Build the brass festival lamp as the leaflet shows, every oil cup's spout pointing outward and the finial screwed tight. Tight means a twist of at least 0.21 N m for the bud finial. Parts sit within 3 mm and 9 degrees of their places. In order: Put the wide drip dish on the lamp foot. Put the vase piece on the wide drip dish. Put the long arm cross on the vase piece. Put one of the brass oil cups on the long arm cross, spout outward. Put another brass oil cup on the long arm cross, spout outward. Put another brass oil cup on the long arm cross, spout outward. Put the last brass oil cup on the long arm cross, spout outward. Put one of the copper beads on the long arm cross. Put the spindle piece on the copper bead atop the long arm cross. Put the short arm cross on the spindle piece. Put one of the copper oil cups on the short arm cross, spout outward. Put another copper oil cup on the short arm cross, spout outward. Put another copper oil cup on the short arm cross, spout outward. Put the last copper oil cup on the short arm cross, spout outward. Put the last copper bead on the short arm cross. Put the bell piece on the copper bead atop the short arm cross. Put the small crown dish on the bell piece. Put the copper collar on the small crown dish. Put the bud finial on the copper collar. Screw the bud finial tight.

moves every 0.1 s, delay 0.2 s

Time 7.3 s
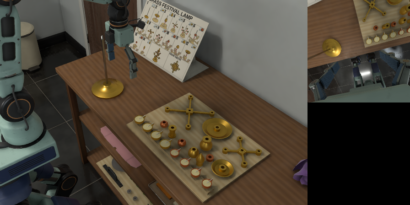C541 R472680509499600500560500420138e404581461

hold
B500498500
B501494500
B502488500
B502482500
B503476500
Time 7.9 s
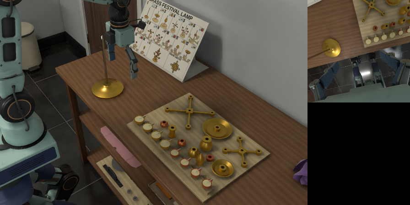C541 R474680507499600500560500420138e406581459

B504472500
B504469500
B504467500
B505466500
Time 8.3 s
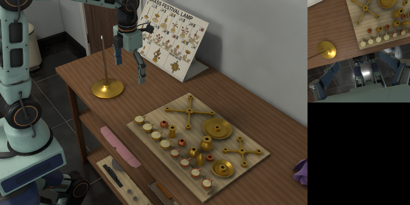C541 R482680499499600500560500420138e415581450

B505465500
B504467500
B504469500
B504472500
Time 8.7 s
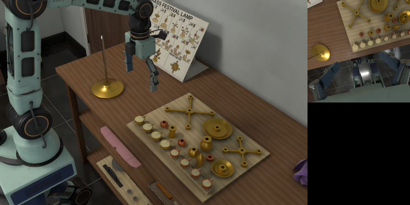C541 R493680488499600500560501420138e425581440

B503476500
B502481500
B502487500
B501493500
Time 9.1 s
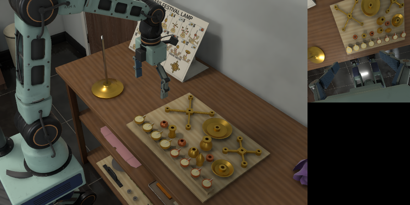C541 R501680480499600500560501420138e433581432

hold
hold
hold
hold
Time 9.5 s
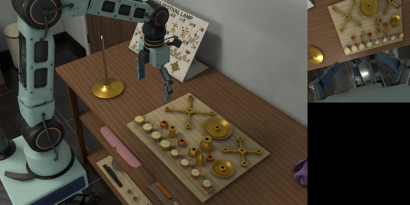C541 R502680479499600500560501420138e434581430

hold
R506503501501500499460
R514508502502501497460
R525515503504502494460
R535522505506503492460
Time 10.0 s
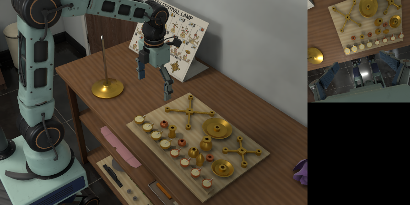C541 R504681479501600501559501420137e436581431

R543527506507503491460
R547529507507503489460
R548529507508504488460
R547529507508504488460
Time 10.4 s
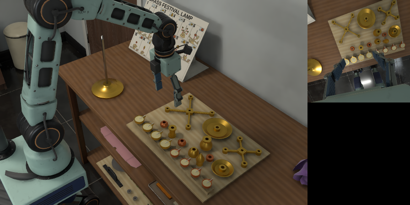C541 R520692481512599509556501417086e444584436

R548530506507503488473
R548530507507503487500
R548529507508504487500
R548529507507504488500
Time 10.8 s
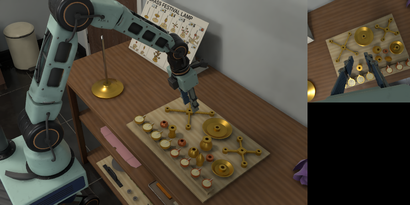C541 R541705484529594518552500414037e457590441

R543528507506503489500
R536526506506503490500
R523522503504502493500
R509517501
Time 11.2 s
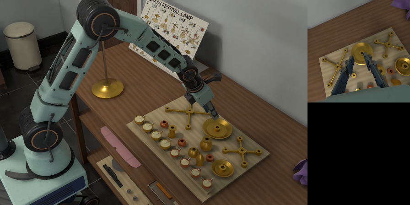C541 R561718487545586524547500412037e472599443

R502509501
hold
hold
R500500501
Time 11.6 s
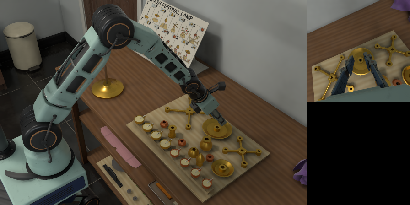C541 R565724487549583526546500411037e475602443

hold
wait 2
R500510500500500499500
R501520499
R501523499
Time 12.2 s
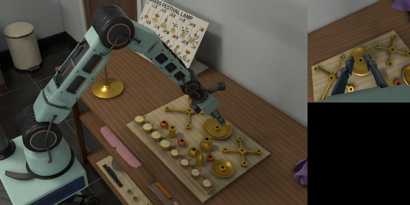C541 R565724487550583526546500411037e476603444

R501518500
R500512500
R500507500
R500504500
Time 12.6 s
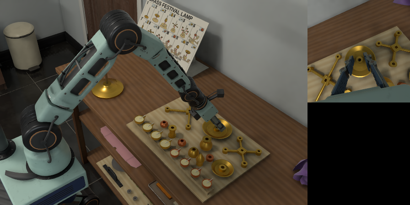C541 R566733487550583526546500411037e481607445

hold
hold
R500500500500500500463
hold
hold
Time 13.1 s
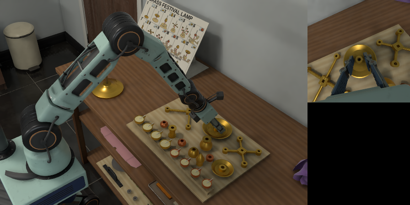C541 R566735487550583526546500411037e481608445

hold
hold
hold
hold
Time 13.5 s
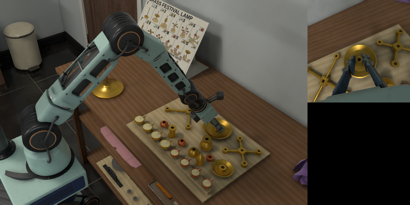C541 R566735487550583526546500411026e481608445

hold
R500491500
R498481501
R489468506500498500500
R477462513500495500500
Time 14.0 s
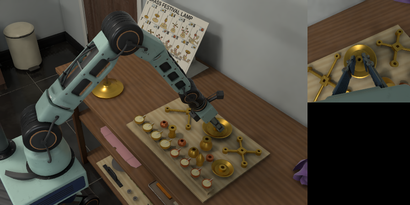C541 R565731487550583526546500411025e479606444

R466461520500493500500
R458464524500491500500
R455467526500491500500
R455469526500491500500
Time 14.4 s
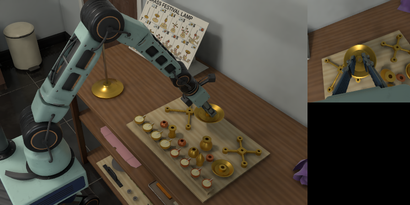C541 R551715495547583531555500416025e465594442

R455469526500490500500
R454468526501490501500
R454468526501490501500
R455469527500490500500
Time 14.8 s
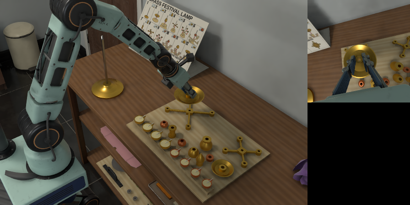C541 R532701506542582537566500425025e449586439

R455468527500490500500
R454468527500490500500
R454469526500490500500
R454470527500490500500
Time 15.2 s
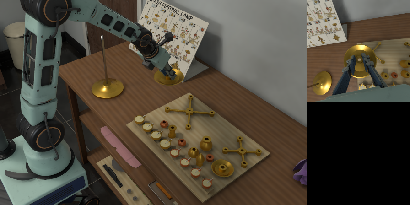C541 R512687518536583543576500436025e435582434

R454470528501490501500
R453471528501490501500
R453474527500490500500
R452475528500489500500
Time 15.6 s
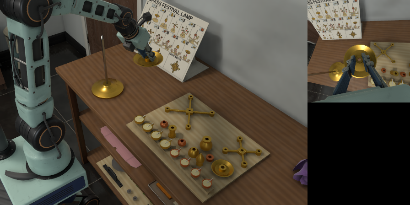C541 R491675530529583548585500448025e427580429

R451478528501489500500
R449480529501489500500
R449483529500489500500
R450487528500489501500
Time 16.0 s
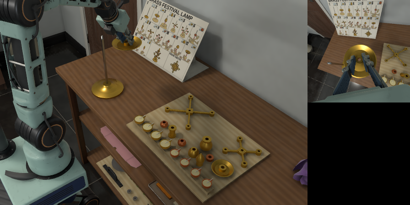C541 R470665543521583552593500462025e424580428

R455491526501490501500
R464496520501492500500
R478504512501495500500
R490510505
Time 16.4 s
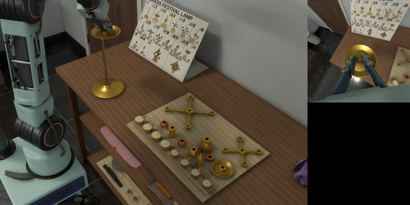C541 R450661554514583554597500476025e424580432

R499508501
hold
hold
hold
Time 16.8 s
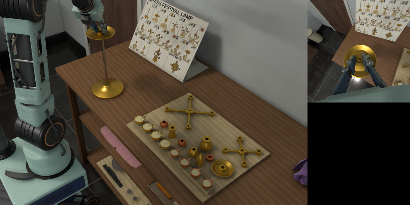C541 R448664555512582555597500478025e425581434

hold
R500500501
R501500502
R502501503
R502501502
hold
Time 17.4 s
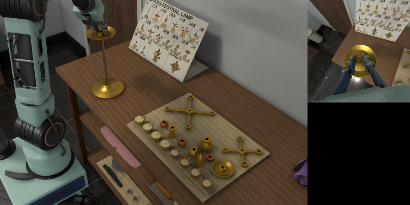C541 R448665556512583555597500478025e426581435

R500501500
R500504499
R500506499
R500505500
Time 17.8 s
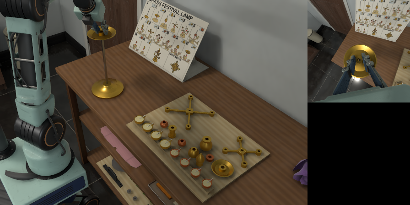C541 R449666557512582555597500478025e426581435

R500504500
R500504500
R500504499
R499505499
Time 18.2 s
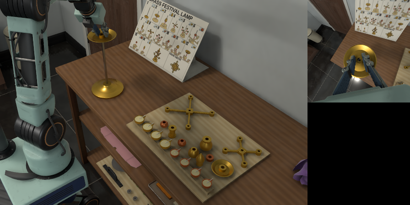C541 R449669557512582555597500478025e426581436

R499505499
R500505500
R500505499
R500505499
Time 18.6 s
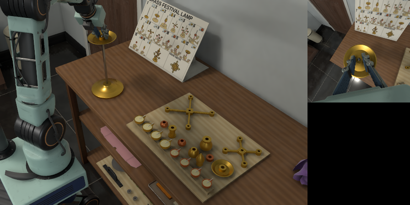C541 R449671557512582556597500478025e427581437

R500503499499500500500
hold
hold
R500511499
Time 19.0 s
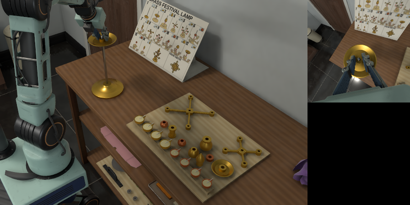C541 R449673557512583555597500478025e427581438

R500525499
R500538499
R500544499
R500546499
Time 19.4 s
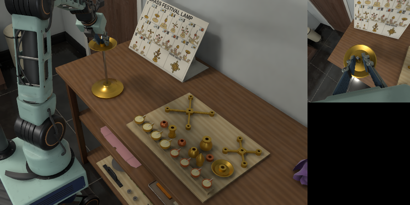C541 R449683557512583555597500478025e429583442

R500547499
R500547499
R500548499
R500546499
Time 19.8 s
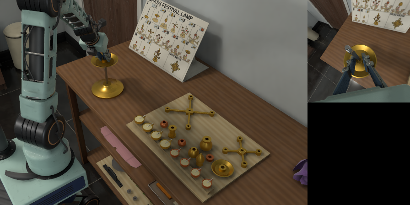C541 R449704557512583555597500478025e430587454

R500543499
R500535499
R500525499
R500515499
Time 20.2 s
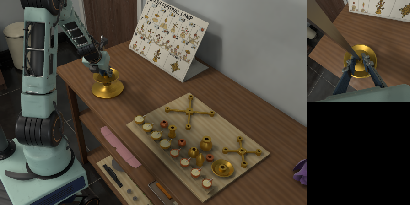C541 R449723556512583555597500477025e425594468

R500510499
R500504499
hold
hold
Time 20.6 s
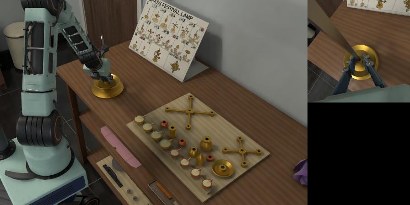C541 R449728556513583555597500477025e424596473

R500500499500500500514
R500500499500500500512
hold
hold
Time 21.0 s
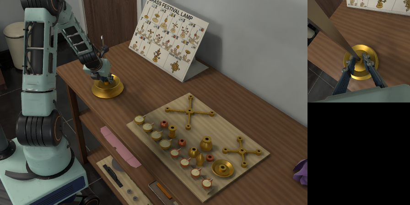C541 R449728556513583555597500477037e424596473

R500498499
R499489493
R500480484500501500500
R510477474500504500500
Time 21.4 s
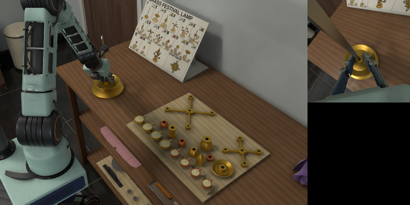C541 R449726555513583555597500477037e424595470

R523479466500507500500
R535486462500510500500
R541493462500512500500
R545496463499513500500
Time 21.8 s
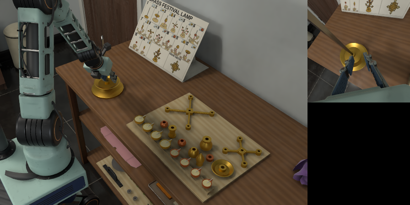C541 R458717541518582554595500468037e425587457

R546497464499513500510
R546497463499514500500
R546497463500514500500
R545497464500513500500
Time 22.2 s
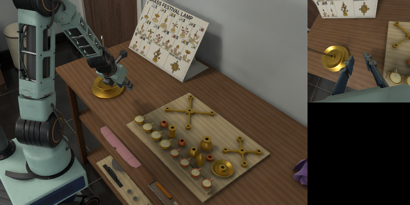C541 R477716524528583549586500449044e429585450

R546497464500513500500
R546497463499513500500
R546497462499513499500
R546497463500513499500
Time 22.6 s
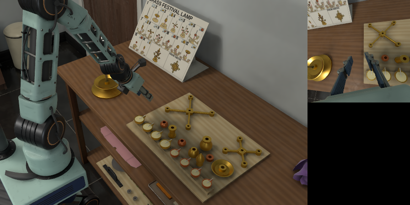C541 R497715508537583542575501433047e435584444

R546497464500514500500
R546497464499514500500
R546496463499513500500
R545496463500513500500
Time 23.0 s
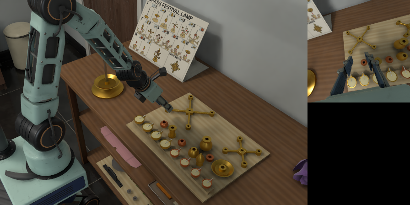C541 R517713491545583534559500420047e442584440

R546496461500513499500
R545497463499513499500
R544497464499513500500
R539498467500512500500
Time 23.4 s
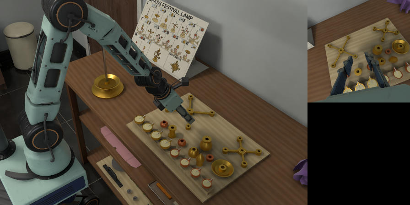C541 R537712475550583524543500410047e451586435

R532501473500509499500
R520507484500506499500
R509511493
R502507498
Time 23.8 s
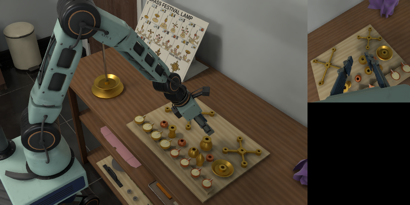C541 R550714464553583517530501405047e459589433

R500502500
hold
hold
hold
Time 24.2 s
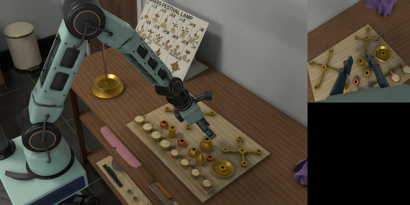C541 R551715463553583517529500404047e460590435

R500511500
R500521500
R499522501499500500500
R499517500
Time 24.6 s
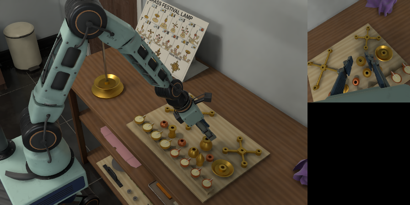C541 R551720463553583517529500404047e462592438

R499513500
R500508499
R500504500
hold
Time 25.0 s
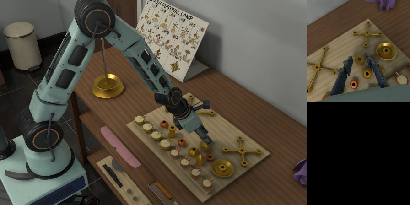C541 R551726463554583516529499404047e465595444

hold
R500500500500500500460
R500500500500500500460
R500500500500500500460
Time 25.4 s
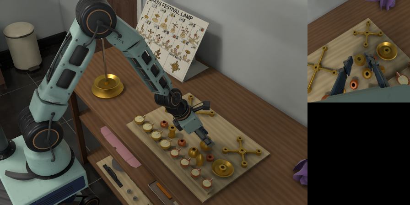C541 R551726463554583516529499404046e465595444

R500500500500500500464
hold
hold
hold
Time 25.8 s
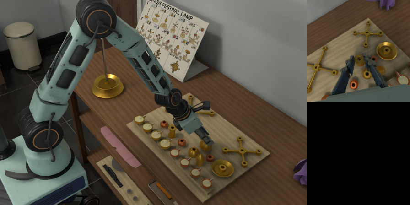C541 R551726463554583516529499404033e465595444

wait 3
Re501499497
Re502499494
Re502499493
R500496500
R500488500
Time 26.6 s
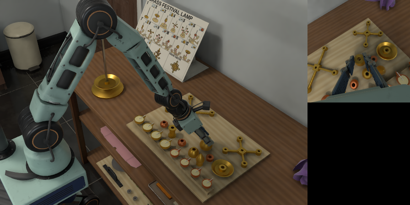C541 R551726463554583516529499404033e466595442

R496477504
R485466513500499500500
R475462523500497499500
R466465531500495499500
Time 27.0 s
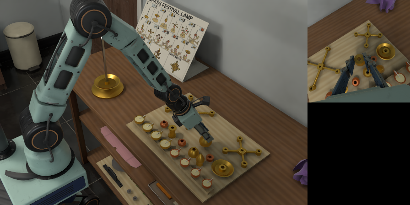C541 R548718466553583516530499405033e458590439

R461470536501494500500
R459473537501494500500
R459473538500494500500
R458472539500493500500
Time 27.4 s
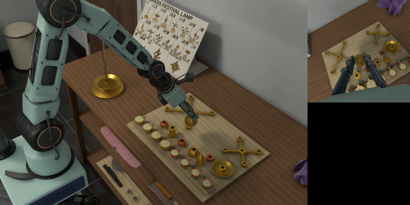C541 R532704480552583521538500407033e440583438

R459473537500493500500
R459473537501491500500
R459473538501489500500
R458473538501487500500
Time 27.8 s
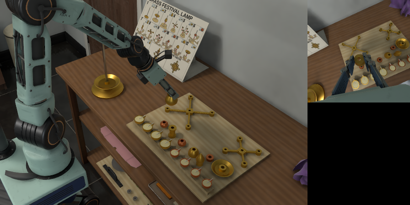C541 R514693497549583526548499412033e428581431

R458473539500486500500
R459472539500484500500
R459472538501481500500
R458472539501479500500
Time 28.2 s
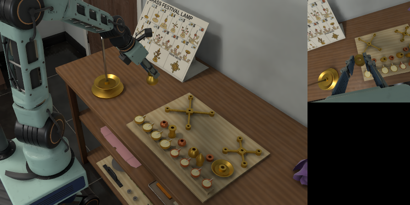C541 R496681514542584535565499424033e424580425

R499498499500500500500
hold
hold
R500497501
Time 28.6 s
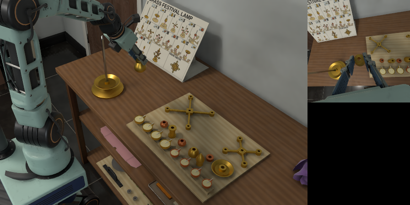C541 R491679517539584539571500429033e424580423

hold
R501499500
R500496500
R500491500e500493499
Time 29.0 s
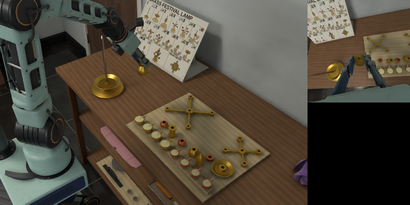C541 R491678518539584538571499429033e424580424

R500484499e500484499
R499479499e500479499
R499474500e499479497
R500474500e499480497
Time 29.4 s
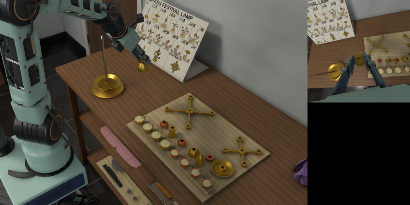C541 R491672518539584538571500429033e424574423

R500478499e500480498
R500478500e500480499
R499478500e499480499
R500479499e499480499
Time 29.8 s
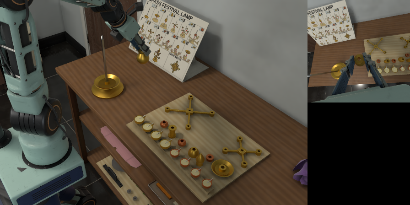C541 R491662518539584538571500429033e424565423

R500480499e500480499
R500480500e500480499
R499479500e500480499
R500479500e500480499
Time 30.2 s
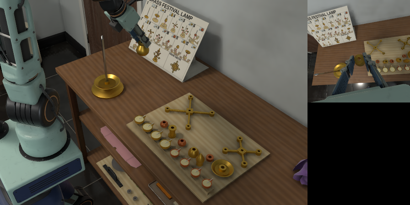C541 R491653518539584538571500429033e424556423

R500482499e500480500
R500487500e500482502
Re500490502
R499498500
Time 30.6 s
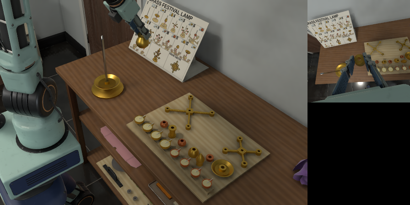C541 R491646518539584539571500429033e424548423

hold
hold
hold
R500500513
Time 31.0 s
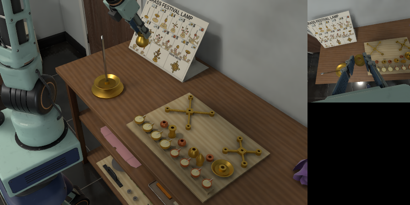C541 R491646518539584538571499429033e424547424

R499503527
R494506540500496500500
R486507546501490499500
R472505543501483499500
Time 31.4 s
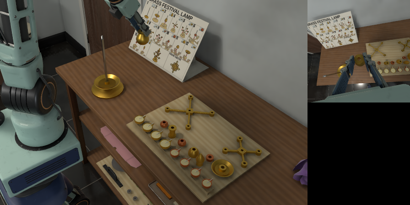C541 R490648529538584539572499431033e426548433

R459502537501475500500
R452500530501471500500
R449499524501469500500
R449499521501469500500
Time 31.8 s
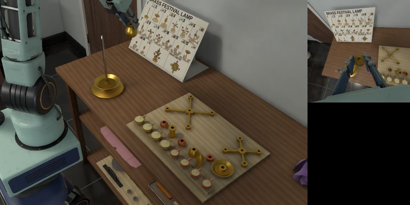C541 R475650546523584550591500459033e428549440

R451499519501470500500
R459502515501474500500
R468504511501480500500
R481508506501488500500
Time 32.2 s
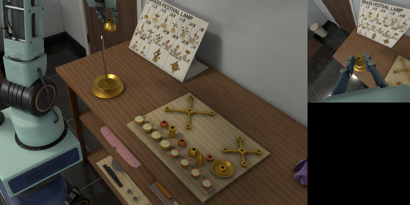C541 R454651555499583556600500501033e431550442

R492511501500495500500
R498508499
hold
hold
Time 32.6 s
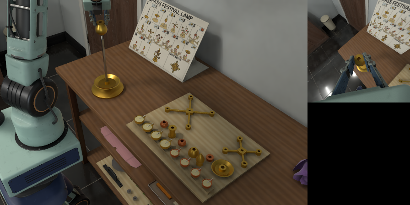C541 R449656557493583556599500512033e433552445

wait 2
R500499499
R500501499
R500503499
R501504500
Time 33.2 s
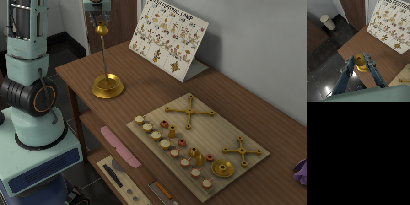C541 R449656556493583556599500512033e433552445

R500505499
R500504499
R500504499
R500504500
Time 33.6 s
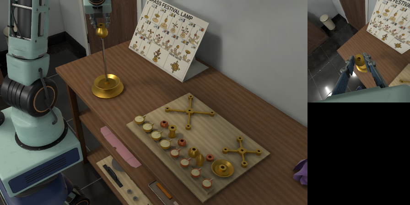C541 R449659556493583556599500512033e434552447

R499504500
R499504499
R500504499
R500504499
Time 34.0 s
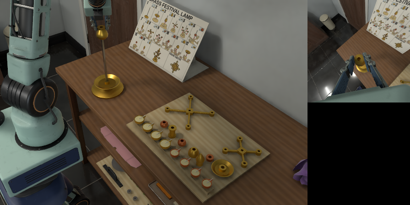C541 R449661557493583556599500512033e435553448

R500504499
R500504499
R500503499
R500501500
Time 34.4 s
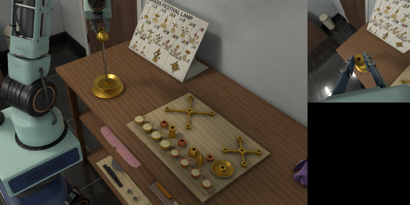C541 R449664556493583555599500512033e436553449

hold
hold
hold
R500510499
R500523499
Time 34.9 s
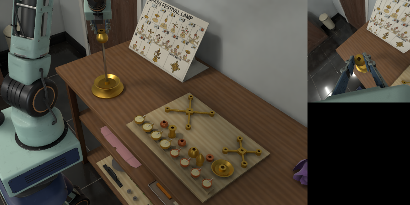C541 R449664556493583555599500512033e436553449

R500535500
R501541499500500501500
R500543499
R500544499
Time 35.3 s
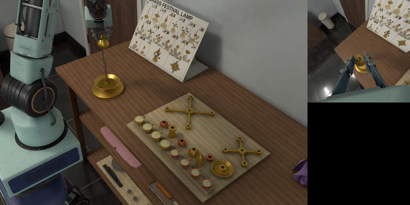C541 R449676557493583556599500512033e445558456

R500544499
R500542499
R500542499
R500539499
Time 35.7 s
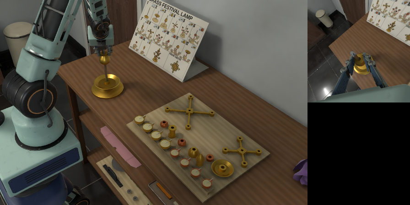C541 R449697556493583556599501512033e462571465

R500531499e526530511
R500522499e519523507
R500513499e510514504
R500507499e505508502
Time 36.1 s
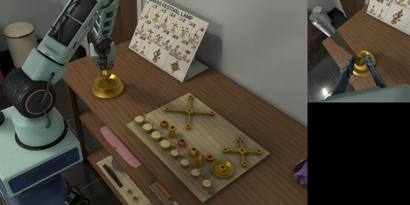C541 R449713556493583556599501512033e473584471

R500502499e501503501
Re499501501
hold
hold
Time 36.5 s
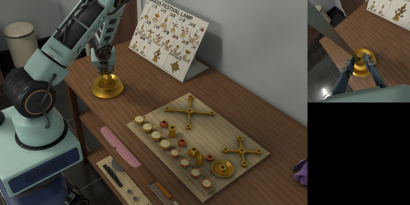C541 R449716556492583556599501512033e474586471

R499500500500500500515
hold
R500500499
hold
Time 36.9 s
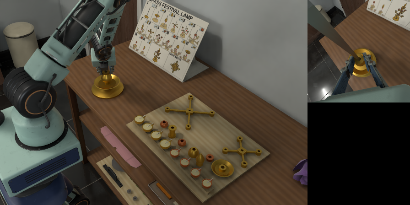C541 R449716557493583556599501512040e474586472

R501495496
R502484489
R511479481500503500500
R525482475500508500500
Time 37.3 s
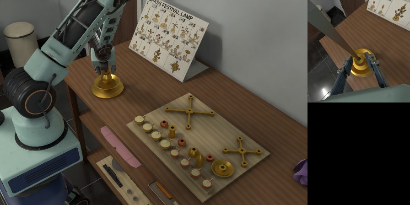C541 R449714555493583555599501512048e473583469

R538491475500512500500
R549500476500515500500
R554506478500518500500
R555509478500519500500e517506481
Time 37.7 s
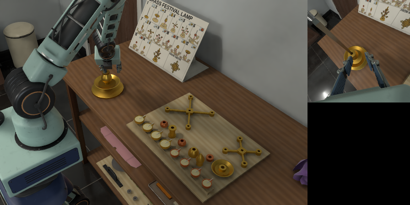C541 R462708545501583556600501498048e477577457

R555509478500518500500e516507482
R556508478500518500500e514506485
R554508479499518500500e511506488
R555509479499519500500e510507490
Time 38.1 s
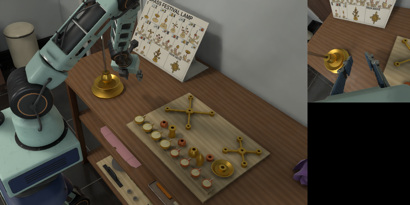C541 R486711535516583554596501471048e484580449

R555509478500519499500e509507492
R554508478500518499500e508507494
R555508478500518500500e507507496
R555508479500519500500e506508499
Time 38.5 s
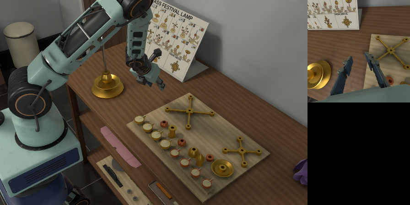C541 R510715525530583547584501445048e488583445

R551509480500518499500e506509502
R544510482499515499500e506510504
R532511487499511499500e507511503
R515513494500506500500e508513502
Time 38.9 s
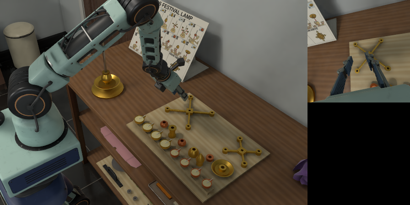C541 R533719516541583537566501425048e491587445

R505511498e506510501
R501506499
hold
R499500500
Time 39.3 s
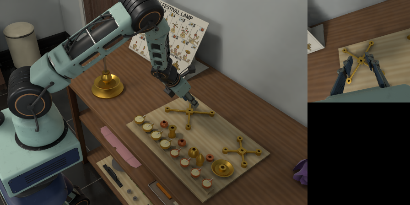C541 R540724513544583534560501420048e494591446

hold
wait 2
R500510500
R500520500
R500522500500500499500
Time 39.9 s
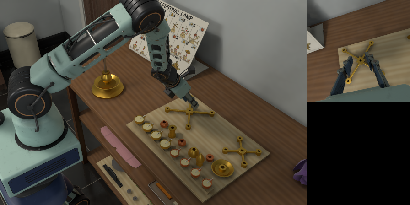C541 R540725513544583534560501420048e495593446

R500518500
R499513500
R499507501
R500503500
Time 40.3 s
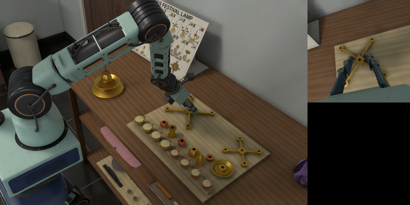C541 R540734513545583534560500420048e499601446

hold
hold
R500500500500500500460
R500500500500500500460
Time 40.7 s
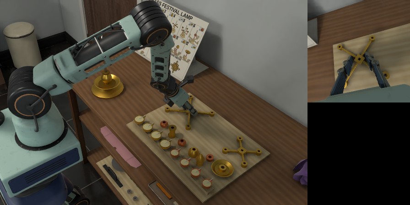C541 R540735513545583534560500420048e499601446

R500500500500500500460
R500500501500500500461
hold
hold
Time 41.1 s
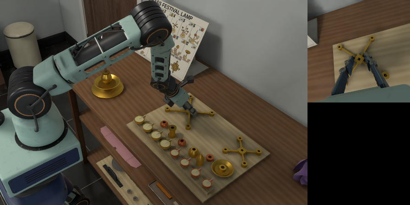C541 R540735513545583534560500420039e499601446

hold
hold
R500492500
R498482501
R490469505500497500500e486472499
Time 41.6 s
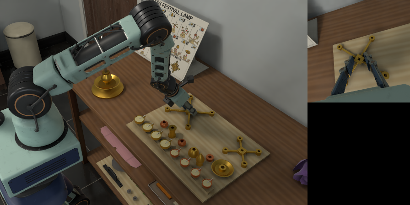C541 R540734513545583534560500420039e498600446

R478461509500494500500e480466499
R468460515500491499500e476464502
R459463520500488500500e474467504
R455466521500488500500e473469505
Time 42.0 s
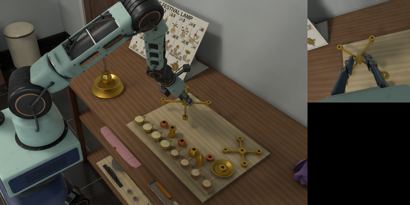C541 R531719517542583538567500425039e490586446

R454466521500487500500e471471504
R454466521500487500500e468472505
R455467521500487500500e466473505
R454467522500487500500e463474505
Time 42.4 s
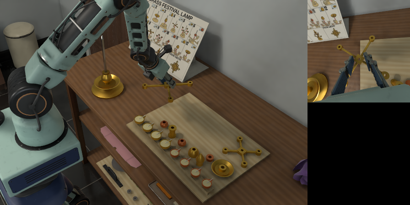C541 R511704526534583545579500439039e478573448

R455467521500488500500
R455467521500488500500
R456468520500487500500
R461471518500489500500
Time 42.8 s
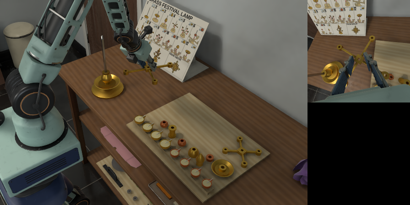C541 R491690536525583550590500456039e459562450

R467474517501491500500
R466473518501490500500
R462471518500489499500e462491499
R457467520500489499500e467492494
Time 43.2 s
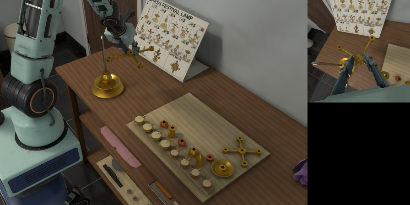C541 R475678544516583554596501471039e439555453

R456467520500488500500e473494492
R457470519501488500500e481496492
R464477517501490500500
R474487512501493500500
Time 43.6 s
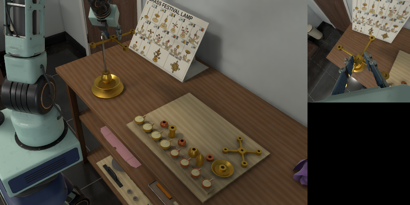C541 R456665553506583556599500489039e427552449

R486500507500496500500
R495507503
R499505501501499501500
R500501499
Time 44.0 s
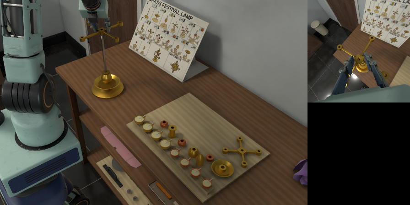C541 R449664557503583556600500496039e425552451

R500499499500500500500
hold
hold
R500499499
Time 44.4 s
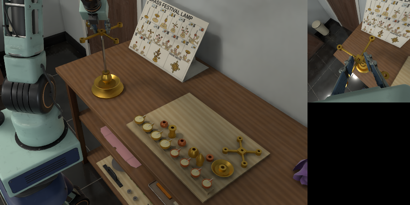C541 R449664557502583556600500496039e426552451

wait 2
R500500499
R500502499
R500504500501501500500
R500504500
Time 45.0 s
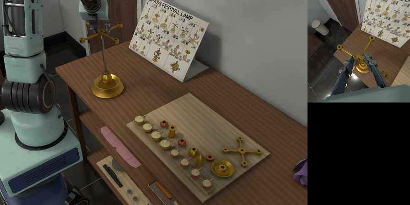C541 R449665556502583556600500496039e426553451

R500505499
R500505499
R500505500
R500504500
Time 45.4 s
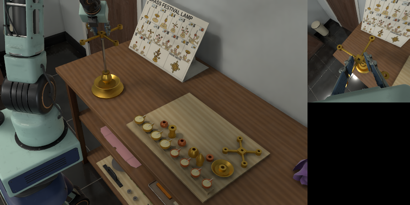C541 R449668556503582557600500495039e427553452

R500504499
R500504499
R500505500
R500505500
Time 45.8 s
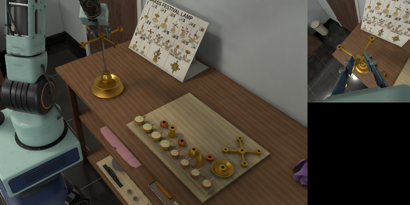C541 R449670556503582557600500495039e428554453

R500505499
R501504499
R501503499
R501502499
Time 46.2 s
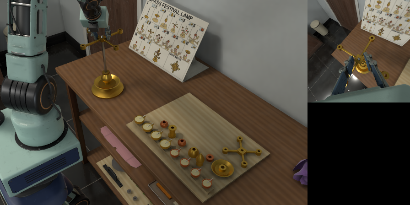C541 R449672556503582557600500495039e430554455

hold
hold
R500514500
R500531500499500500500
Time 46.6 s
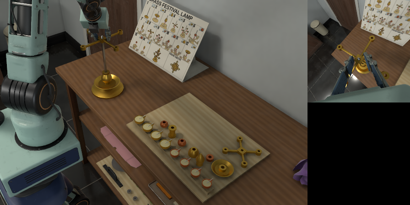C541 R449673556503582557600500495039e431555455

R501543500
R501546499
R501548499
R500548499e556541520
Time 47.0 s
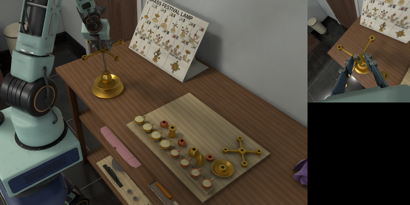C541 R449690556503583556600500495039e447563463

R500541499e542538517
R500532499e527531514
R500521499e515520509
R500512499e506511506
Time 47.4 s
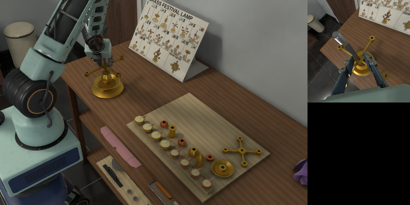C541 R449709556503582557600500495039e467579471

R500505499e501504503
Re500501501
hold
hold
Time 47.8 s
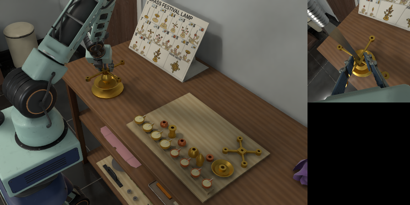C541 R449712556503582556600500495039e469582473

R500500499500500500506
hold
hold
R500500500500506500500
R499500499500512500500
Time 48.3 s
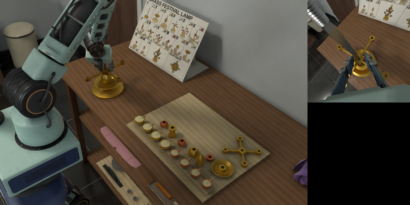C541 R449712556503582557600500495039e469582472

R499500500500513500500
R500500500500510500500
R500500500500506500500
hold
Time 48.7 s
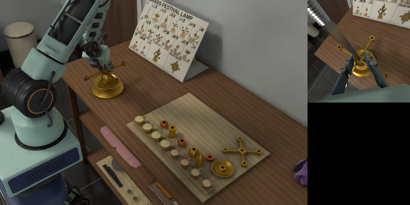C541 R448712556512582555598500479039e465582476

hold
hold
hold
R500499500500503500500
R500499500500506500500
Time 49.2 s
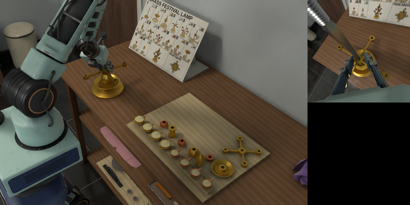C541 R448712556514582555597500476039e464582476

R500499500500505500500
hold
hold
hold
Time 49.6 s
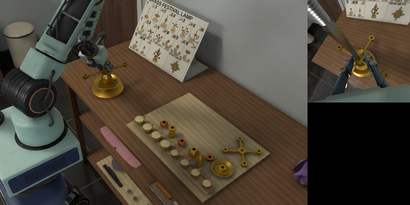C541 R448712556517582554595500470039e462581477

hold
R500500500500503500500
R500500500500506500500
R500500500500505500500
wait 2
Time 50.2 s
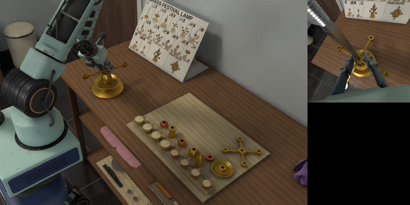C541 R448712556520582553594500465039e461581478

hold
hold
R500500500500495500500
R500500499500490500500
R500500499500490500500
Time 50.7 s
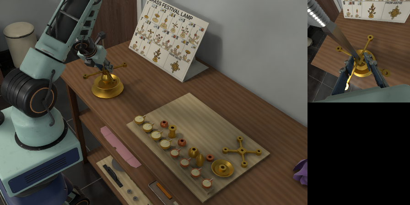C541 R448712556518582553595500468039e462581478

R501500500500493500500
R500500500500496500500
hold
hold
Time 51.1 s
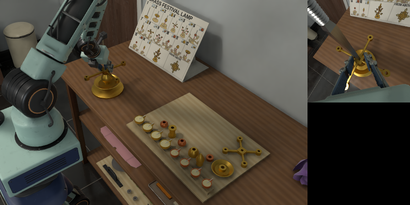C541 R448712556512582555598500479039e464581476

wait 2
R500501501500500500515
R500501500500500500510
R500500500
hold
R499494496
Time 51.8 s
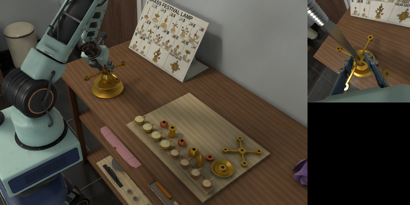C541 R448712556512582555598500479049e464581476

R498485489
R503481478498500500500
R512484467494499501500
R521493460491499502500
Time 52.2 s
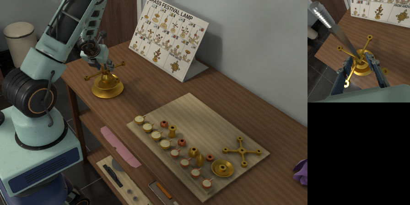C541 R448708553512582555598500479049e462575471

R529503456488499502500
R533510456487500503500
R532511458487500503500
R532511458487500502500
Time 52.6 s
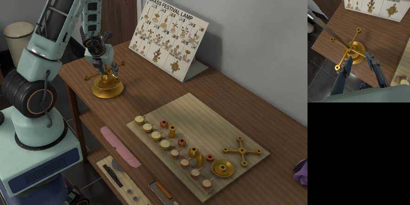C541 R458706535509590543598500480049e455566463

R533511458487499502500
R535512456487499502500
R536513455486500501500
R534514456486500501500
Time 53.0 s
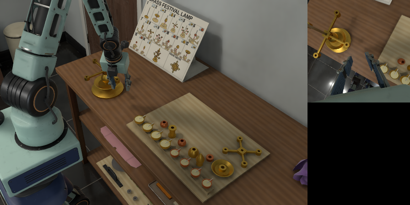C541 R472711516504596526598501481049e445565468

R529514462488499501500
R524515470490500501500
R513515484494500500500
R504514494
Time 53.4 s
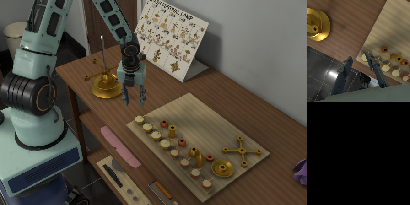C541 R486717499501600509598501482049e448570474

R502507499
hold
R500500500
hold
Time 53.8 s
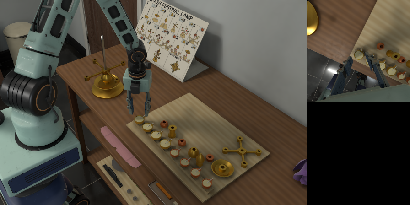C541 R488721496501600505598500482049e450573476

hold
R499510500
R499519499
R500520499
R500517499
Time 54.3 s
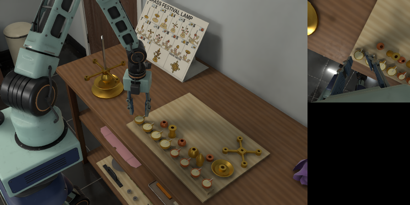C541 R488724496501600505598500482049e453575477

R499512500
R500507500
hold
R500501500
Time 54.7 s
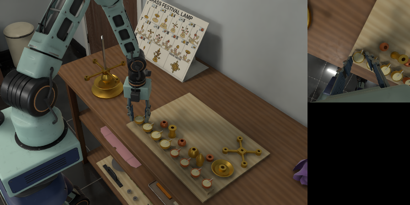C541 R487731496501600505598500482049e457579478

hold
R500500500500500500460
R500500500500500500460
R500500500500500500460
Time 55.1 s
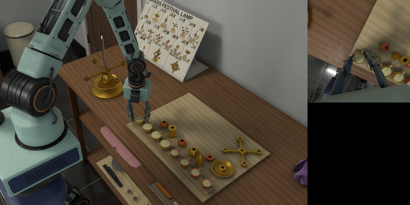C541 R487731495501600505598500482049e457579478

R500500500500500500460
hold
hold
hold
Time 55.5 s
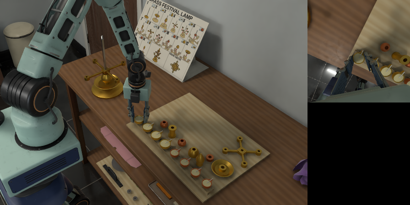C541 R487731495501600505598500482040e457579478

hold
R500492500
R500481502
R497469511e470484499
R494462522e460483501
R490460534e459486503
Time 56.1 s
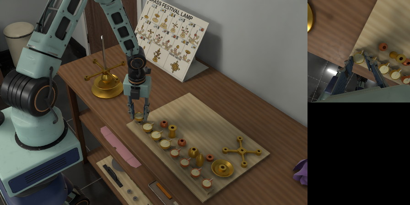C541 R487723497501600506598500482040e451574477

R488463543e463492505
R487471549e469500508
R486478553e476506512
R485483556e480510515
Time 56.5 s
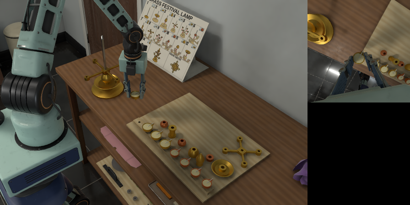C541 R482708515501600505598500482040e435570479

R484486556e484514517
R484490556e487518519
R485493558e490522520
R485495557e493525521
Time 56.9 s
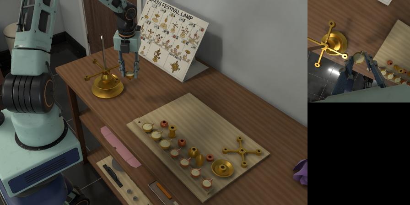C541 R476701540501600504598500482040e427577487

R484495557e495527521
R486497552e498527519
R488502542e501526516
R493508526e502519511
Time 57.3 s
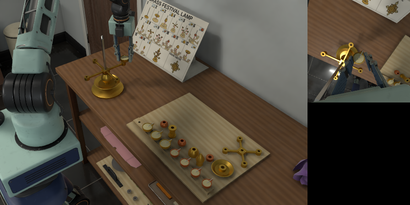C541 R469699565501600504598500482040e424589496

R498512511e502511506
R501509503502500501500e501504502
R501503500
hold
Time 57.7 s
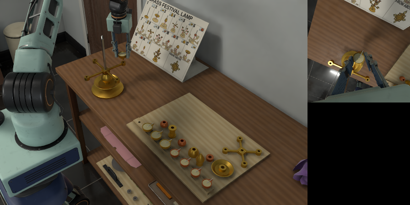C541 R467703572500600505598501482040e425596500

hold
R500500500
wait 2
R500501500
R500503500
R501505500499500499500
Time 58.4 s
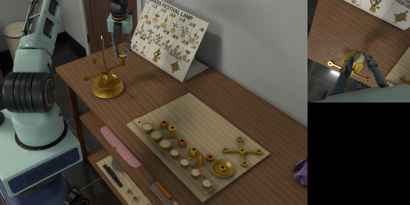C541 R467703572500600506598501482040e425596500

R501506500
R500506500
R500505499
R500505499
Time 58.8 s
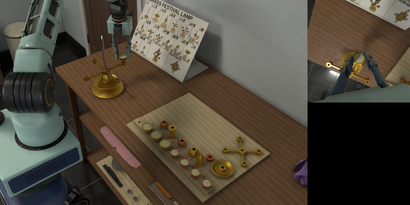C541 R467706572501600505598500482040e425597501

R500505500
R500505501
R500503500
R500502500
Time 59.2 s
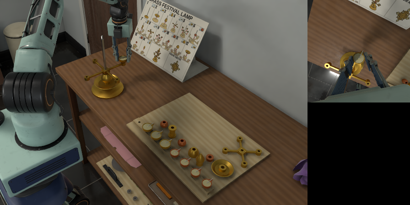C541 R467708572501600505598500482040e425598501

hold
hold
R500500500500500500514
R500500500500500500510
hold
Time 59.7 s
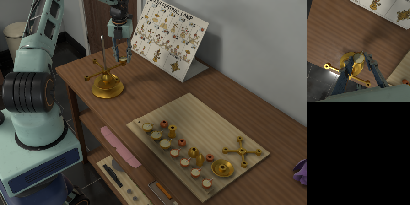C541 R468709572501600505598500482040e425599501

hold
R500497499
R500488498
R502481494500502500500
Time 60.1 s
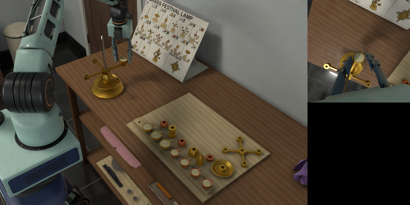C541 R468709572501600505598500482050e425598501

R507483482500508500500
R512492469500513500500
R516500458500518500500
R519506450500522500500
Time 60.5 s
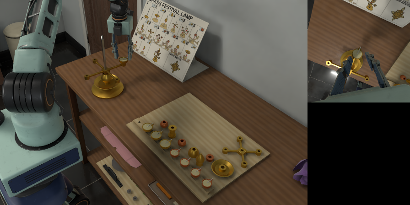C541 R470702566502600505597500474050e424590497

R520508448500523500500e499483488
R520509447499523500500e500487490
R520509448499523500500e504488491
R521508448499523500500e507490491
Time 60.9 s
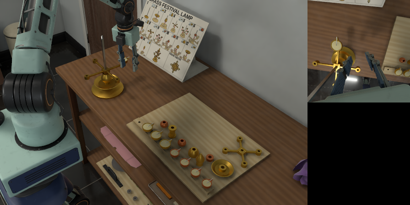C541 R478705544503600505583500444050e424582491

R521508447499523500500e509491492
R520509447499523500500e511493493
R520509448499523500500e513495493
R520509447499523500500e515497494
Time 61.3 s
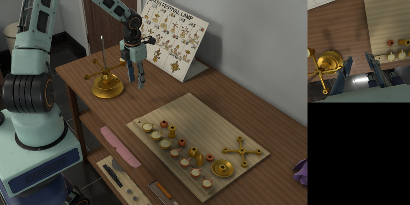C541 R487708521504600503558500419050e429577487

R520508447500522500500e517497494
R520508447500523500500
R520509447499523500500
R520509450499522500500
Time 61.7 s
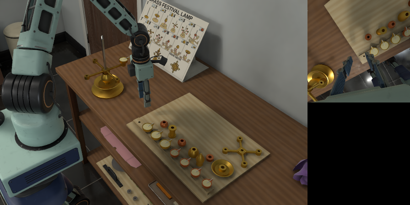C541 R495712497505600502526500404050e437575483

R516510457500519500500
R512511466499514500500
R507512480499508500500e514509503
R503513493500503500500
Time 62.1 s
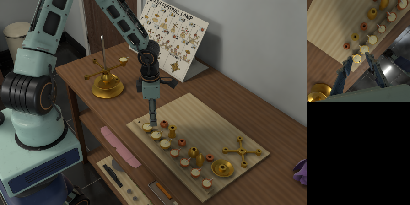C541 R503716476505600500495500400050e448576481

R501509499
hold
hold
hold
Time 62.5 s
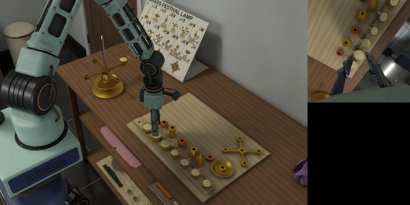C541 R504721473505600500490500400050e451579482

hold
R500510500
R500519500
R500521500
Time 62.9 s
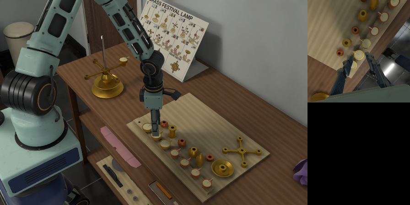C541 R504722473505600500490500400050e452579482

R500517500
R499512500
R500507500
R500503500
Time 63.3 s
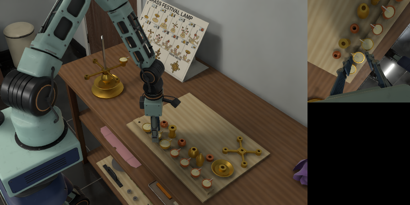C541 R504730473505600499490500400050e457584483

R500501500
hold
hold
R500500500499500500460
R500500500499500500460
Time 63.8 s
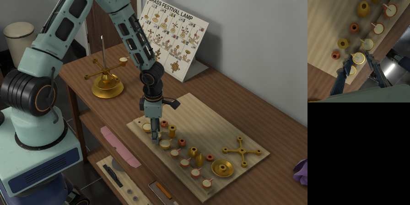C541 R504731473505600500490500400050e458584483

R500500500500500500460
R501500500500500500460
R501500500500500500490
R500500500500500500490
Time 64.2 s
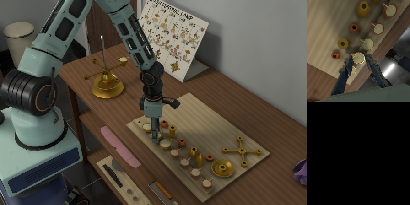C541 R504731473505600499490499400040e457585484

R500500500500500500490
hold
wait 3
R499492500
R499483501500499500500
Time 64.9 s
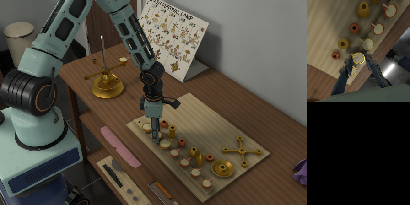C541 R504731473505600499490499400040e457585484

R494477505500494500500
R489475510500487500500
R482479517500478500500e476483495
R477486521500472500500
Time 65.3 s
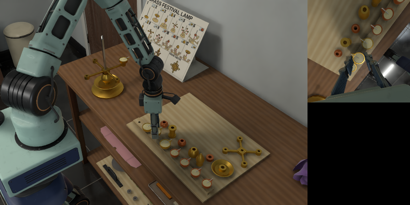C541 R503723475505600500497500400040e450578481

R475491524499469500500
R475492524499469500500
R474491524500469501500
R474491524500469501500
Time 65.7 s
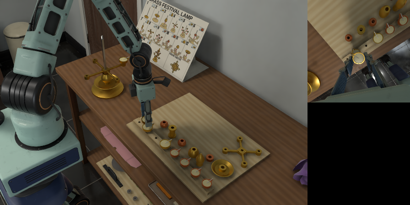C541 R493717484505600501539499408040e441572479

R475492523500469501500
R475492524500470501500
R475491524501470501500e486494495
R474491524501469500500e486494495
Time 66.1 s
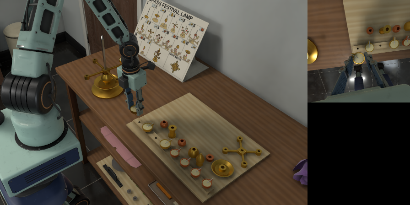C541 R481714495503600503577499437040e436568476

R474492523500470500500
R475491524500469500500
R475492523500469501500
R474491524500469501500
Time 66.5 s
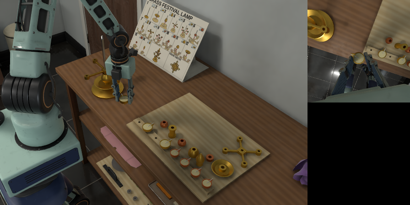C541 R470710505501600504598500479040e430565474

R474491524500469501500
R475492524501470500500
R475492523501470500500
R474491524500469501500e492501501
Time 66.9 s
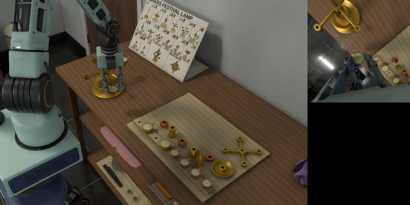C541 R459706516498600504596500526040e427564473

R474491524500469501500e493502503
R475492523500469500500
R475492523500469500500
R474492523501470501500
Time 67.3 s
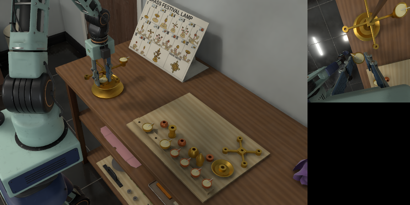C541 R448702527496600503573501568040e424565474

R474491523501470501500
R476492523500470500500
R479496520500474500500
R483501516501479501500
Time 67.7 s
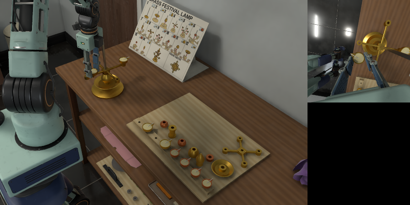C541 R436698537495600501534501594040e423567476

R490506509501488501500
R496510504500496500500
R498509501500499500500
hold
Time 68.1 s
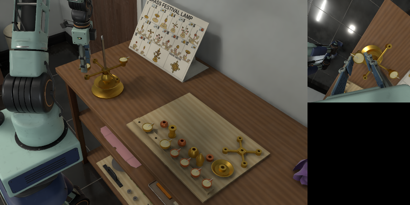C541 R430700543494600500509501600040e423570480

hold
hold
hold
R501501500500499500500
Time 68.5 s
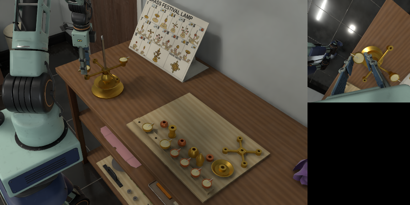C541 R430701543494600500508501600040e424570480

R501504500
R500506500500498500500
R500505500
R500504500e496502503
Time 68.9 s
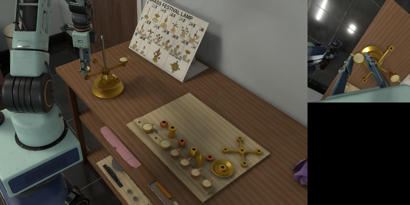C541 R430703543494600500506501600040e424571481

R500504500
R500505500
R501505500
R500505500
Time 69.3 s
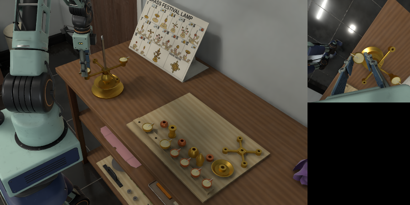C541 R430705543494600500506501600040e423572482

R500504500
R500504500
R500504500
R500504500
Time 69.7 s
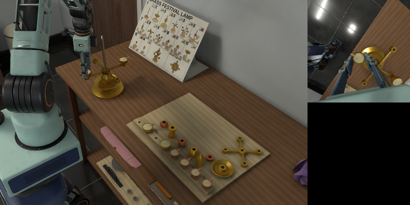C541 R430707543494600500506501600040e423573484

R500504500
hold
hold
hold
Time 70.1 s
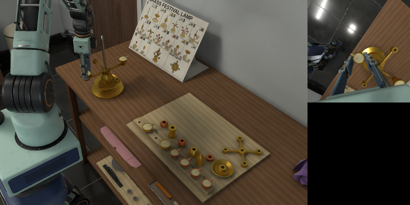C541 R430709543494600500506501600040e423574484

R501501500500500499514
R501501500500500499510
hold
hold
hold
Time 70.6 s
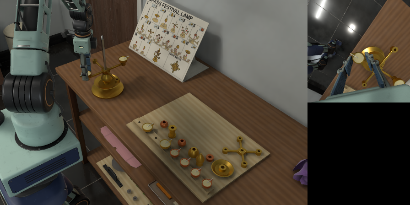C541 R430709543495600500506501600054e423574484

hold
hold
R500492500
R502482499500501500500
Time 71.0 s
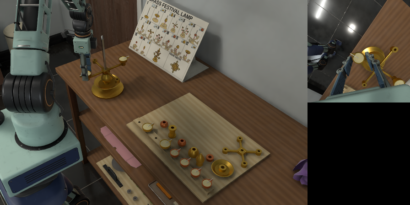C541 R430709543495600500506501600051e423574484

R509481492500506500500
R519488483500514500500
R529498476500521501500
R536505469500526501500
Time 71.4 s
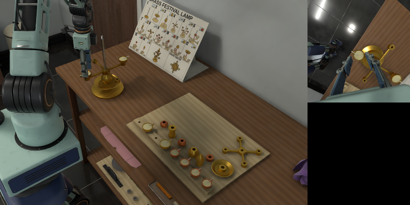C541 R433702540495600500513500599050e424569479

R540509465500529500500
R541509464500531499500e510495492
R541510463499531500500e511497494
R541510464499530500500e514499494
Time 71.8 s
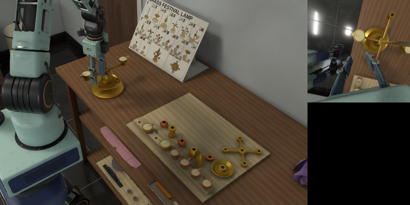C541 R449705526495600503551500586050e430566474

R542510464500530499500e517500495
R541510464500531499500e518500496
R541510464500530500500e520502497
R542510463499530500500
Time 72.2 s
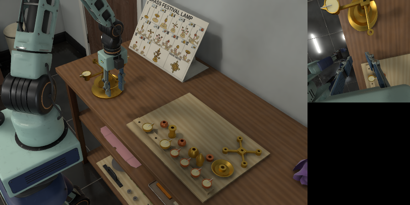C541 R467709510497600505585500553050e438565472

R540509465499530500500
R539509465500529499500
R535510469500525499500
R529511475499521500500
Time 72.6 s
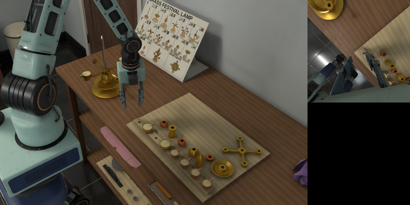C541 R485713494499600505600501509050e448567470

R518512484499514500500
R508513493500506499500
R502510498
R500505500
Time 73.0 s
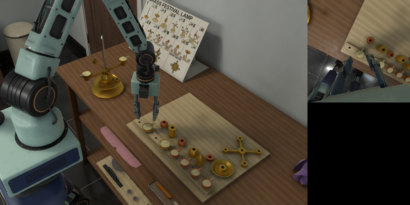C541 R496718485500600505598500481050e456571470

R499501501500500500500
hold
hold
R500510500
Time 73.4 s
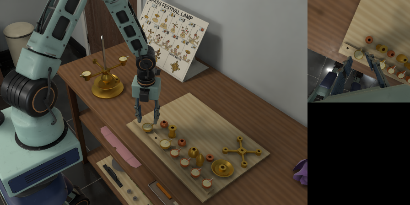C541 R496721484501600505598500481050e457572470

R500520500
R500522499
R499518500
R499512500
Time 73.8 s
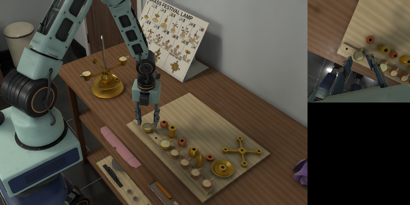C541 R496727484501600504598500481050e462576472

R500508500
hold
R500501500
hold
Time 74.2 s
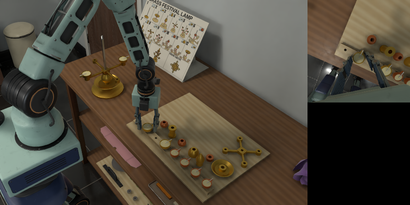C541 R496731484501600505598500481050e465579472

R500501500500500501460
R500500500500500501460
R500500500500500500460
R500500500500500499460
R500500500500500500490
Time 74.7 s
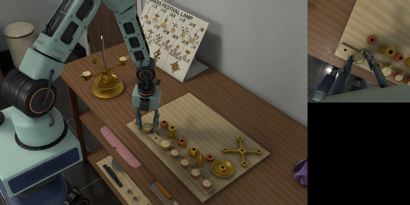C541 R496731484500600505598501481041e466579472

R500500500500500500490e497501503
R500500500500501500490
hold
R500500500500500500500
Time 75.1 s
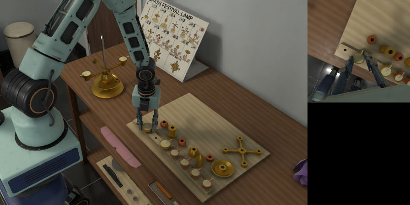C541 R496731484501600505598500481040e465579473

hold
hold
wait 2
R500492500
R500484501
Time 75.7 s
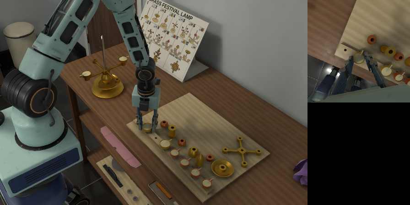C541 R496731484501600505598500480040e465579473

R496477506500505500500
R492473513500511500500
R486476522499519500500
R481480530499525500500
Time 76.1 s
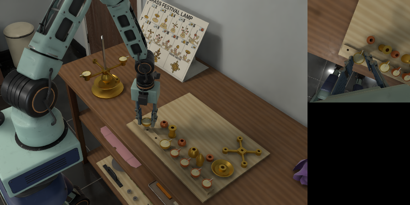C541 R494722487501600505596500472040e455573473

R479484535500528500500
R478485536500530500500
R478485535500530500500
R478485536500530500500e455507514
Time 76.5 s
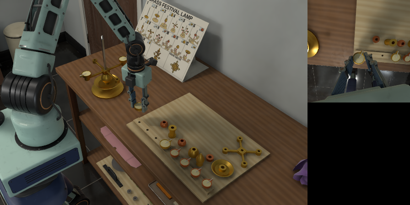C541 R485714501503600504577500436040e436572480

R478485535500530500500e458509513
R478485536500530500500e461510511
R478485535500529500500e464511509
R479486535501529500500
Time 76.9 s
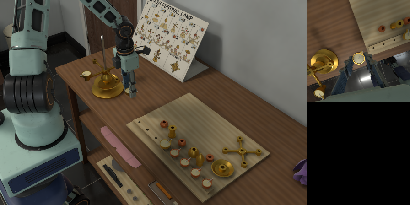C541 R476707517504600501541500409040e417576486

R479486535501530500500
R480487532500528500500
R483492527500523500500
R487498521500517500500
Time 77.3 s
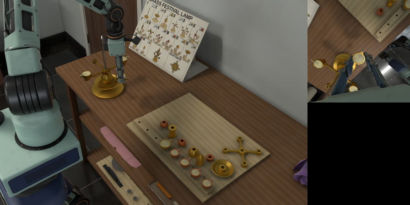C541 R466701532505600499498500400040e404581489

R493506511501510500500
R498510504501504500500
R500508500
hold
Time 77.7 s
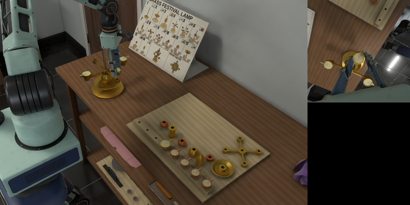C541 R463703538505600499481500402040e401586492

R500500500
R500500500
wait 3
R500501500
R500503501
R500505501
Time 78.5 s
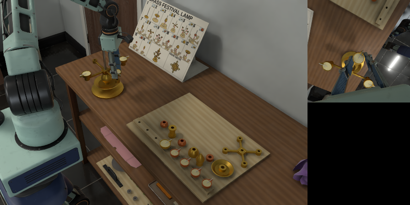C541 R463703538505600499481500402040e401586492

R500505500e498506503
R501505500
R500505500
R500505500
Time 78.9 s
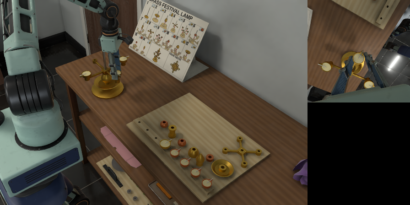C541 R463706539505600499481500402040e401588493

R500506500
R500505500
R500503500
hold
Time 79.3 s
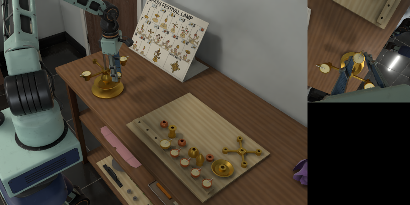C541 R463708539505600499481500402040e401589494

hold
hold
R500500500500500500515
R500500500500500500510
hold
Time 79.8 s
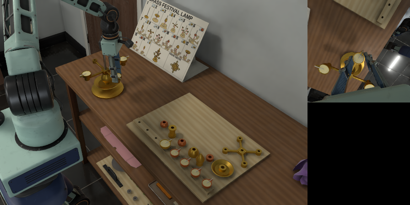C541 R463709539505600499481500402040e401590494

hold
R501495499
R502484497
R507480489
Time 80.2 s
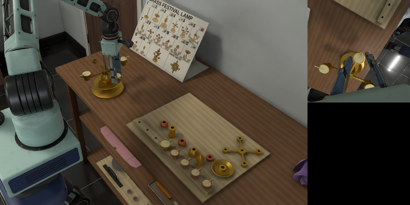C541 R463708539505600499481500402050e401589494

R517487474500498500500
R526498461500497500500
R531506453500497500500e521487494
R532510451500496500500e525490496
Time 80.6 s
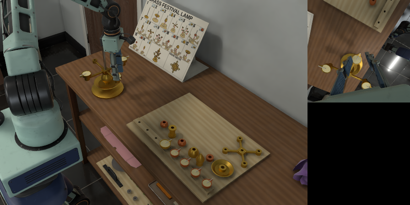C541 R468702531505600499483500401050e406582489

R533511450499496500500e530491496
R533510450499496500500e533492496
R534510450499496500500e536493495
R533510450500496500500e538495493
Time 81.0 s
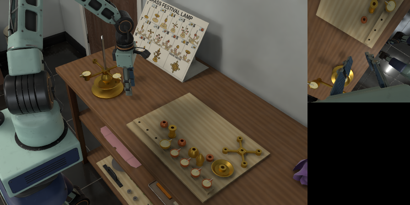C541 R482707509505600500488500401050e419577487

R533510450500496500500
R533510450499496500500
R534510449499497499500
R532511452500497499500e542503488
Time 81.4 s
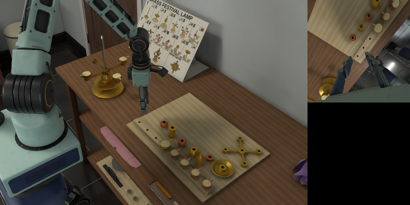C541 R497711486504600500495500400050e437575483

R529511456500496500500e540506488
R524513464e535507490
R514515480e524508495
R505513493500499499500e513507500
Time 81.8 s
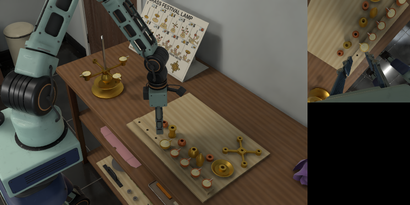C541 R510716466504600500500500400050e456578478

Re504503501
hold
R500500500
hold
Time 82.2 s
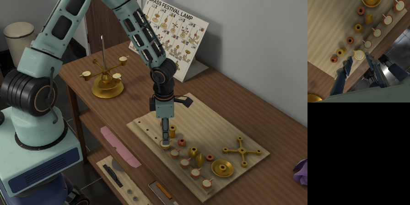C541 R513720462505600501501501400050e459579478

hold
hold
R499510500
R499520500499500500500
R501521500
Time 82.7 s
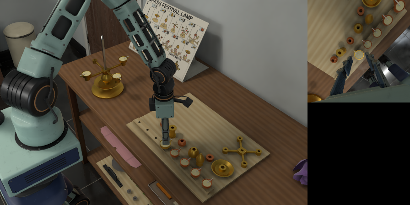C541 R512722462505600500501500400050e460580478

R500517500
R499512499
R500508499
hold
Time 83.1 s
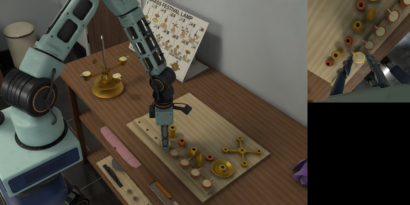C541 R512730462505600499501499400050e465585479

R501501500
hold
R500500500500500500460
R500500500500500500460
R500500500500500500460
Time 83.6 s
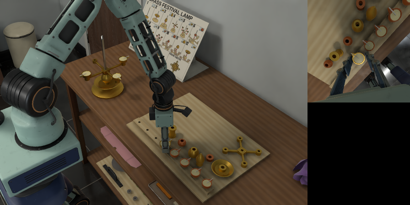C541 R513731462505600500501500400050e466586479

R500500500500500500460
R500500500500500500490
R500500500500500500490
R500500500500500500490
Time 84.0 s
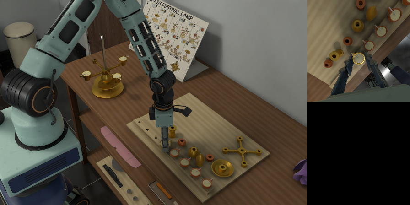C541 R513731462505600500501499400040e466586479

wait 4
R500492500
R499482502
R493471510500497500500
R486465519500492501500
R479465529499488501500e457479503
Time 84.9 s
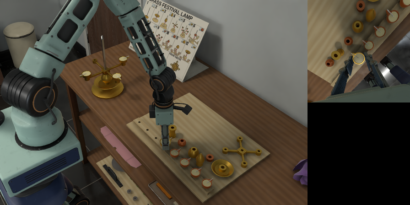C541 R512726463505600500501500400040e460581478

R474467537499485500500e453481503
R471469541500484500500e454482500
R471470541500484501500
R472471541500483501500
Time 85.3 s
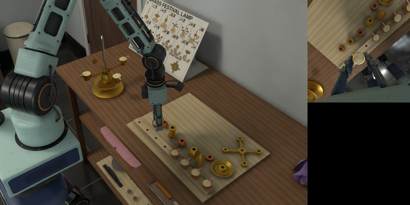C541 R503710477505600501521499402040e440571478

R471471542500483500500
R471471541500484500500
R471470542500484501500
R472471541500484501500e476493491
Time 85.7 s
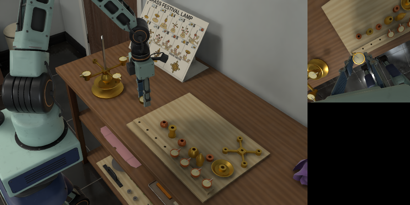C541 R490697495505600502545499411040e425565474

R471470542500483500500e478495491
R471471541500483501500e483496492
R471470541501483501500e487497494
R472471541501483501500
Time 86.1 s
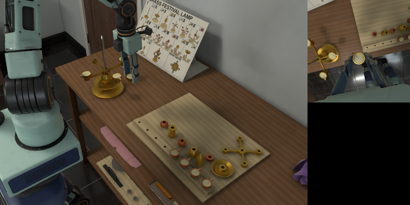C541 R477684514504600502566499425040e415562470

R471472542500483500500
R470474543500483500500
R470476544500483500500
R470478544501483501500
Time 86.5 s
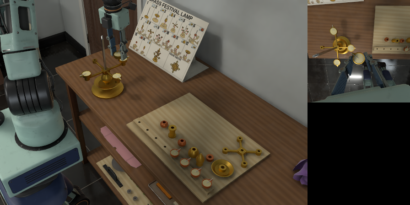C541 R465671532503600503583499445040e411562470

R469480544501483501500e494511515
R469482545501482501500e494515519
R468487546501482500500
R469499545501482500500
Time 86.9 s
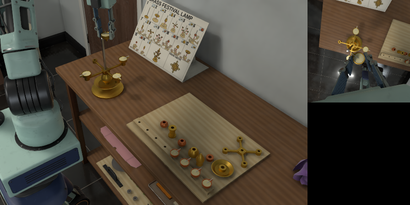C541 R451661552501600504595500469040e408568476

R470512542501483501500
R477531534501487501500
R485546524501491500500
R492555513501495500500e495523517
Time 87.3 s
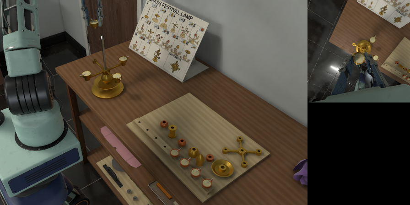C541 R437663571500600504600500495040e408579488

R496558505501498500500e494521514
R499556501501499500500e496519512
R501551499e499518511
R501537499e500513508
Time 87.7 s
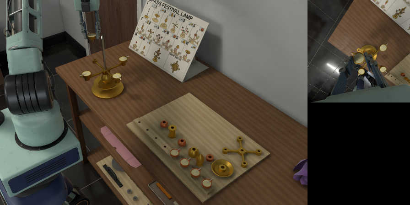C541 R434687576500600504600500502040e407589495

R501523499e499509505
R500510500
R500504500
hold
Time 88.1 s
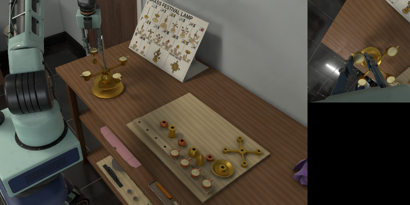C541 R434701576500600504600500502040e406594498

hold
hold
R500501500
R500503500
R500505500501500500500
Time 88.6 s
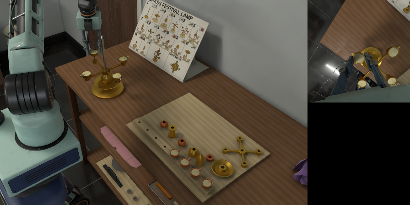C541 R434702576500600504600500502040e406594498

R500506500
R499505500
R499505500
R500504500500501501500
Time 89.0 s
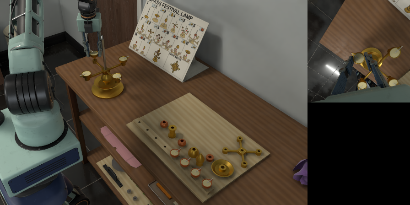C541 R434704576500600505600500502040e406595499

R500504500
R500504500500500500500
R500505500
R500505500
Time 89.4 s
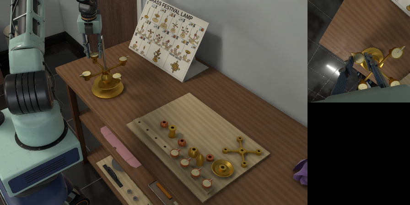C541 R434706576499600505600501501040e407596499

R500505500
R500504500
hold
hold
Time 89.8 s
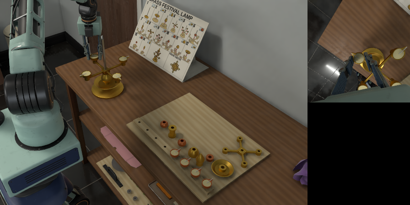C541 R434709576499600505600501502040e407597500

R500501500500500500514
R500501500500500500510
hold
hold
R501497500
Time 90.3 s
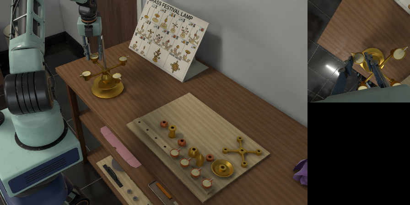C541 R434709576499600505600501502050e407597500

R502486499500501500500
R507474498501504500500
R519470494503512500500
R532470491504520500500
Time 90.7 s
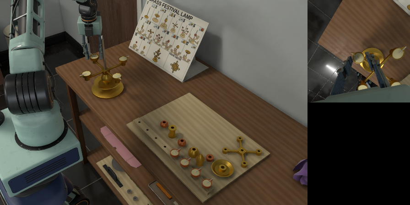C541 R435705576499600506600501500051e407593498

R543471487505526499500e504480488
R549475484505530498500e502482488
R547484478505531498500e500484488
R545494472505531497494e497487489
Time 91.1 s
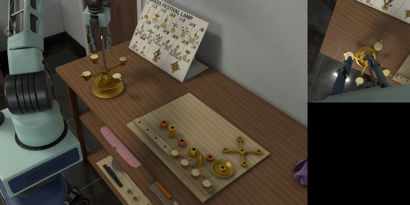C541 R450692571504599512595501467051e409584492

R542502465505531496500e493491491
R540508460504531495500
R536514457503530494500
R535519455503529494500
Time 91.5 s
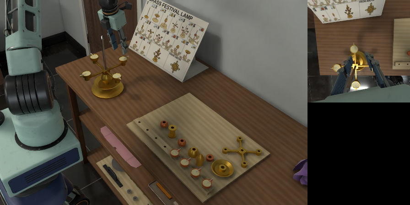C541 R470690557515598516569501427045e407579488

R532521453502528494500
R532522453501528494500e490515510
R531523453501528494500e491521514
R530523454500528494500
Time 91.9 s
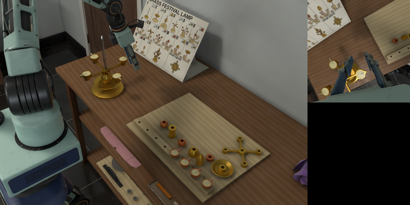C541 R485698537529595510530501405045e404582490

R530523452499528494500
R530522453499527494500
R531522453498528494500
R530522454498527495500
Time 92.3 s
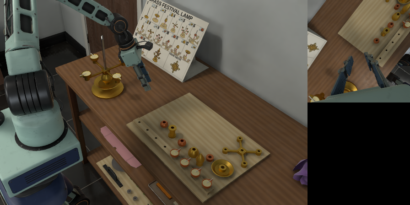C541 R498708516539592496488500401045e404593497

R525522460498523495500e510540519
R520520468498519496500
R511518481499511498500
R505515492499504499500
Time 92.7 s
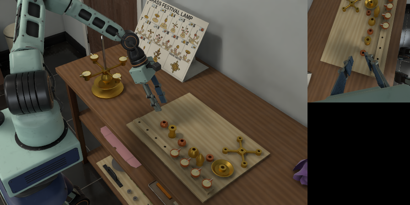C541 R510718497540589478452500413045e409610505

R501509498
R499503501500500500500
hold
R500500500
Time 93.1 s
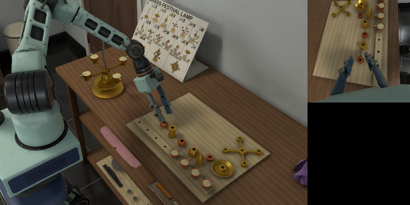C541 R513723494540588474445500416045e410613507

hold
hold
R500501500
R500510500
R500520500
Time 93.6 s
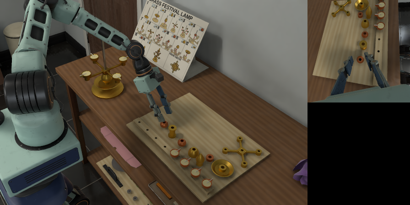C541 R512723494540588474445500416045e410613507

R501523500
R500519500500500499500
R499513500
R500508500
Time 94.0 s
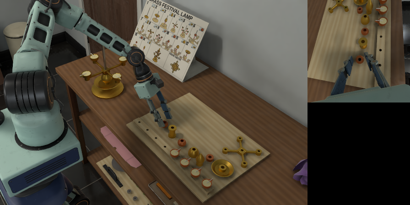C541 R513732493540588474445500416045e413619508

R500504500
R500502500
R500500500500500500460
R500500500500500500460
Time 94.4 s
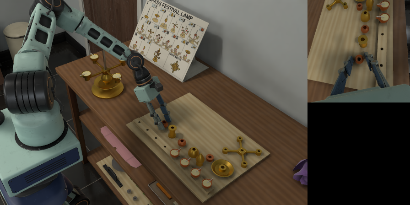C541 R512734494540588474445500416045e413620508

R500500500500500500460
R500500500500500500462
hold
hold
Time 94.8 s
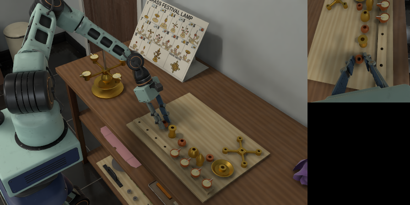C541 R512734494540588474445500416034e413620508

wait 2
R500492500
R499483501500499500500
R494473506500495500500e486481494
R487465512499489500500e478474490
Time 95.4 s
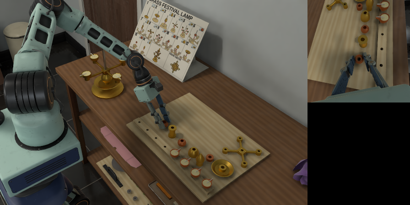C541 R513732494541588474446500416034e412617508

R478462521499482500500e472461483
R472464528500476500500e472457478
R469466531500473500500e474456473
R467466532499472500500e479455470
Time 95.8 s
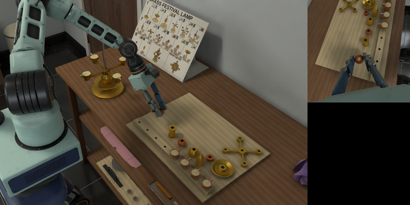C541 R505717501545588484465500406034e401601501

R467467532499472500500e485457468
R467467533500472500500e490458465
R468467533500472500500e496461464
R467466533500471500500e500463463
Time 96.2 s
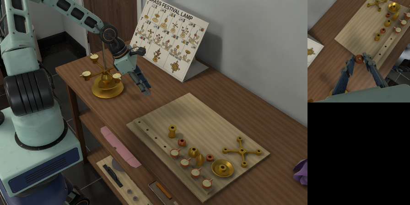C541 R491702515548588504508500400034e394581486

R467466533500472500500
R468467532500472500500
R467467532500472501500
R467467532500472501500
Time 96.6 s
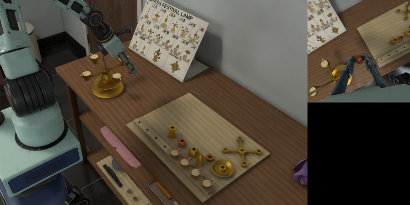C541 R476687530542587524549500413034e395566470

R467467532500472500500
R466466533500471500500
R468468531500473500500
R472471527501476501500
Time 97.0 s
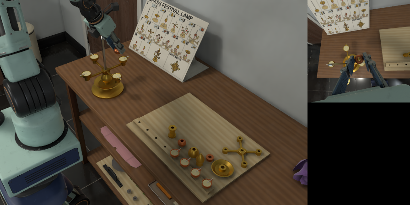C541 R462673544528588539582499442034e403557458

R477479523501480501500
R483489516500485500500
R490501509500492500500
R496508503501497501500
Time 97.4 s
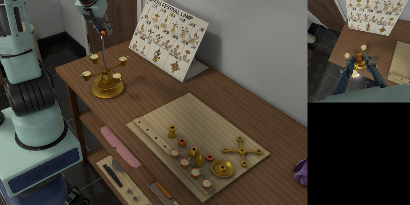C541 R450662555513588546596499473034e409555455

R499507501
R501503500
hold
hold
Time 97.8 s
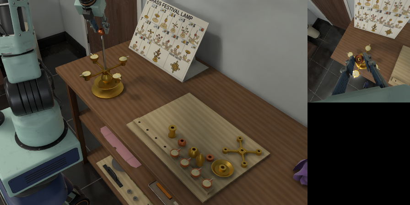C541 R449664557510588547598500478034e411555456

hold
R500501499
R500503499
R500505499
R500506500500501500500
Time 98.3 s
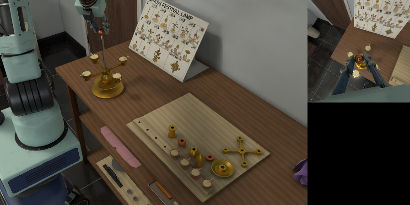C541 R449665557510588547598500478034e411555457

R499505500
R499505500
R500505500e496503504
R501506500e497503504
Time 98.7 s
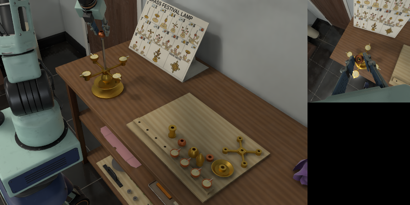C541 R448667557511588547597500477034e411556458

R499505500e500501503
R500505500
R500505500
R500505500
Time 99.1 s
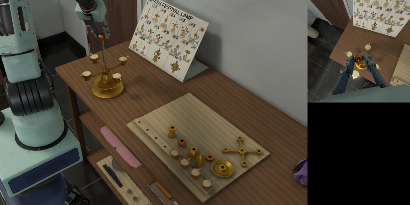C541 R448670557511588547597500477034e410557460

R500505499
R500506499
R500505500
hold
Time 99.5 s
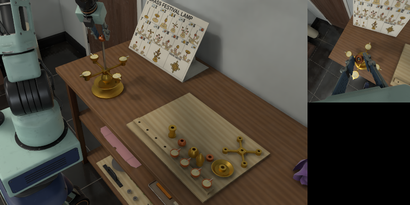C541 R448672557511588547597500477034e411557461

hold
R500512499
R500527500
R500540500
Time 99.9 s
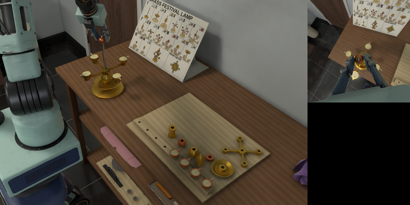C541 R449674557511588547597500477034e412558462

R500545500
R500548499
R500546499500500500500
R500537499
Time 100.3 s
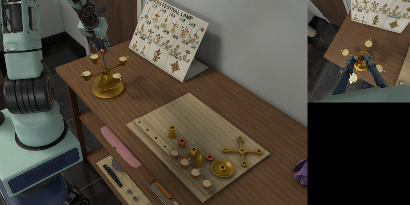C541 R449692557511588546597500477034e422564473

R500527500
R500517500
R500509500
R500504499
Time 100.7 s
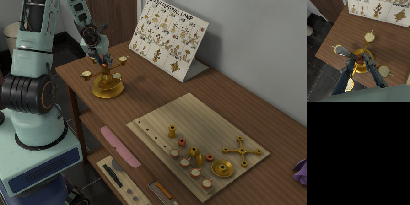C541 R449707556511588546597500477034e436571479

hold
hold
R500501500499500500515
R500501500499500500510
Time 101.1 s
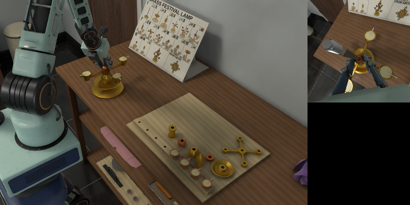C541 R449708557511588547597500477034e437571479

hold
hold
R499498498
R499488493
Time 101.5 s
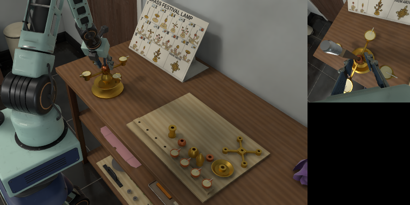C541 R449709557511588546597500477044e436571480

R500478485
R512476473499505500500
R525480463497510501500
R536488458495512502500
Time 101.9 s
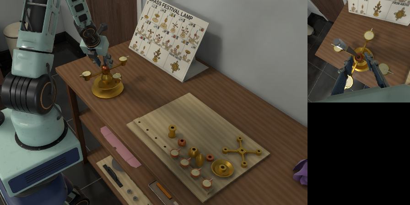C541 R449702552512588546597500476044e432565472

R542496457495514502500
R545500457495516502500
R546501456494516502500e493498498
R545502456494515502500e496500501
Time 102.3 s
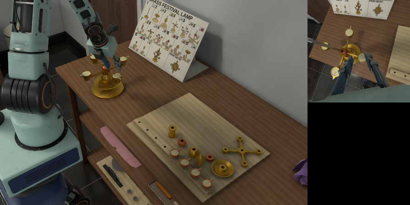C541 R465697533517591538591501457044e430559465

R545503457495515502500e502502502
R546505457495516503500e508504504
R545506457496516503500e513506507
R544509458496515503500e518508509
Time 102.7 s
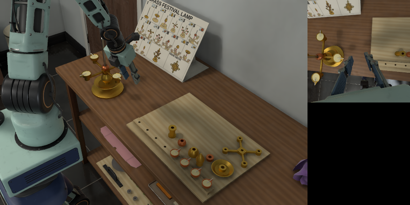C541 R484698514521594527578500438044e432560465

R543513459496515503500
R543518459496515503500
R541522460496514503500
R537526464497513503500
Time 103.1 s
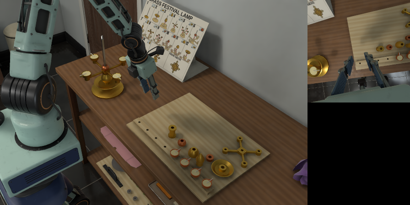C541 R504703496520596517562500421044e442564468

R532527469498511503500
R520523480499507502500e526518507
R509518491
R502510498
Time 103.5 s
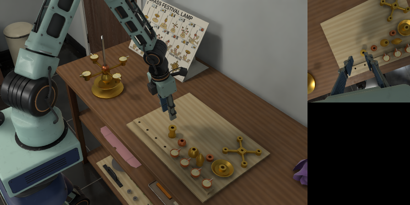C541 R519714480517598509546500411044e457574472

hold
R500500500
R500500501
hold
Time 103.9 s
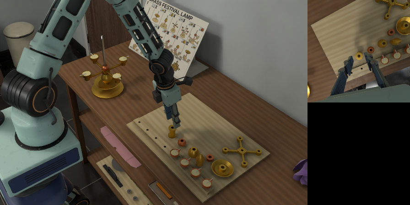C541 R520718479517598509545500411044e460575472

hold
hold
R500510500
R500520500
R500522500
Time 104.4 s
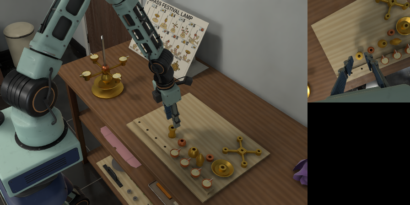C541 R520719480518598509545500411044e461576473

R500517501500501500500
R500512500
R500507500
R500504500
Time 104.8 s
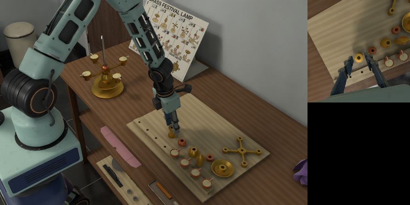C541 R520727480517598509545500410044e467580472

hold
hold
R500500500500500500460
R500500500500500500460
R500500500500500500460
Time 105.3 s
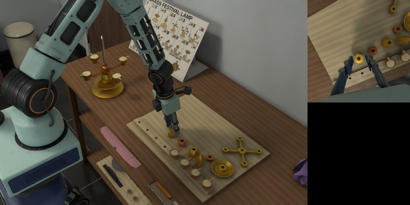C541 R520728480518598509545500410044e468581472

R500500500500500500464
hold
hold
hold
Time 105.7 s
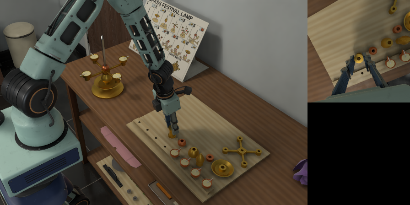C541 R520728480517598509545500411031e468581472

hold
R500491500
R498481502500499500500
R491469509500496500500
R482463519500494500500
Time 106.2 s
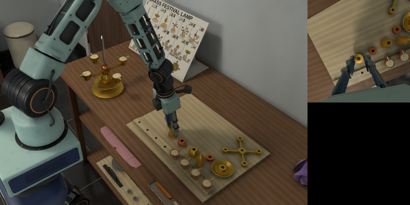C541 R520724480517598509545500411031e465578472

R474462528499491499500
R467465535499489500500e450483506
R465467538500488500500e452485503
R465469538500488500500e457486498
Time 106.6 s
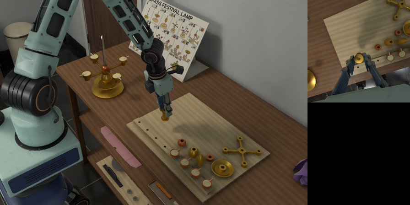C541 R509708492516598511556500417031e445569474

R465469538500488500500
R464468538500487500500
R465469537500487501500
R465468538500488501500
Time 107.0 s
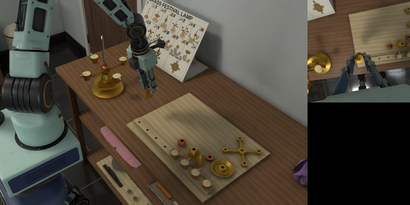C541 R494694508515598514571499430031e428563471

R465469538500488500500
R465468538500488500500e478496492
R465468538500488501500e481497494
R465469538500488501500
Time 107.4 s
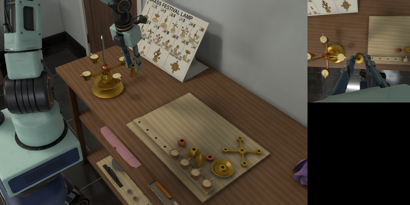C541 R478680525511598516583499444031e417560466

R466469537500487500500
R465468537501487500500
R464468538501488501500
R466471536500489501500
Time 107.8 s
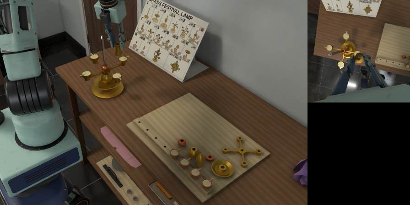C541 R463666542508598517592499461031e411559465

R471477531500490500500e492507508
R478486524501492500500e493507508
R487498515501495500500
R496508506
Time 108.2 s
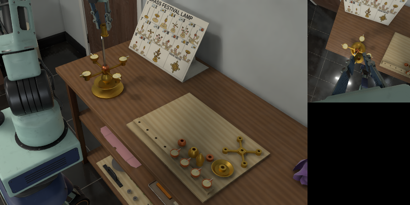C541 R450656556505598518597500475031e408562468

R499508501
hold
hold
hold
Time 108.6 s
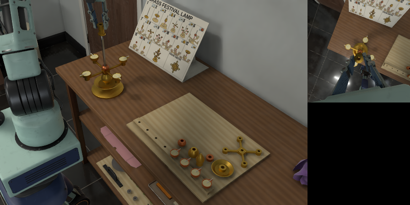C541 R448658557505598518597500477031e408563469

hold
R500501500500499501500
R501503500
R501505500
R500505500
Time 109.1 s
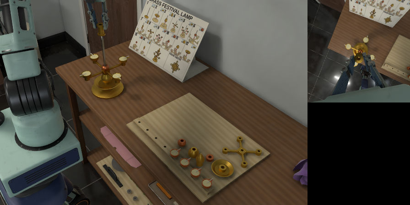C541 R449659557504598518597501478031e408563469

R500505500
R500505500
R500505500
R500505500
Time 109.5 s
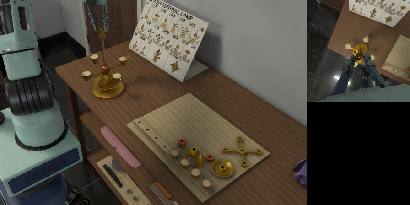C541 R449662557504598518597501478031e408563470

R500505500
R500505500
R500505499
R500505499
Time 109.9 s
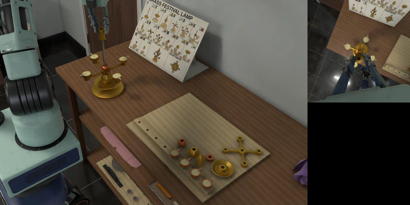C541 R449664557504598518597501478031e408564471

R500505500
R500505500
R500504500
hold
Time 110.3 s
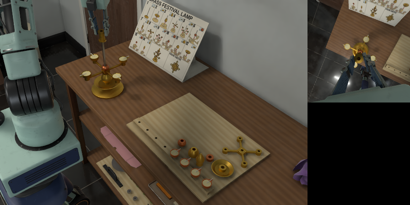C541 R449666557504598518597501478031e408564472

hold
hold
R500511500
R500523500
R500534500
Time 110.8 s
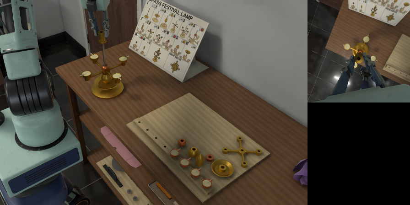C541 R449667557504598519597501478031e408565473

R500540500e499512516
R500541500e499514517
R500539500e501514516
R500530500e502511512
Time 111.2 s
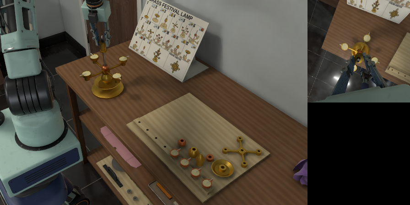C541 R449683557504598518597501478031e408570480

R500521499e502508508
R500513499e501505505
R500508500
hold
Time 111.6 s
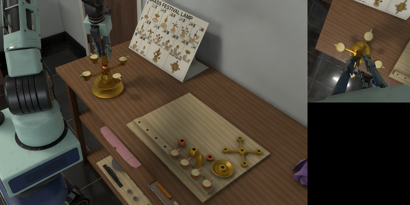C541 R449696557504598518597501478031e409575484

R500501500
hold
hold
R500500500
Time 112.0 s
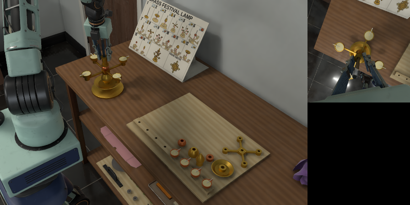C541 R449697557504598519597501478031e409575484

hold
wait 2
R500500500500500500515
R500500500500500500513
hold
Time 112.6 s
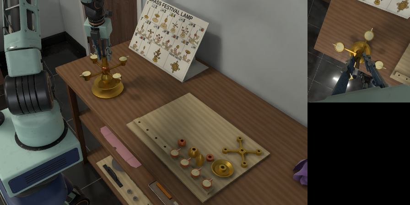C541 R449697557504598518597501478032e409575484

hold
R500496499
R500485496
R503477489
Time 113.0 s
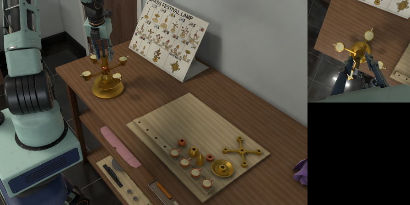C541 R449696557504598518597501478044e409574484

R510478476500502500500
R517487463500504500500
R523499455500505500500
R527508451500506500500e513486483
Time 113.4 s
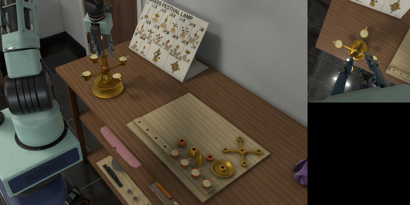C541 R453688547504598519597500475044e411566475

R530511450499507500500e515489486
R532512452499506500494e518492488
R535512455499506500500e522495492
R539512458499507500500e524497496
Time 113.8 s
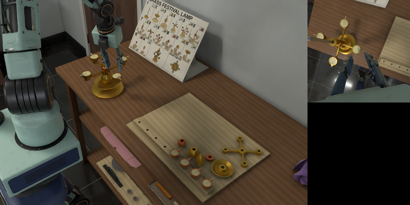C541 R465692526506598519594501466044e418561467

R542512462500507500500e527500499
R545513464499506500500e529504501
R546512467499506500500e530507503
R549512469500506500500
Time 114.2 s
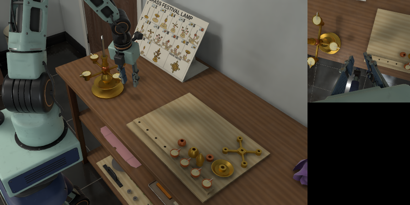C541 R484697508507598518590501457038e431560466

R551512471500506499500
R551511474499506499500
R551511475499506500500
R552511475500506500500e534517505
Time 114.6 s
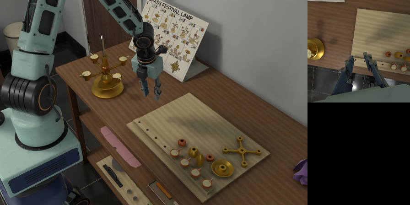C541 R506702495509598517586501449038e446565468

R552511476500506499500
R552511476500506499500
R552511476500506499500
R552511476500506499500
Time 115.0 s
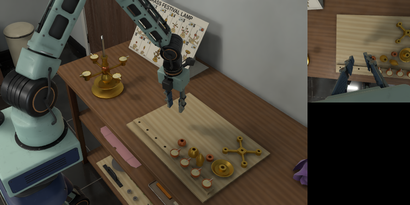C541 R529707484510598516581501441038e462574469

R552511476500506499500e533526497
R553511476500506499500e533529496
R552511476500506499500e532529492
R553511475501507499500e532531489
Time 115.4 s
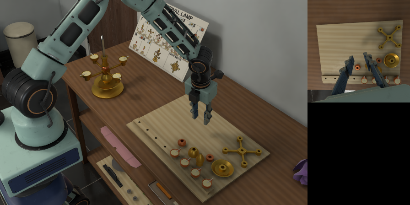C541 R552713473511598515575501434038e477586468

R553511475501506499500
R550511477500506499500
R546512478500505498500
R536513483500504498500
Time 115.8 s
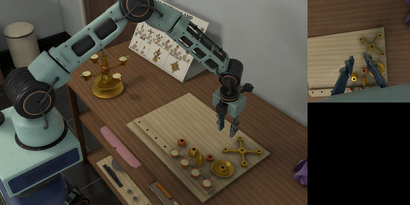C541 R575718462512598514569501427038e492601462

R521514491
R508513498
R503507500501501499500
R501502500
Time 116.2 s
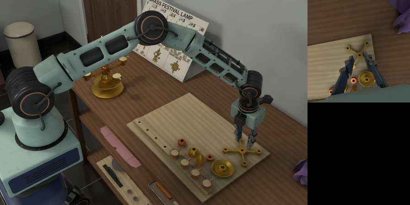C541 R585724457514598513566501425038e499612457

hold
hold
hold
hold
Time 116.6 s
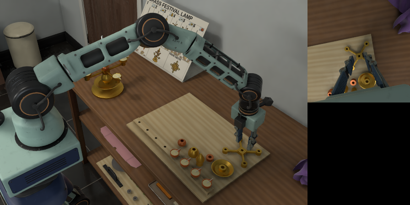C541 R585724457514598514566501425038e499612457

R499510500
R499519500
R500522500499500499500
R500518500e501512505
R499512500
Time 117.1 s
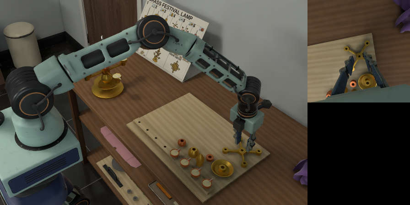C541 R585730457514598513566501425038e500616457

R500507500
R500504500
hold
hold
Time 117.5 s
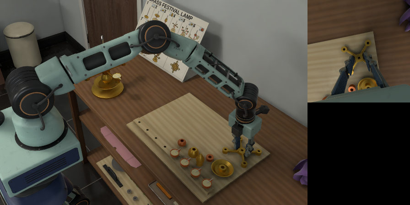C541 R585734457515598513566500425038e500618458

hold
R499503500500500501490
R499503500500500501490
R499503500500501500490
R500504500500501500469
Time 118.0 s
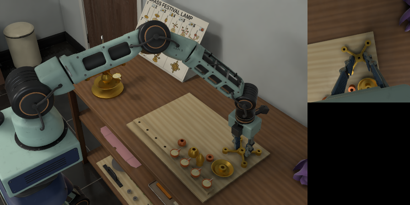C541 R585734457515598513566500425035e500618458

R499504500500500501500
hold
hold
hold
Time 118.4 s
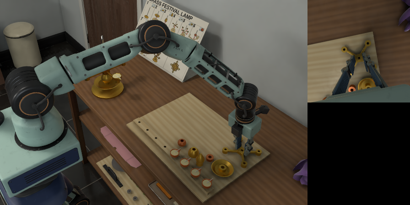C541 R585734457516598513565500424028e500618457

R499496500
R497487501
R490473508
R479465516
R467467524
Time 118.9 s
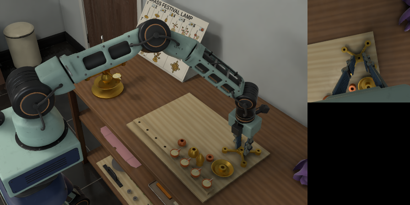C541 R584731458515598513566500424028e498612459

R460472529
R457476531500501501500e465467524
R456477532
R456478532
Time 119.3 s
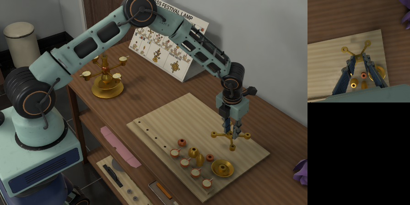C541 R569717469516598513565500424028e485595468

R457478532
R457478532
R456477532500501500500e459477513
R457478531e458480511
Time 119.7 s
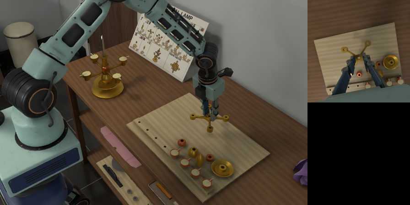C541 R550708483516598513565500424028e468582474

R457478531e459482507
R456478532
R456478532
R456479531500501501500
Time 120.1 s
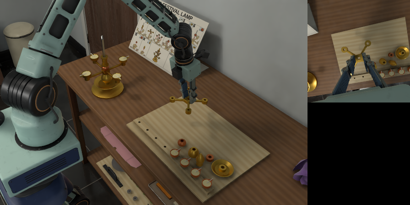C541 R531698497516598513564499423028e449574477

R457479531
R457479532e461491500
R456478532500500500500e460493499
R456478532e463494497
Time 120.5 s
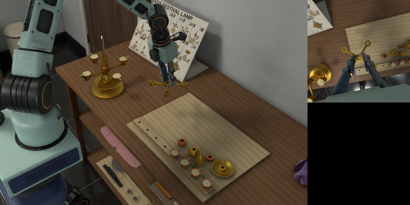C541 R512689511516598513563500423028e431568477

R457479531
R457479532
R457479532500501500500
R457478531
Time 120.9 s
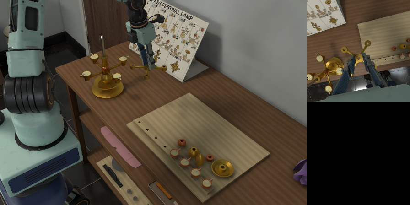C541 R492680525516598512563499422028e416566475

R457479531e473502497
R457478532e474504498
R456479532e477505499
R457479531e480505500
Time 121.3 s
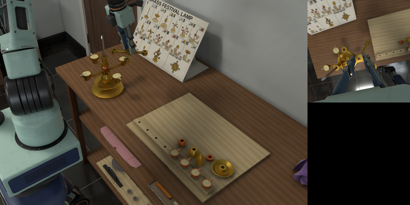C541 R473671539516598512562499422028e403566473

R459480530501501500500e482506501
R464485526e485507503
R471492521
R483501513
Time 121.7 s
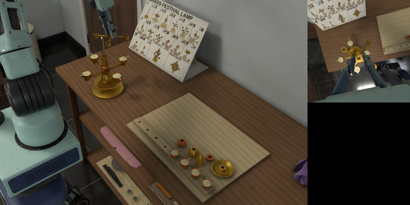C541 R455662553517598512562499421028e395569474

R493509505
R499507501
R501502499
hold
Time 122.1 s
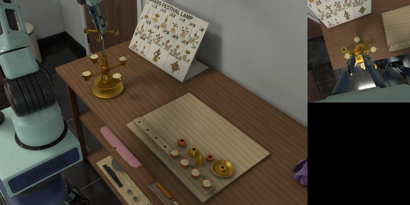C541 R448663558516598512562500421028e393571476

hold
hold
R500500500
R500502499
R501503499500501501500
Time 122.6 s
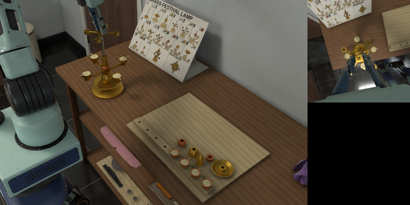C541 R448664558516598512562500421028e393571476

R500504500
R500505500
R500505500
R500504500
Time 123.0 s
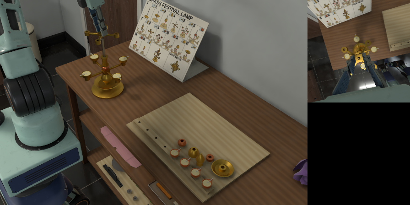C541 R449666558516598512561500421028e394572476

R500504499
R500504499
R500504500
R500504500
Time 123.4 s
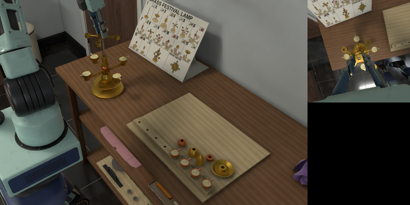C541 R449668557516598512561500421028e394572477

R500505500
R500505499
R500504499
R499503500
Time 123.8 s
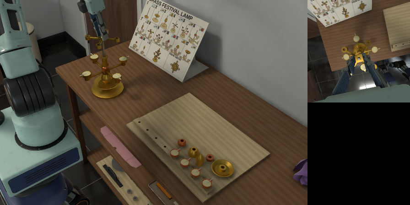C541 R449671557516598512561500421028e394573478

hold
hold
hold
R500509500
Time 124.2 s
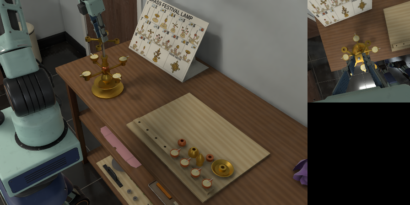C541 R448672558516598512561500421028e393574478

R500521500
R500530500e496512510
R500532499
R500526500
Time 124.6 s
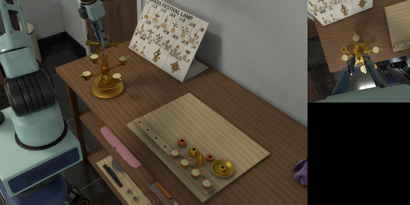C541 R449681558515598512561500421028e393577481

R500519500
R499511499
R500506499
hold
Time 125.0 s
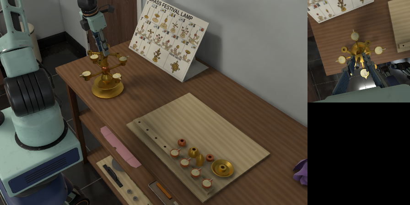C541 R449690558516598512561500421028e393580484

R500500500
hold
hold
R500501500500500500514
R500501500500500500510
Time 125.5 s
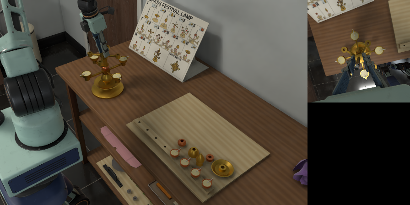C541 R449691557516598512561500421028e393580485

hold
hold
R499493499
R497481497
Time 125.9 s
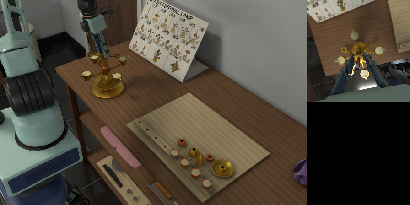C541 R449691557516598512561500421038e393581485

R494466495
R492453494e494481478
R495448489500499500500e496478474
R500448482499498500500
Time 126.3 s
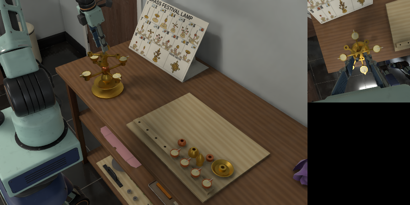C541 R446677556516598513561500421038e391574478

R510457472499496501504
R521473463498494501500
R530490457498493501500
R533504455498493502500e522483478
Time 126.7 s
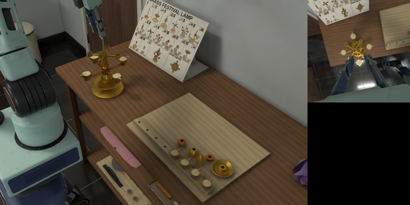C541 R450659544514598513566501425042e396562464

R534514455498493502500
R534519457498493501500
R534522457498493501500
R532523459498493501500
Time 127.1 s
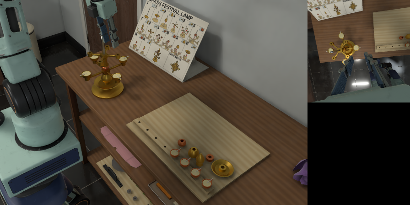C541 R465663524510599513574501432042e406555455

R531525460498493500500e518499502
R532527460498493500500
R531527460498493501500
R531528460498493501500
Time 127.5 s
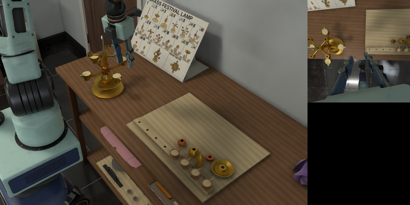C541 R479675506507599511581501441042e416554455

R531529461498494500500
R530529462498494500500
R530529461498493500500e532511515
R531529460498493500500e536513514
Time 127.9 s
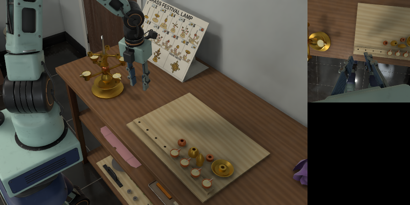C541 R492687489505599509586501449042e429557460

R531529461498493500500e540514509
R531529461498493500500e543517506
R531529462498494500500e543518502
R530529461498494500500e545520499
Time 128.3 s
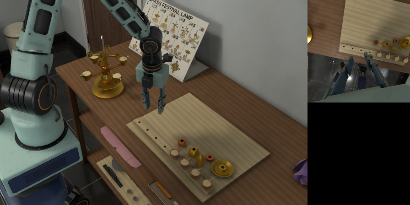C541 R506701471503600507591500459042e447563464

R529529463499494500500e543520496
R527528465499494500500
R520525474499495500500
R510520487
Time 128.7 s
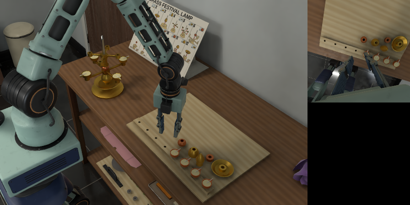C541 R518714454501600505595501468042e467573463

R503514496
R500506499
R500501500
hold
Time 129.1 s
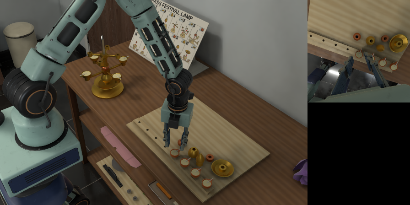C541 R521720451501600505595501470042e473577461

hold
hold
R500510500
R500520500
R501522499
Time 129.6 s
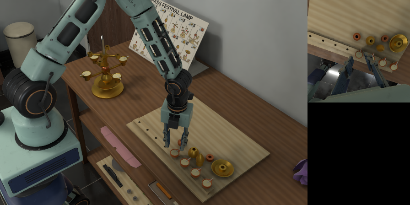C541 R521722451501600505595501470042e474578461

R501518500500500499500
R500513500
R500508500
R500503500
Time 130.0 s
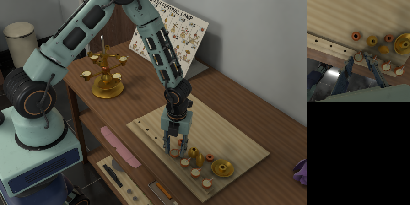C541 R521730451502600505595500470042e480583461

hold
hold
R500500500500500500460
R500500500500500500460
R500500500500500500460
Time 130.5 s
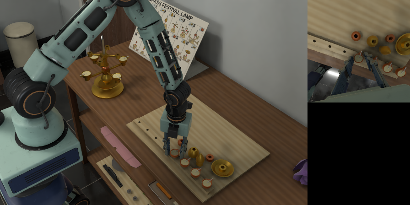C541 R521731451502600505595500470042e480583460

hold
hold
hold
hold
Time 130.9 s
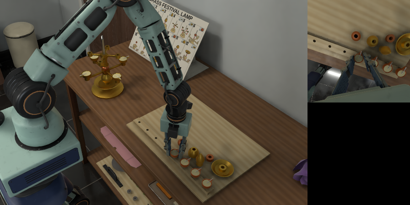C541 R521731451502600505595500470032e480583460

hold
R500491500e492496505
R499481502e485489507
R492473514500503500500
R485468527499506500500
R478471539499508500500
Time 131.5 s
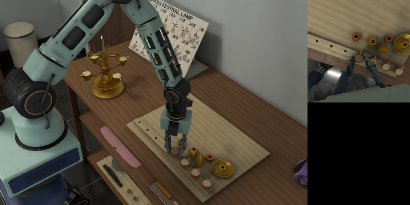C541 R521725452502600505595500469032e474578463

R473476547500510501500
R472480549500511501500e454491523
R472480551500511501500
R472479551500511500500
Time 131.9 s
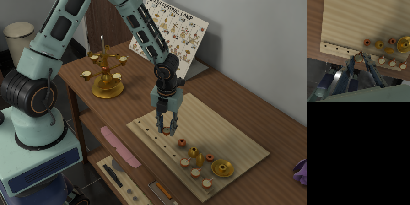C541 R511713470503600504590500456032e454572472

R472480550500511500500
R472480550500511500500e458499512
R472480551500511500500e459502512
R472480551501512501500e463503509
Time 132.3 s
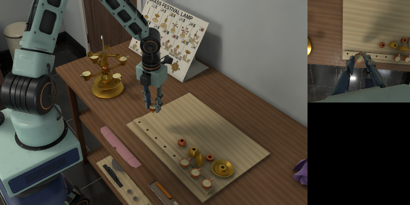C541 R498704492503600503581499442032e434570478

R472480550501512501500e466504508
R472480550500511500500
R472480551500511500500
R472480550501511500500
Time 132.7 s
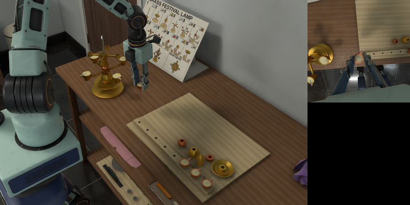C541 R486695514503600503570500429032e419572483

R473480550501511500500e477512509
R472480550501511500500e480515511
R472481550501511500500e485516511
R476485543501510501500e490516511
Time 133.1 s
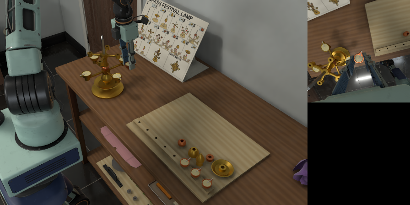C541 R474686537504600502557499418032e408577487

R481492534501508501500
R489502521
R496510508500501500500
R500508502
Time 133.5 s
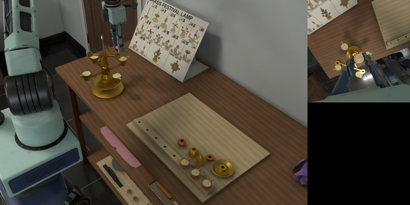C541 R464681555504600502545499411032e405584491

hold
hold
hold
hold
R500502500501500500500
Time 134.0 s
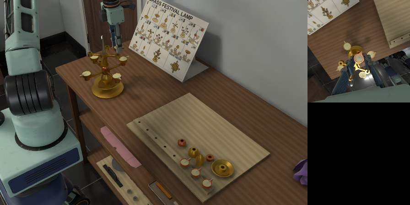C541 R464683556504600502545499411032e405585492

R500504499
R500505499501499500500
R501505500
R501505500
R500506500
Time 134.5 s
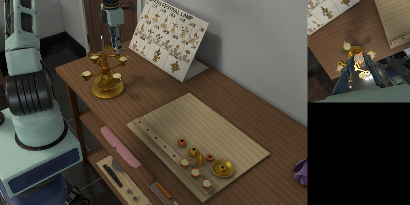C541 R464685555504600503546501411032e405585492

R500506500
R500505500
R500504500
hold
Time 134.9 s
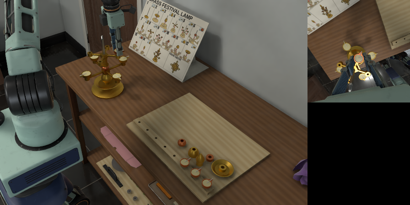C541 R464688555504600503546501411032e405586493

R500501500
hold
hold
R500501500500500500515
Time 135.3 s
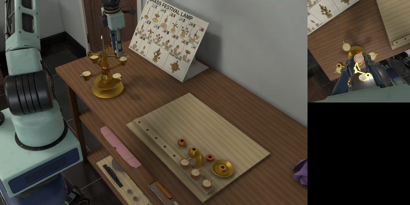C541 R464688555504600503546501411032e405586493

R500501500500500500510
hold
hold
R500495499
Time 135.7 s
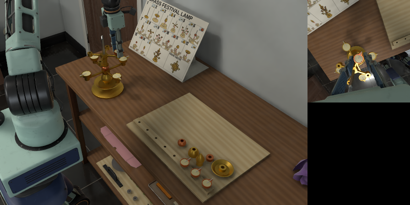C541 R464689555504600503546501411043e405586493

R500486498
R504481491500501500500
R513488478500503500500
R521498465499504500500e504487491
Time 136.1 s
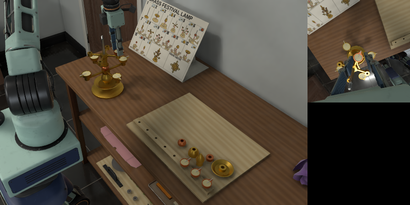C541 R465684554504600503545501411043e405583491

R527507457499505500500e506488492
R529512453500505500500e510489492
R529513452500505500500e513490493
R528514451499506500500e515492494
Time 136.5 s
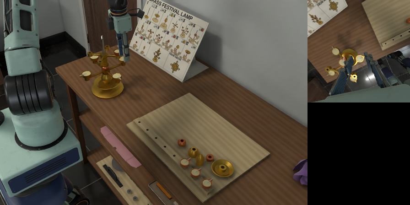C541 R475686536504600503539501408043e408577486

R528514451499506500500e518493496
R529514451500506500500e520494497
R529513452500506500500e522496497
R529513451499505500500e525498498
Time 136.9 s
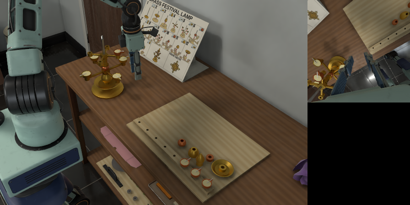C541 R488692514504600503530501405043e416573484

R529513451499505500500
R529513453499506499500
R529514451499506499500
R529514451500506500500e534504497
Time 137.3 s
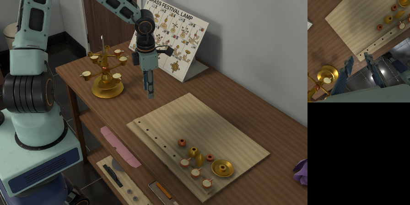C541 R501698492504600502522501403043e429573482

R529514451500506500500e535507497
R529514452499505500500e537507494
R528513452499505500500e538508492
R529513451500506499500e539510491
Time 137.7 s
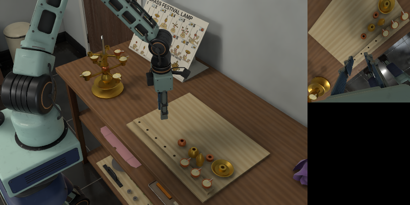C541 R513704471504600501514501401043e446575480

R529514452500506499500
R529514452500506499500
R529513451500506500500
R528513453500505500500e537518484
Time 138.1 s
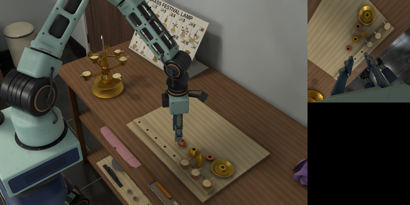C541 R526711449505600501505501400043e464580475

R526515457499505499500
R521515466499504499500
R511515481
R504513492500501499500
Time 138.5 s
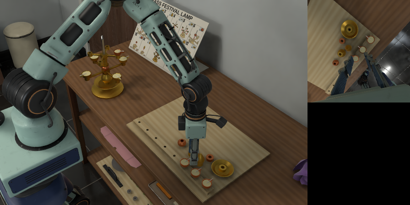C541 R537717431504600501498501400043e479588467

R501507499
R500502500
hold
hold
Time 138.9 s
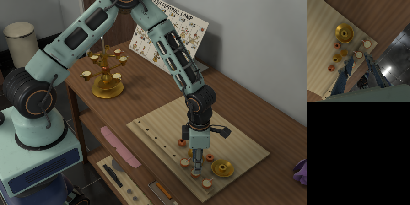C541 R538721429505600501497501400043e482590466

hold
R500510500
R500519500
R500521500
R500518500499500500500
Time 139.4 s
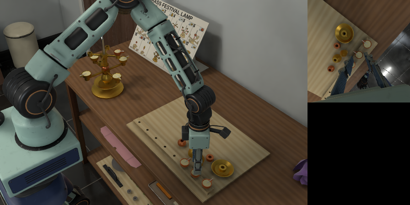C541 R538724429505600500497501400043e484592466

R499513500e505511504
R500507500
R500504500
hold
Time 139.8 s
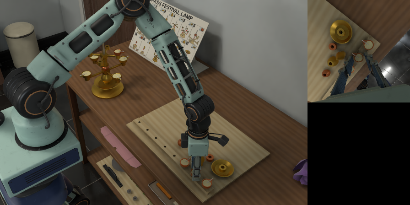C541 R538731429505600500497500400043e486597467

hold
R500500500500500500460
R500500500500500500460
R500500500500500500460
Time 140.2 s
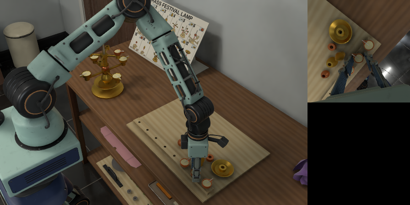C541 R538731428505600500497500400043e487597466

R500500500500500500466
hold
hold
hold
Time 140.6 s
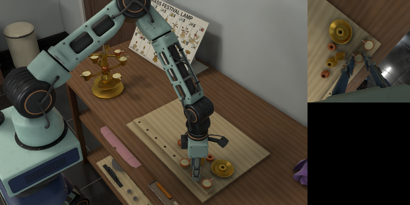C541 R538731428505600500497500400032e487597466

hold
R500491500
R499482501
R491474508500495500500
R481471516500490500500
R470473525500484500500e467470508
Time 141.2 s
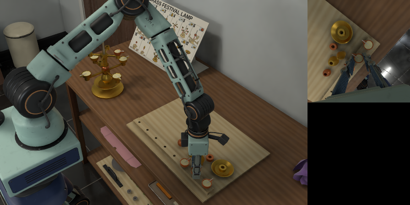C541 R537726429505600500498500400032e483591467

R461478532500479501500
R457481536500477501500
R457482536500477501500
R457482537500477501500e457475502
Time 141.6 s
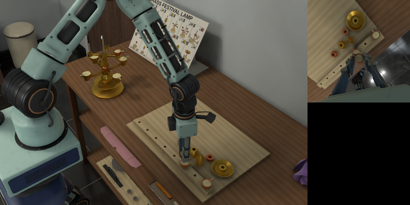C541 R523715441506600501524500403032e466576469

R456483537500477501500
R456483536500477501500
R457482536500477501500
R458482536500477501500
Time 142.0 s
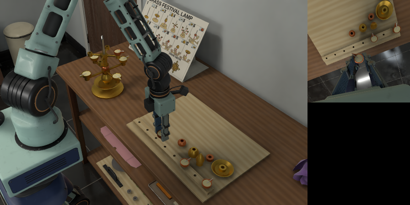C541 R504707457505600503557500418032e447565467

R458482536500477501500e461485489
R457482536500477501500
R457482537500477501500
R458483536500478501500
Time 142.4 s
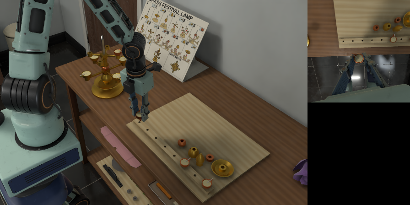C541 R485699474503600504582500443032e428557461

R459483537500477501500
R460482539500477501500
R461482542501477501500e483497491
R464482544501478501500
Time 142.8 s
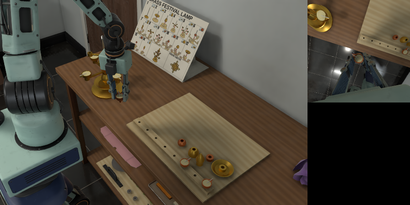C541 R466691490501600504597500475032e418553454

R467482546500478501500
R471483548500478501500
R474484549501478501500
R477484551501479501500e491510519
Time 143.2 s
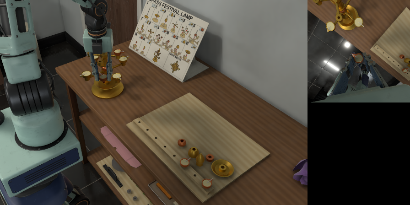C541 R451683510500600504600500509032e412554455

R480484552501480501500e491513523
R481484554501480500500e494515525
R483485555501480500500e496517528
R485490553501481501500e498520530
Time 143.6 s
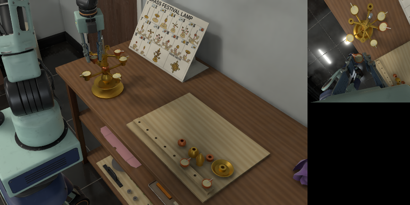C541 R441675533497600503591501541032e408560465

R485496550501482501500
R489509537501487500500
R494521522502492500500
R498523511
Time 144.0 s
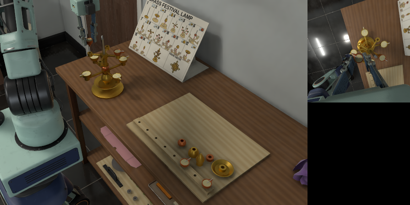C541 R434672555496600502576502565032e408570479

R500519503
R500511499
R500504499500500500500
hold
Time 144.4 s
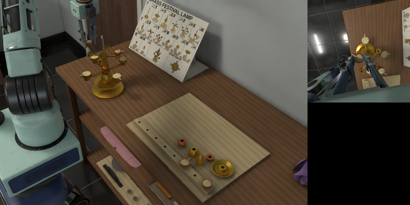C541 R433682559496600503573501568032e408573483

hold
hold
R500502500
R500504500
R500505499
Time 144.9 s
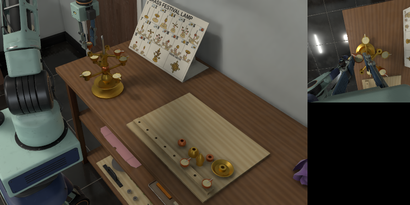C541 R433682559496600503573501568032e408574483

R500505499
R500506500
R500506500
R500505500
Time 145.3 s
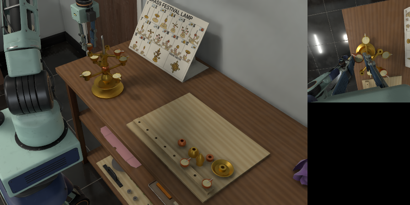C541 R433684559496600503573501568032e408574484

R500505500
R500505500
R500505500
R500505500
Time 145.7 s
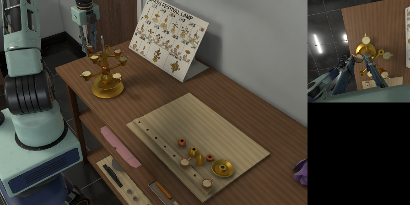C541 R433687559496600503573501568032e408575484

R500504500
hold
hold
hold
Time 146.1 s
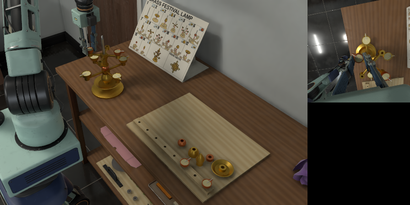C541 R433688559496600503573501568032e409576485

R500501500500499500515
R500501500500499500510
hold
hold
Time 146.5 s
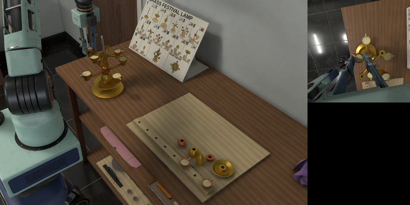C541 R433688559496600503572501569032e409576485

hold
hold
hold
R500500500
R500496499500501500500
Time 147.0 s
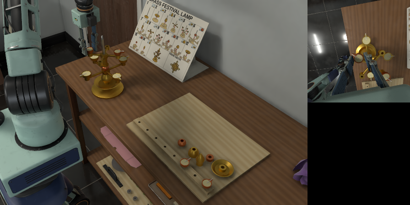C541 R433689559496600503572501569042e409576485

R501486498
R503480491500503500500e496489488
R507485477500508500500
R510495463500513500500
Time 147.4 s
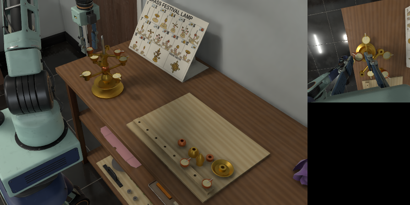C541 R434684558496600504574501567042e408573482

R514504452500516500500
R515510447499518500500
R517511446499519500500e501483476
R519511445499520500500e502485477
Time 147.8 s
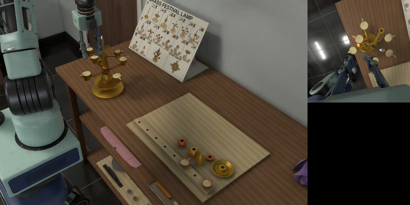C541 R440684538497600505588500548042e409563471

R521512447499520500500
R525512449499521500500
R529513451499522500500
R532513453499522499500e510497495
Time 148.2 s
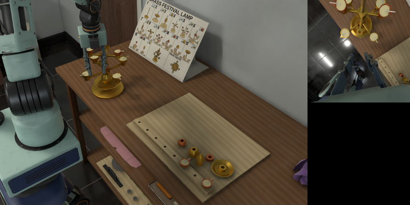C541 R449690514498600506598501518042e412557461

R535513455499523499500e511500501
R538513458499523500500e516502505
R541514460499523500500
R543514461499523500500
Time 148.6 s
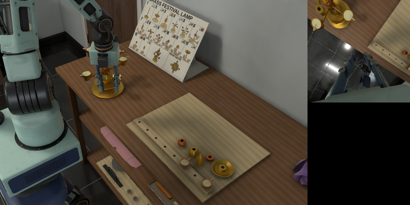C541 R464695494500600506599501483042e419556460

R543514463499523499500
R544514464499524499500
R545514465499524499500e531514516
R545514465499523499500e533516516
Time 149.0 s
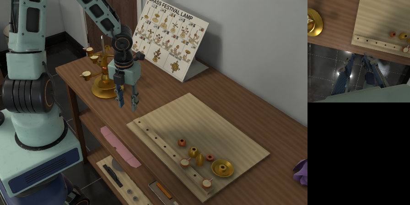C541 R483702477502600505586501449042e432560465

R544514464500523500500e536517513
R545513464500524500500
R545513465500524499500
R544513465499524499500
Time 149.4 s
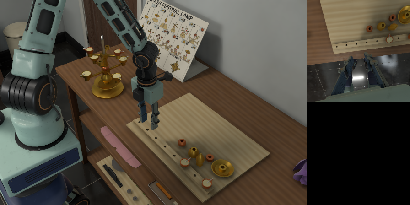C541 R503708462503600503563501422042e448568471

R543513465499523499500
R542513466500522499500e537526501
R537514470500519499500
R527514478500514499500
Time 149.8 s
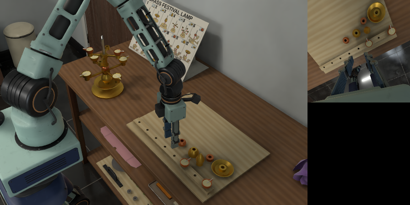C541 R522714446504600502531500405042e466579472

R514515489500508499500
R505513496500503499500
R502506500
hold
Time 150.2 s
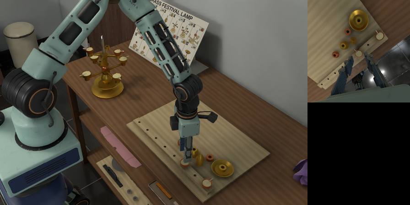C541 R530720440504600501517500402042e475586471

R500500500
hold
hold
R499510500
R499519501
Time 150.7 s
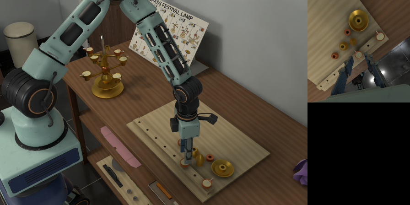C541 R530721440505600501518500402042e475586471

R500521501
R500518500499501500500e508513503
R499513500e505510503
R500507500e503505501
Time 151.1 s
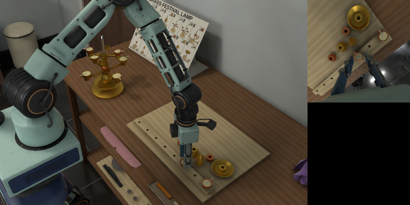C541 R529729440504600501517500401042e479591471

R501503500e502502500
Re501501500
hold
R500500500500500499460
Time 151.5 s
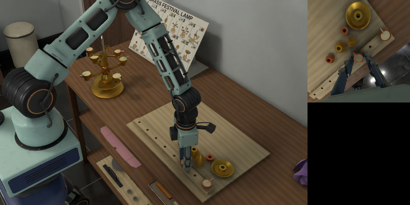C541 R529731440505600500517499401042e480593471

R500500500500500500460
R499500500500500500460
R500500500500500500464
hold
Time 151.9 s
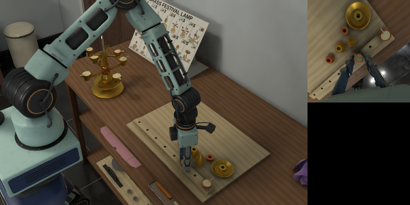C541 R529731440505600500517499401033e480593471

hold
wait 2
R500491500
R499481502
R494471514500498500500
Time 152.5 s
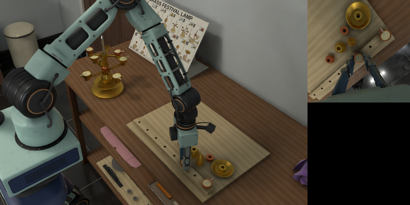C541 R529731440505600500517499401032e479592471

R488466527500495500500e466478513
R483467540500494500500e459479517
R479472547500493501500e457482516
R479475550500492501500e457485515
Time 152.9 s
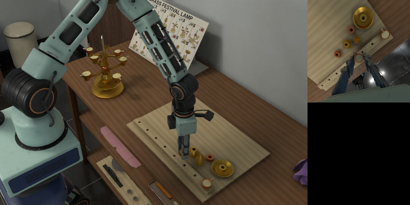C541 R526717448506600501521500402032e466582475

R479476551500492501500
R478475552500492501500
R478475552500493500500
R479475551500493500500e463493506
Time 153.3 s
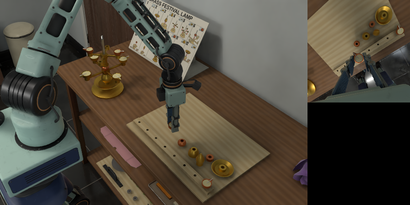C541 R517706470505600501533500405032e447576481

R479475551500492501500e467495505
R479476551500492501500e471496503
R478476551501492500500e473497502
R478476550501492500500e476499502
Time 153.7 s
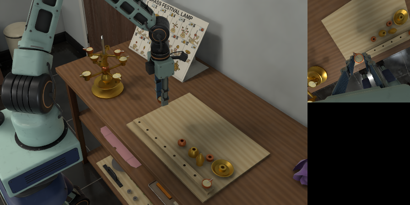C541 R507695493504600501544499410032e432573483

R478475551500492501500
R478476552500492501500
R477478551501492500500
R475480550501492500500e486506506
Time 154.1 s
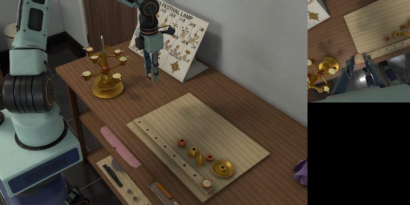C541 R498684516504600502554499416032e422573484

R472481551500492500500e487509508
R470486550500492500500e489510509
R467489548501491501500e490511509
R462494546501490501500e489512509
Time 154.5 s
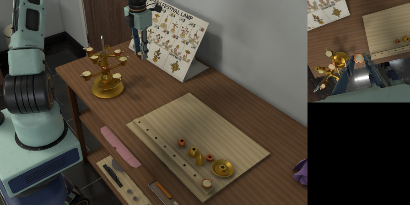C541 R486675539504600502564499423032e416577487

R458500544501490500500e488513510
R456506540501491500500e487514510
R455511537501491501500e487516510
R458514532501491501500
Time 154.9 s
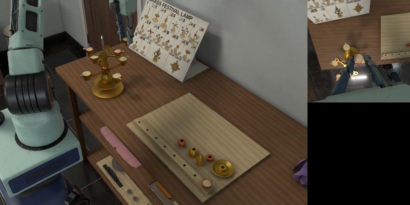C541 R469673559503600503575499433032e411583492

R462515528501492500500
R477516518
R491516507
R498510502500499501500
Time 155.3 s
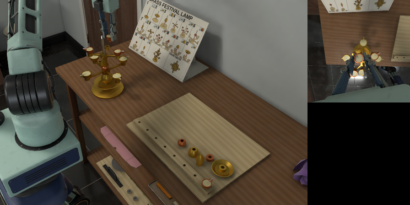C541 R452680572503600503582499443032e406590496

R500503500
hold
hold
hold
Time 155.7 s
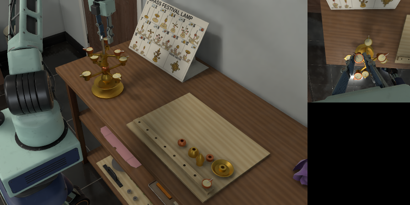C541 R450683573502600503583500444032e407591496

R500501500
R500504499501499500500
R500506499
R500505500
R500505500
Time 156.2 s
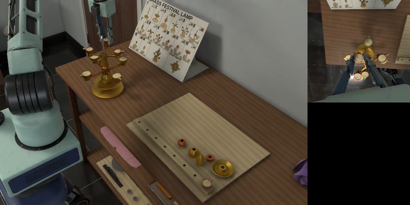C541 R451685573502600504583501444032e406591496

R501506500
R501506500
R500505500
R500504500
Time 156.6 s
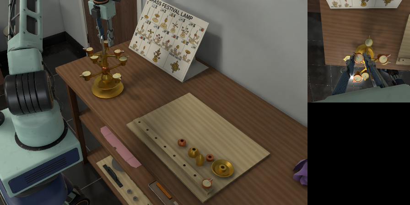C541 R451687573502600504583501444032e407592497

hold
hold
R500500500500500500515
R500500500500500500510
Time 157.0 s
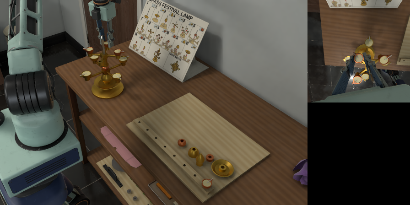C541 R451688573502600504583501444032e406592497

hold
hold
R500499500
R501490498
R503480496500502500500
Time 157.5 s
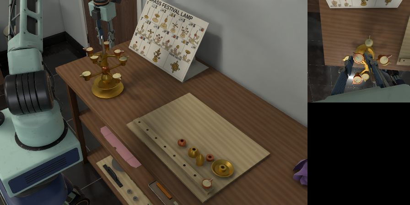C541 R451688573502600504583501444042e406592497

R511479486500508500500e498487492
R521487474500515500500e497486490
R530494464500521500500e500484489
R536499458500525500500e503485490
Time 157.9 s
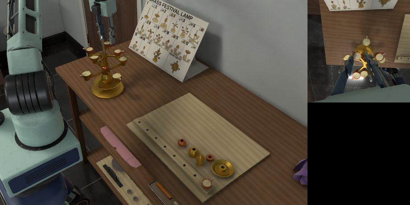C541 R454681568503600504578500437042e406587493

R538501455499526500500e504487491
R537501455499526500500e506490493
R538501454499527500500e507492495
R538501454500527500500e509494497
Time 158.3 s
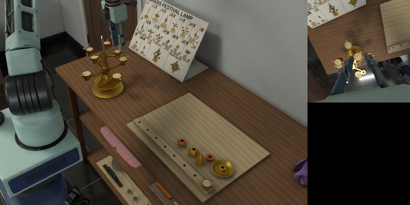C541 R470681550503600503550501413042e408580489

R539502454499527500500e511496499
R539502454499527500500e514499500
R539501455499527500500e516500501
R538501455499526500500e517501502
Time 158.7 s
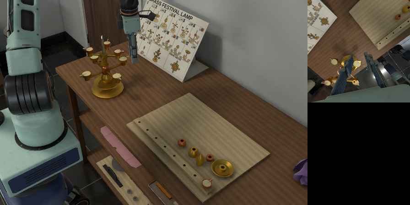C541 R486681529504600501510501400042e413578488

R538501455499526500500e520503504
R538502455500526500500e522505504
R538502454500526499500
R536503454499526499500
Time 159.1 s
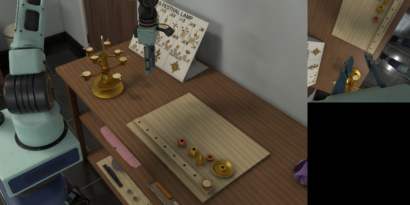C541 R503682509504600500469501405042e423579489

R535505453499526500500
R534508452500526500500e533512504
R531511451500525500500
R528514451499525500500
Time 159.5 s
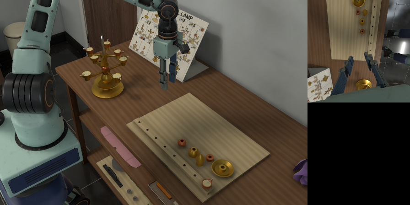C541 R519684488503600498434500425042e436583490

R526517451499524499500
R524519450499524499500e535517498
R521521449500523499500e536519496
R519524449500522499500
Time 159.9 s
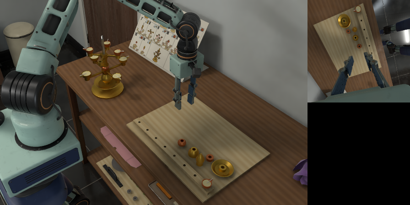C541 R532690466502600496411500455042e453589489

R516526450499521500500
R515528450499520500500
R515528450500520499500e537523485
R514528450500521499500
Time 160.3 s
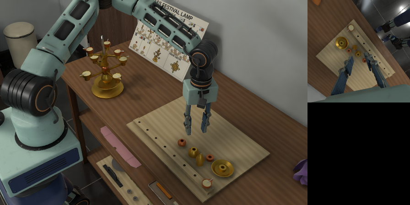C541 R539701443500600496401499487042e470598484

R513527455500519499500
R511526461500516499500
R507522474499510499500
R503518489499504499500
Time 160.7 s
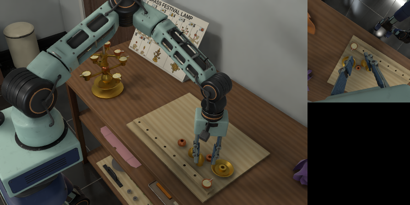C541 R545714422499600496401499517042e486608475

R500511498
R500503500500500500500e500504502
R500500500
hold
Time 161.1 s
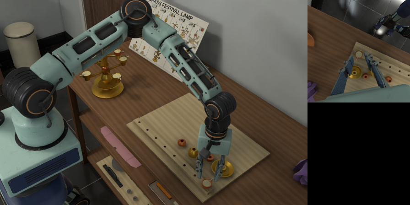C541 R546721417499600496403500524042e488611474

hold
hold
R500510500
R500519500
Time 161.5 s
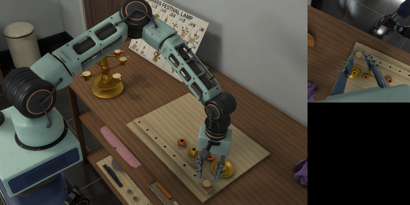C541 R546721417499600496403500524042e488612474

R501522500499501500500
R501518500
R500513500
R500508500
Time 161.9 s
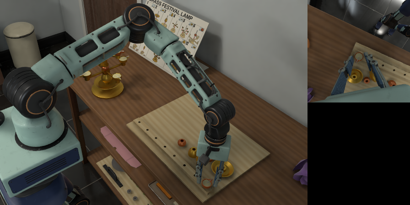C541 R547729417498600495403500525042e490616473

hold
R500501500
R500500500500500499460
R500500500500500499460
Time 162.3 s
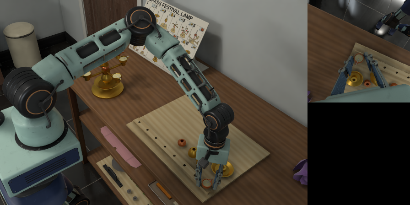C541 R547731417499600495403500524042e491617473

R500500500500500500460
R500500500500500500465e500505502
Re500505502
hold
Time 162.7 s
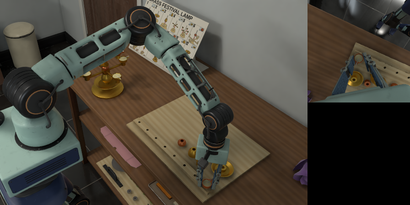C541 R547731417499600495403501525032e490618474

hold
hold
R500492500
R499483501500498500500
R494476507500493500500
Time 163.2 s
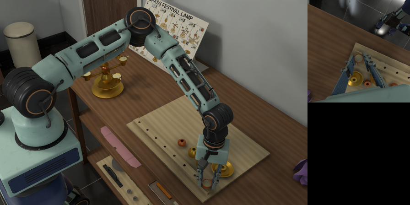C541 R547730417500600495403501525032e490617474

R488473515500487501500
R481477525499479501500
R475482531499472500500e468475520
R472486534500469501500e466476519
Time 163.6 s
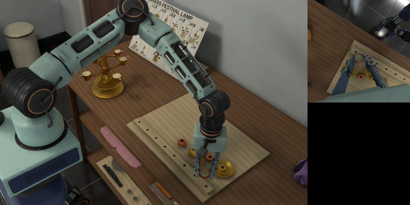C541 R542719424501600495400501504032e482607479

R472487535500468501500e466475515
R472488534500469501500e465475512
R472488534500469501500e464475509
R472488535500469501500e464476506
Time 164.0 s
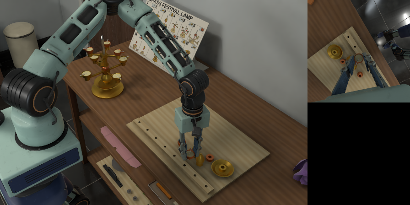C541 R529713439503600495410501457032e466596486

R472488535500468501500
R472488534500469501500
R472488535500469501500
R472488536500468501500e465479496
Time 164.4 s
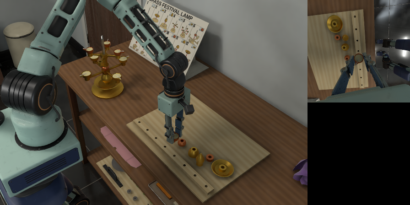C541 R517708454505600497440500420032e450584487

R472488535500468500500e465482495
R472488534500469501500
R472487535500469501500
R471488535500469501500
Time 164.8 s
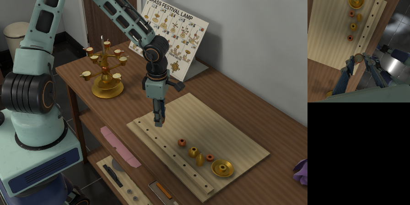C541 R505702470506600499485500401032e434575484

R472488534500469500500
R473488534500469500500e477487488
R472488535500468501500e479489488
R471488536500468501500e482490487
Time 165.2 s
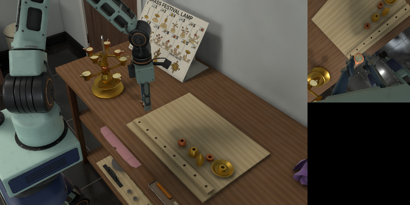C541 R492697485506600501532499405032e423568478

R472488535500469501500e485491487
R472487534500469501500e487492488
R472487535500469500500e489493489
R472488535501469500500e491494491
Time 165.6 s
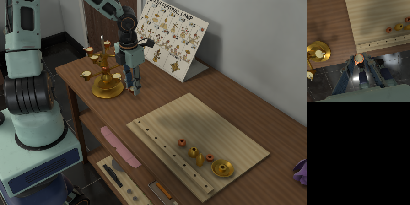C541 R480691501504600503573499432032e415564473

R472488535501469501500
R472488534500468501500
R472488534500468500500
R472488535500469500500
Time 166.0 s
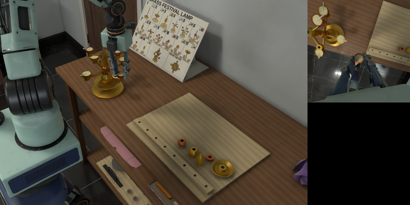C541 R467686517501600504597500474032e412562470

R472487534500470501500e496502503
R473488534501469501500e496503504
R473489534501470501500
R477493528500475500500
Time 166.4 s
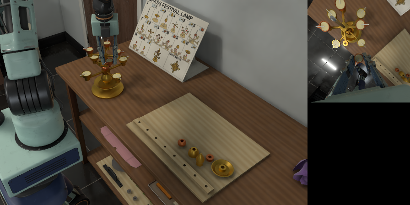C541 R455681532499600504597500523032e410563470

R482498522500480500500
R490506512501488501500
R496510505501495501500
R499508501
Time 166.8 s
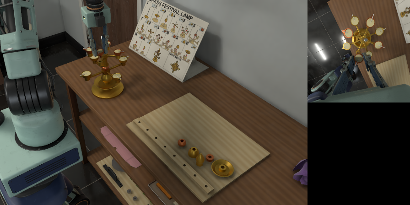C541 R447680542497600503586500551032e410565474

R500504500
hold
hold
hold
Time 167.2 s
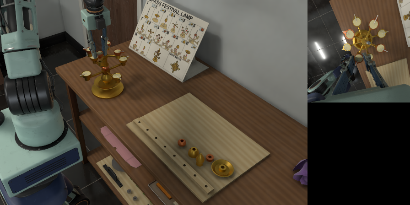C541 R447682542497600504585501552032e410566475

R500501500
R500503499
R500505499
R500505499
R500505499
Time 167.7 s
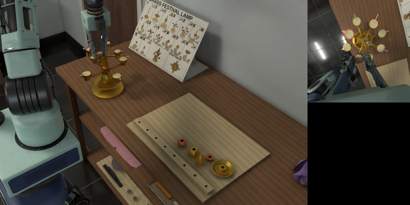C541 R447684542497600504585501552032e410566475

R500505500
R500505500
R500505500
R500505500
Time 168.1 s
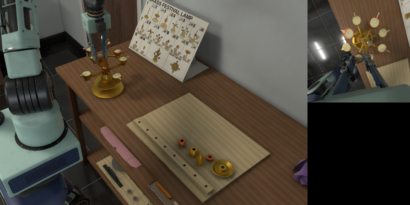C541 R447686542497600504586501552032e410567476

R500505500
R500505500
R500503500
hold
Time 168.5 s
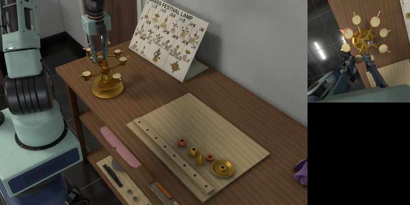C541 R447688542497600504586501552032e411568477

hold
R500501500501500500515
R500501500501500500510
hold
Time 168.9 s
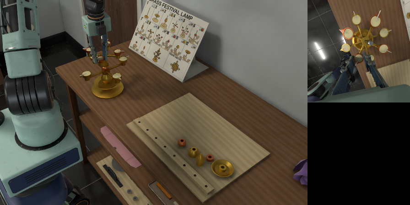C541 R447688542497600505586500552033e411568477

hold
R500498500
R501490499500501500500e496498496
R504481497500502500500
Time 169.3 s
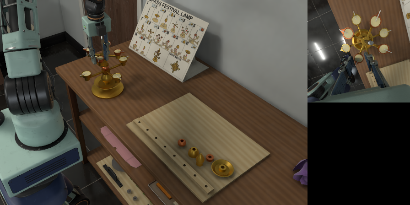C541 R447688542497600505586500552042e411568477

R511483490500508500500
R521491482501516500500
R530501473501523501500
R536507467501527501500
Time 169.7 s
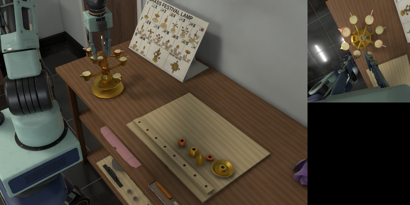C541 R452682537498600506592500540042e411564472

R540511465502530500500e509496496
R541511464502531500500e508498499
R541511463502531500500e510499500
R542512463502531499500
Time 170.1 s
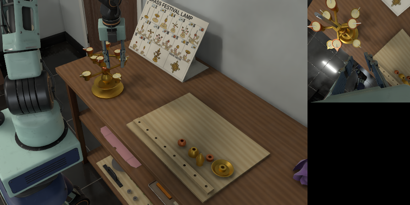C541 R468686522500600510600500497042e416562470

R541512464501531499500
R540512464501530499500
R541513464502531498500e515507510
R541515464502531498500e517510513
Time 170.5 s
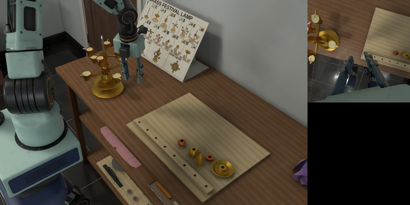C541 R487691506506599511587500451042e423563471

R540517464501530498500e521513514
R541520464501530498500e525516516
R539523465501530498500
R539526465500529498500
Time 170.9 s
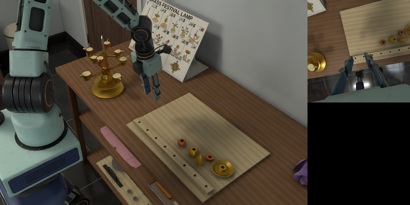C541 R505699490513599509555501417042e432569478

R538529466500528498500
R535531469500527498500e533529515
R531530472500523497500e530530513
R525527477500519497500e526526509
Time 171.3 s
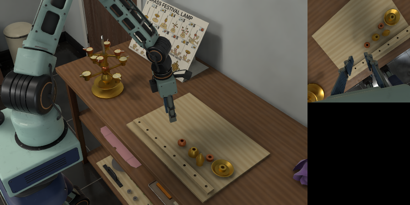C541 R521712474518598503514500401042e448580485

R515522486500512498500e519519505
R507517495500505499500e512513503
R501510499e506507501
R500504500e502502500
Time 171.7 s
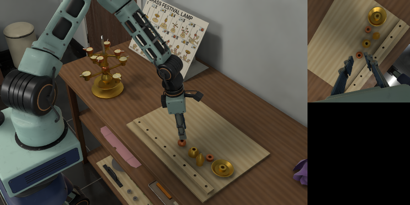C541 R529722467520598499494500400042e457590488

hold
hold
hold
R499510500
R499521501
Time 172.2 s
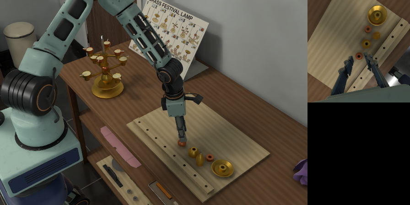C541 R529723467520598499494500400042e457590488

R500523501
R500519501
R500513500501500500500e507509502
R500508500e504506501
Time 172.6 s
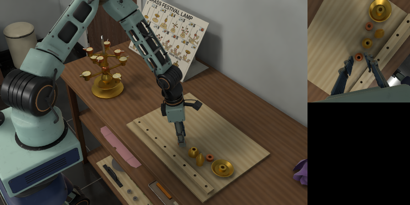C541 R529732468520598499494500400042e462595488

R500504500
hold
R500500501
R500500501500500500460
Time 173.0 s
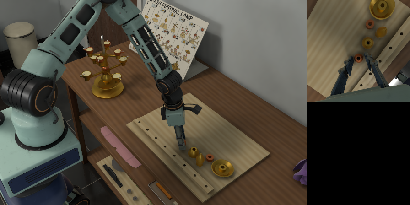C541 R529735468520598499494500400042e463597488

R500500500500500500460
R500500500500500500460
hold
hold
hold
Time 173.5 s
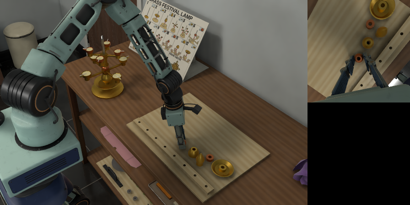C541 R529735468520598499494500400034e463597488

R499491500
R498481502500499500500
R491471510500497500500
R482464519500495500500
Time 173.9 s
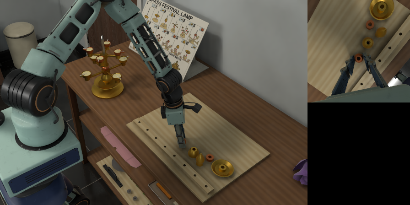C541 R528731468520598500495501400034e461594488

R473464529499492500500e456475503
R468468536499490500500e452479504
R465471539500489501500e451481501
R464472539500489501500
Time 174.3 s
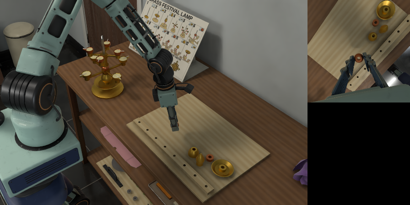C541 R518715480520598502507500400034e443583488

R464472539500489500500
R464471540500489500500
R465472539500489500500e459489492
R465472539500489500500e460491491
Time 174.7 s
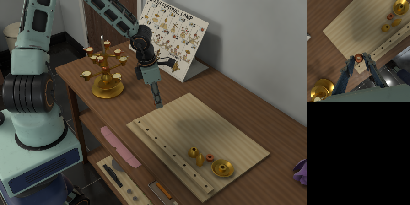C541 R502703498520598505523500403034e423575485

R464472539500489501500e465493489
R464472539500489501500
R465472539500489500500
R465472539500489500500
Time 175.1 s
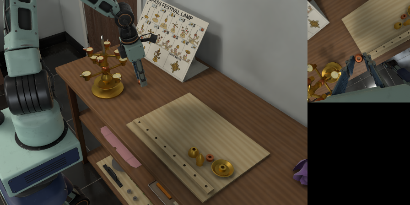C541 R486690515518598508540500408034e406571480

R464472539500489500500e478498490
R465471539500489500500e481499491
R464472539500488501500e485500493
R465472539501489501500
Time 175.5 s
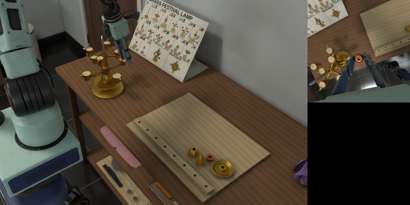C541 R470677533517598511555500416034e396570475

R465471540501489500500
R465472538500489500500
R470479533500491500500
R477487526501493500500e495506505
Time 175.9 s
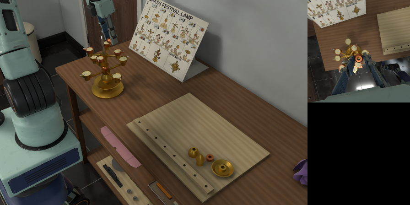C541 R455665550515598513568500427034e392571474

R487500515501495501500
R495508506
R499508501
hold
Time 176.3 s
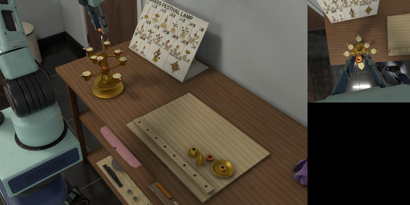C541 R448663557513598515573500432034e391573476

hold
R500500500
hold
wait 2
R500501500
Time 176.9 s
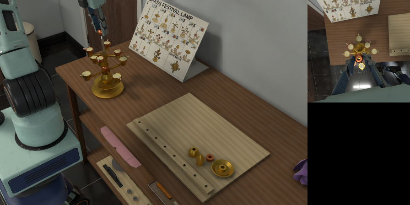C541 R448664557513598515573501432034e391573476

R500503500
R500505499
R500505500
R500505500
R501505500
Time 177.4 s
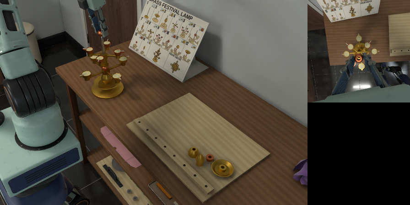C541 R448666557513598515573501432034e391573477

R501505500
R500505500499500500500
R500505500
R500505500
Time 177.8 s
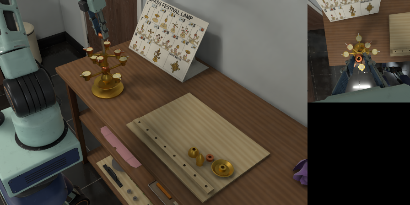C541 R448669557513598515573500432034e391574478

R500505499
R500506499
R500506500
R500505500
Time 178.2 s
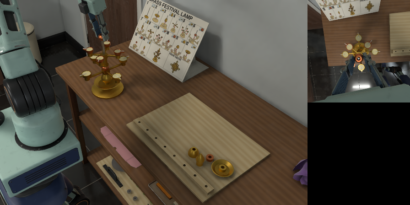C541 R448671557513598514573500432034e391575478

R500503500
hold
R500500500
hold
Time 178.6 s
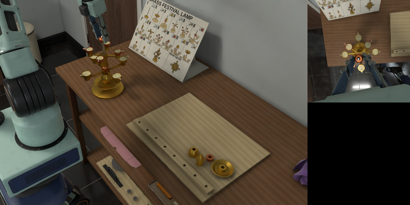C541 R448673557513598514573500432034e391576479

hold
R500514500
R500527500e497511509
R500531501
R500527500
R501518499
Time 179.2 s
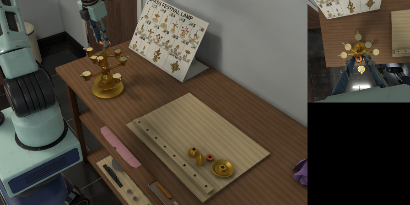C541 R448681557513598514573500432034e390580482

R500511499
R500505500
hold
hold
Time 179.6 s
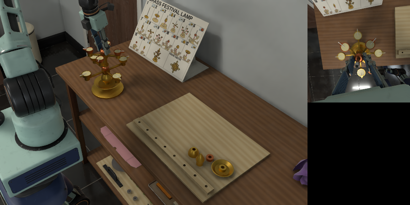C541 R449688557513598514573500432034e390581484

R500501500500500500514
R500501500500500500510
R500500500
hold
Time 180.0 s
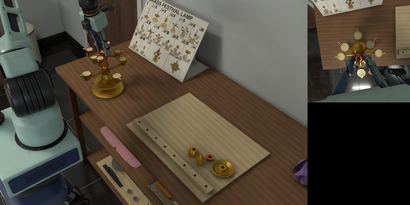C541 R449688557513598514573500432043e390581484

R500497500
R499487499
R499473498
R499458497e496485484
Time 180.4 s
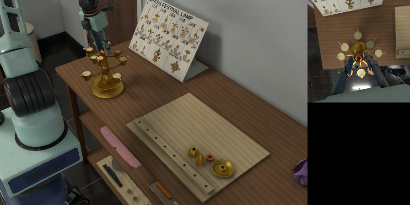C541 R449686557513598514573500432044e390580483

R501450494500501500500
R509455484500506500500
R521466473500510500508
R531483464499514500500e504488486
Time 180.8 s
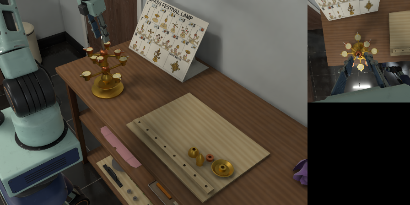C541 R450667553514598515571501429044e390572475

R537498459499516500500e504493493
R539508459499517500500e505496498
R539514459499517500500e508498502
R538517460499516499500e509500505
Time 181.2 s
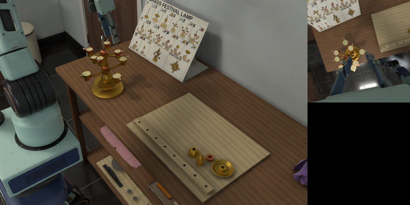C541 R465664536517598511552501415052e393568470

R537519460500516499500e511502508
R537519460500517500500
R538520460499517500500
R538520461499516499500
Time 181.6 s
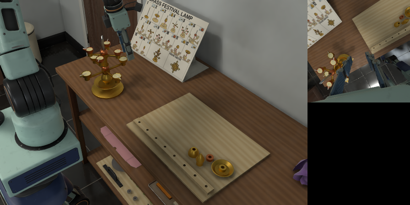C541 R481672518519598506529501404052e398568473

R537520461500516499500e522507515
R538520460500516500500e525509517
R537522461500516500500
R536523463500515499500
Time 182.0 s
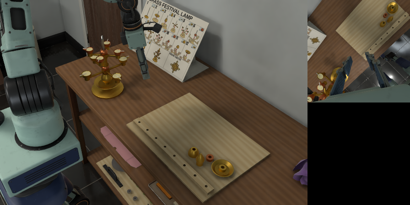C541 R498681500519598501505500400052e409571480

R536524462499515499500
R535526462499515500500e537517516
R534528464500515500500e539519514
R534530464500515499500e542521511
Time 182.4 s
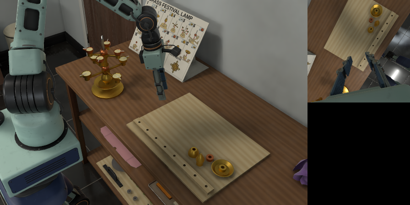C541 R514692484519598496481499402052e425577487

R533531466500514499500e543522508
R532533466500514499500e545525506
R531533467500513499500e544527503
R528533469501512499500e541527500
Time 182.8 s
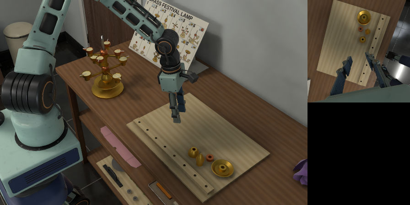C541 R529706468518598491460499409052e445587491

R525531474501511499500
R516525484500507499500
R506518494
R501509499
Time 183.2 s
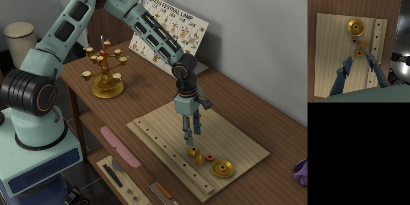C541 R539720456516598489446500416052e461599491

hold
R500500500500500500500
R500500501
hold
hold
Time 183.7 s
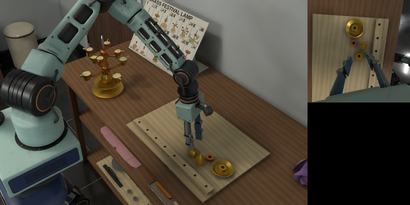C541 R539722456517598489445500416052e462600491

R500511500
R500523500
R500526500
R500522500
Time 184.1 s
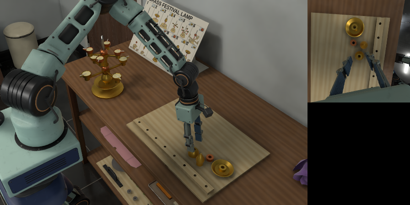C541 R539727456517598489446500416052e464603491

R500515501
R499509501
R500504500
Re500502501
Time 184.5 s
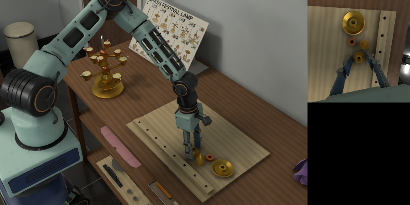C541 R539735456517598489446500416052e467607491

R500500500
hold
hold
R500500500500500500460
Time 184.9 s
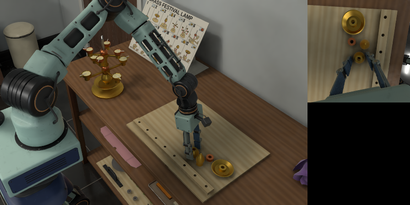C541 R539735456517598489446500416052e467607491

R500500500500500500460
R500500500500500500460
R500500500500500500460
R500500500500500500490
R500500500500500500490
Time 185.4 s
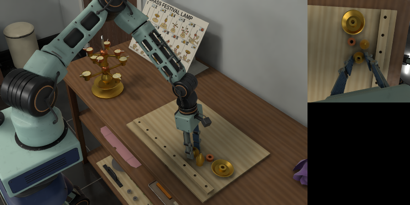C541 R539735456517598489446500416043e467607491

R500500500500500500490
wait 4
R500491500
R499481501500499500500
R492468508501495500500
R484460518500491500500e470470502
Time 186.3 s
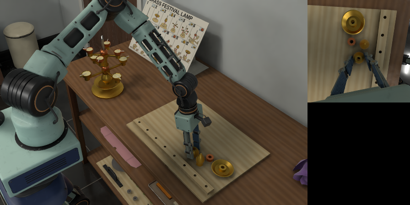C541 R539732456517598489446500416042e466604491

R476458527499486500500e459468504
R470461534499482500500e455466500
R468464535500481500500e455468496
R466464537500480501500
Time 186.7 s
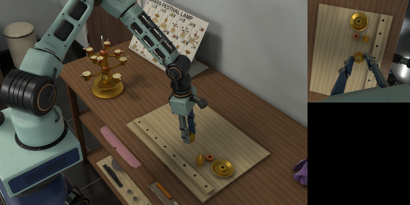C541 R531716466519598492461500408042e450589491

R465466537500479501500
R465467539500478501500
R464470540500478501500e459479486
R464472540499478500500
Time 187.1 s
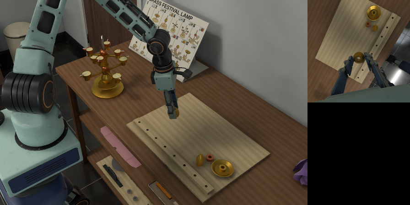C541 R516700482520598499491501400042e430575485

R463474541500478500500
R463475541500478500500
R462477542500477501500
R461478543500476501500e478490484
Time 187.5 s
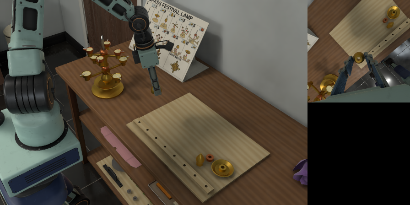C541 R500688500520598505525500403042e415568477

R462479542500477500500
R462479542500477500500
R461479543501476501500
R461479543501476501500e491496491
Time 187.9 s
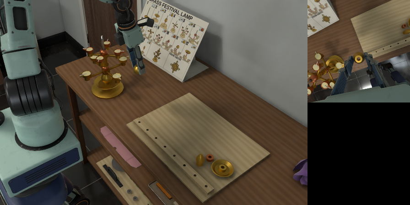C541 R483678519517598511557499418042e406564471

R461479542501477500500
R461479542500477500500
R461478542500477501500
R463480540501478501500e497503505
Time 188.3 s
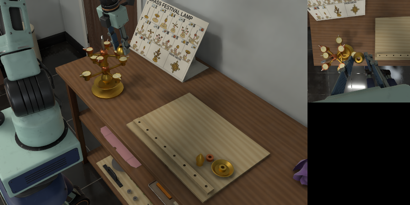C541 R466669538512598516583500444042e403563468

R469486534501481500500e497505507
R475492527501485500500e500505507
R486502516501491500500
R495509506
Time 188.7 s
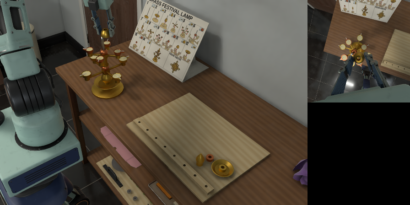C541 R451662554506598519596500472042e401565471

R499508501
hold
R500499500500500500500
R501499500
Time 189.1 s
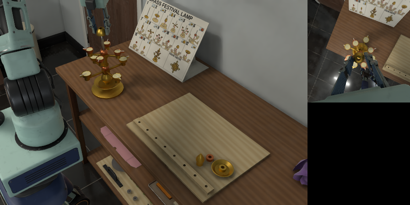C541 R448665557504598520597500478042e401566472

hold
hold
hold
R500500499
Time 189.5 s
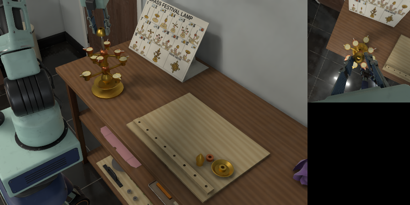C541 R448665557504598520597500478042e402566472

R500503499
R500504499
R501505499
R500505500
R500505500
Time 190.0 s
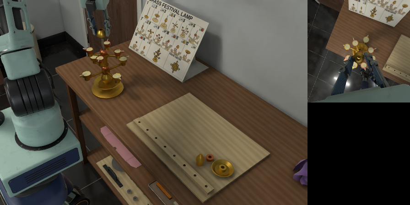C541 R449666557505598520597500478042e402566473

R500505500
R500505500
R499505500
R499505500
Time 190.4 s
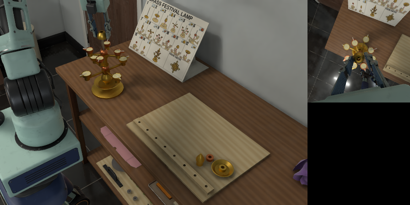C541 R449669557505598520597500478042e402567474

R500504500
R500505500
R500505499
R500505499
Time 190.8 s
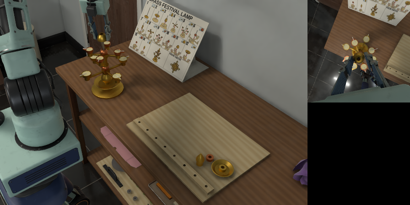C541 R448672557504598520597500478042e402568475

R500503500
hold
hold
hold
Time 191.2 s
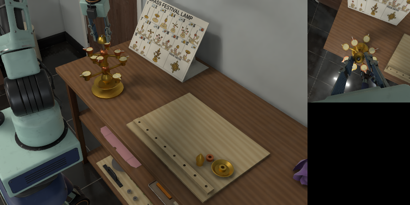C541 R448673557504598520597500478042e402568475

R500509499
R500519499
R500520500e498508509
R500516500
R499510500
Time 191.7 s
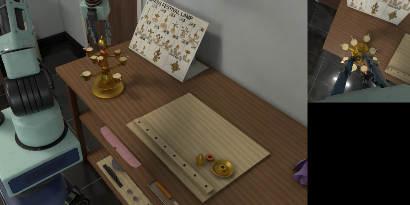C541 R449679557504598520597500477042e402570478

R500506499
R500502499
hold
R500500500
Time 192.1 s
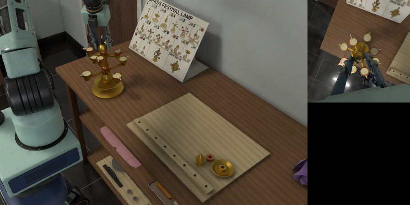C541 R449683557505598520597500478042e402572479

hold
R500501500500500500515
R500501500500500500509
R500500500
hold
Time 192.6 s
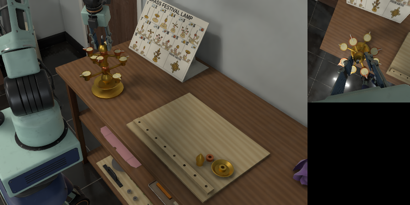C541 R448683557505598520597500478052e402572479

R500497499
R500487497
R502477492500501500500
R511479481500504500500
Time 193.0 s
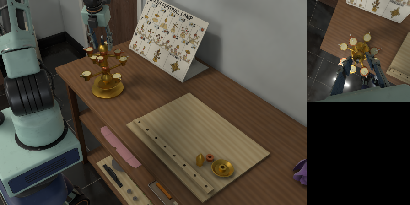C541 R449681556505598520597500477052e402570478

R523487471500507500500e505487484
R533500464500510501500e509490489
R538511461499512501500
R542516458499513500500
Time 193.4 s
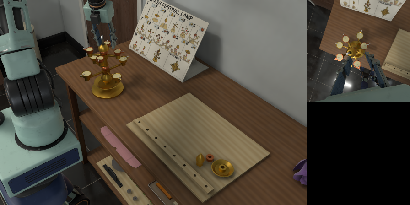C541 R457675545506598520595501468052e404564471

R542517458499512500484
R542517458500512500500e517499502
R541517459500513499500
R541517459499513499500
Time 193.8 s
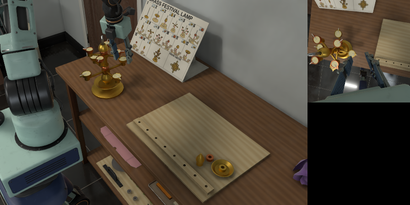C541 R476683526509598518587501450038e412563470

R542517458499513500500
R542517458499512500500
R541517459499512499500e527507508
R541517458500513499500e528509509
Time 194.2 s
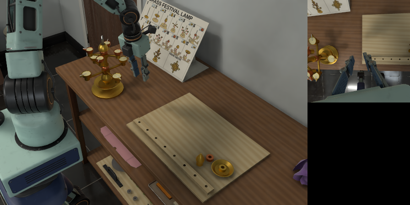C541 R494690507512598515576501435036e424563472

R541516459500513500500
R541517458500512500500
R541517459500512499500
R541516459499513499500e536516504
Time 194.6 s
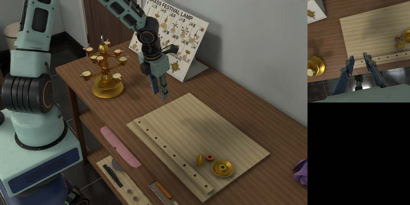C541 R512698489515598513562501421036e439568475

R541516458499513500500e536519504
R541516459500512500500e539520500
R542517458500512499500e539520498
R541517459500513499500e539522496
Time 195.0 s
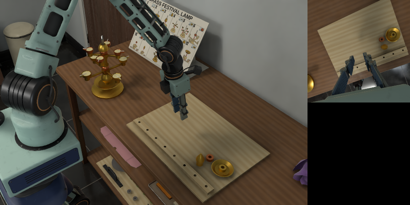C541 R531705470517598509545501411036e456576475

R541517459500513499500e539524493
R542516458500513499500e538526491
R541516459500512499500e536527489
R538517461500512499500
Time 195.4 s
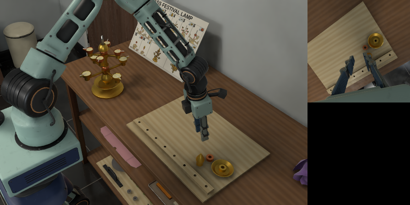C541 R549713452518598506527501404036e474587473

R532517467500510499500
R521517479500506499500
R509516492500503499500
R503509499
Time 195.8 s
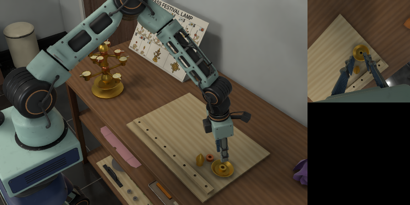C541 R563721437519598503513501401036e487598467

R501502500
R500500500
hold
hold
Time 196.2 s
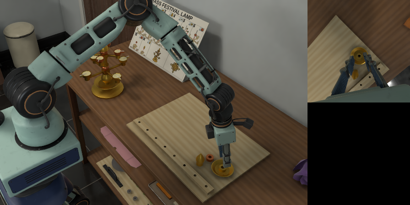C541 R563723437520598503512501401036e488599467

hold
R500509501
R500519501
R499522500e506515502
R499518500499500500500e505513502
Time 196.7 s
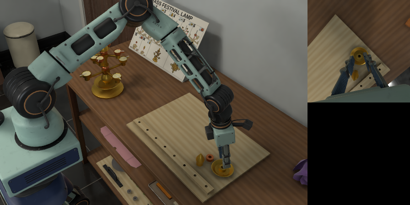C541 R563727437520598503512501401036e489602466

R500512500e504508500
R500507500e502504500
R500504500e501503500
hold
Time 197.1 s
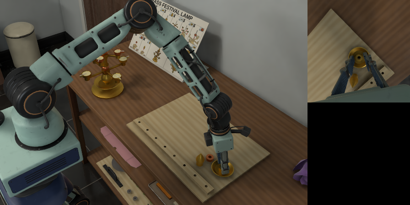C541 R563733437520598502512500401036e491606467

R500500500
R500500500500499500465
hold
hold
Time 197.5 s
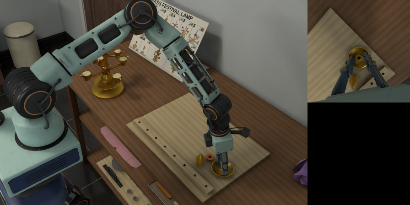C541 R563734437520598502513500401036e491606467

hold
hold
hold
hold
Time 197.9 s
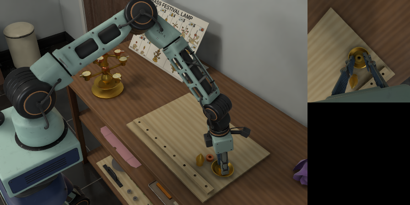C541 R563734437520598502513500401026e491606467

hold
hold
hold
R500491500
R498481502
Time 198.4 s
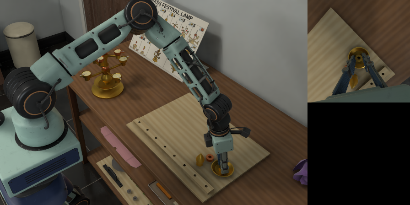C541 R563734437520598502513500401026e491606467

R490471511500497500500
R479466521500494500500
R470468531500491500500e468468515
R464474537500489501500e464471517
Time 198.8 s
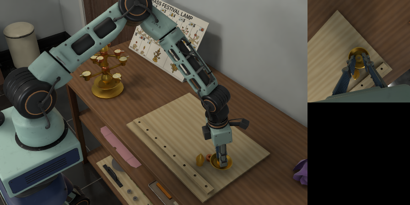C541 R559722442520598503517500401026e484596469

R461477540500488501500
R461478540500488501500
R461478541500488501500
R461478541500488501500e458477508
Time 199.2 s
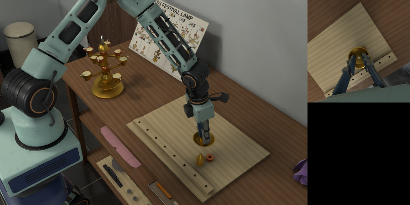C541 R542712459519598507534500406026e468583474

R460477541500488501500
R460477541500488501500
R461478541500488500500
R462478541500488500500e460485499
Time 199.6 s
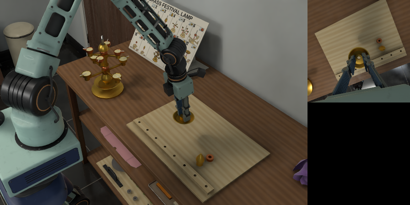C541 R525702477517598510551500414026e449572476

R461478541500488501500e460487498
R461478540500488501500e463488494
R461477541500488500500e465489492
R461478540500488500500e469490491
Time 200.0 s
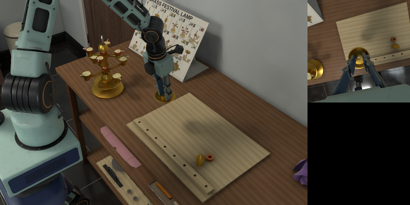C541 R508692495515598513566500425026e431566474

R461478541500488501500e471492491
R461478541501488501500e474494492
R461478541501488501500e476495492
R461477541500488500500
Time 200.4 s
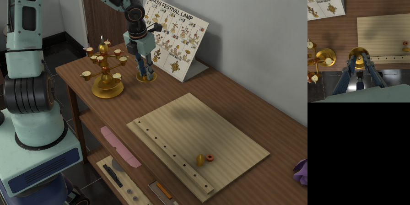C541 R491682513512598515578500438026e418562470

R461478540500488500500
R461478540500488501500
R460478541501488501500e485502499
R461478541501488500500
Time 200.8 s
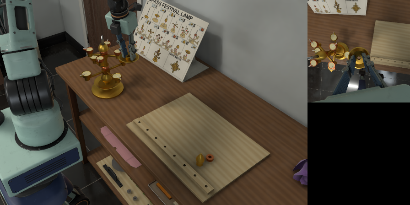C541 R473672531509598517588500453026e409561468

R461478540501488500500
R462478538500489501500
R467484534500490501500
R475491527501492500500e493508509
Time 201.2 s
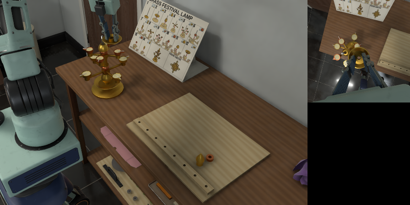C541 R456662549506598518595500470026e404563469

R485501516501495500500
R494509506
R499508502
hold
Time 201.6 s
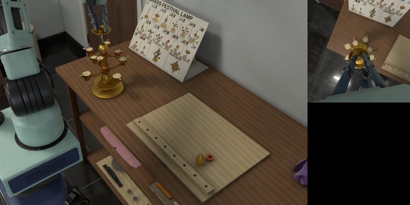C541 R448662557504598519598500478026e401566473

hold
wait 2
R500501499
R500503499501500500500
R500505499
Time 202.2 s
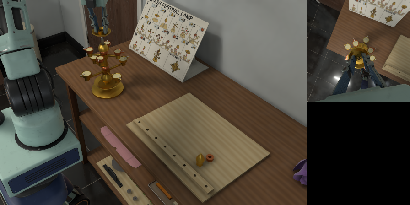C541 R448663557504598519597500478026e401567473

R500505499
R501505500
R501505500
R500505500
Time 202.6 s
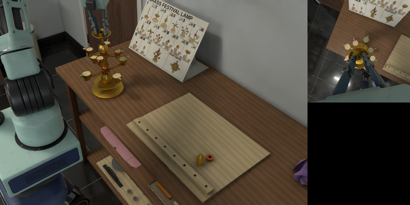C541 R448666557504598520598500478026e401567473

R499505500
R499505500
R500505500
R500505500
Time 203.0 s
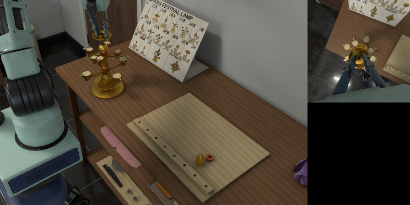C541 R449668557504598520597500478026e401567474

R500505500
R500505500
R500504499
R500504499
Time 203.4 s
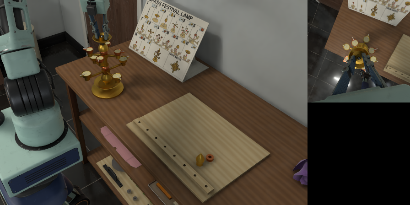C541 R449671557504598520597500478026e402568475

hold
hold
hold
R500504500
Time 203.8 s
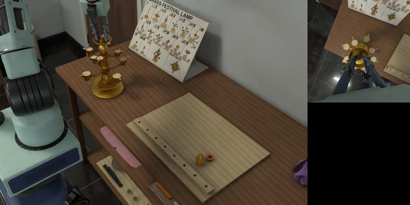C541 R449672557504598520597500478026e402568475

R500508500
R501508500
R500505499
R500502499
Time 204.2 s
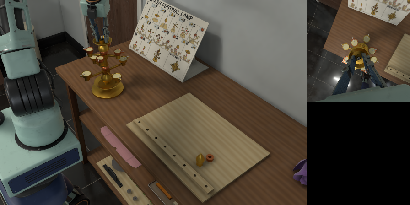C541 R449675557504598520597500478026e402569476

hold
hold
R500500500
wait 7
R500500500500500500515
R500500500500500500509
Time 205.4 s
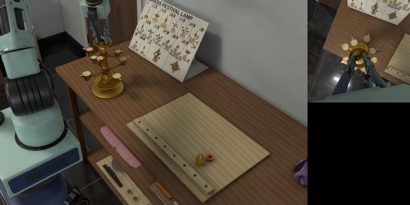C541 R449675557504598520597500478026e402569476

hold
hold
R500497499
R500487497
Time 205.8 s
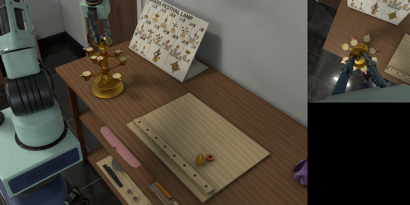C541 R449675557504598520597500478035e402569476

R501479493500501501500
R509481484500503501500
R521490475500506500500
R530503468500509500500e507491488
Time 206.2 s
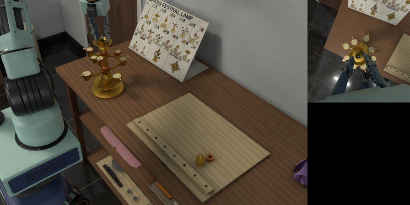C541 R449669555504598520597501477035e403565471

R537513463500510500500e509494493
R538518462499511500500
R539519462499511500500
R538521462499511500500
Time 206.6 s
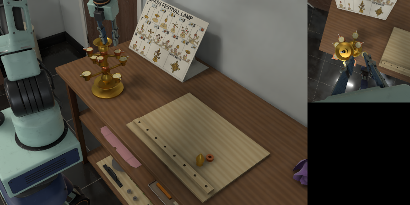C541 R463671540506598519593501464035e407562468

R539521462500511500500e516500504
R539520462500511499500
R538520462499511499500
R538520463499511500500
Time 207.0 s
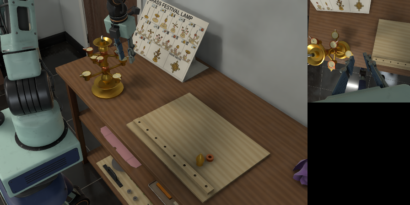C541 R480680523509598518586502448035e415561469

R539520463500511500500e525507509
R538520462500511499500
R539520462499511499500
R539521462499511500500
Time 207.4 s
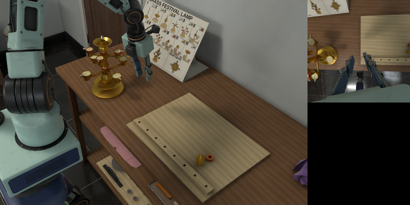C541 R497689506512598516576501435035e427564472

R539521463500511500500e534512507
R537519463500510499500e534513506
R537519463500511499500e535514504
R538520463500511500500e537517502
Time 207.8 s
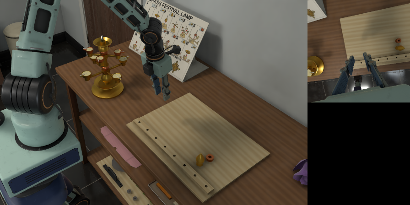C541 R514699489514598513564501423035e442569475

R538520462500511500500e538519500
R538520462500511499500
R538520463500511499500
R538519463500510499500
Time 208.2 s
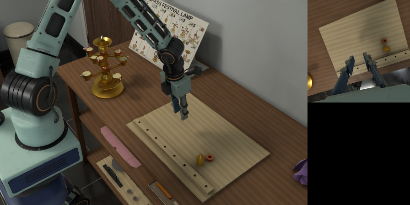C541 R531708472516598510550501413035e460578475

R537519464500510499500e535526494
R534520466500510500500
R529520472499509500500
R518518483499505499500
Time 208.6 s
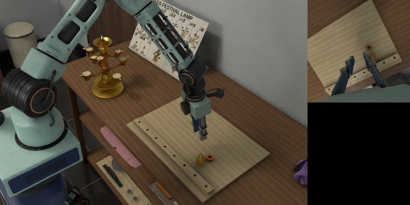C541 R547717456518598508536501407035e476589472

R507515494
R501508499
hold
hold
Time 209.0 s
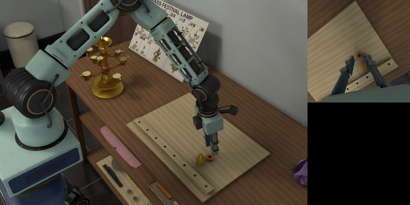C541 R554724450518598506530500404035e482595471

hold
hold
R499510500
R499520500501501500500
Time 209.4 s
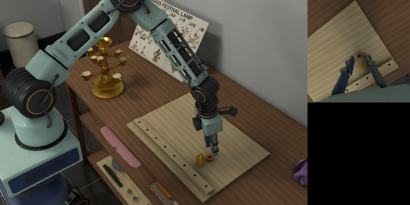C541 R554724450519598506530500405035e482595471

R500522500
R500517500
R500512501e503509503
R500507499e502506502
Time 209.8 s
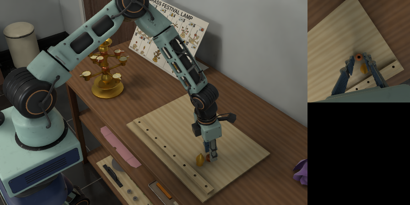C541 R553733450518598507529501404035e485599470

R500504500
hold
hold
R500500499500500499465
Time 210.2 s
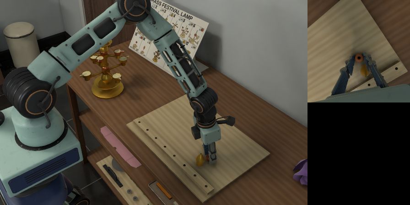C541 R553735450519598507529501404035e486601470

hold
hold
R500500501
hold
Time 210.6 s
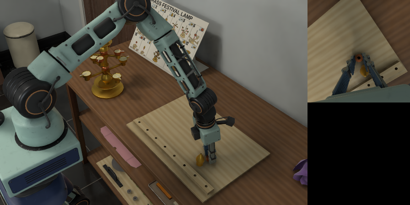C541 R553735449520598506529501404027e486601470

hold
hold
R500491500
R498481502
R490471510500497500500
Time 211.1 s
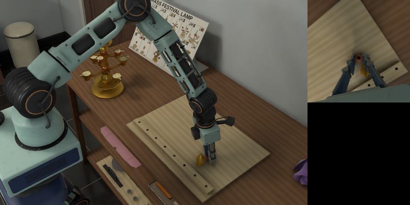C541 R553734450519598507529501404027e485600470

R480467520499494501500
R471468530499492501500e465472513
R465473536500490500500e462472513
R461476539500489500500
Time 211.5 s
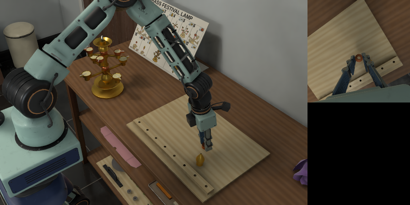C541 R546720458519598508536500407027e474588473

R461476539500489501500
R461476539500489501500
R461476540500489501500e458480503
R460476540500489500500e457482502
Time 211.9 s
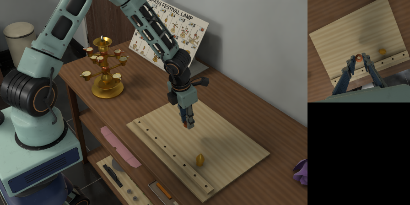C541 R529709475518598511551500414027e457576476

R461477539500489500500e459484500
R462477539500489501500
R462477539500489501500
R462477539500489500500
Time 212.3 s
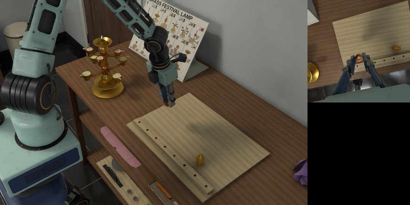C541 R511698493516598514565500424027e438568475

R461476539500489500500e465490493
R461476539500488500500e467493493
R462477539500489501500e472494492
R461476540500489501500e475495492
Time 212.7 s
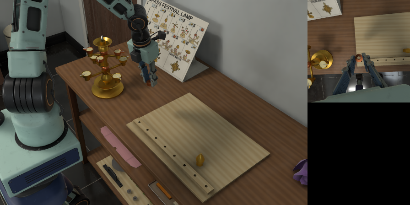C541 R494688510514598516577500437027e422563472

R462477539500489500500e478496493
R461477539501489500500e480497494
R461476540501489500500e482499495
R462476539500489500500e485501497
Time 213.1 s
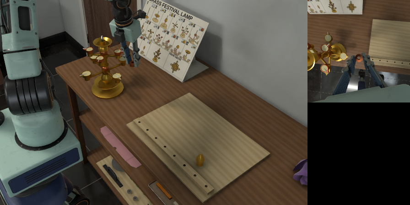C541 R477677528510598518587500450027e411562469

R461476539500488501500e487502500
R462477539501489501500e488503502
R463478538501489500500
R467483533500490500500
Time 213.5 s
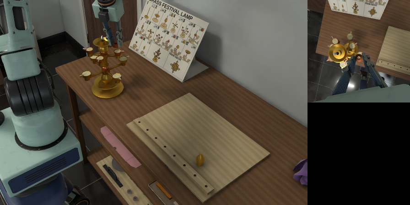C541 R460667545507598519594500466027e405563468

R474490526500493501500
R485501516501496501500
R495509506
R499508501
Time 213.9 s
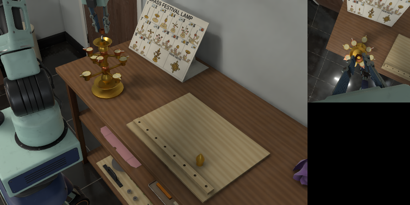C541 R449662557505598520597500477027e402565471

R500503500
hold
hold
hold
R500501500500499500500
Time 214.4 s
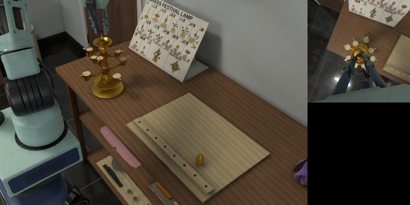C541 R449665557504598520597501477027e402566472

R499504500
R499505499
R500505499
R500505500500499500500
R501505500
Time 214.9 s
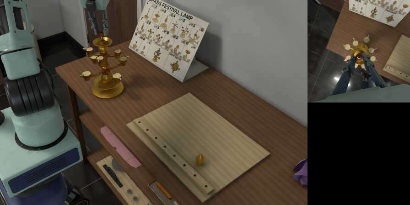C541 R448666557504598520597501478027e402566472

R501505500
R500505500
R500505500
R500505500
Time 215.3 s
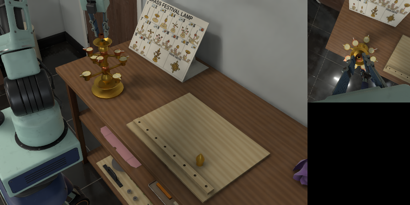C541 R448669557504598520598501478027e403566473

R500505500e496504503
R500505500e496504503
R500505500e499502503
R500504500e500501502
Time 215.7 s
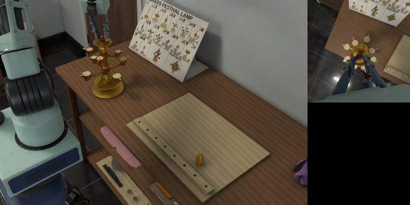C541 R448671557504598520598501478027e402568474

R500504500e500501502
Re500501501
hold
hold
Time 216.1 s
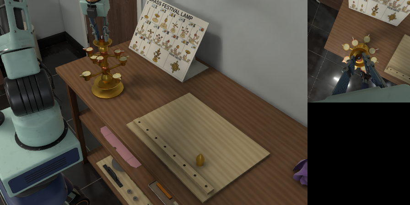C541 R448672557504598521598501479027e402568475

hold
R500502500500500500515
R500502500500500500511
hold
hold
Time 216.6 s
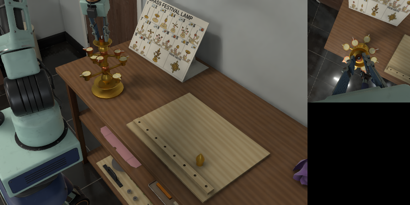C541 R448673557504598520598501479035e402568475

R500495498
R500483496
R503476489499502500500
R513481479499506500500
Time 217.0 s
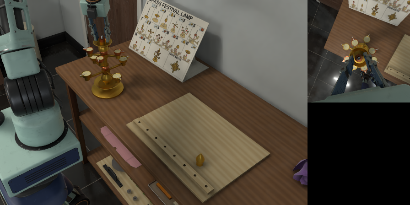C541 R448671556504598520598501478038e402567473

R523493469498509500500
R532506462498511501500
R536515458498513501500e509495495
R538518458497514501500e508498500
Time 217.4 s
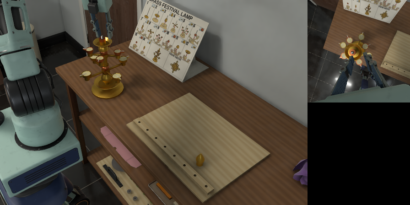C541 R456665546506598518595500469038e405561466

R537519458497513501505e511500502
R538519458498513501500
R538520457497514501500
R538520457497514501500
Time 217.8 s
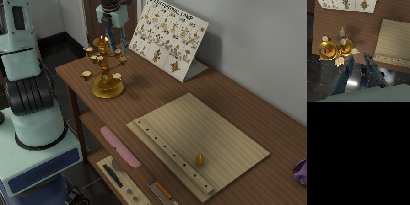C541 R472673527507599514587501450042e410561467

R538520458498514501500e519505511
R538519458498514501500e520507513
R538520457497514501500e524509513
R538520457498513501500e528510512
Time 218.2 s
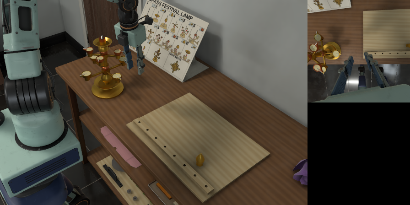C541 R489682508507599510574501433043e420563471

R537519457498513501500
R537519458498514501500
R538519458498514501500
R538519457499514501500e540518509
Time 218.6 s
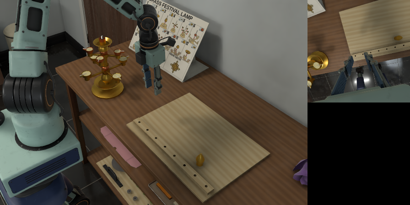C541 R505691489506600505558501419043e434568476

R537519458499513501500e541520507
R538520458499514502500e543522503
R538519458499514502500e544524499
R537519457499513501500e544525495
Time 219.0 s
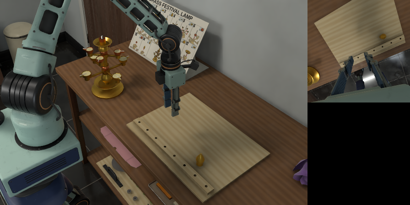C541 R522700470504600502540501408043e453577479

R536519459499513501500e543526492
R534519462499512501500e540526490
R527519470500510501500e533523490
R515518483500506500500
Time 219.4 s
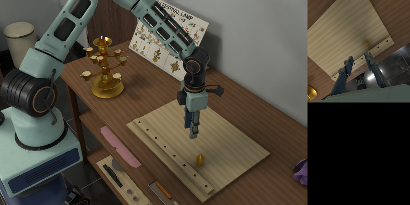C541 R538708451500600500520500402043e472589476

R505515494
R501508499
hold
hold
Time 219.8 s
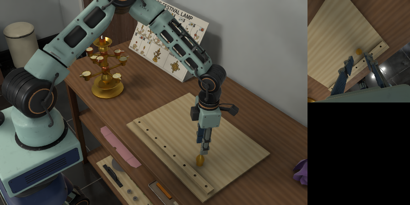C541 R544716444499600500513500401043e479594474

hold
hold
R500510500
R500521500
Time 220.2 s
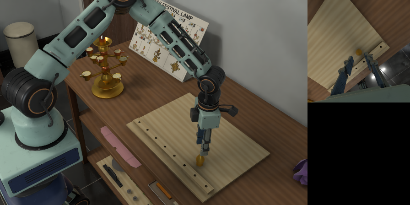C541 R544716445500600500513500401043e478594474

R500528500500501500500
R500529499
R500525500e508517502
R500519500
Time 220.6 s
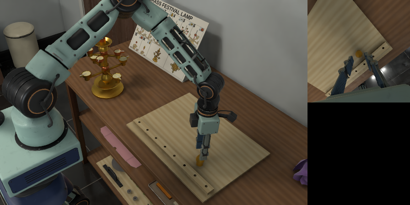C541 R544725444500600500512500401043e483600474

R499513500
R500507499
R500503500
hold
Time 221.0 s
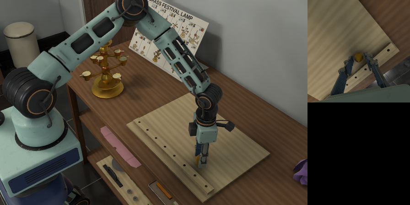C541 R544733444500600500512500401043e485604474

hold
R500500500500500500460
R500500500500500500460
R500500500500500500460
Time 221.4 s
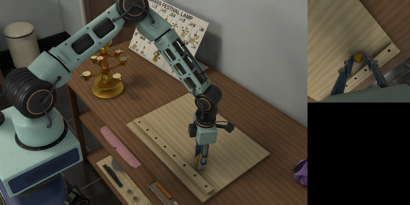C541 R544733444500600500512500401043e485604474

R500500500500500500466
hold
hold
hold
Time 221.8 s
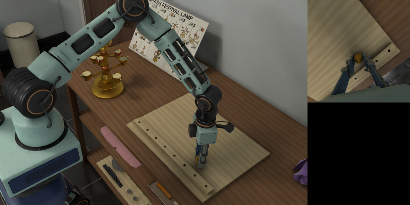C541 R544733444500600500512500401031e485604474

hold
R500492500
R499482502500499500500
R492471510500495500500
R483465519500490500500
R474467530500484500500e466471513
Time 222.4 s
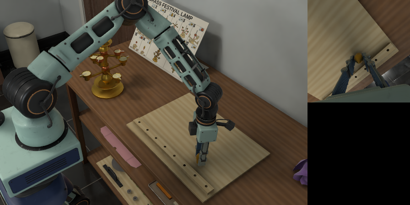C541 R543728445500600500514500401030e481599474

R467472538500480501500
R464475542499479501500
R464475542499478501500
R465475542500478501500e459477505
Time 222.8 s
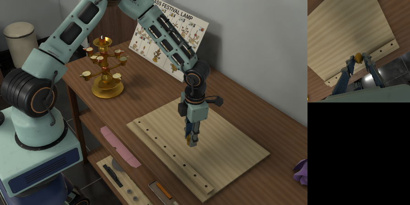C541 R531715459500600500538500408030e464585479

R464476542500478501500e460479502
R464476541500478501500e461480499
R464475542500478500500
R464476541500479501500
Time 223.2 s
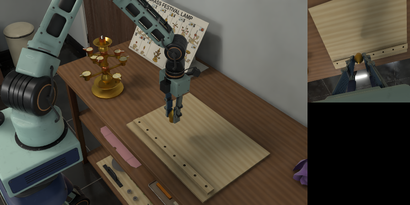C541 R515704478500600500567500426030e446575480

R465476541500479501500
R465475542501478501500e470487492
R464475542501478501500
R464476542500478500500
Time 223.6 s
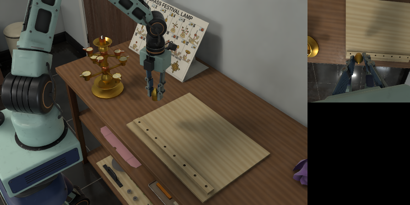C541 R500693497500600500587500452030e431568477

R465476541500479500500
R464476542500479501500
R465476541500479501500e484498497
R465475542501478500500e484499499
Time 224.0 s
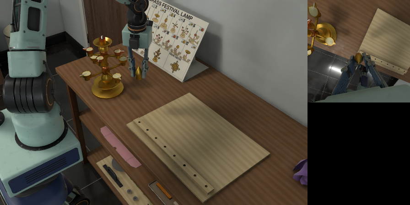C541 R484682515500600500599500483030e422564473

R464475542501478500500
R464476542500478501500
R465476541500478501500
R465476541501479501500
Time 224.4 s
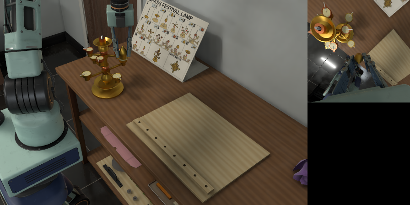C541 R468671534500600500599500517030e416565474

R466477539501480500500e492509510
R471483534501483500500e492510512
R478491526501486500500
R488501515501492501500
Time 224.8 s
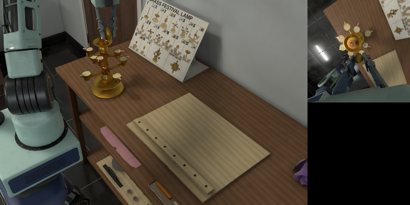C541 R453661551500600499588500547031e412568478

R495509506500497501500
R499508501
hold
hold
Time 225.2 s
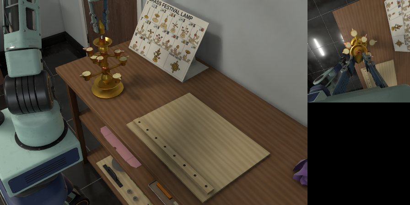C541 R448663557499600499583501556031e412571480

hold
R500500500
hold
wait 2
R501500500
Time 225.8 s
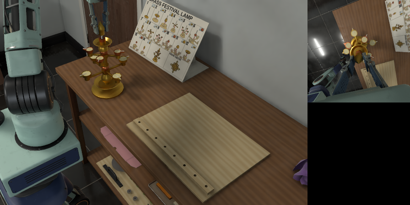C541 R448663557499600500583501556031e412571480

R501503500501500500500
R501504500
R500504500
R500503500
R500504500
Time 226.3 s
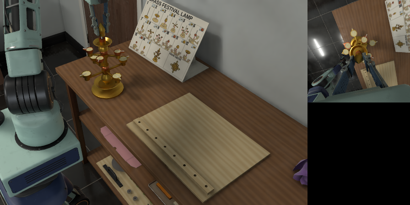C541 R449665557499600500583500556031e412571480

R500504500
R500504500
R500503499
hold
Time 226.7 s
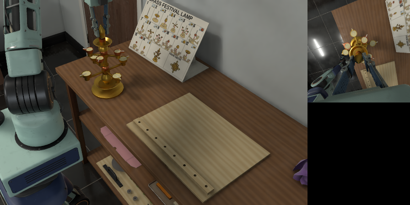C541 R449667557499600500583500556031e412571481

hold
R500499500
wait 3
R500499500500500500507
hold
R500500500500508500500
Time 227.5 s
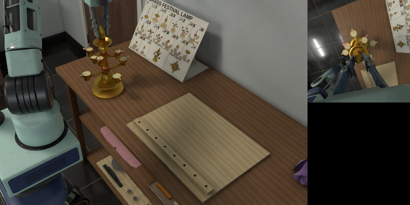C541 R449667557499600500583500556031e412571481

R501501499500528500500
R501501499500545500500
R501501499499552500500e486508506
R501501499499552500500
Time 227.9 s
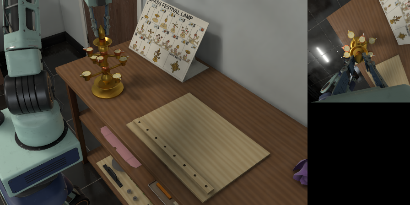C541 R449667557499600501598500521031e410572481

R501501499499552500500
R501501499500552500500e487509506
R501501499500552500500
R501501499500552500500
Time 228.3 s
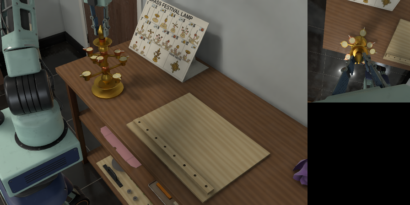C541 R448667557499600500583501444031e404575484

R501502499500552500500e487511506
R501502499499553500500
R501502499499552500500
R501502499500553500500e487512506
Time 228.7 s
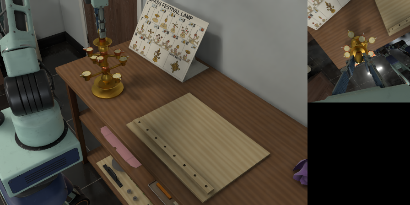C541 R448667558499600501519501402031e399580486

R501502499500552500500
R501502499499552500500
R501502498499552500500e489514507
R501501498499553500500
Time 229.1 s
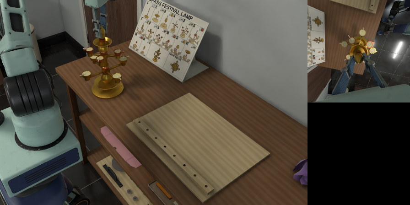C541 R448667558499600501443500418031e395584488

R501501498499552500500
R501501498499552500500e491514506
R501502498499552500500
R501502498499545500500
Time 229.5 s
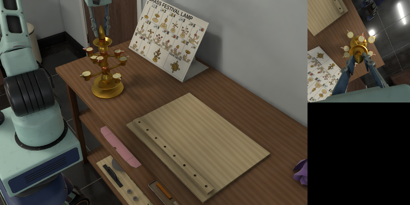C541 R449667558499600501401499484031e390590491

R501501498499524500500
hold
hold
R500499500500500500500
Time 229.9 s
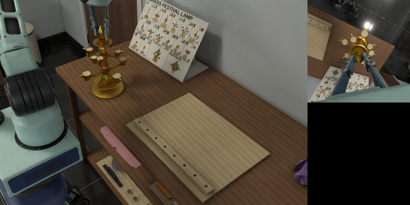C541 R449667558499600501403499525031e389593492

hold
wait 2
R500499500500500500515
R500500500500500500509
hold
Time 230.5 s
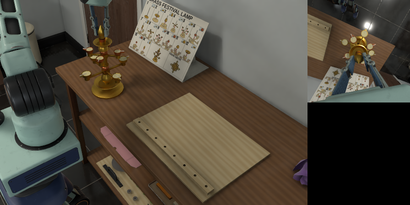C541 R449667558499600501403499525032e389593492

hold
R500500500500499500500
R500501499500484500500
R500502498500461500500
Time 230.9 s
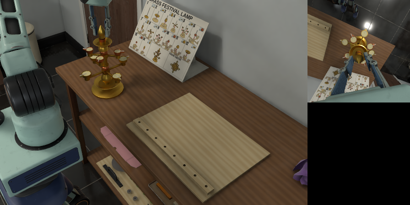C541 R449667558499600501403499525040e389593492

R501502499500447500500e506488494
R501500500500444500500
R500500500500443499500e508487494
R500499500501443500500
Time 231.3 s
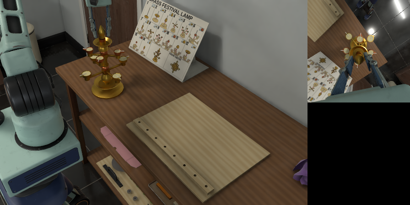C541 R449668557499600500410499455040e392588490

R500500500500443500500e510488494
R501500500500443500500
R499500500500443500500e510489494
R500499500501444500500
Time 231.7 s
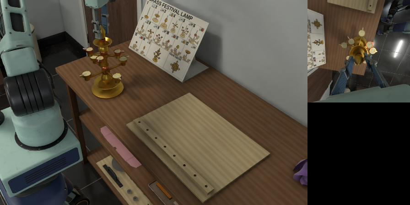C541 R449668557499600500477500403040e397582487

R500500500500444500500
R500500501500443500500e512490495
R500500501500443500500
R500500500500444500500
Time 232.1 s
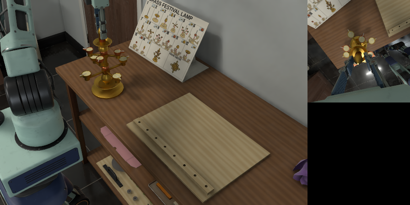C541 R449667557499600500559501420040e402577485

R500499500501444500500e512491494
R500499500501443500500
R500500499500443499500
R501500500500443499500
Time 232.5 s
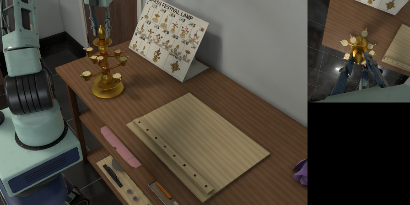C541 R449667557499600500600501493040e408573483

R500500500500443500500e512495496
R500500500500443500500
R500500500500444500500
R500499500500444500500e512496496
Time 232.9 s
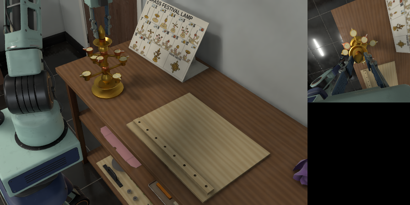C541 R449668557499600500569500572040e414570481

R500500500500444500500
R499501500500443500500
R500500500501443500500
R500499500501444500488e510497496
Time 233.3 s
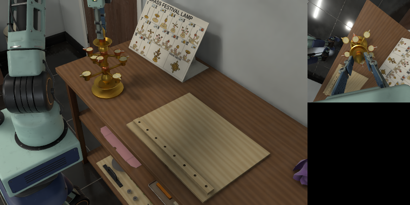C541 R449668557499600500490500599040e420569479

R500500500500459499500
R500500501500481500500
R501500499
hold
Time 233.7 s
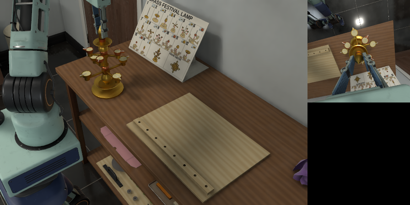C541 R449667558499600500435499576031e424568478

R501500499500515500500
R501500499500538500500
R501500499500552500500
R501500499500555500500e486503504
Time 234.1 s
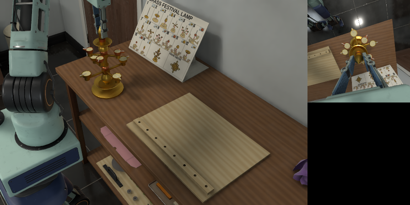C541 R449667557499600501458499591031e422568478

R501500499500555500500
R501500499499556500500
R501500499499555500500e486505505
R501500499500555500500
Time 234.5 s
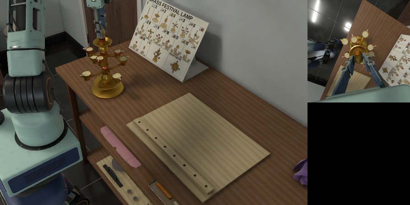C541 R449667557499600501539500592031e417569480

R501501499500556500500
R501501499500556500500e485507505
R501501499499555500500
R501501499499555500500
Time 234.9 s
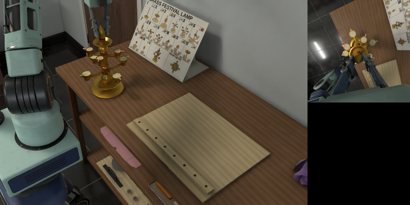C541 R449667557499600501595500531031e411571481

R501501499500555500500e486508506
R501501499500555500500
R501501499500555500500
R501501499500555500500e486510507
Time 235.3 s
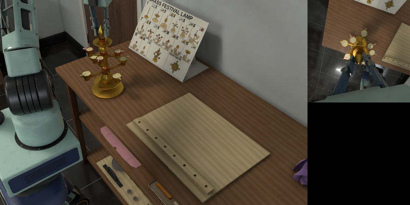C541 R448667557500600501587501450031e405575484

R501501499500555501500
R501501499499556500500
R501501499499556500500e486513507
R501501499500556500500
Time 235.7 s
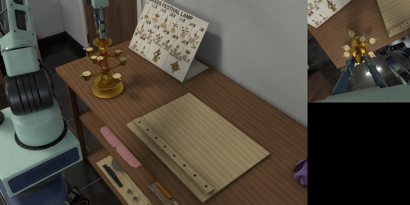C541 R448667558499600501521501402031e400579486

R501501499500556500500
R501501498499556500500e488515507
R501501498499555500500
R501501498499555500500
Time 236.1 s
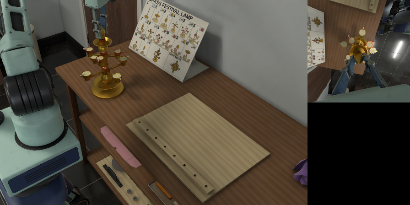C541 R448667558499600501441500419031e395584489

R501501498499555500500e489515506
R501501498499556500500
R501501498499555500500
R501501498499555500500e492515506
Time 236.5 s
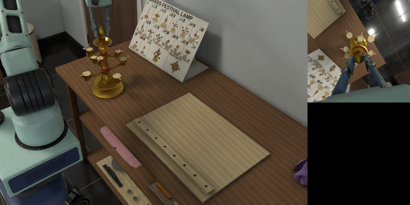C541 R449668558499600501400499491031e391590491

R501501499499540500500
R501501499499518499500
hold
hold
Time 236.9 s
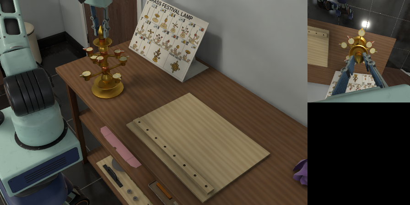C541 R449668558499600500411499547031e388594493

R500500500500500500500
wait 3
R500500500500500500515
R500500500500500500509
hold
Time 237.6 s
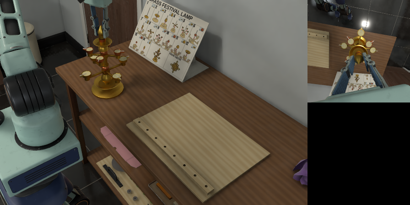C541 R449668558499600500412499547032e388594493

R500500500
R500500500500497500500
R500500500500478500500
R501500499500457500500
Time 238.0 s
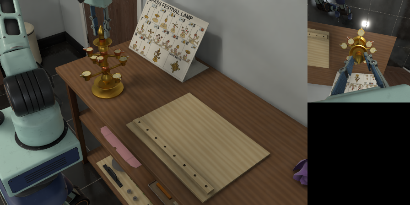C541 R449668558499600500411499546040e388594493

R501500499500447500500e506488495
R500500499500445500500
R499500500500446500500
R501500500501445500500e508488494
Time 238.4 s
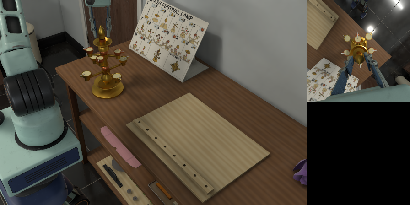C541 R449668557499600500403499474040e391589491

R500500500501445500500
R499500500500445500500
R500499500500445499500e510488495
R501500500500445500500
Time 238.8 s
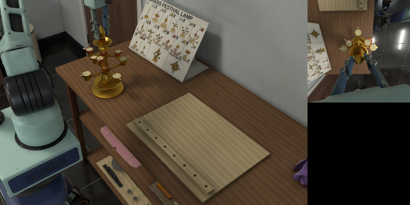C541 R449668557499600500455500411040e396583488

R500500500500445500500
R500500500501446500500e511490494
R500500500501446500500
R500500500500446500500
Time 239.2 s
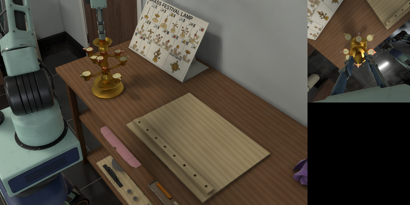C541 R449668557499600500537501407040e401578486

R500499501500445500500e512491496
R500499501500444499500
R500500500500445499500
R500500499500446500500
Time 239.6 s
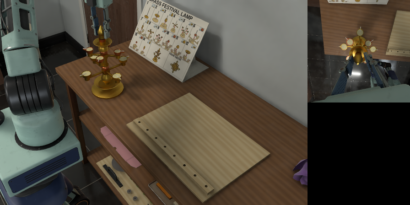C541 R449668557500600500594500466040e406574483

R500500500500445500500e512494496
R500500500500445500500
R500500500500446500500
R501500500500446500500e512496496
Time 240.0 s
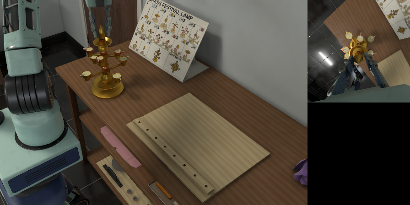C541 R449668557499600500588500547040e412571481

R500500500500445500500
R499500500500445500500
R500499500501445500500e511496496
R500500500501446500500
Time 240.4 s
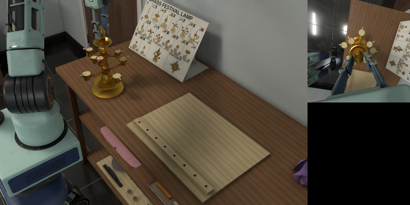C541 R449668557499600500524500597040e418569480

R500500500500445499500
R501500500500448499488
R500500500500467500500
R500500500500488500500
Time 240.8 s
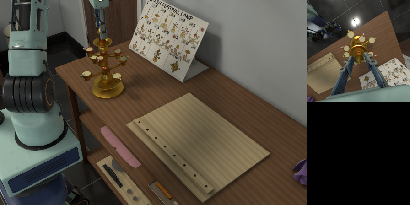C541 R449668557500600500445500583040e424568478

hold
R501500499500503500500
R500500499500522500500e493501502
R500500499500543501500
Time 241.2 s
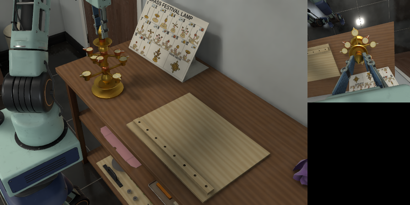C541 R449668558500600500437499578031e424568478

R500500499500553501500
R501500499500555500500e485503504
R501500499499555500500
R500500499499555500500
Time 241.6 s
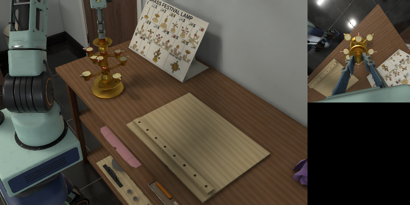C541 R449668557499600501506499600031e419569479

R501500499500555500500
R500500499500555500500e485505504
R500500500500555500500
R500500500500555500500
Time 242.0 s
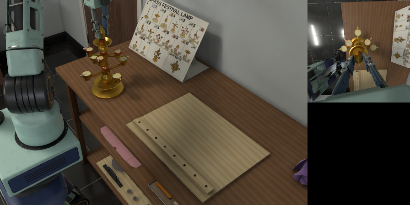C541 R449668557499600501578500562031e414570481

R501500500500555500500e486508506
R501500500499555500500
R501500500499555500500
R501500500500555500500e486508505
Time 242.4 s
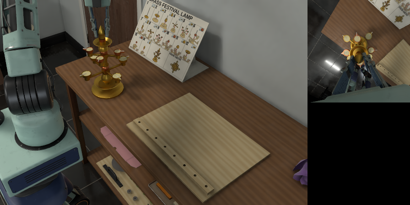C541 R448668557499600500599501483031e408574483

R501500500500555500500
R501500500500555500500
R502500499500555500500e486511506
R502501499500555500500
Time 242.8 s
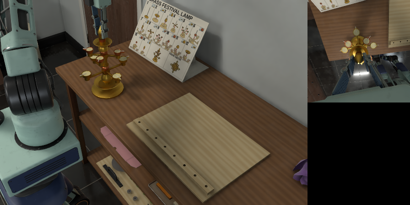C541 R448668557499600500553501415031e402577485

R502501499500555499500
R502501499499555500500e487513506
R502501499499555500500
R502501498499556500500
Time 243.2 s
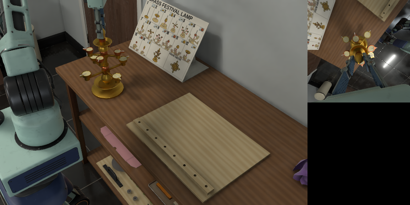C541 R448668558499600501472500404031e396582488

R502501498500556500500e488513505
R501501498500555500500
R501501498499555500500
R501501498499554500500e491515506
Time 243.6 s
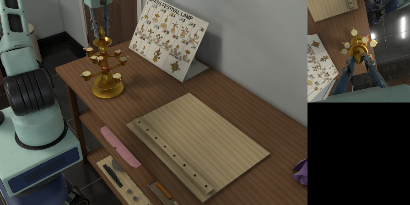C541 R449668558499600501409500458031e392588490

R501501498499555500500
R501501498499552500500
R501501498499534500500
hold
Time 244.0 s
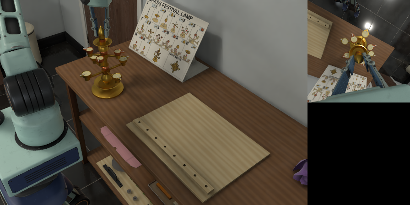C541 R449668558499600501407499537031e389593492

R501501498499502500500
hold
hold
R500500500500500500500
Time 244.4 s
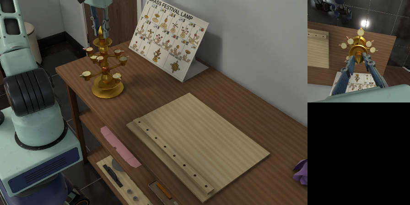C541 R449668558499600501412499548031e389594493

hold
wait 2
R500500500500500500509
hold
hold
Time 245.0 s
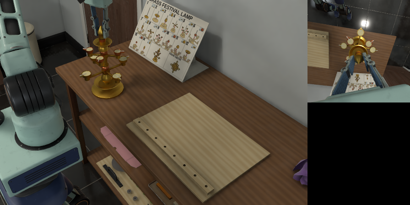C541 R449668558499600501413499549034e389594493

hold
R500500500500499500500
R500500499499482500500
R500501498499460499500
R501500499500448499500e505488495
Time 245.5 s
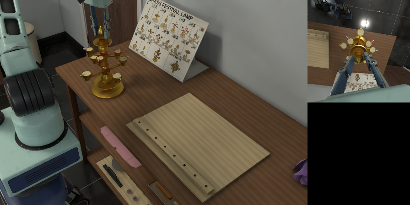C541 R449668558499600501410499545040e389593492

R501500499501445500500
R500500500500445500500e508488495
R500500500500446500500
R500500501500445500500
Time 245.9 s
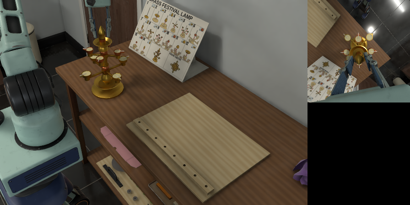C541 R449668557499600500405499469040e392587490

R500499500500445500500e510488494
R500499500500445500500
R500500500500445500500
R500500500501445500500e510489494
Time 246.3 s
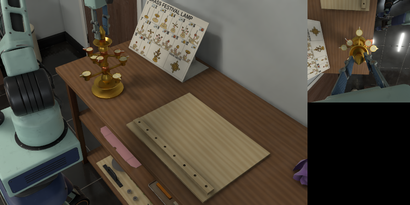C541 R449668557499600500460500408040e397582488

R500500500501445500500
R499500500500445500500
R501499500500445500500
R501499500500446500500e511492496
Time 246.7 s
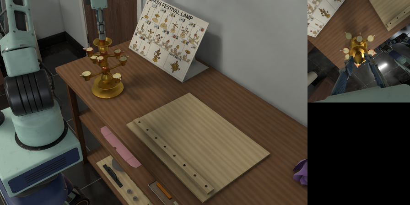C541 R449668557499600501543501410040e403577485

R500500500500445499500
R499500500500445499500
R500500500500445500500
R501500500500445500500e513494496
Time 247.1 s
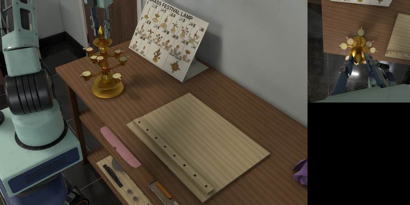C541 R449668557500600500596500471040e408573483

R500500500500445500500
R499500500500446500500
R500499500500445500500e512496496
R500500500500445500500
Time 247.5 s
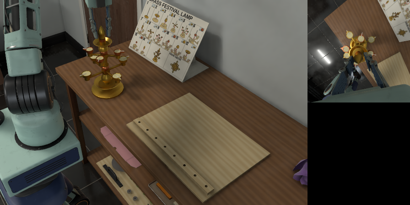C541 R449668557500600500585500553040e414570481

R500500500500445500500
R501500500500445500500e511496496
R500500501501445500500
R499500500501445500500
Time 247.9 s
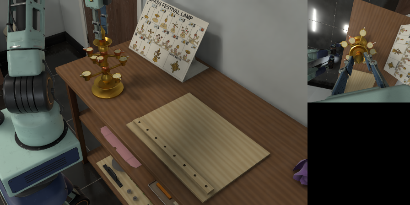C541 R449668557499600500517500599040e420569479

R500500500500446499488
R501500500500462499500
R500500500500484500500
hold
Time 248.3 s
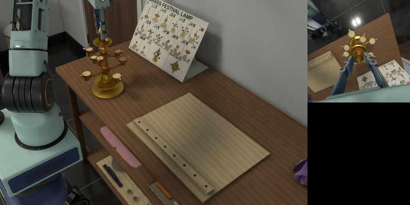C541 R449668557500600500441500581036e425568478

hold
R500500499500517500500e493502502
R500500499500540501500
R500500499500553501500
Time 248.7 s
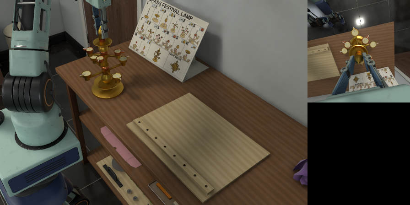C541 R449668558500600501438499578031e424568478

R500500499500555500500e486503504
R500500499499555500500
R500500499499555500500
R500500499500555500500e486504505
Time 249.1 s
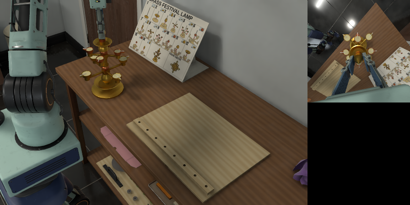C541 R449668557499600501511499599031e419569479

R500500499500555500500
R500500500500555500500
R500500500500555501500e486506506
R501500500500555501500
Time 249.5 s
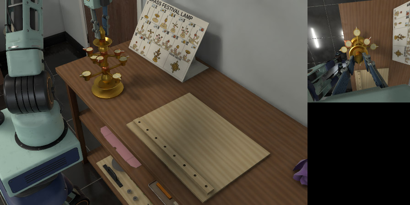C541 R449668557500600501582500557031e413571481

R501500500499554500500
R501500500499555500500
R501500500500555500500e485509505
R501500500500555500500
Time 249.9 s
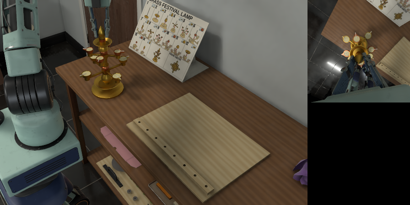C541 R448668557499600500597501477031e408574483

R501500500500555500500
R502500499500555500500e486510506
R502500499500555500500
R502500499499554500500
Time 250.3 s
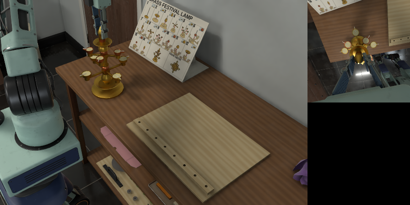C541 R448668557499600501547501412031e401578485

R502500499499555500500
R502500499499555499500e486513506
R502500498499556499500
R502501498500555500500e488514506
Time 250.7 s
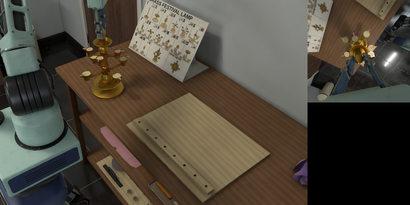C541 R448668558499600501466500406031e396583488

R501501498500554500500
R501501498499555500500
R501501498499555500500e491515507
R501501498499555500500
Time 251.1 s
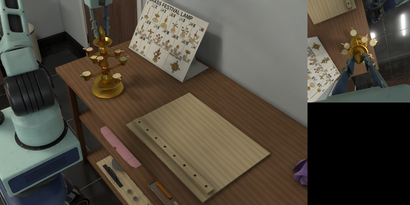C541 R449668558499600501407500462031e392588490

R501501498499554500500
R501501498499539500500
R501501498499517500500
hold
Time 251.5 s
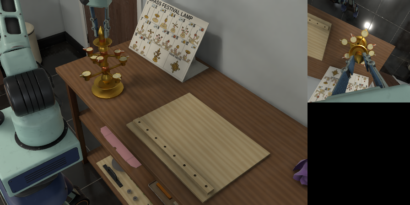C541 R449668558499600501409499541031e389593492

hold
R501501498499500500515
R501501498499499500509
R500500499500499500500
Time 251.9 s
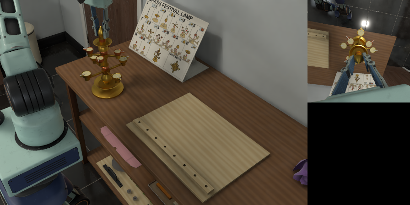C541 R449668558499600501412499548031e389593493

hold
R499500500500493500500e499502501
R500501500500472500500
R500501500500453500500
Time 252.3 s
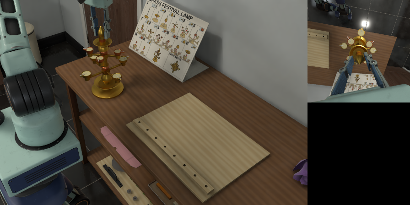C541 R449668557499600501411499546040e389594493

R501499500500446499500e507487495
R500499500500446499500
R500500500500446500500
R500500500500445500500e509488495
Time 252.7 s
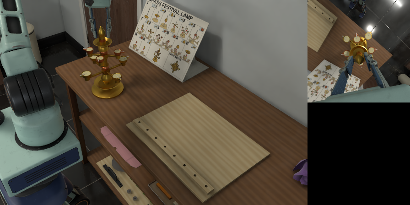C541 R449668557500600500402500479040e392588490

R500500500500445500500
R500500500500446500500
R501499500501446500500e510488494
R500500500501446500500
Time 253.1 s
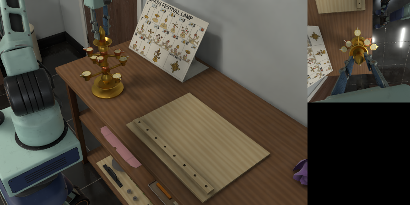C541 R449668557500600500450500413040e396582488

R499500499500446500500
R500499500500446500500e512490495
R501499500500445500500
R500500500500446499500
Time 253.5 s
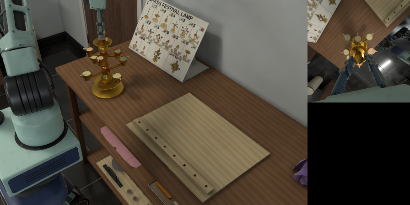C541 R449668557499600500531501405040e401578485

R500500500500446499500e512492495
R500500500500445500500
R500500501500446500500
R501500500500446500500e511494496
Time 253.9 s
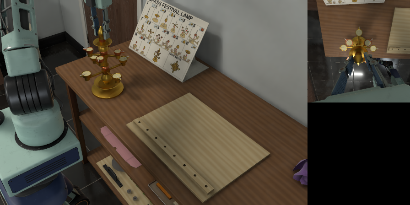C541 R449668557500600500591500459040e407574483

R500500500500446500500
R499500500500446500500
R500499500500445500500
R500500500500446500500e511496496
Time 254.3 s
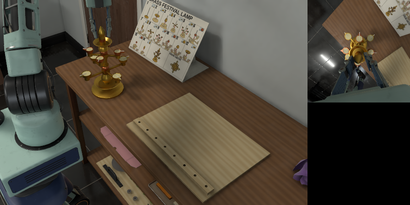C541 R449668557499600500591500541040e413571481

R500500500501446500500
R500500500500453500488
R501500500500474500500
hold
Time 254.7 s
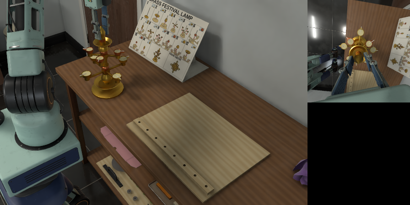C541 R449668557499600500532500595040e419569480

hold
R499500500500507500500
R499500499500528500500e490502502
R499500500500547500500
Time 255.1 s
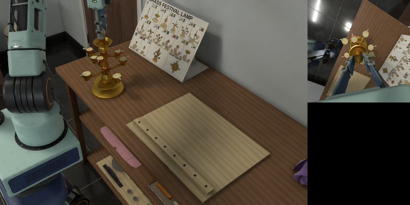C541 R449668557499600500520500598031e419569480

R499500500500555500500
R500500500500555500500
R500500500500554500500e485506505
R500500501500555500500
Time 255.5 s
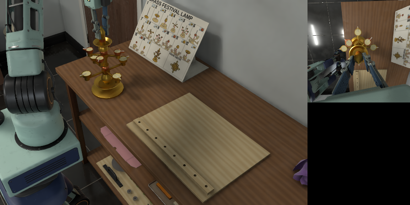C541 R449668557499600501578500563031e414571481

R500500501500555500500
R501500501500555501500e487508506
R501501501500555501500
R501501501500555500500
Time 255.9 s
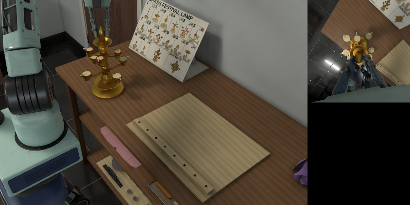C541 R448668557500600500599500484031e407574483

R502501500500555500500e486510506
R502501500500555500500
R502501500499554500500
R502501500499555500500
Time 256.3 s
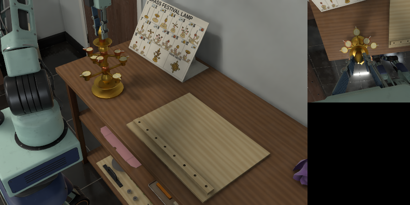C541 R448668557499600501553501415031e401578485

R502501499499556499500e486513506
R502501499500556499500
R502501498500556500500e487513506
R502501498500555500500
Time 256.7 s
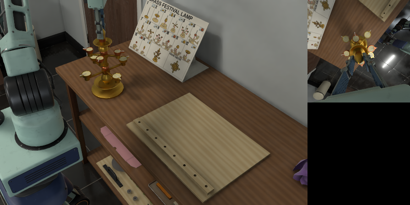C541 R448668558499600500472500404031e396582488

R501501498499554500500
R501501499499552500500e491514506
R500501499499542500507
R500501500500531500506
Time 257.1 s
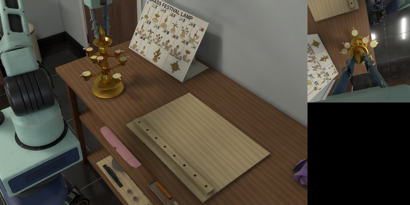C541 R449668557499600501411500455031e392588490

R500501500500521500500
R501501500500512500490
R501501500500505500500
R501500500500505500500
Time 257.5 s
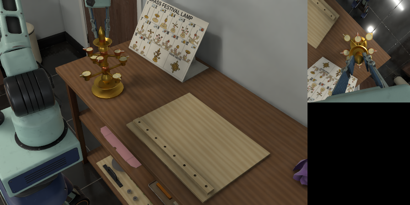C541 R449668557499600500400499496031e390590491

R501500500500512500500
R501500500500519500500
R501500500500522500500e496508504
R501500500500522500500
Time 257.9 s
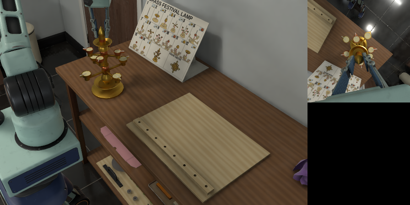C541 R449668557499600501400499510031e390591491

R501500500500522500500
R501500500500520500500
R501500500500512500500
hold
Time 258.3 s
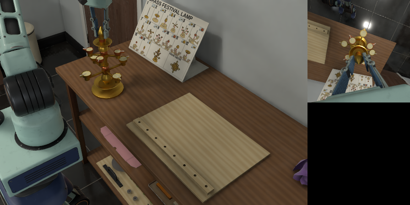C541 R448668557499600501409499540031e388593492

hold
R501500500500501500514
R501500500500501500513
hold
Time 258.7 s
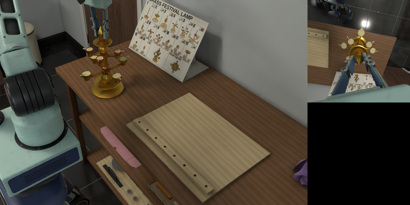C541 R448668557499600501411499546030e388594492

hold
R500496500
R500483499
R503469496499497500500
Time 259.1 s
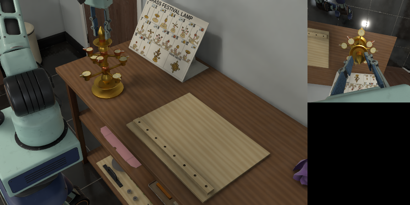C541 R449668557499600501412499547044e389593492

R509458488497489501500e512483493
R517456480496480501500e517481493
R524466473495473501500e518481493
R526480469493470501500
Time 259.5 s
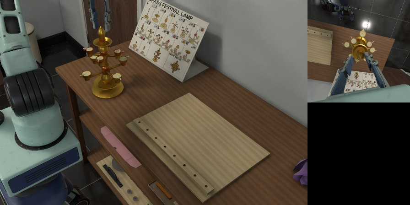C541 R451653554499600498407500536044e393586489

R527492468493469501500
R527499467493468500500
R528504467493468498500
R527507468493468497500
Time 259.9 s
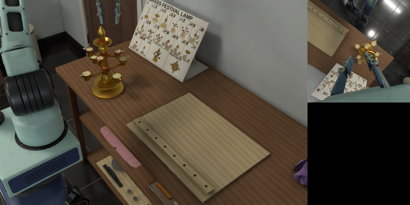C541 R463646540500599489400499491044e399579486

R525508471494470497500e497492491
R522507474495474497500
R516505481496481497500
R510503489497488498500
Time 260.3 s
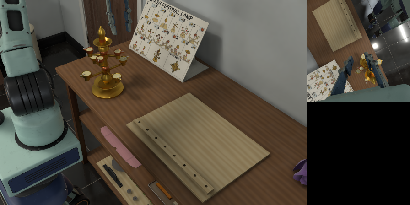C541 R474649526511598483415500447044e399575481

R504501496
R501500499500499499500
R500500500
hold
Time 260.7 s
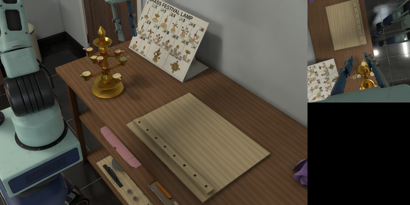C541 R478650522515597482424500435044e398573480

hold
hold
hold
hold
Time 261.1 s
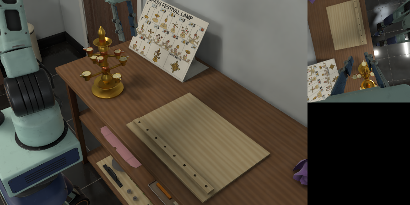C541 R478650522516597482424500435044e398573480

hold
hold
hold
hold
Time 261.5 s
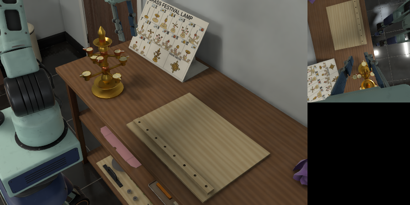C541 R478650522516597482424500435044e398573480

hold
hold
hold
hold
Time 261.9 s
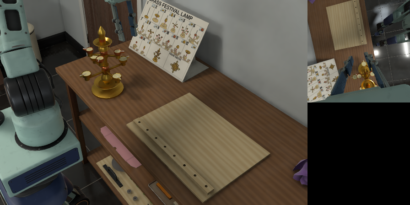C541 R478650522516597482424500435044e398573480

done
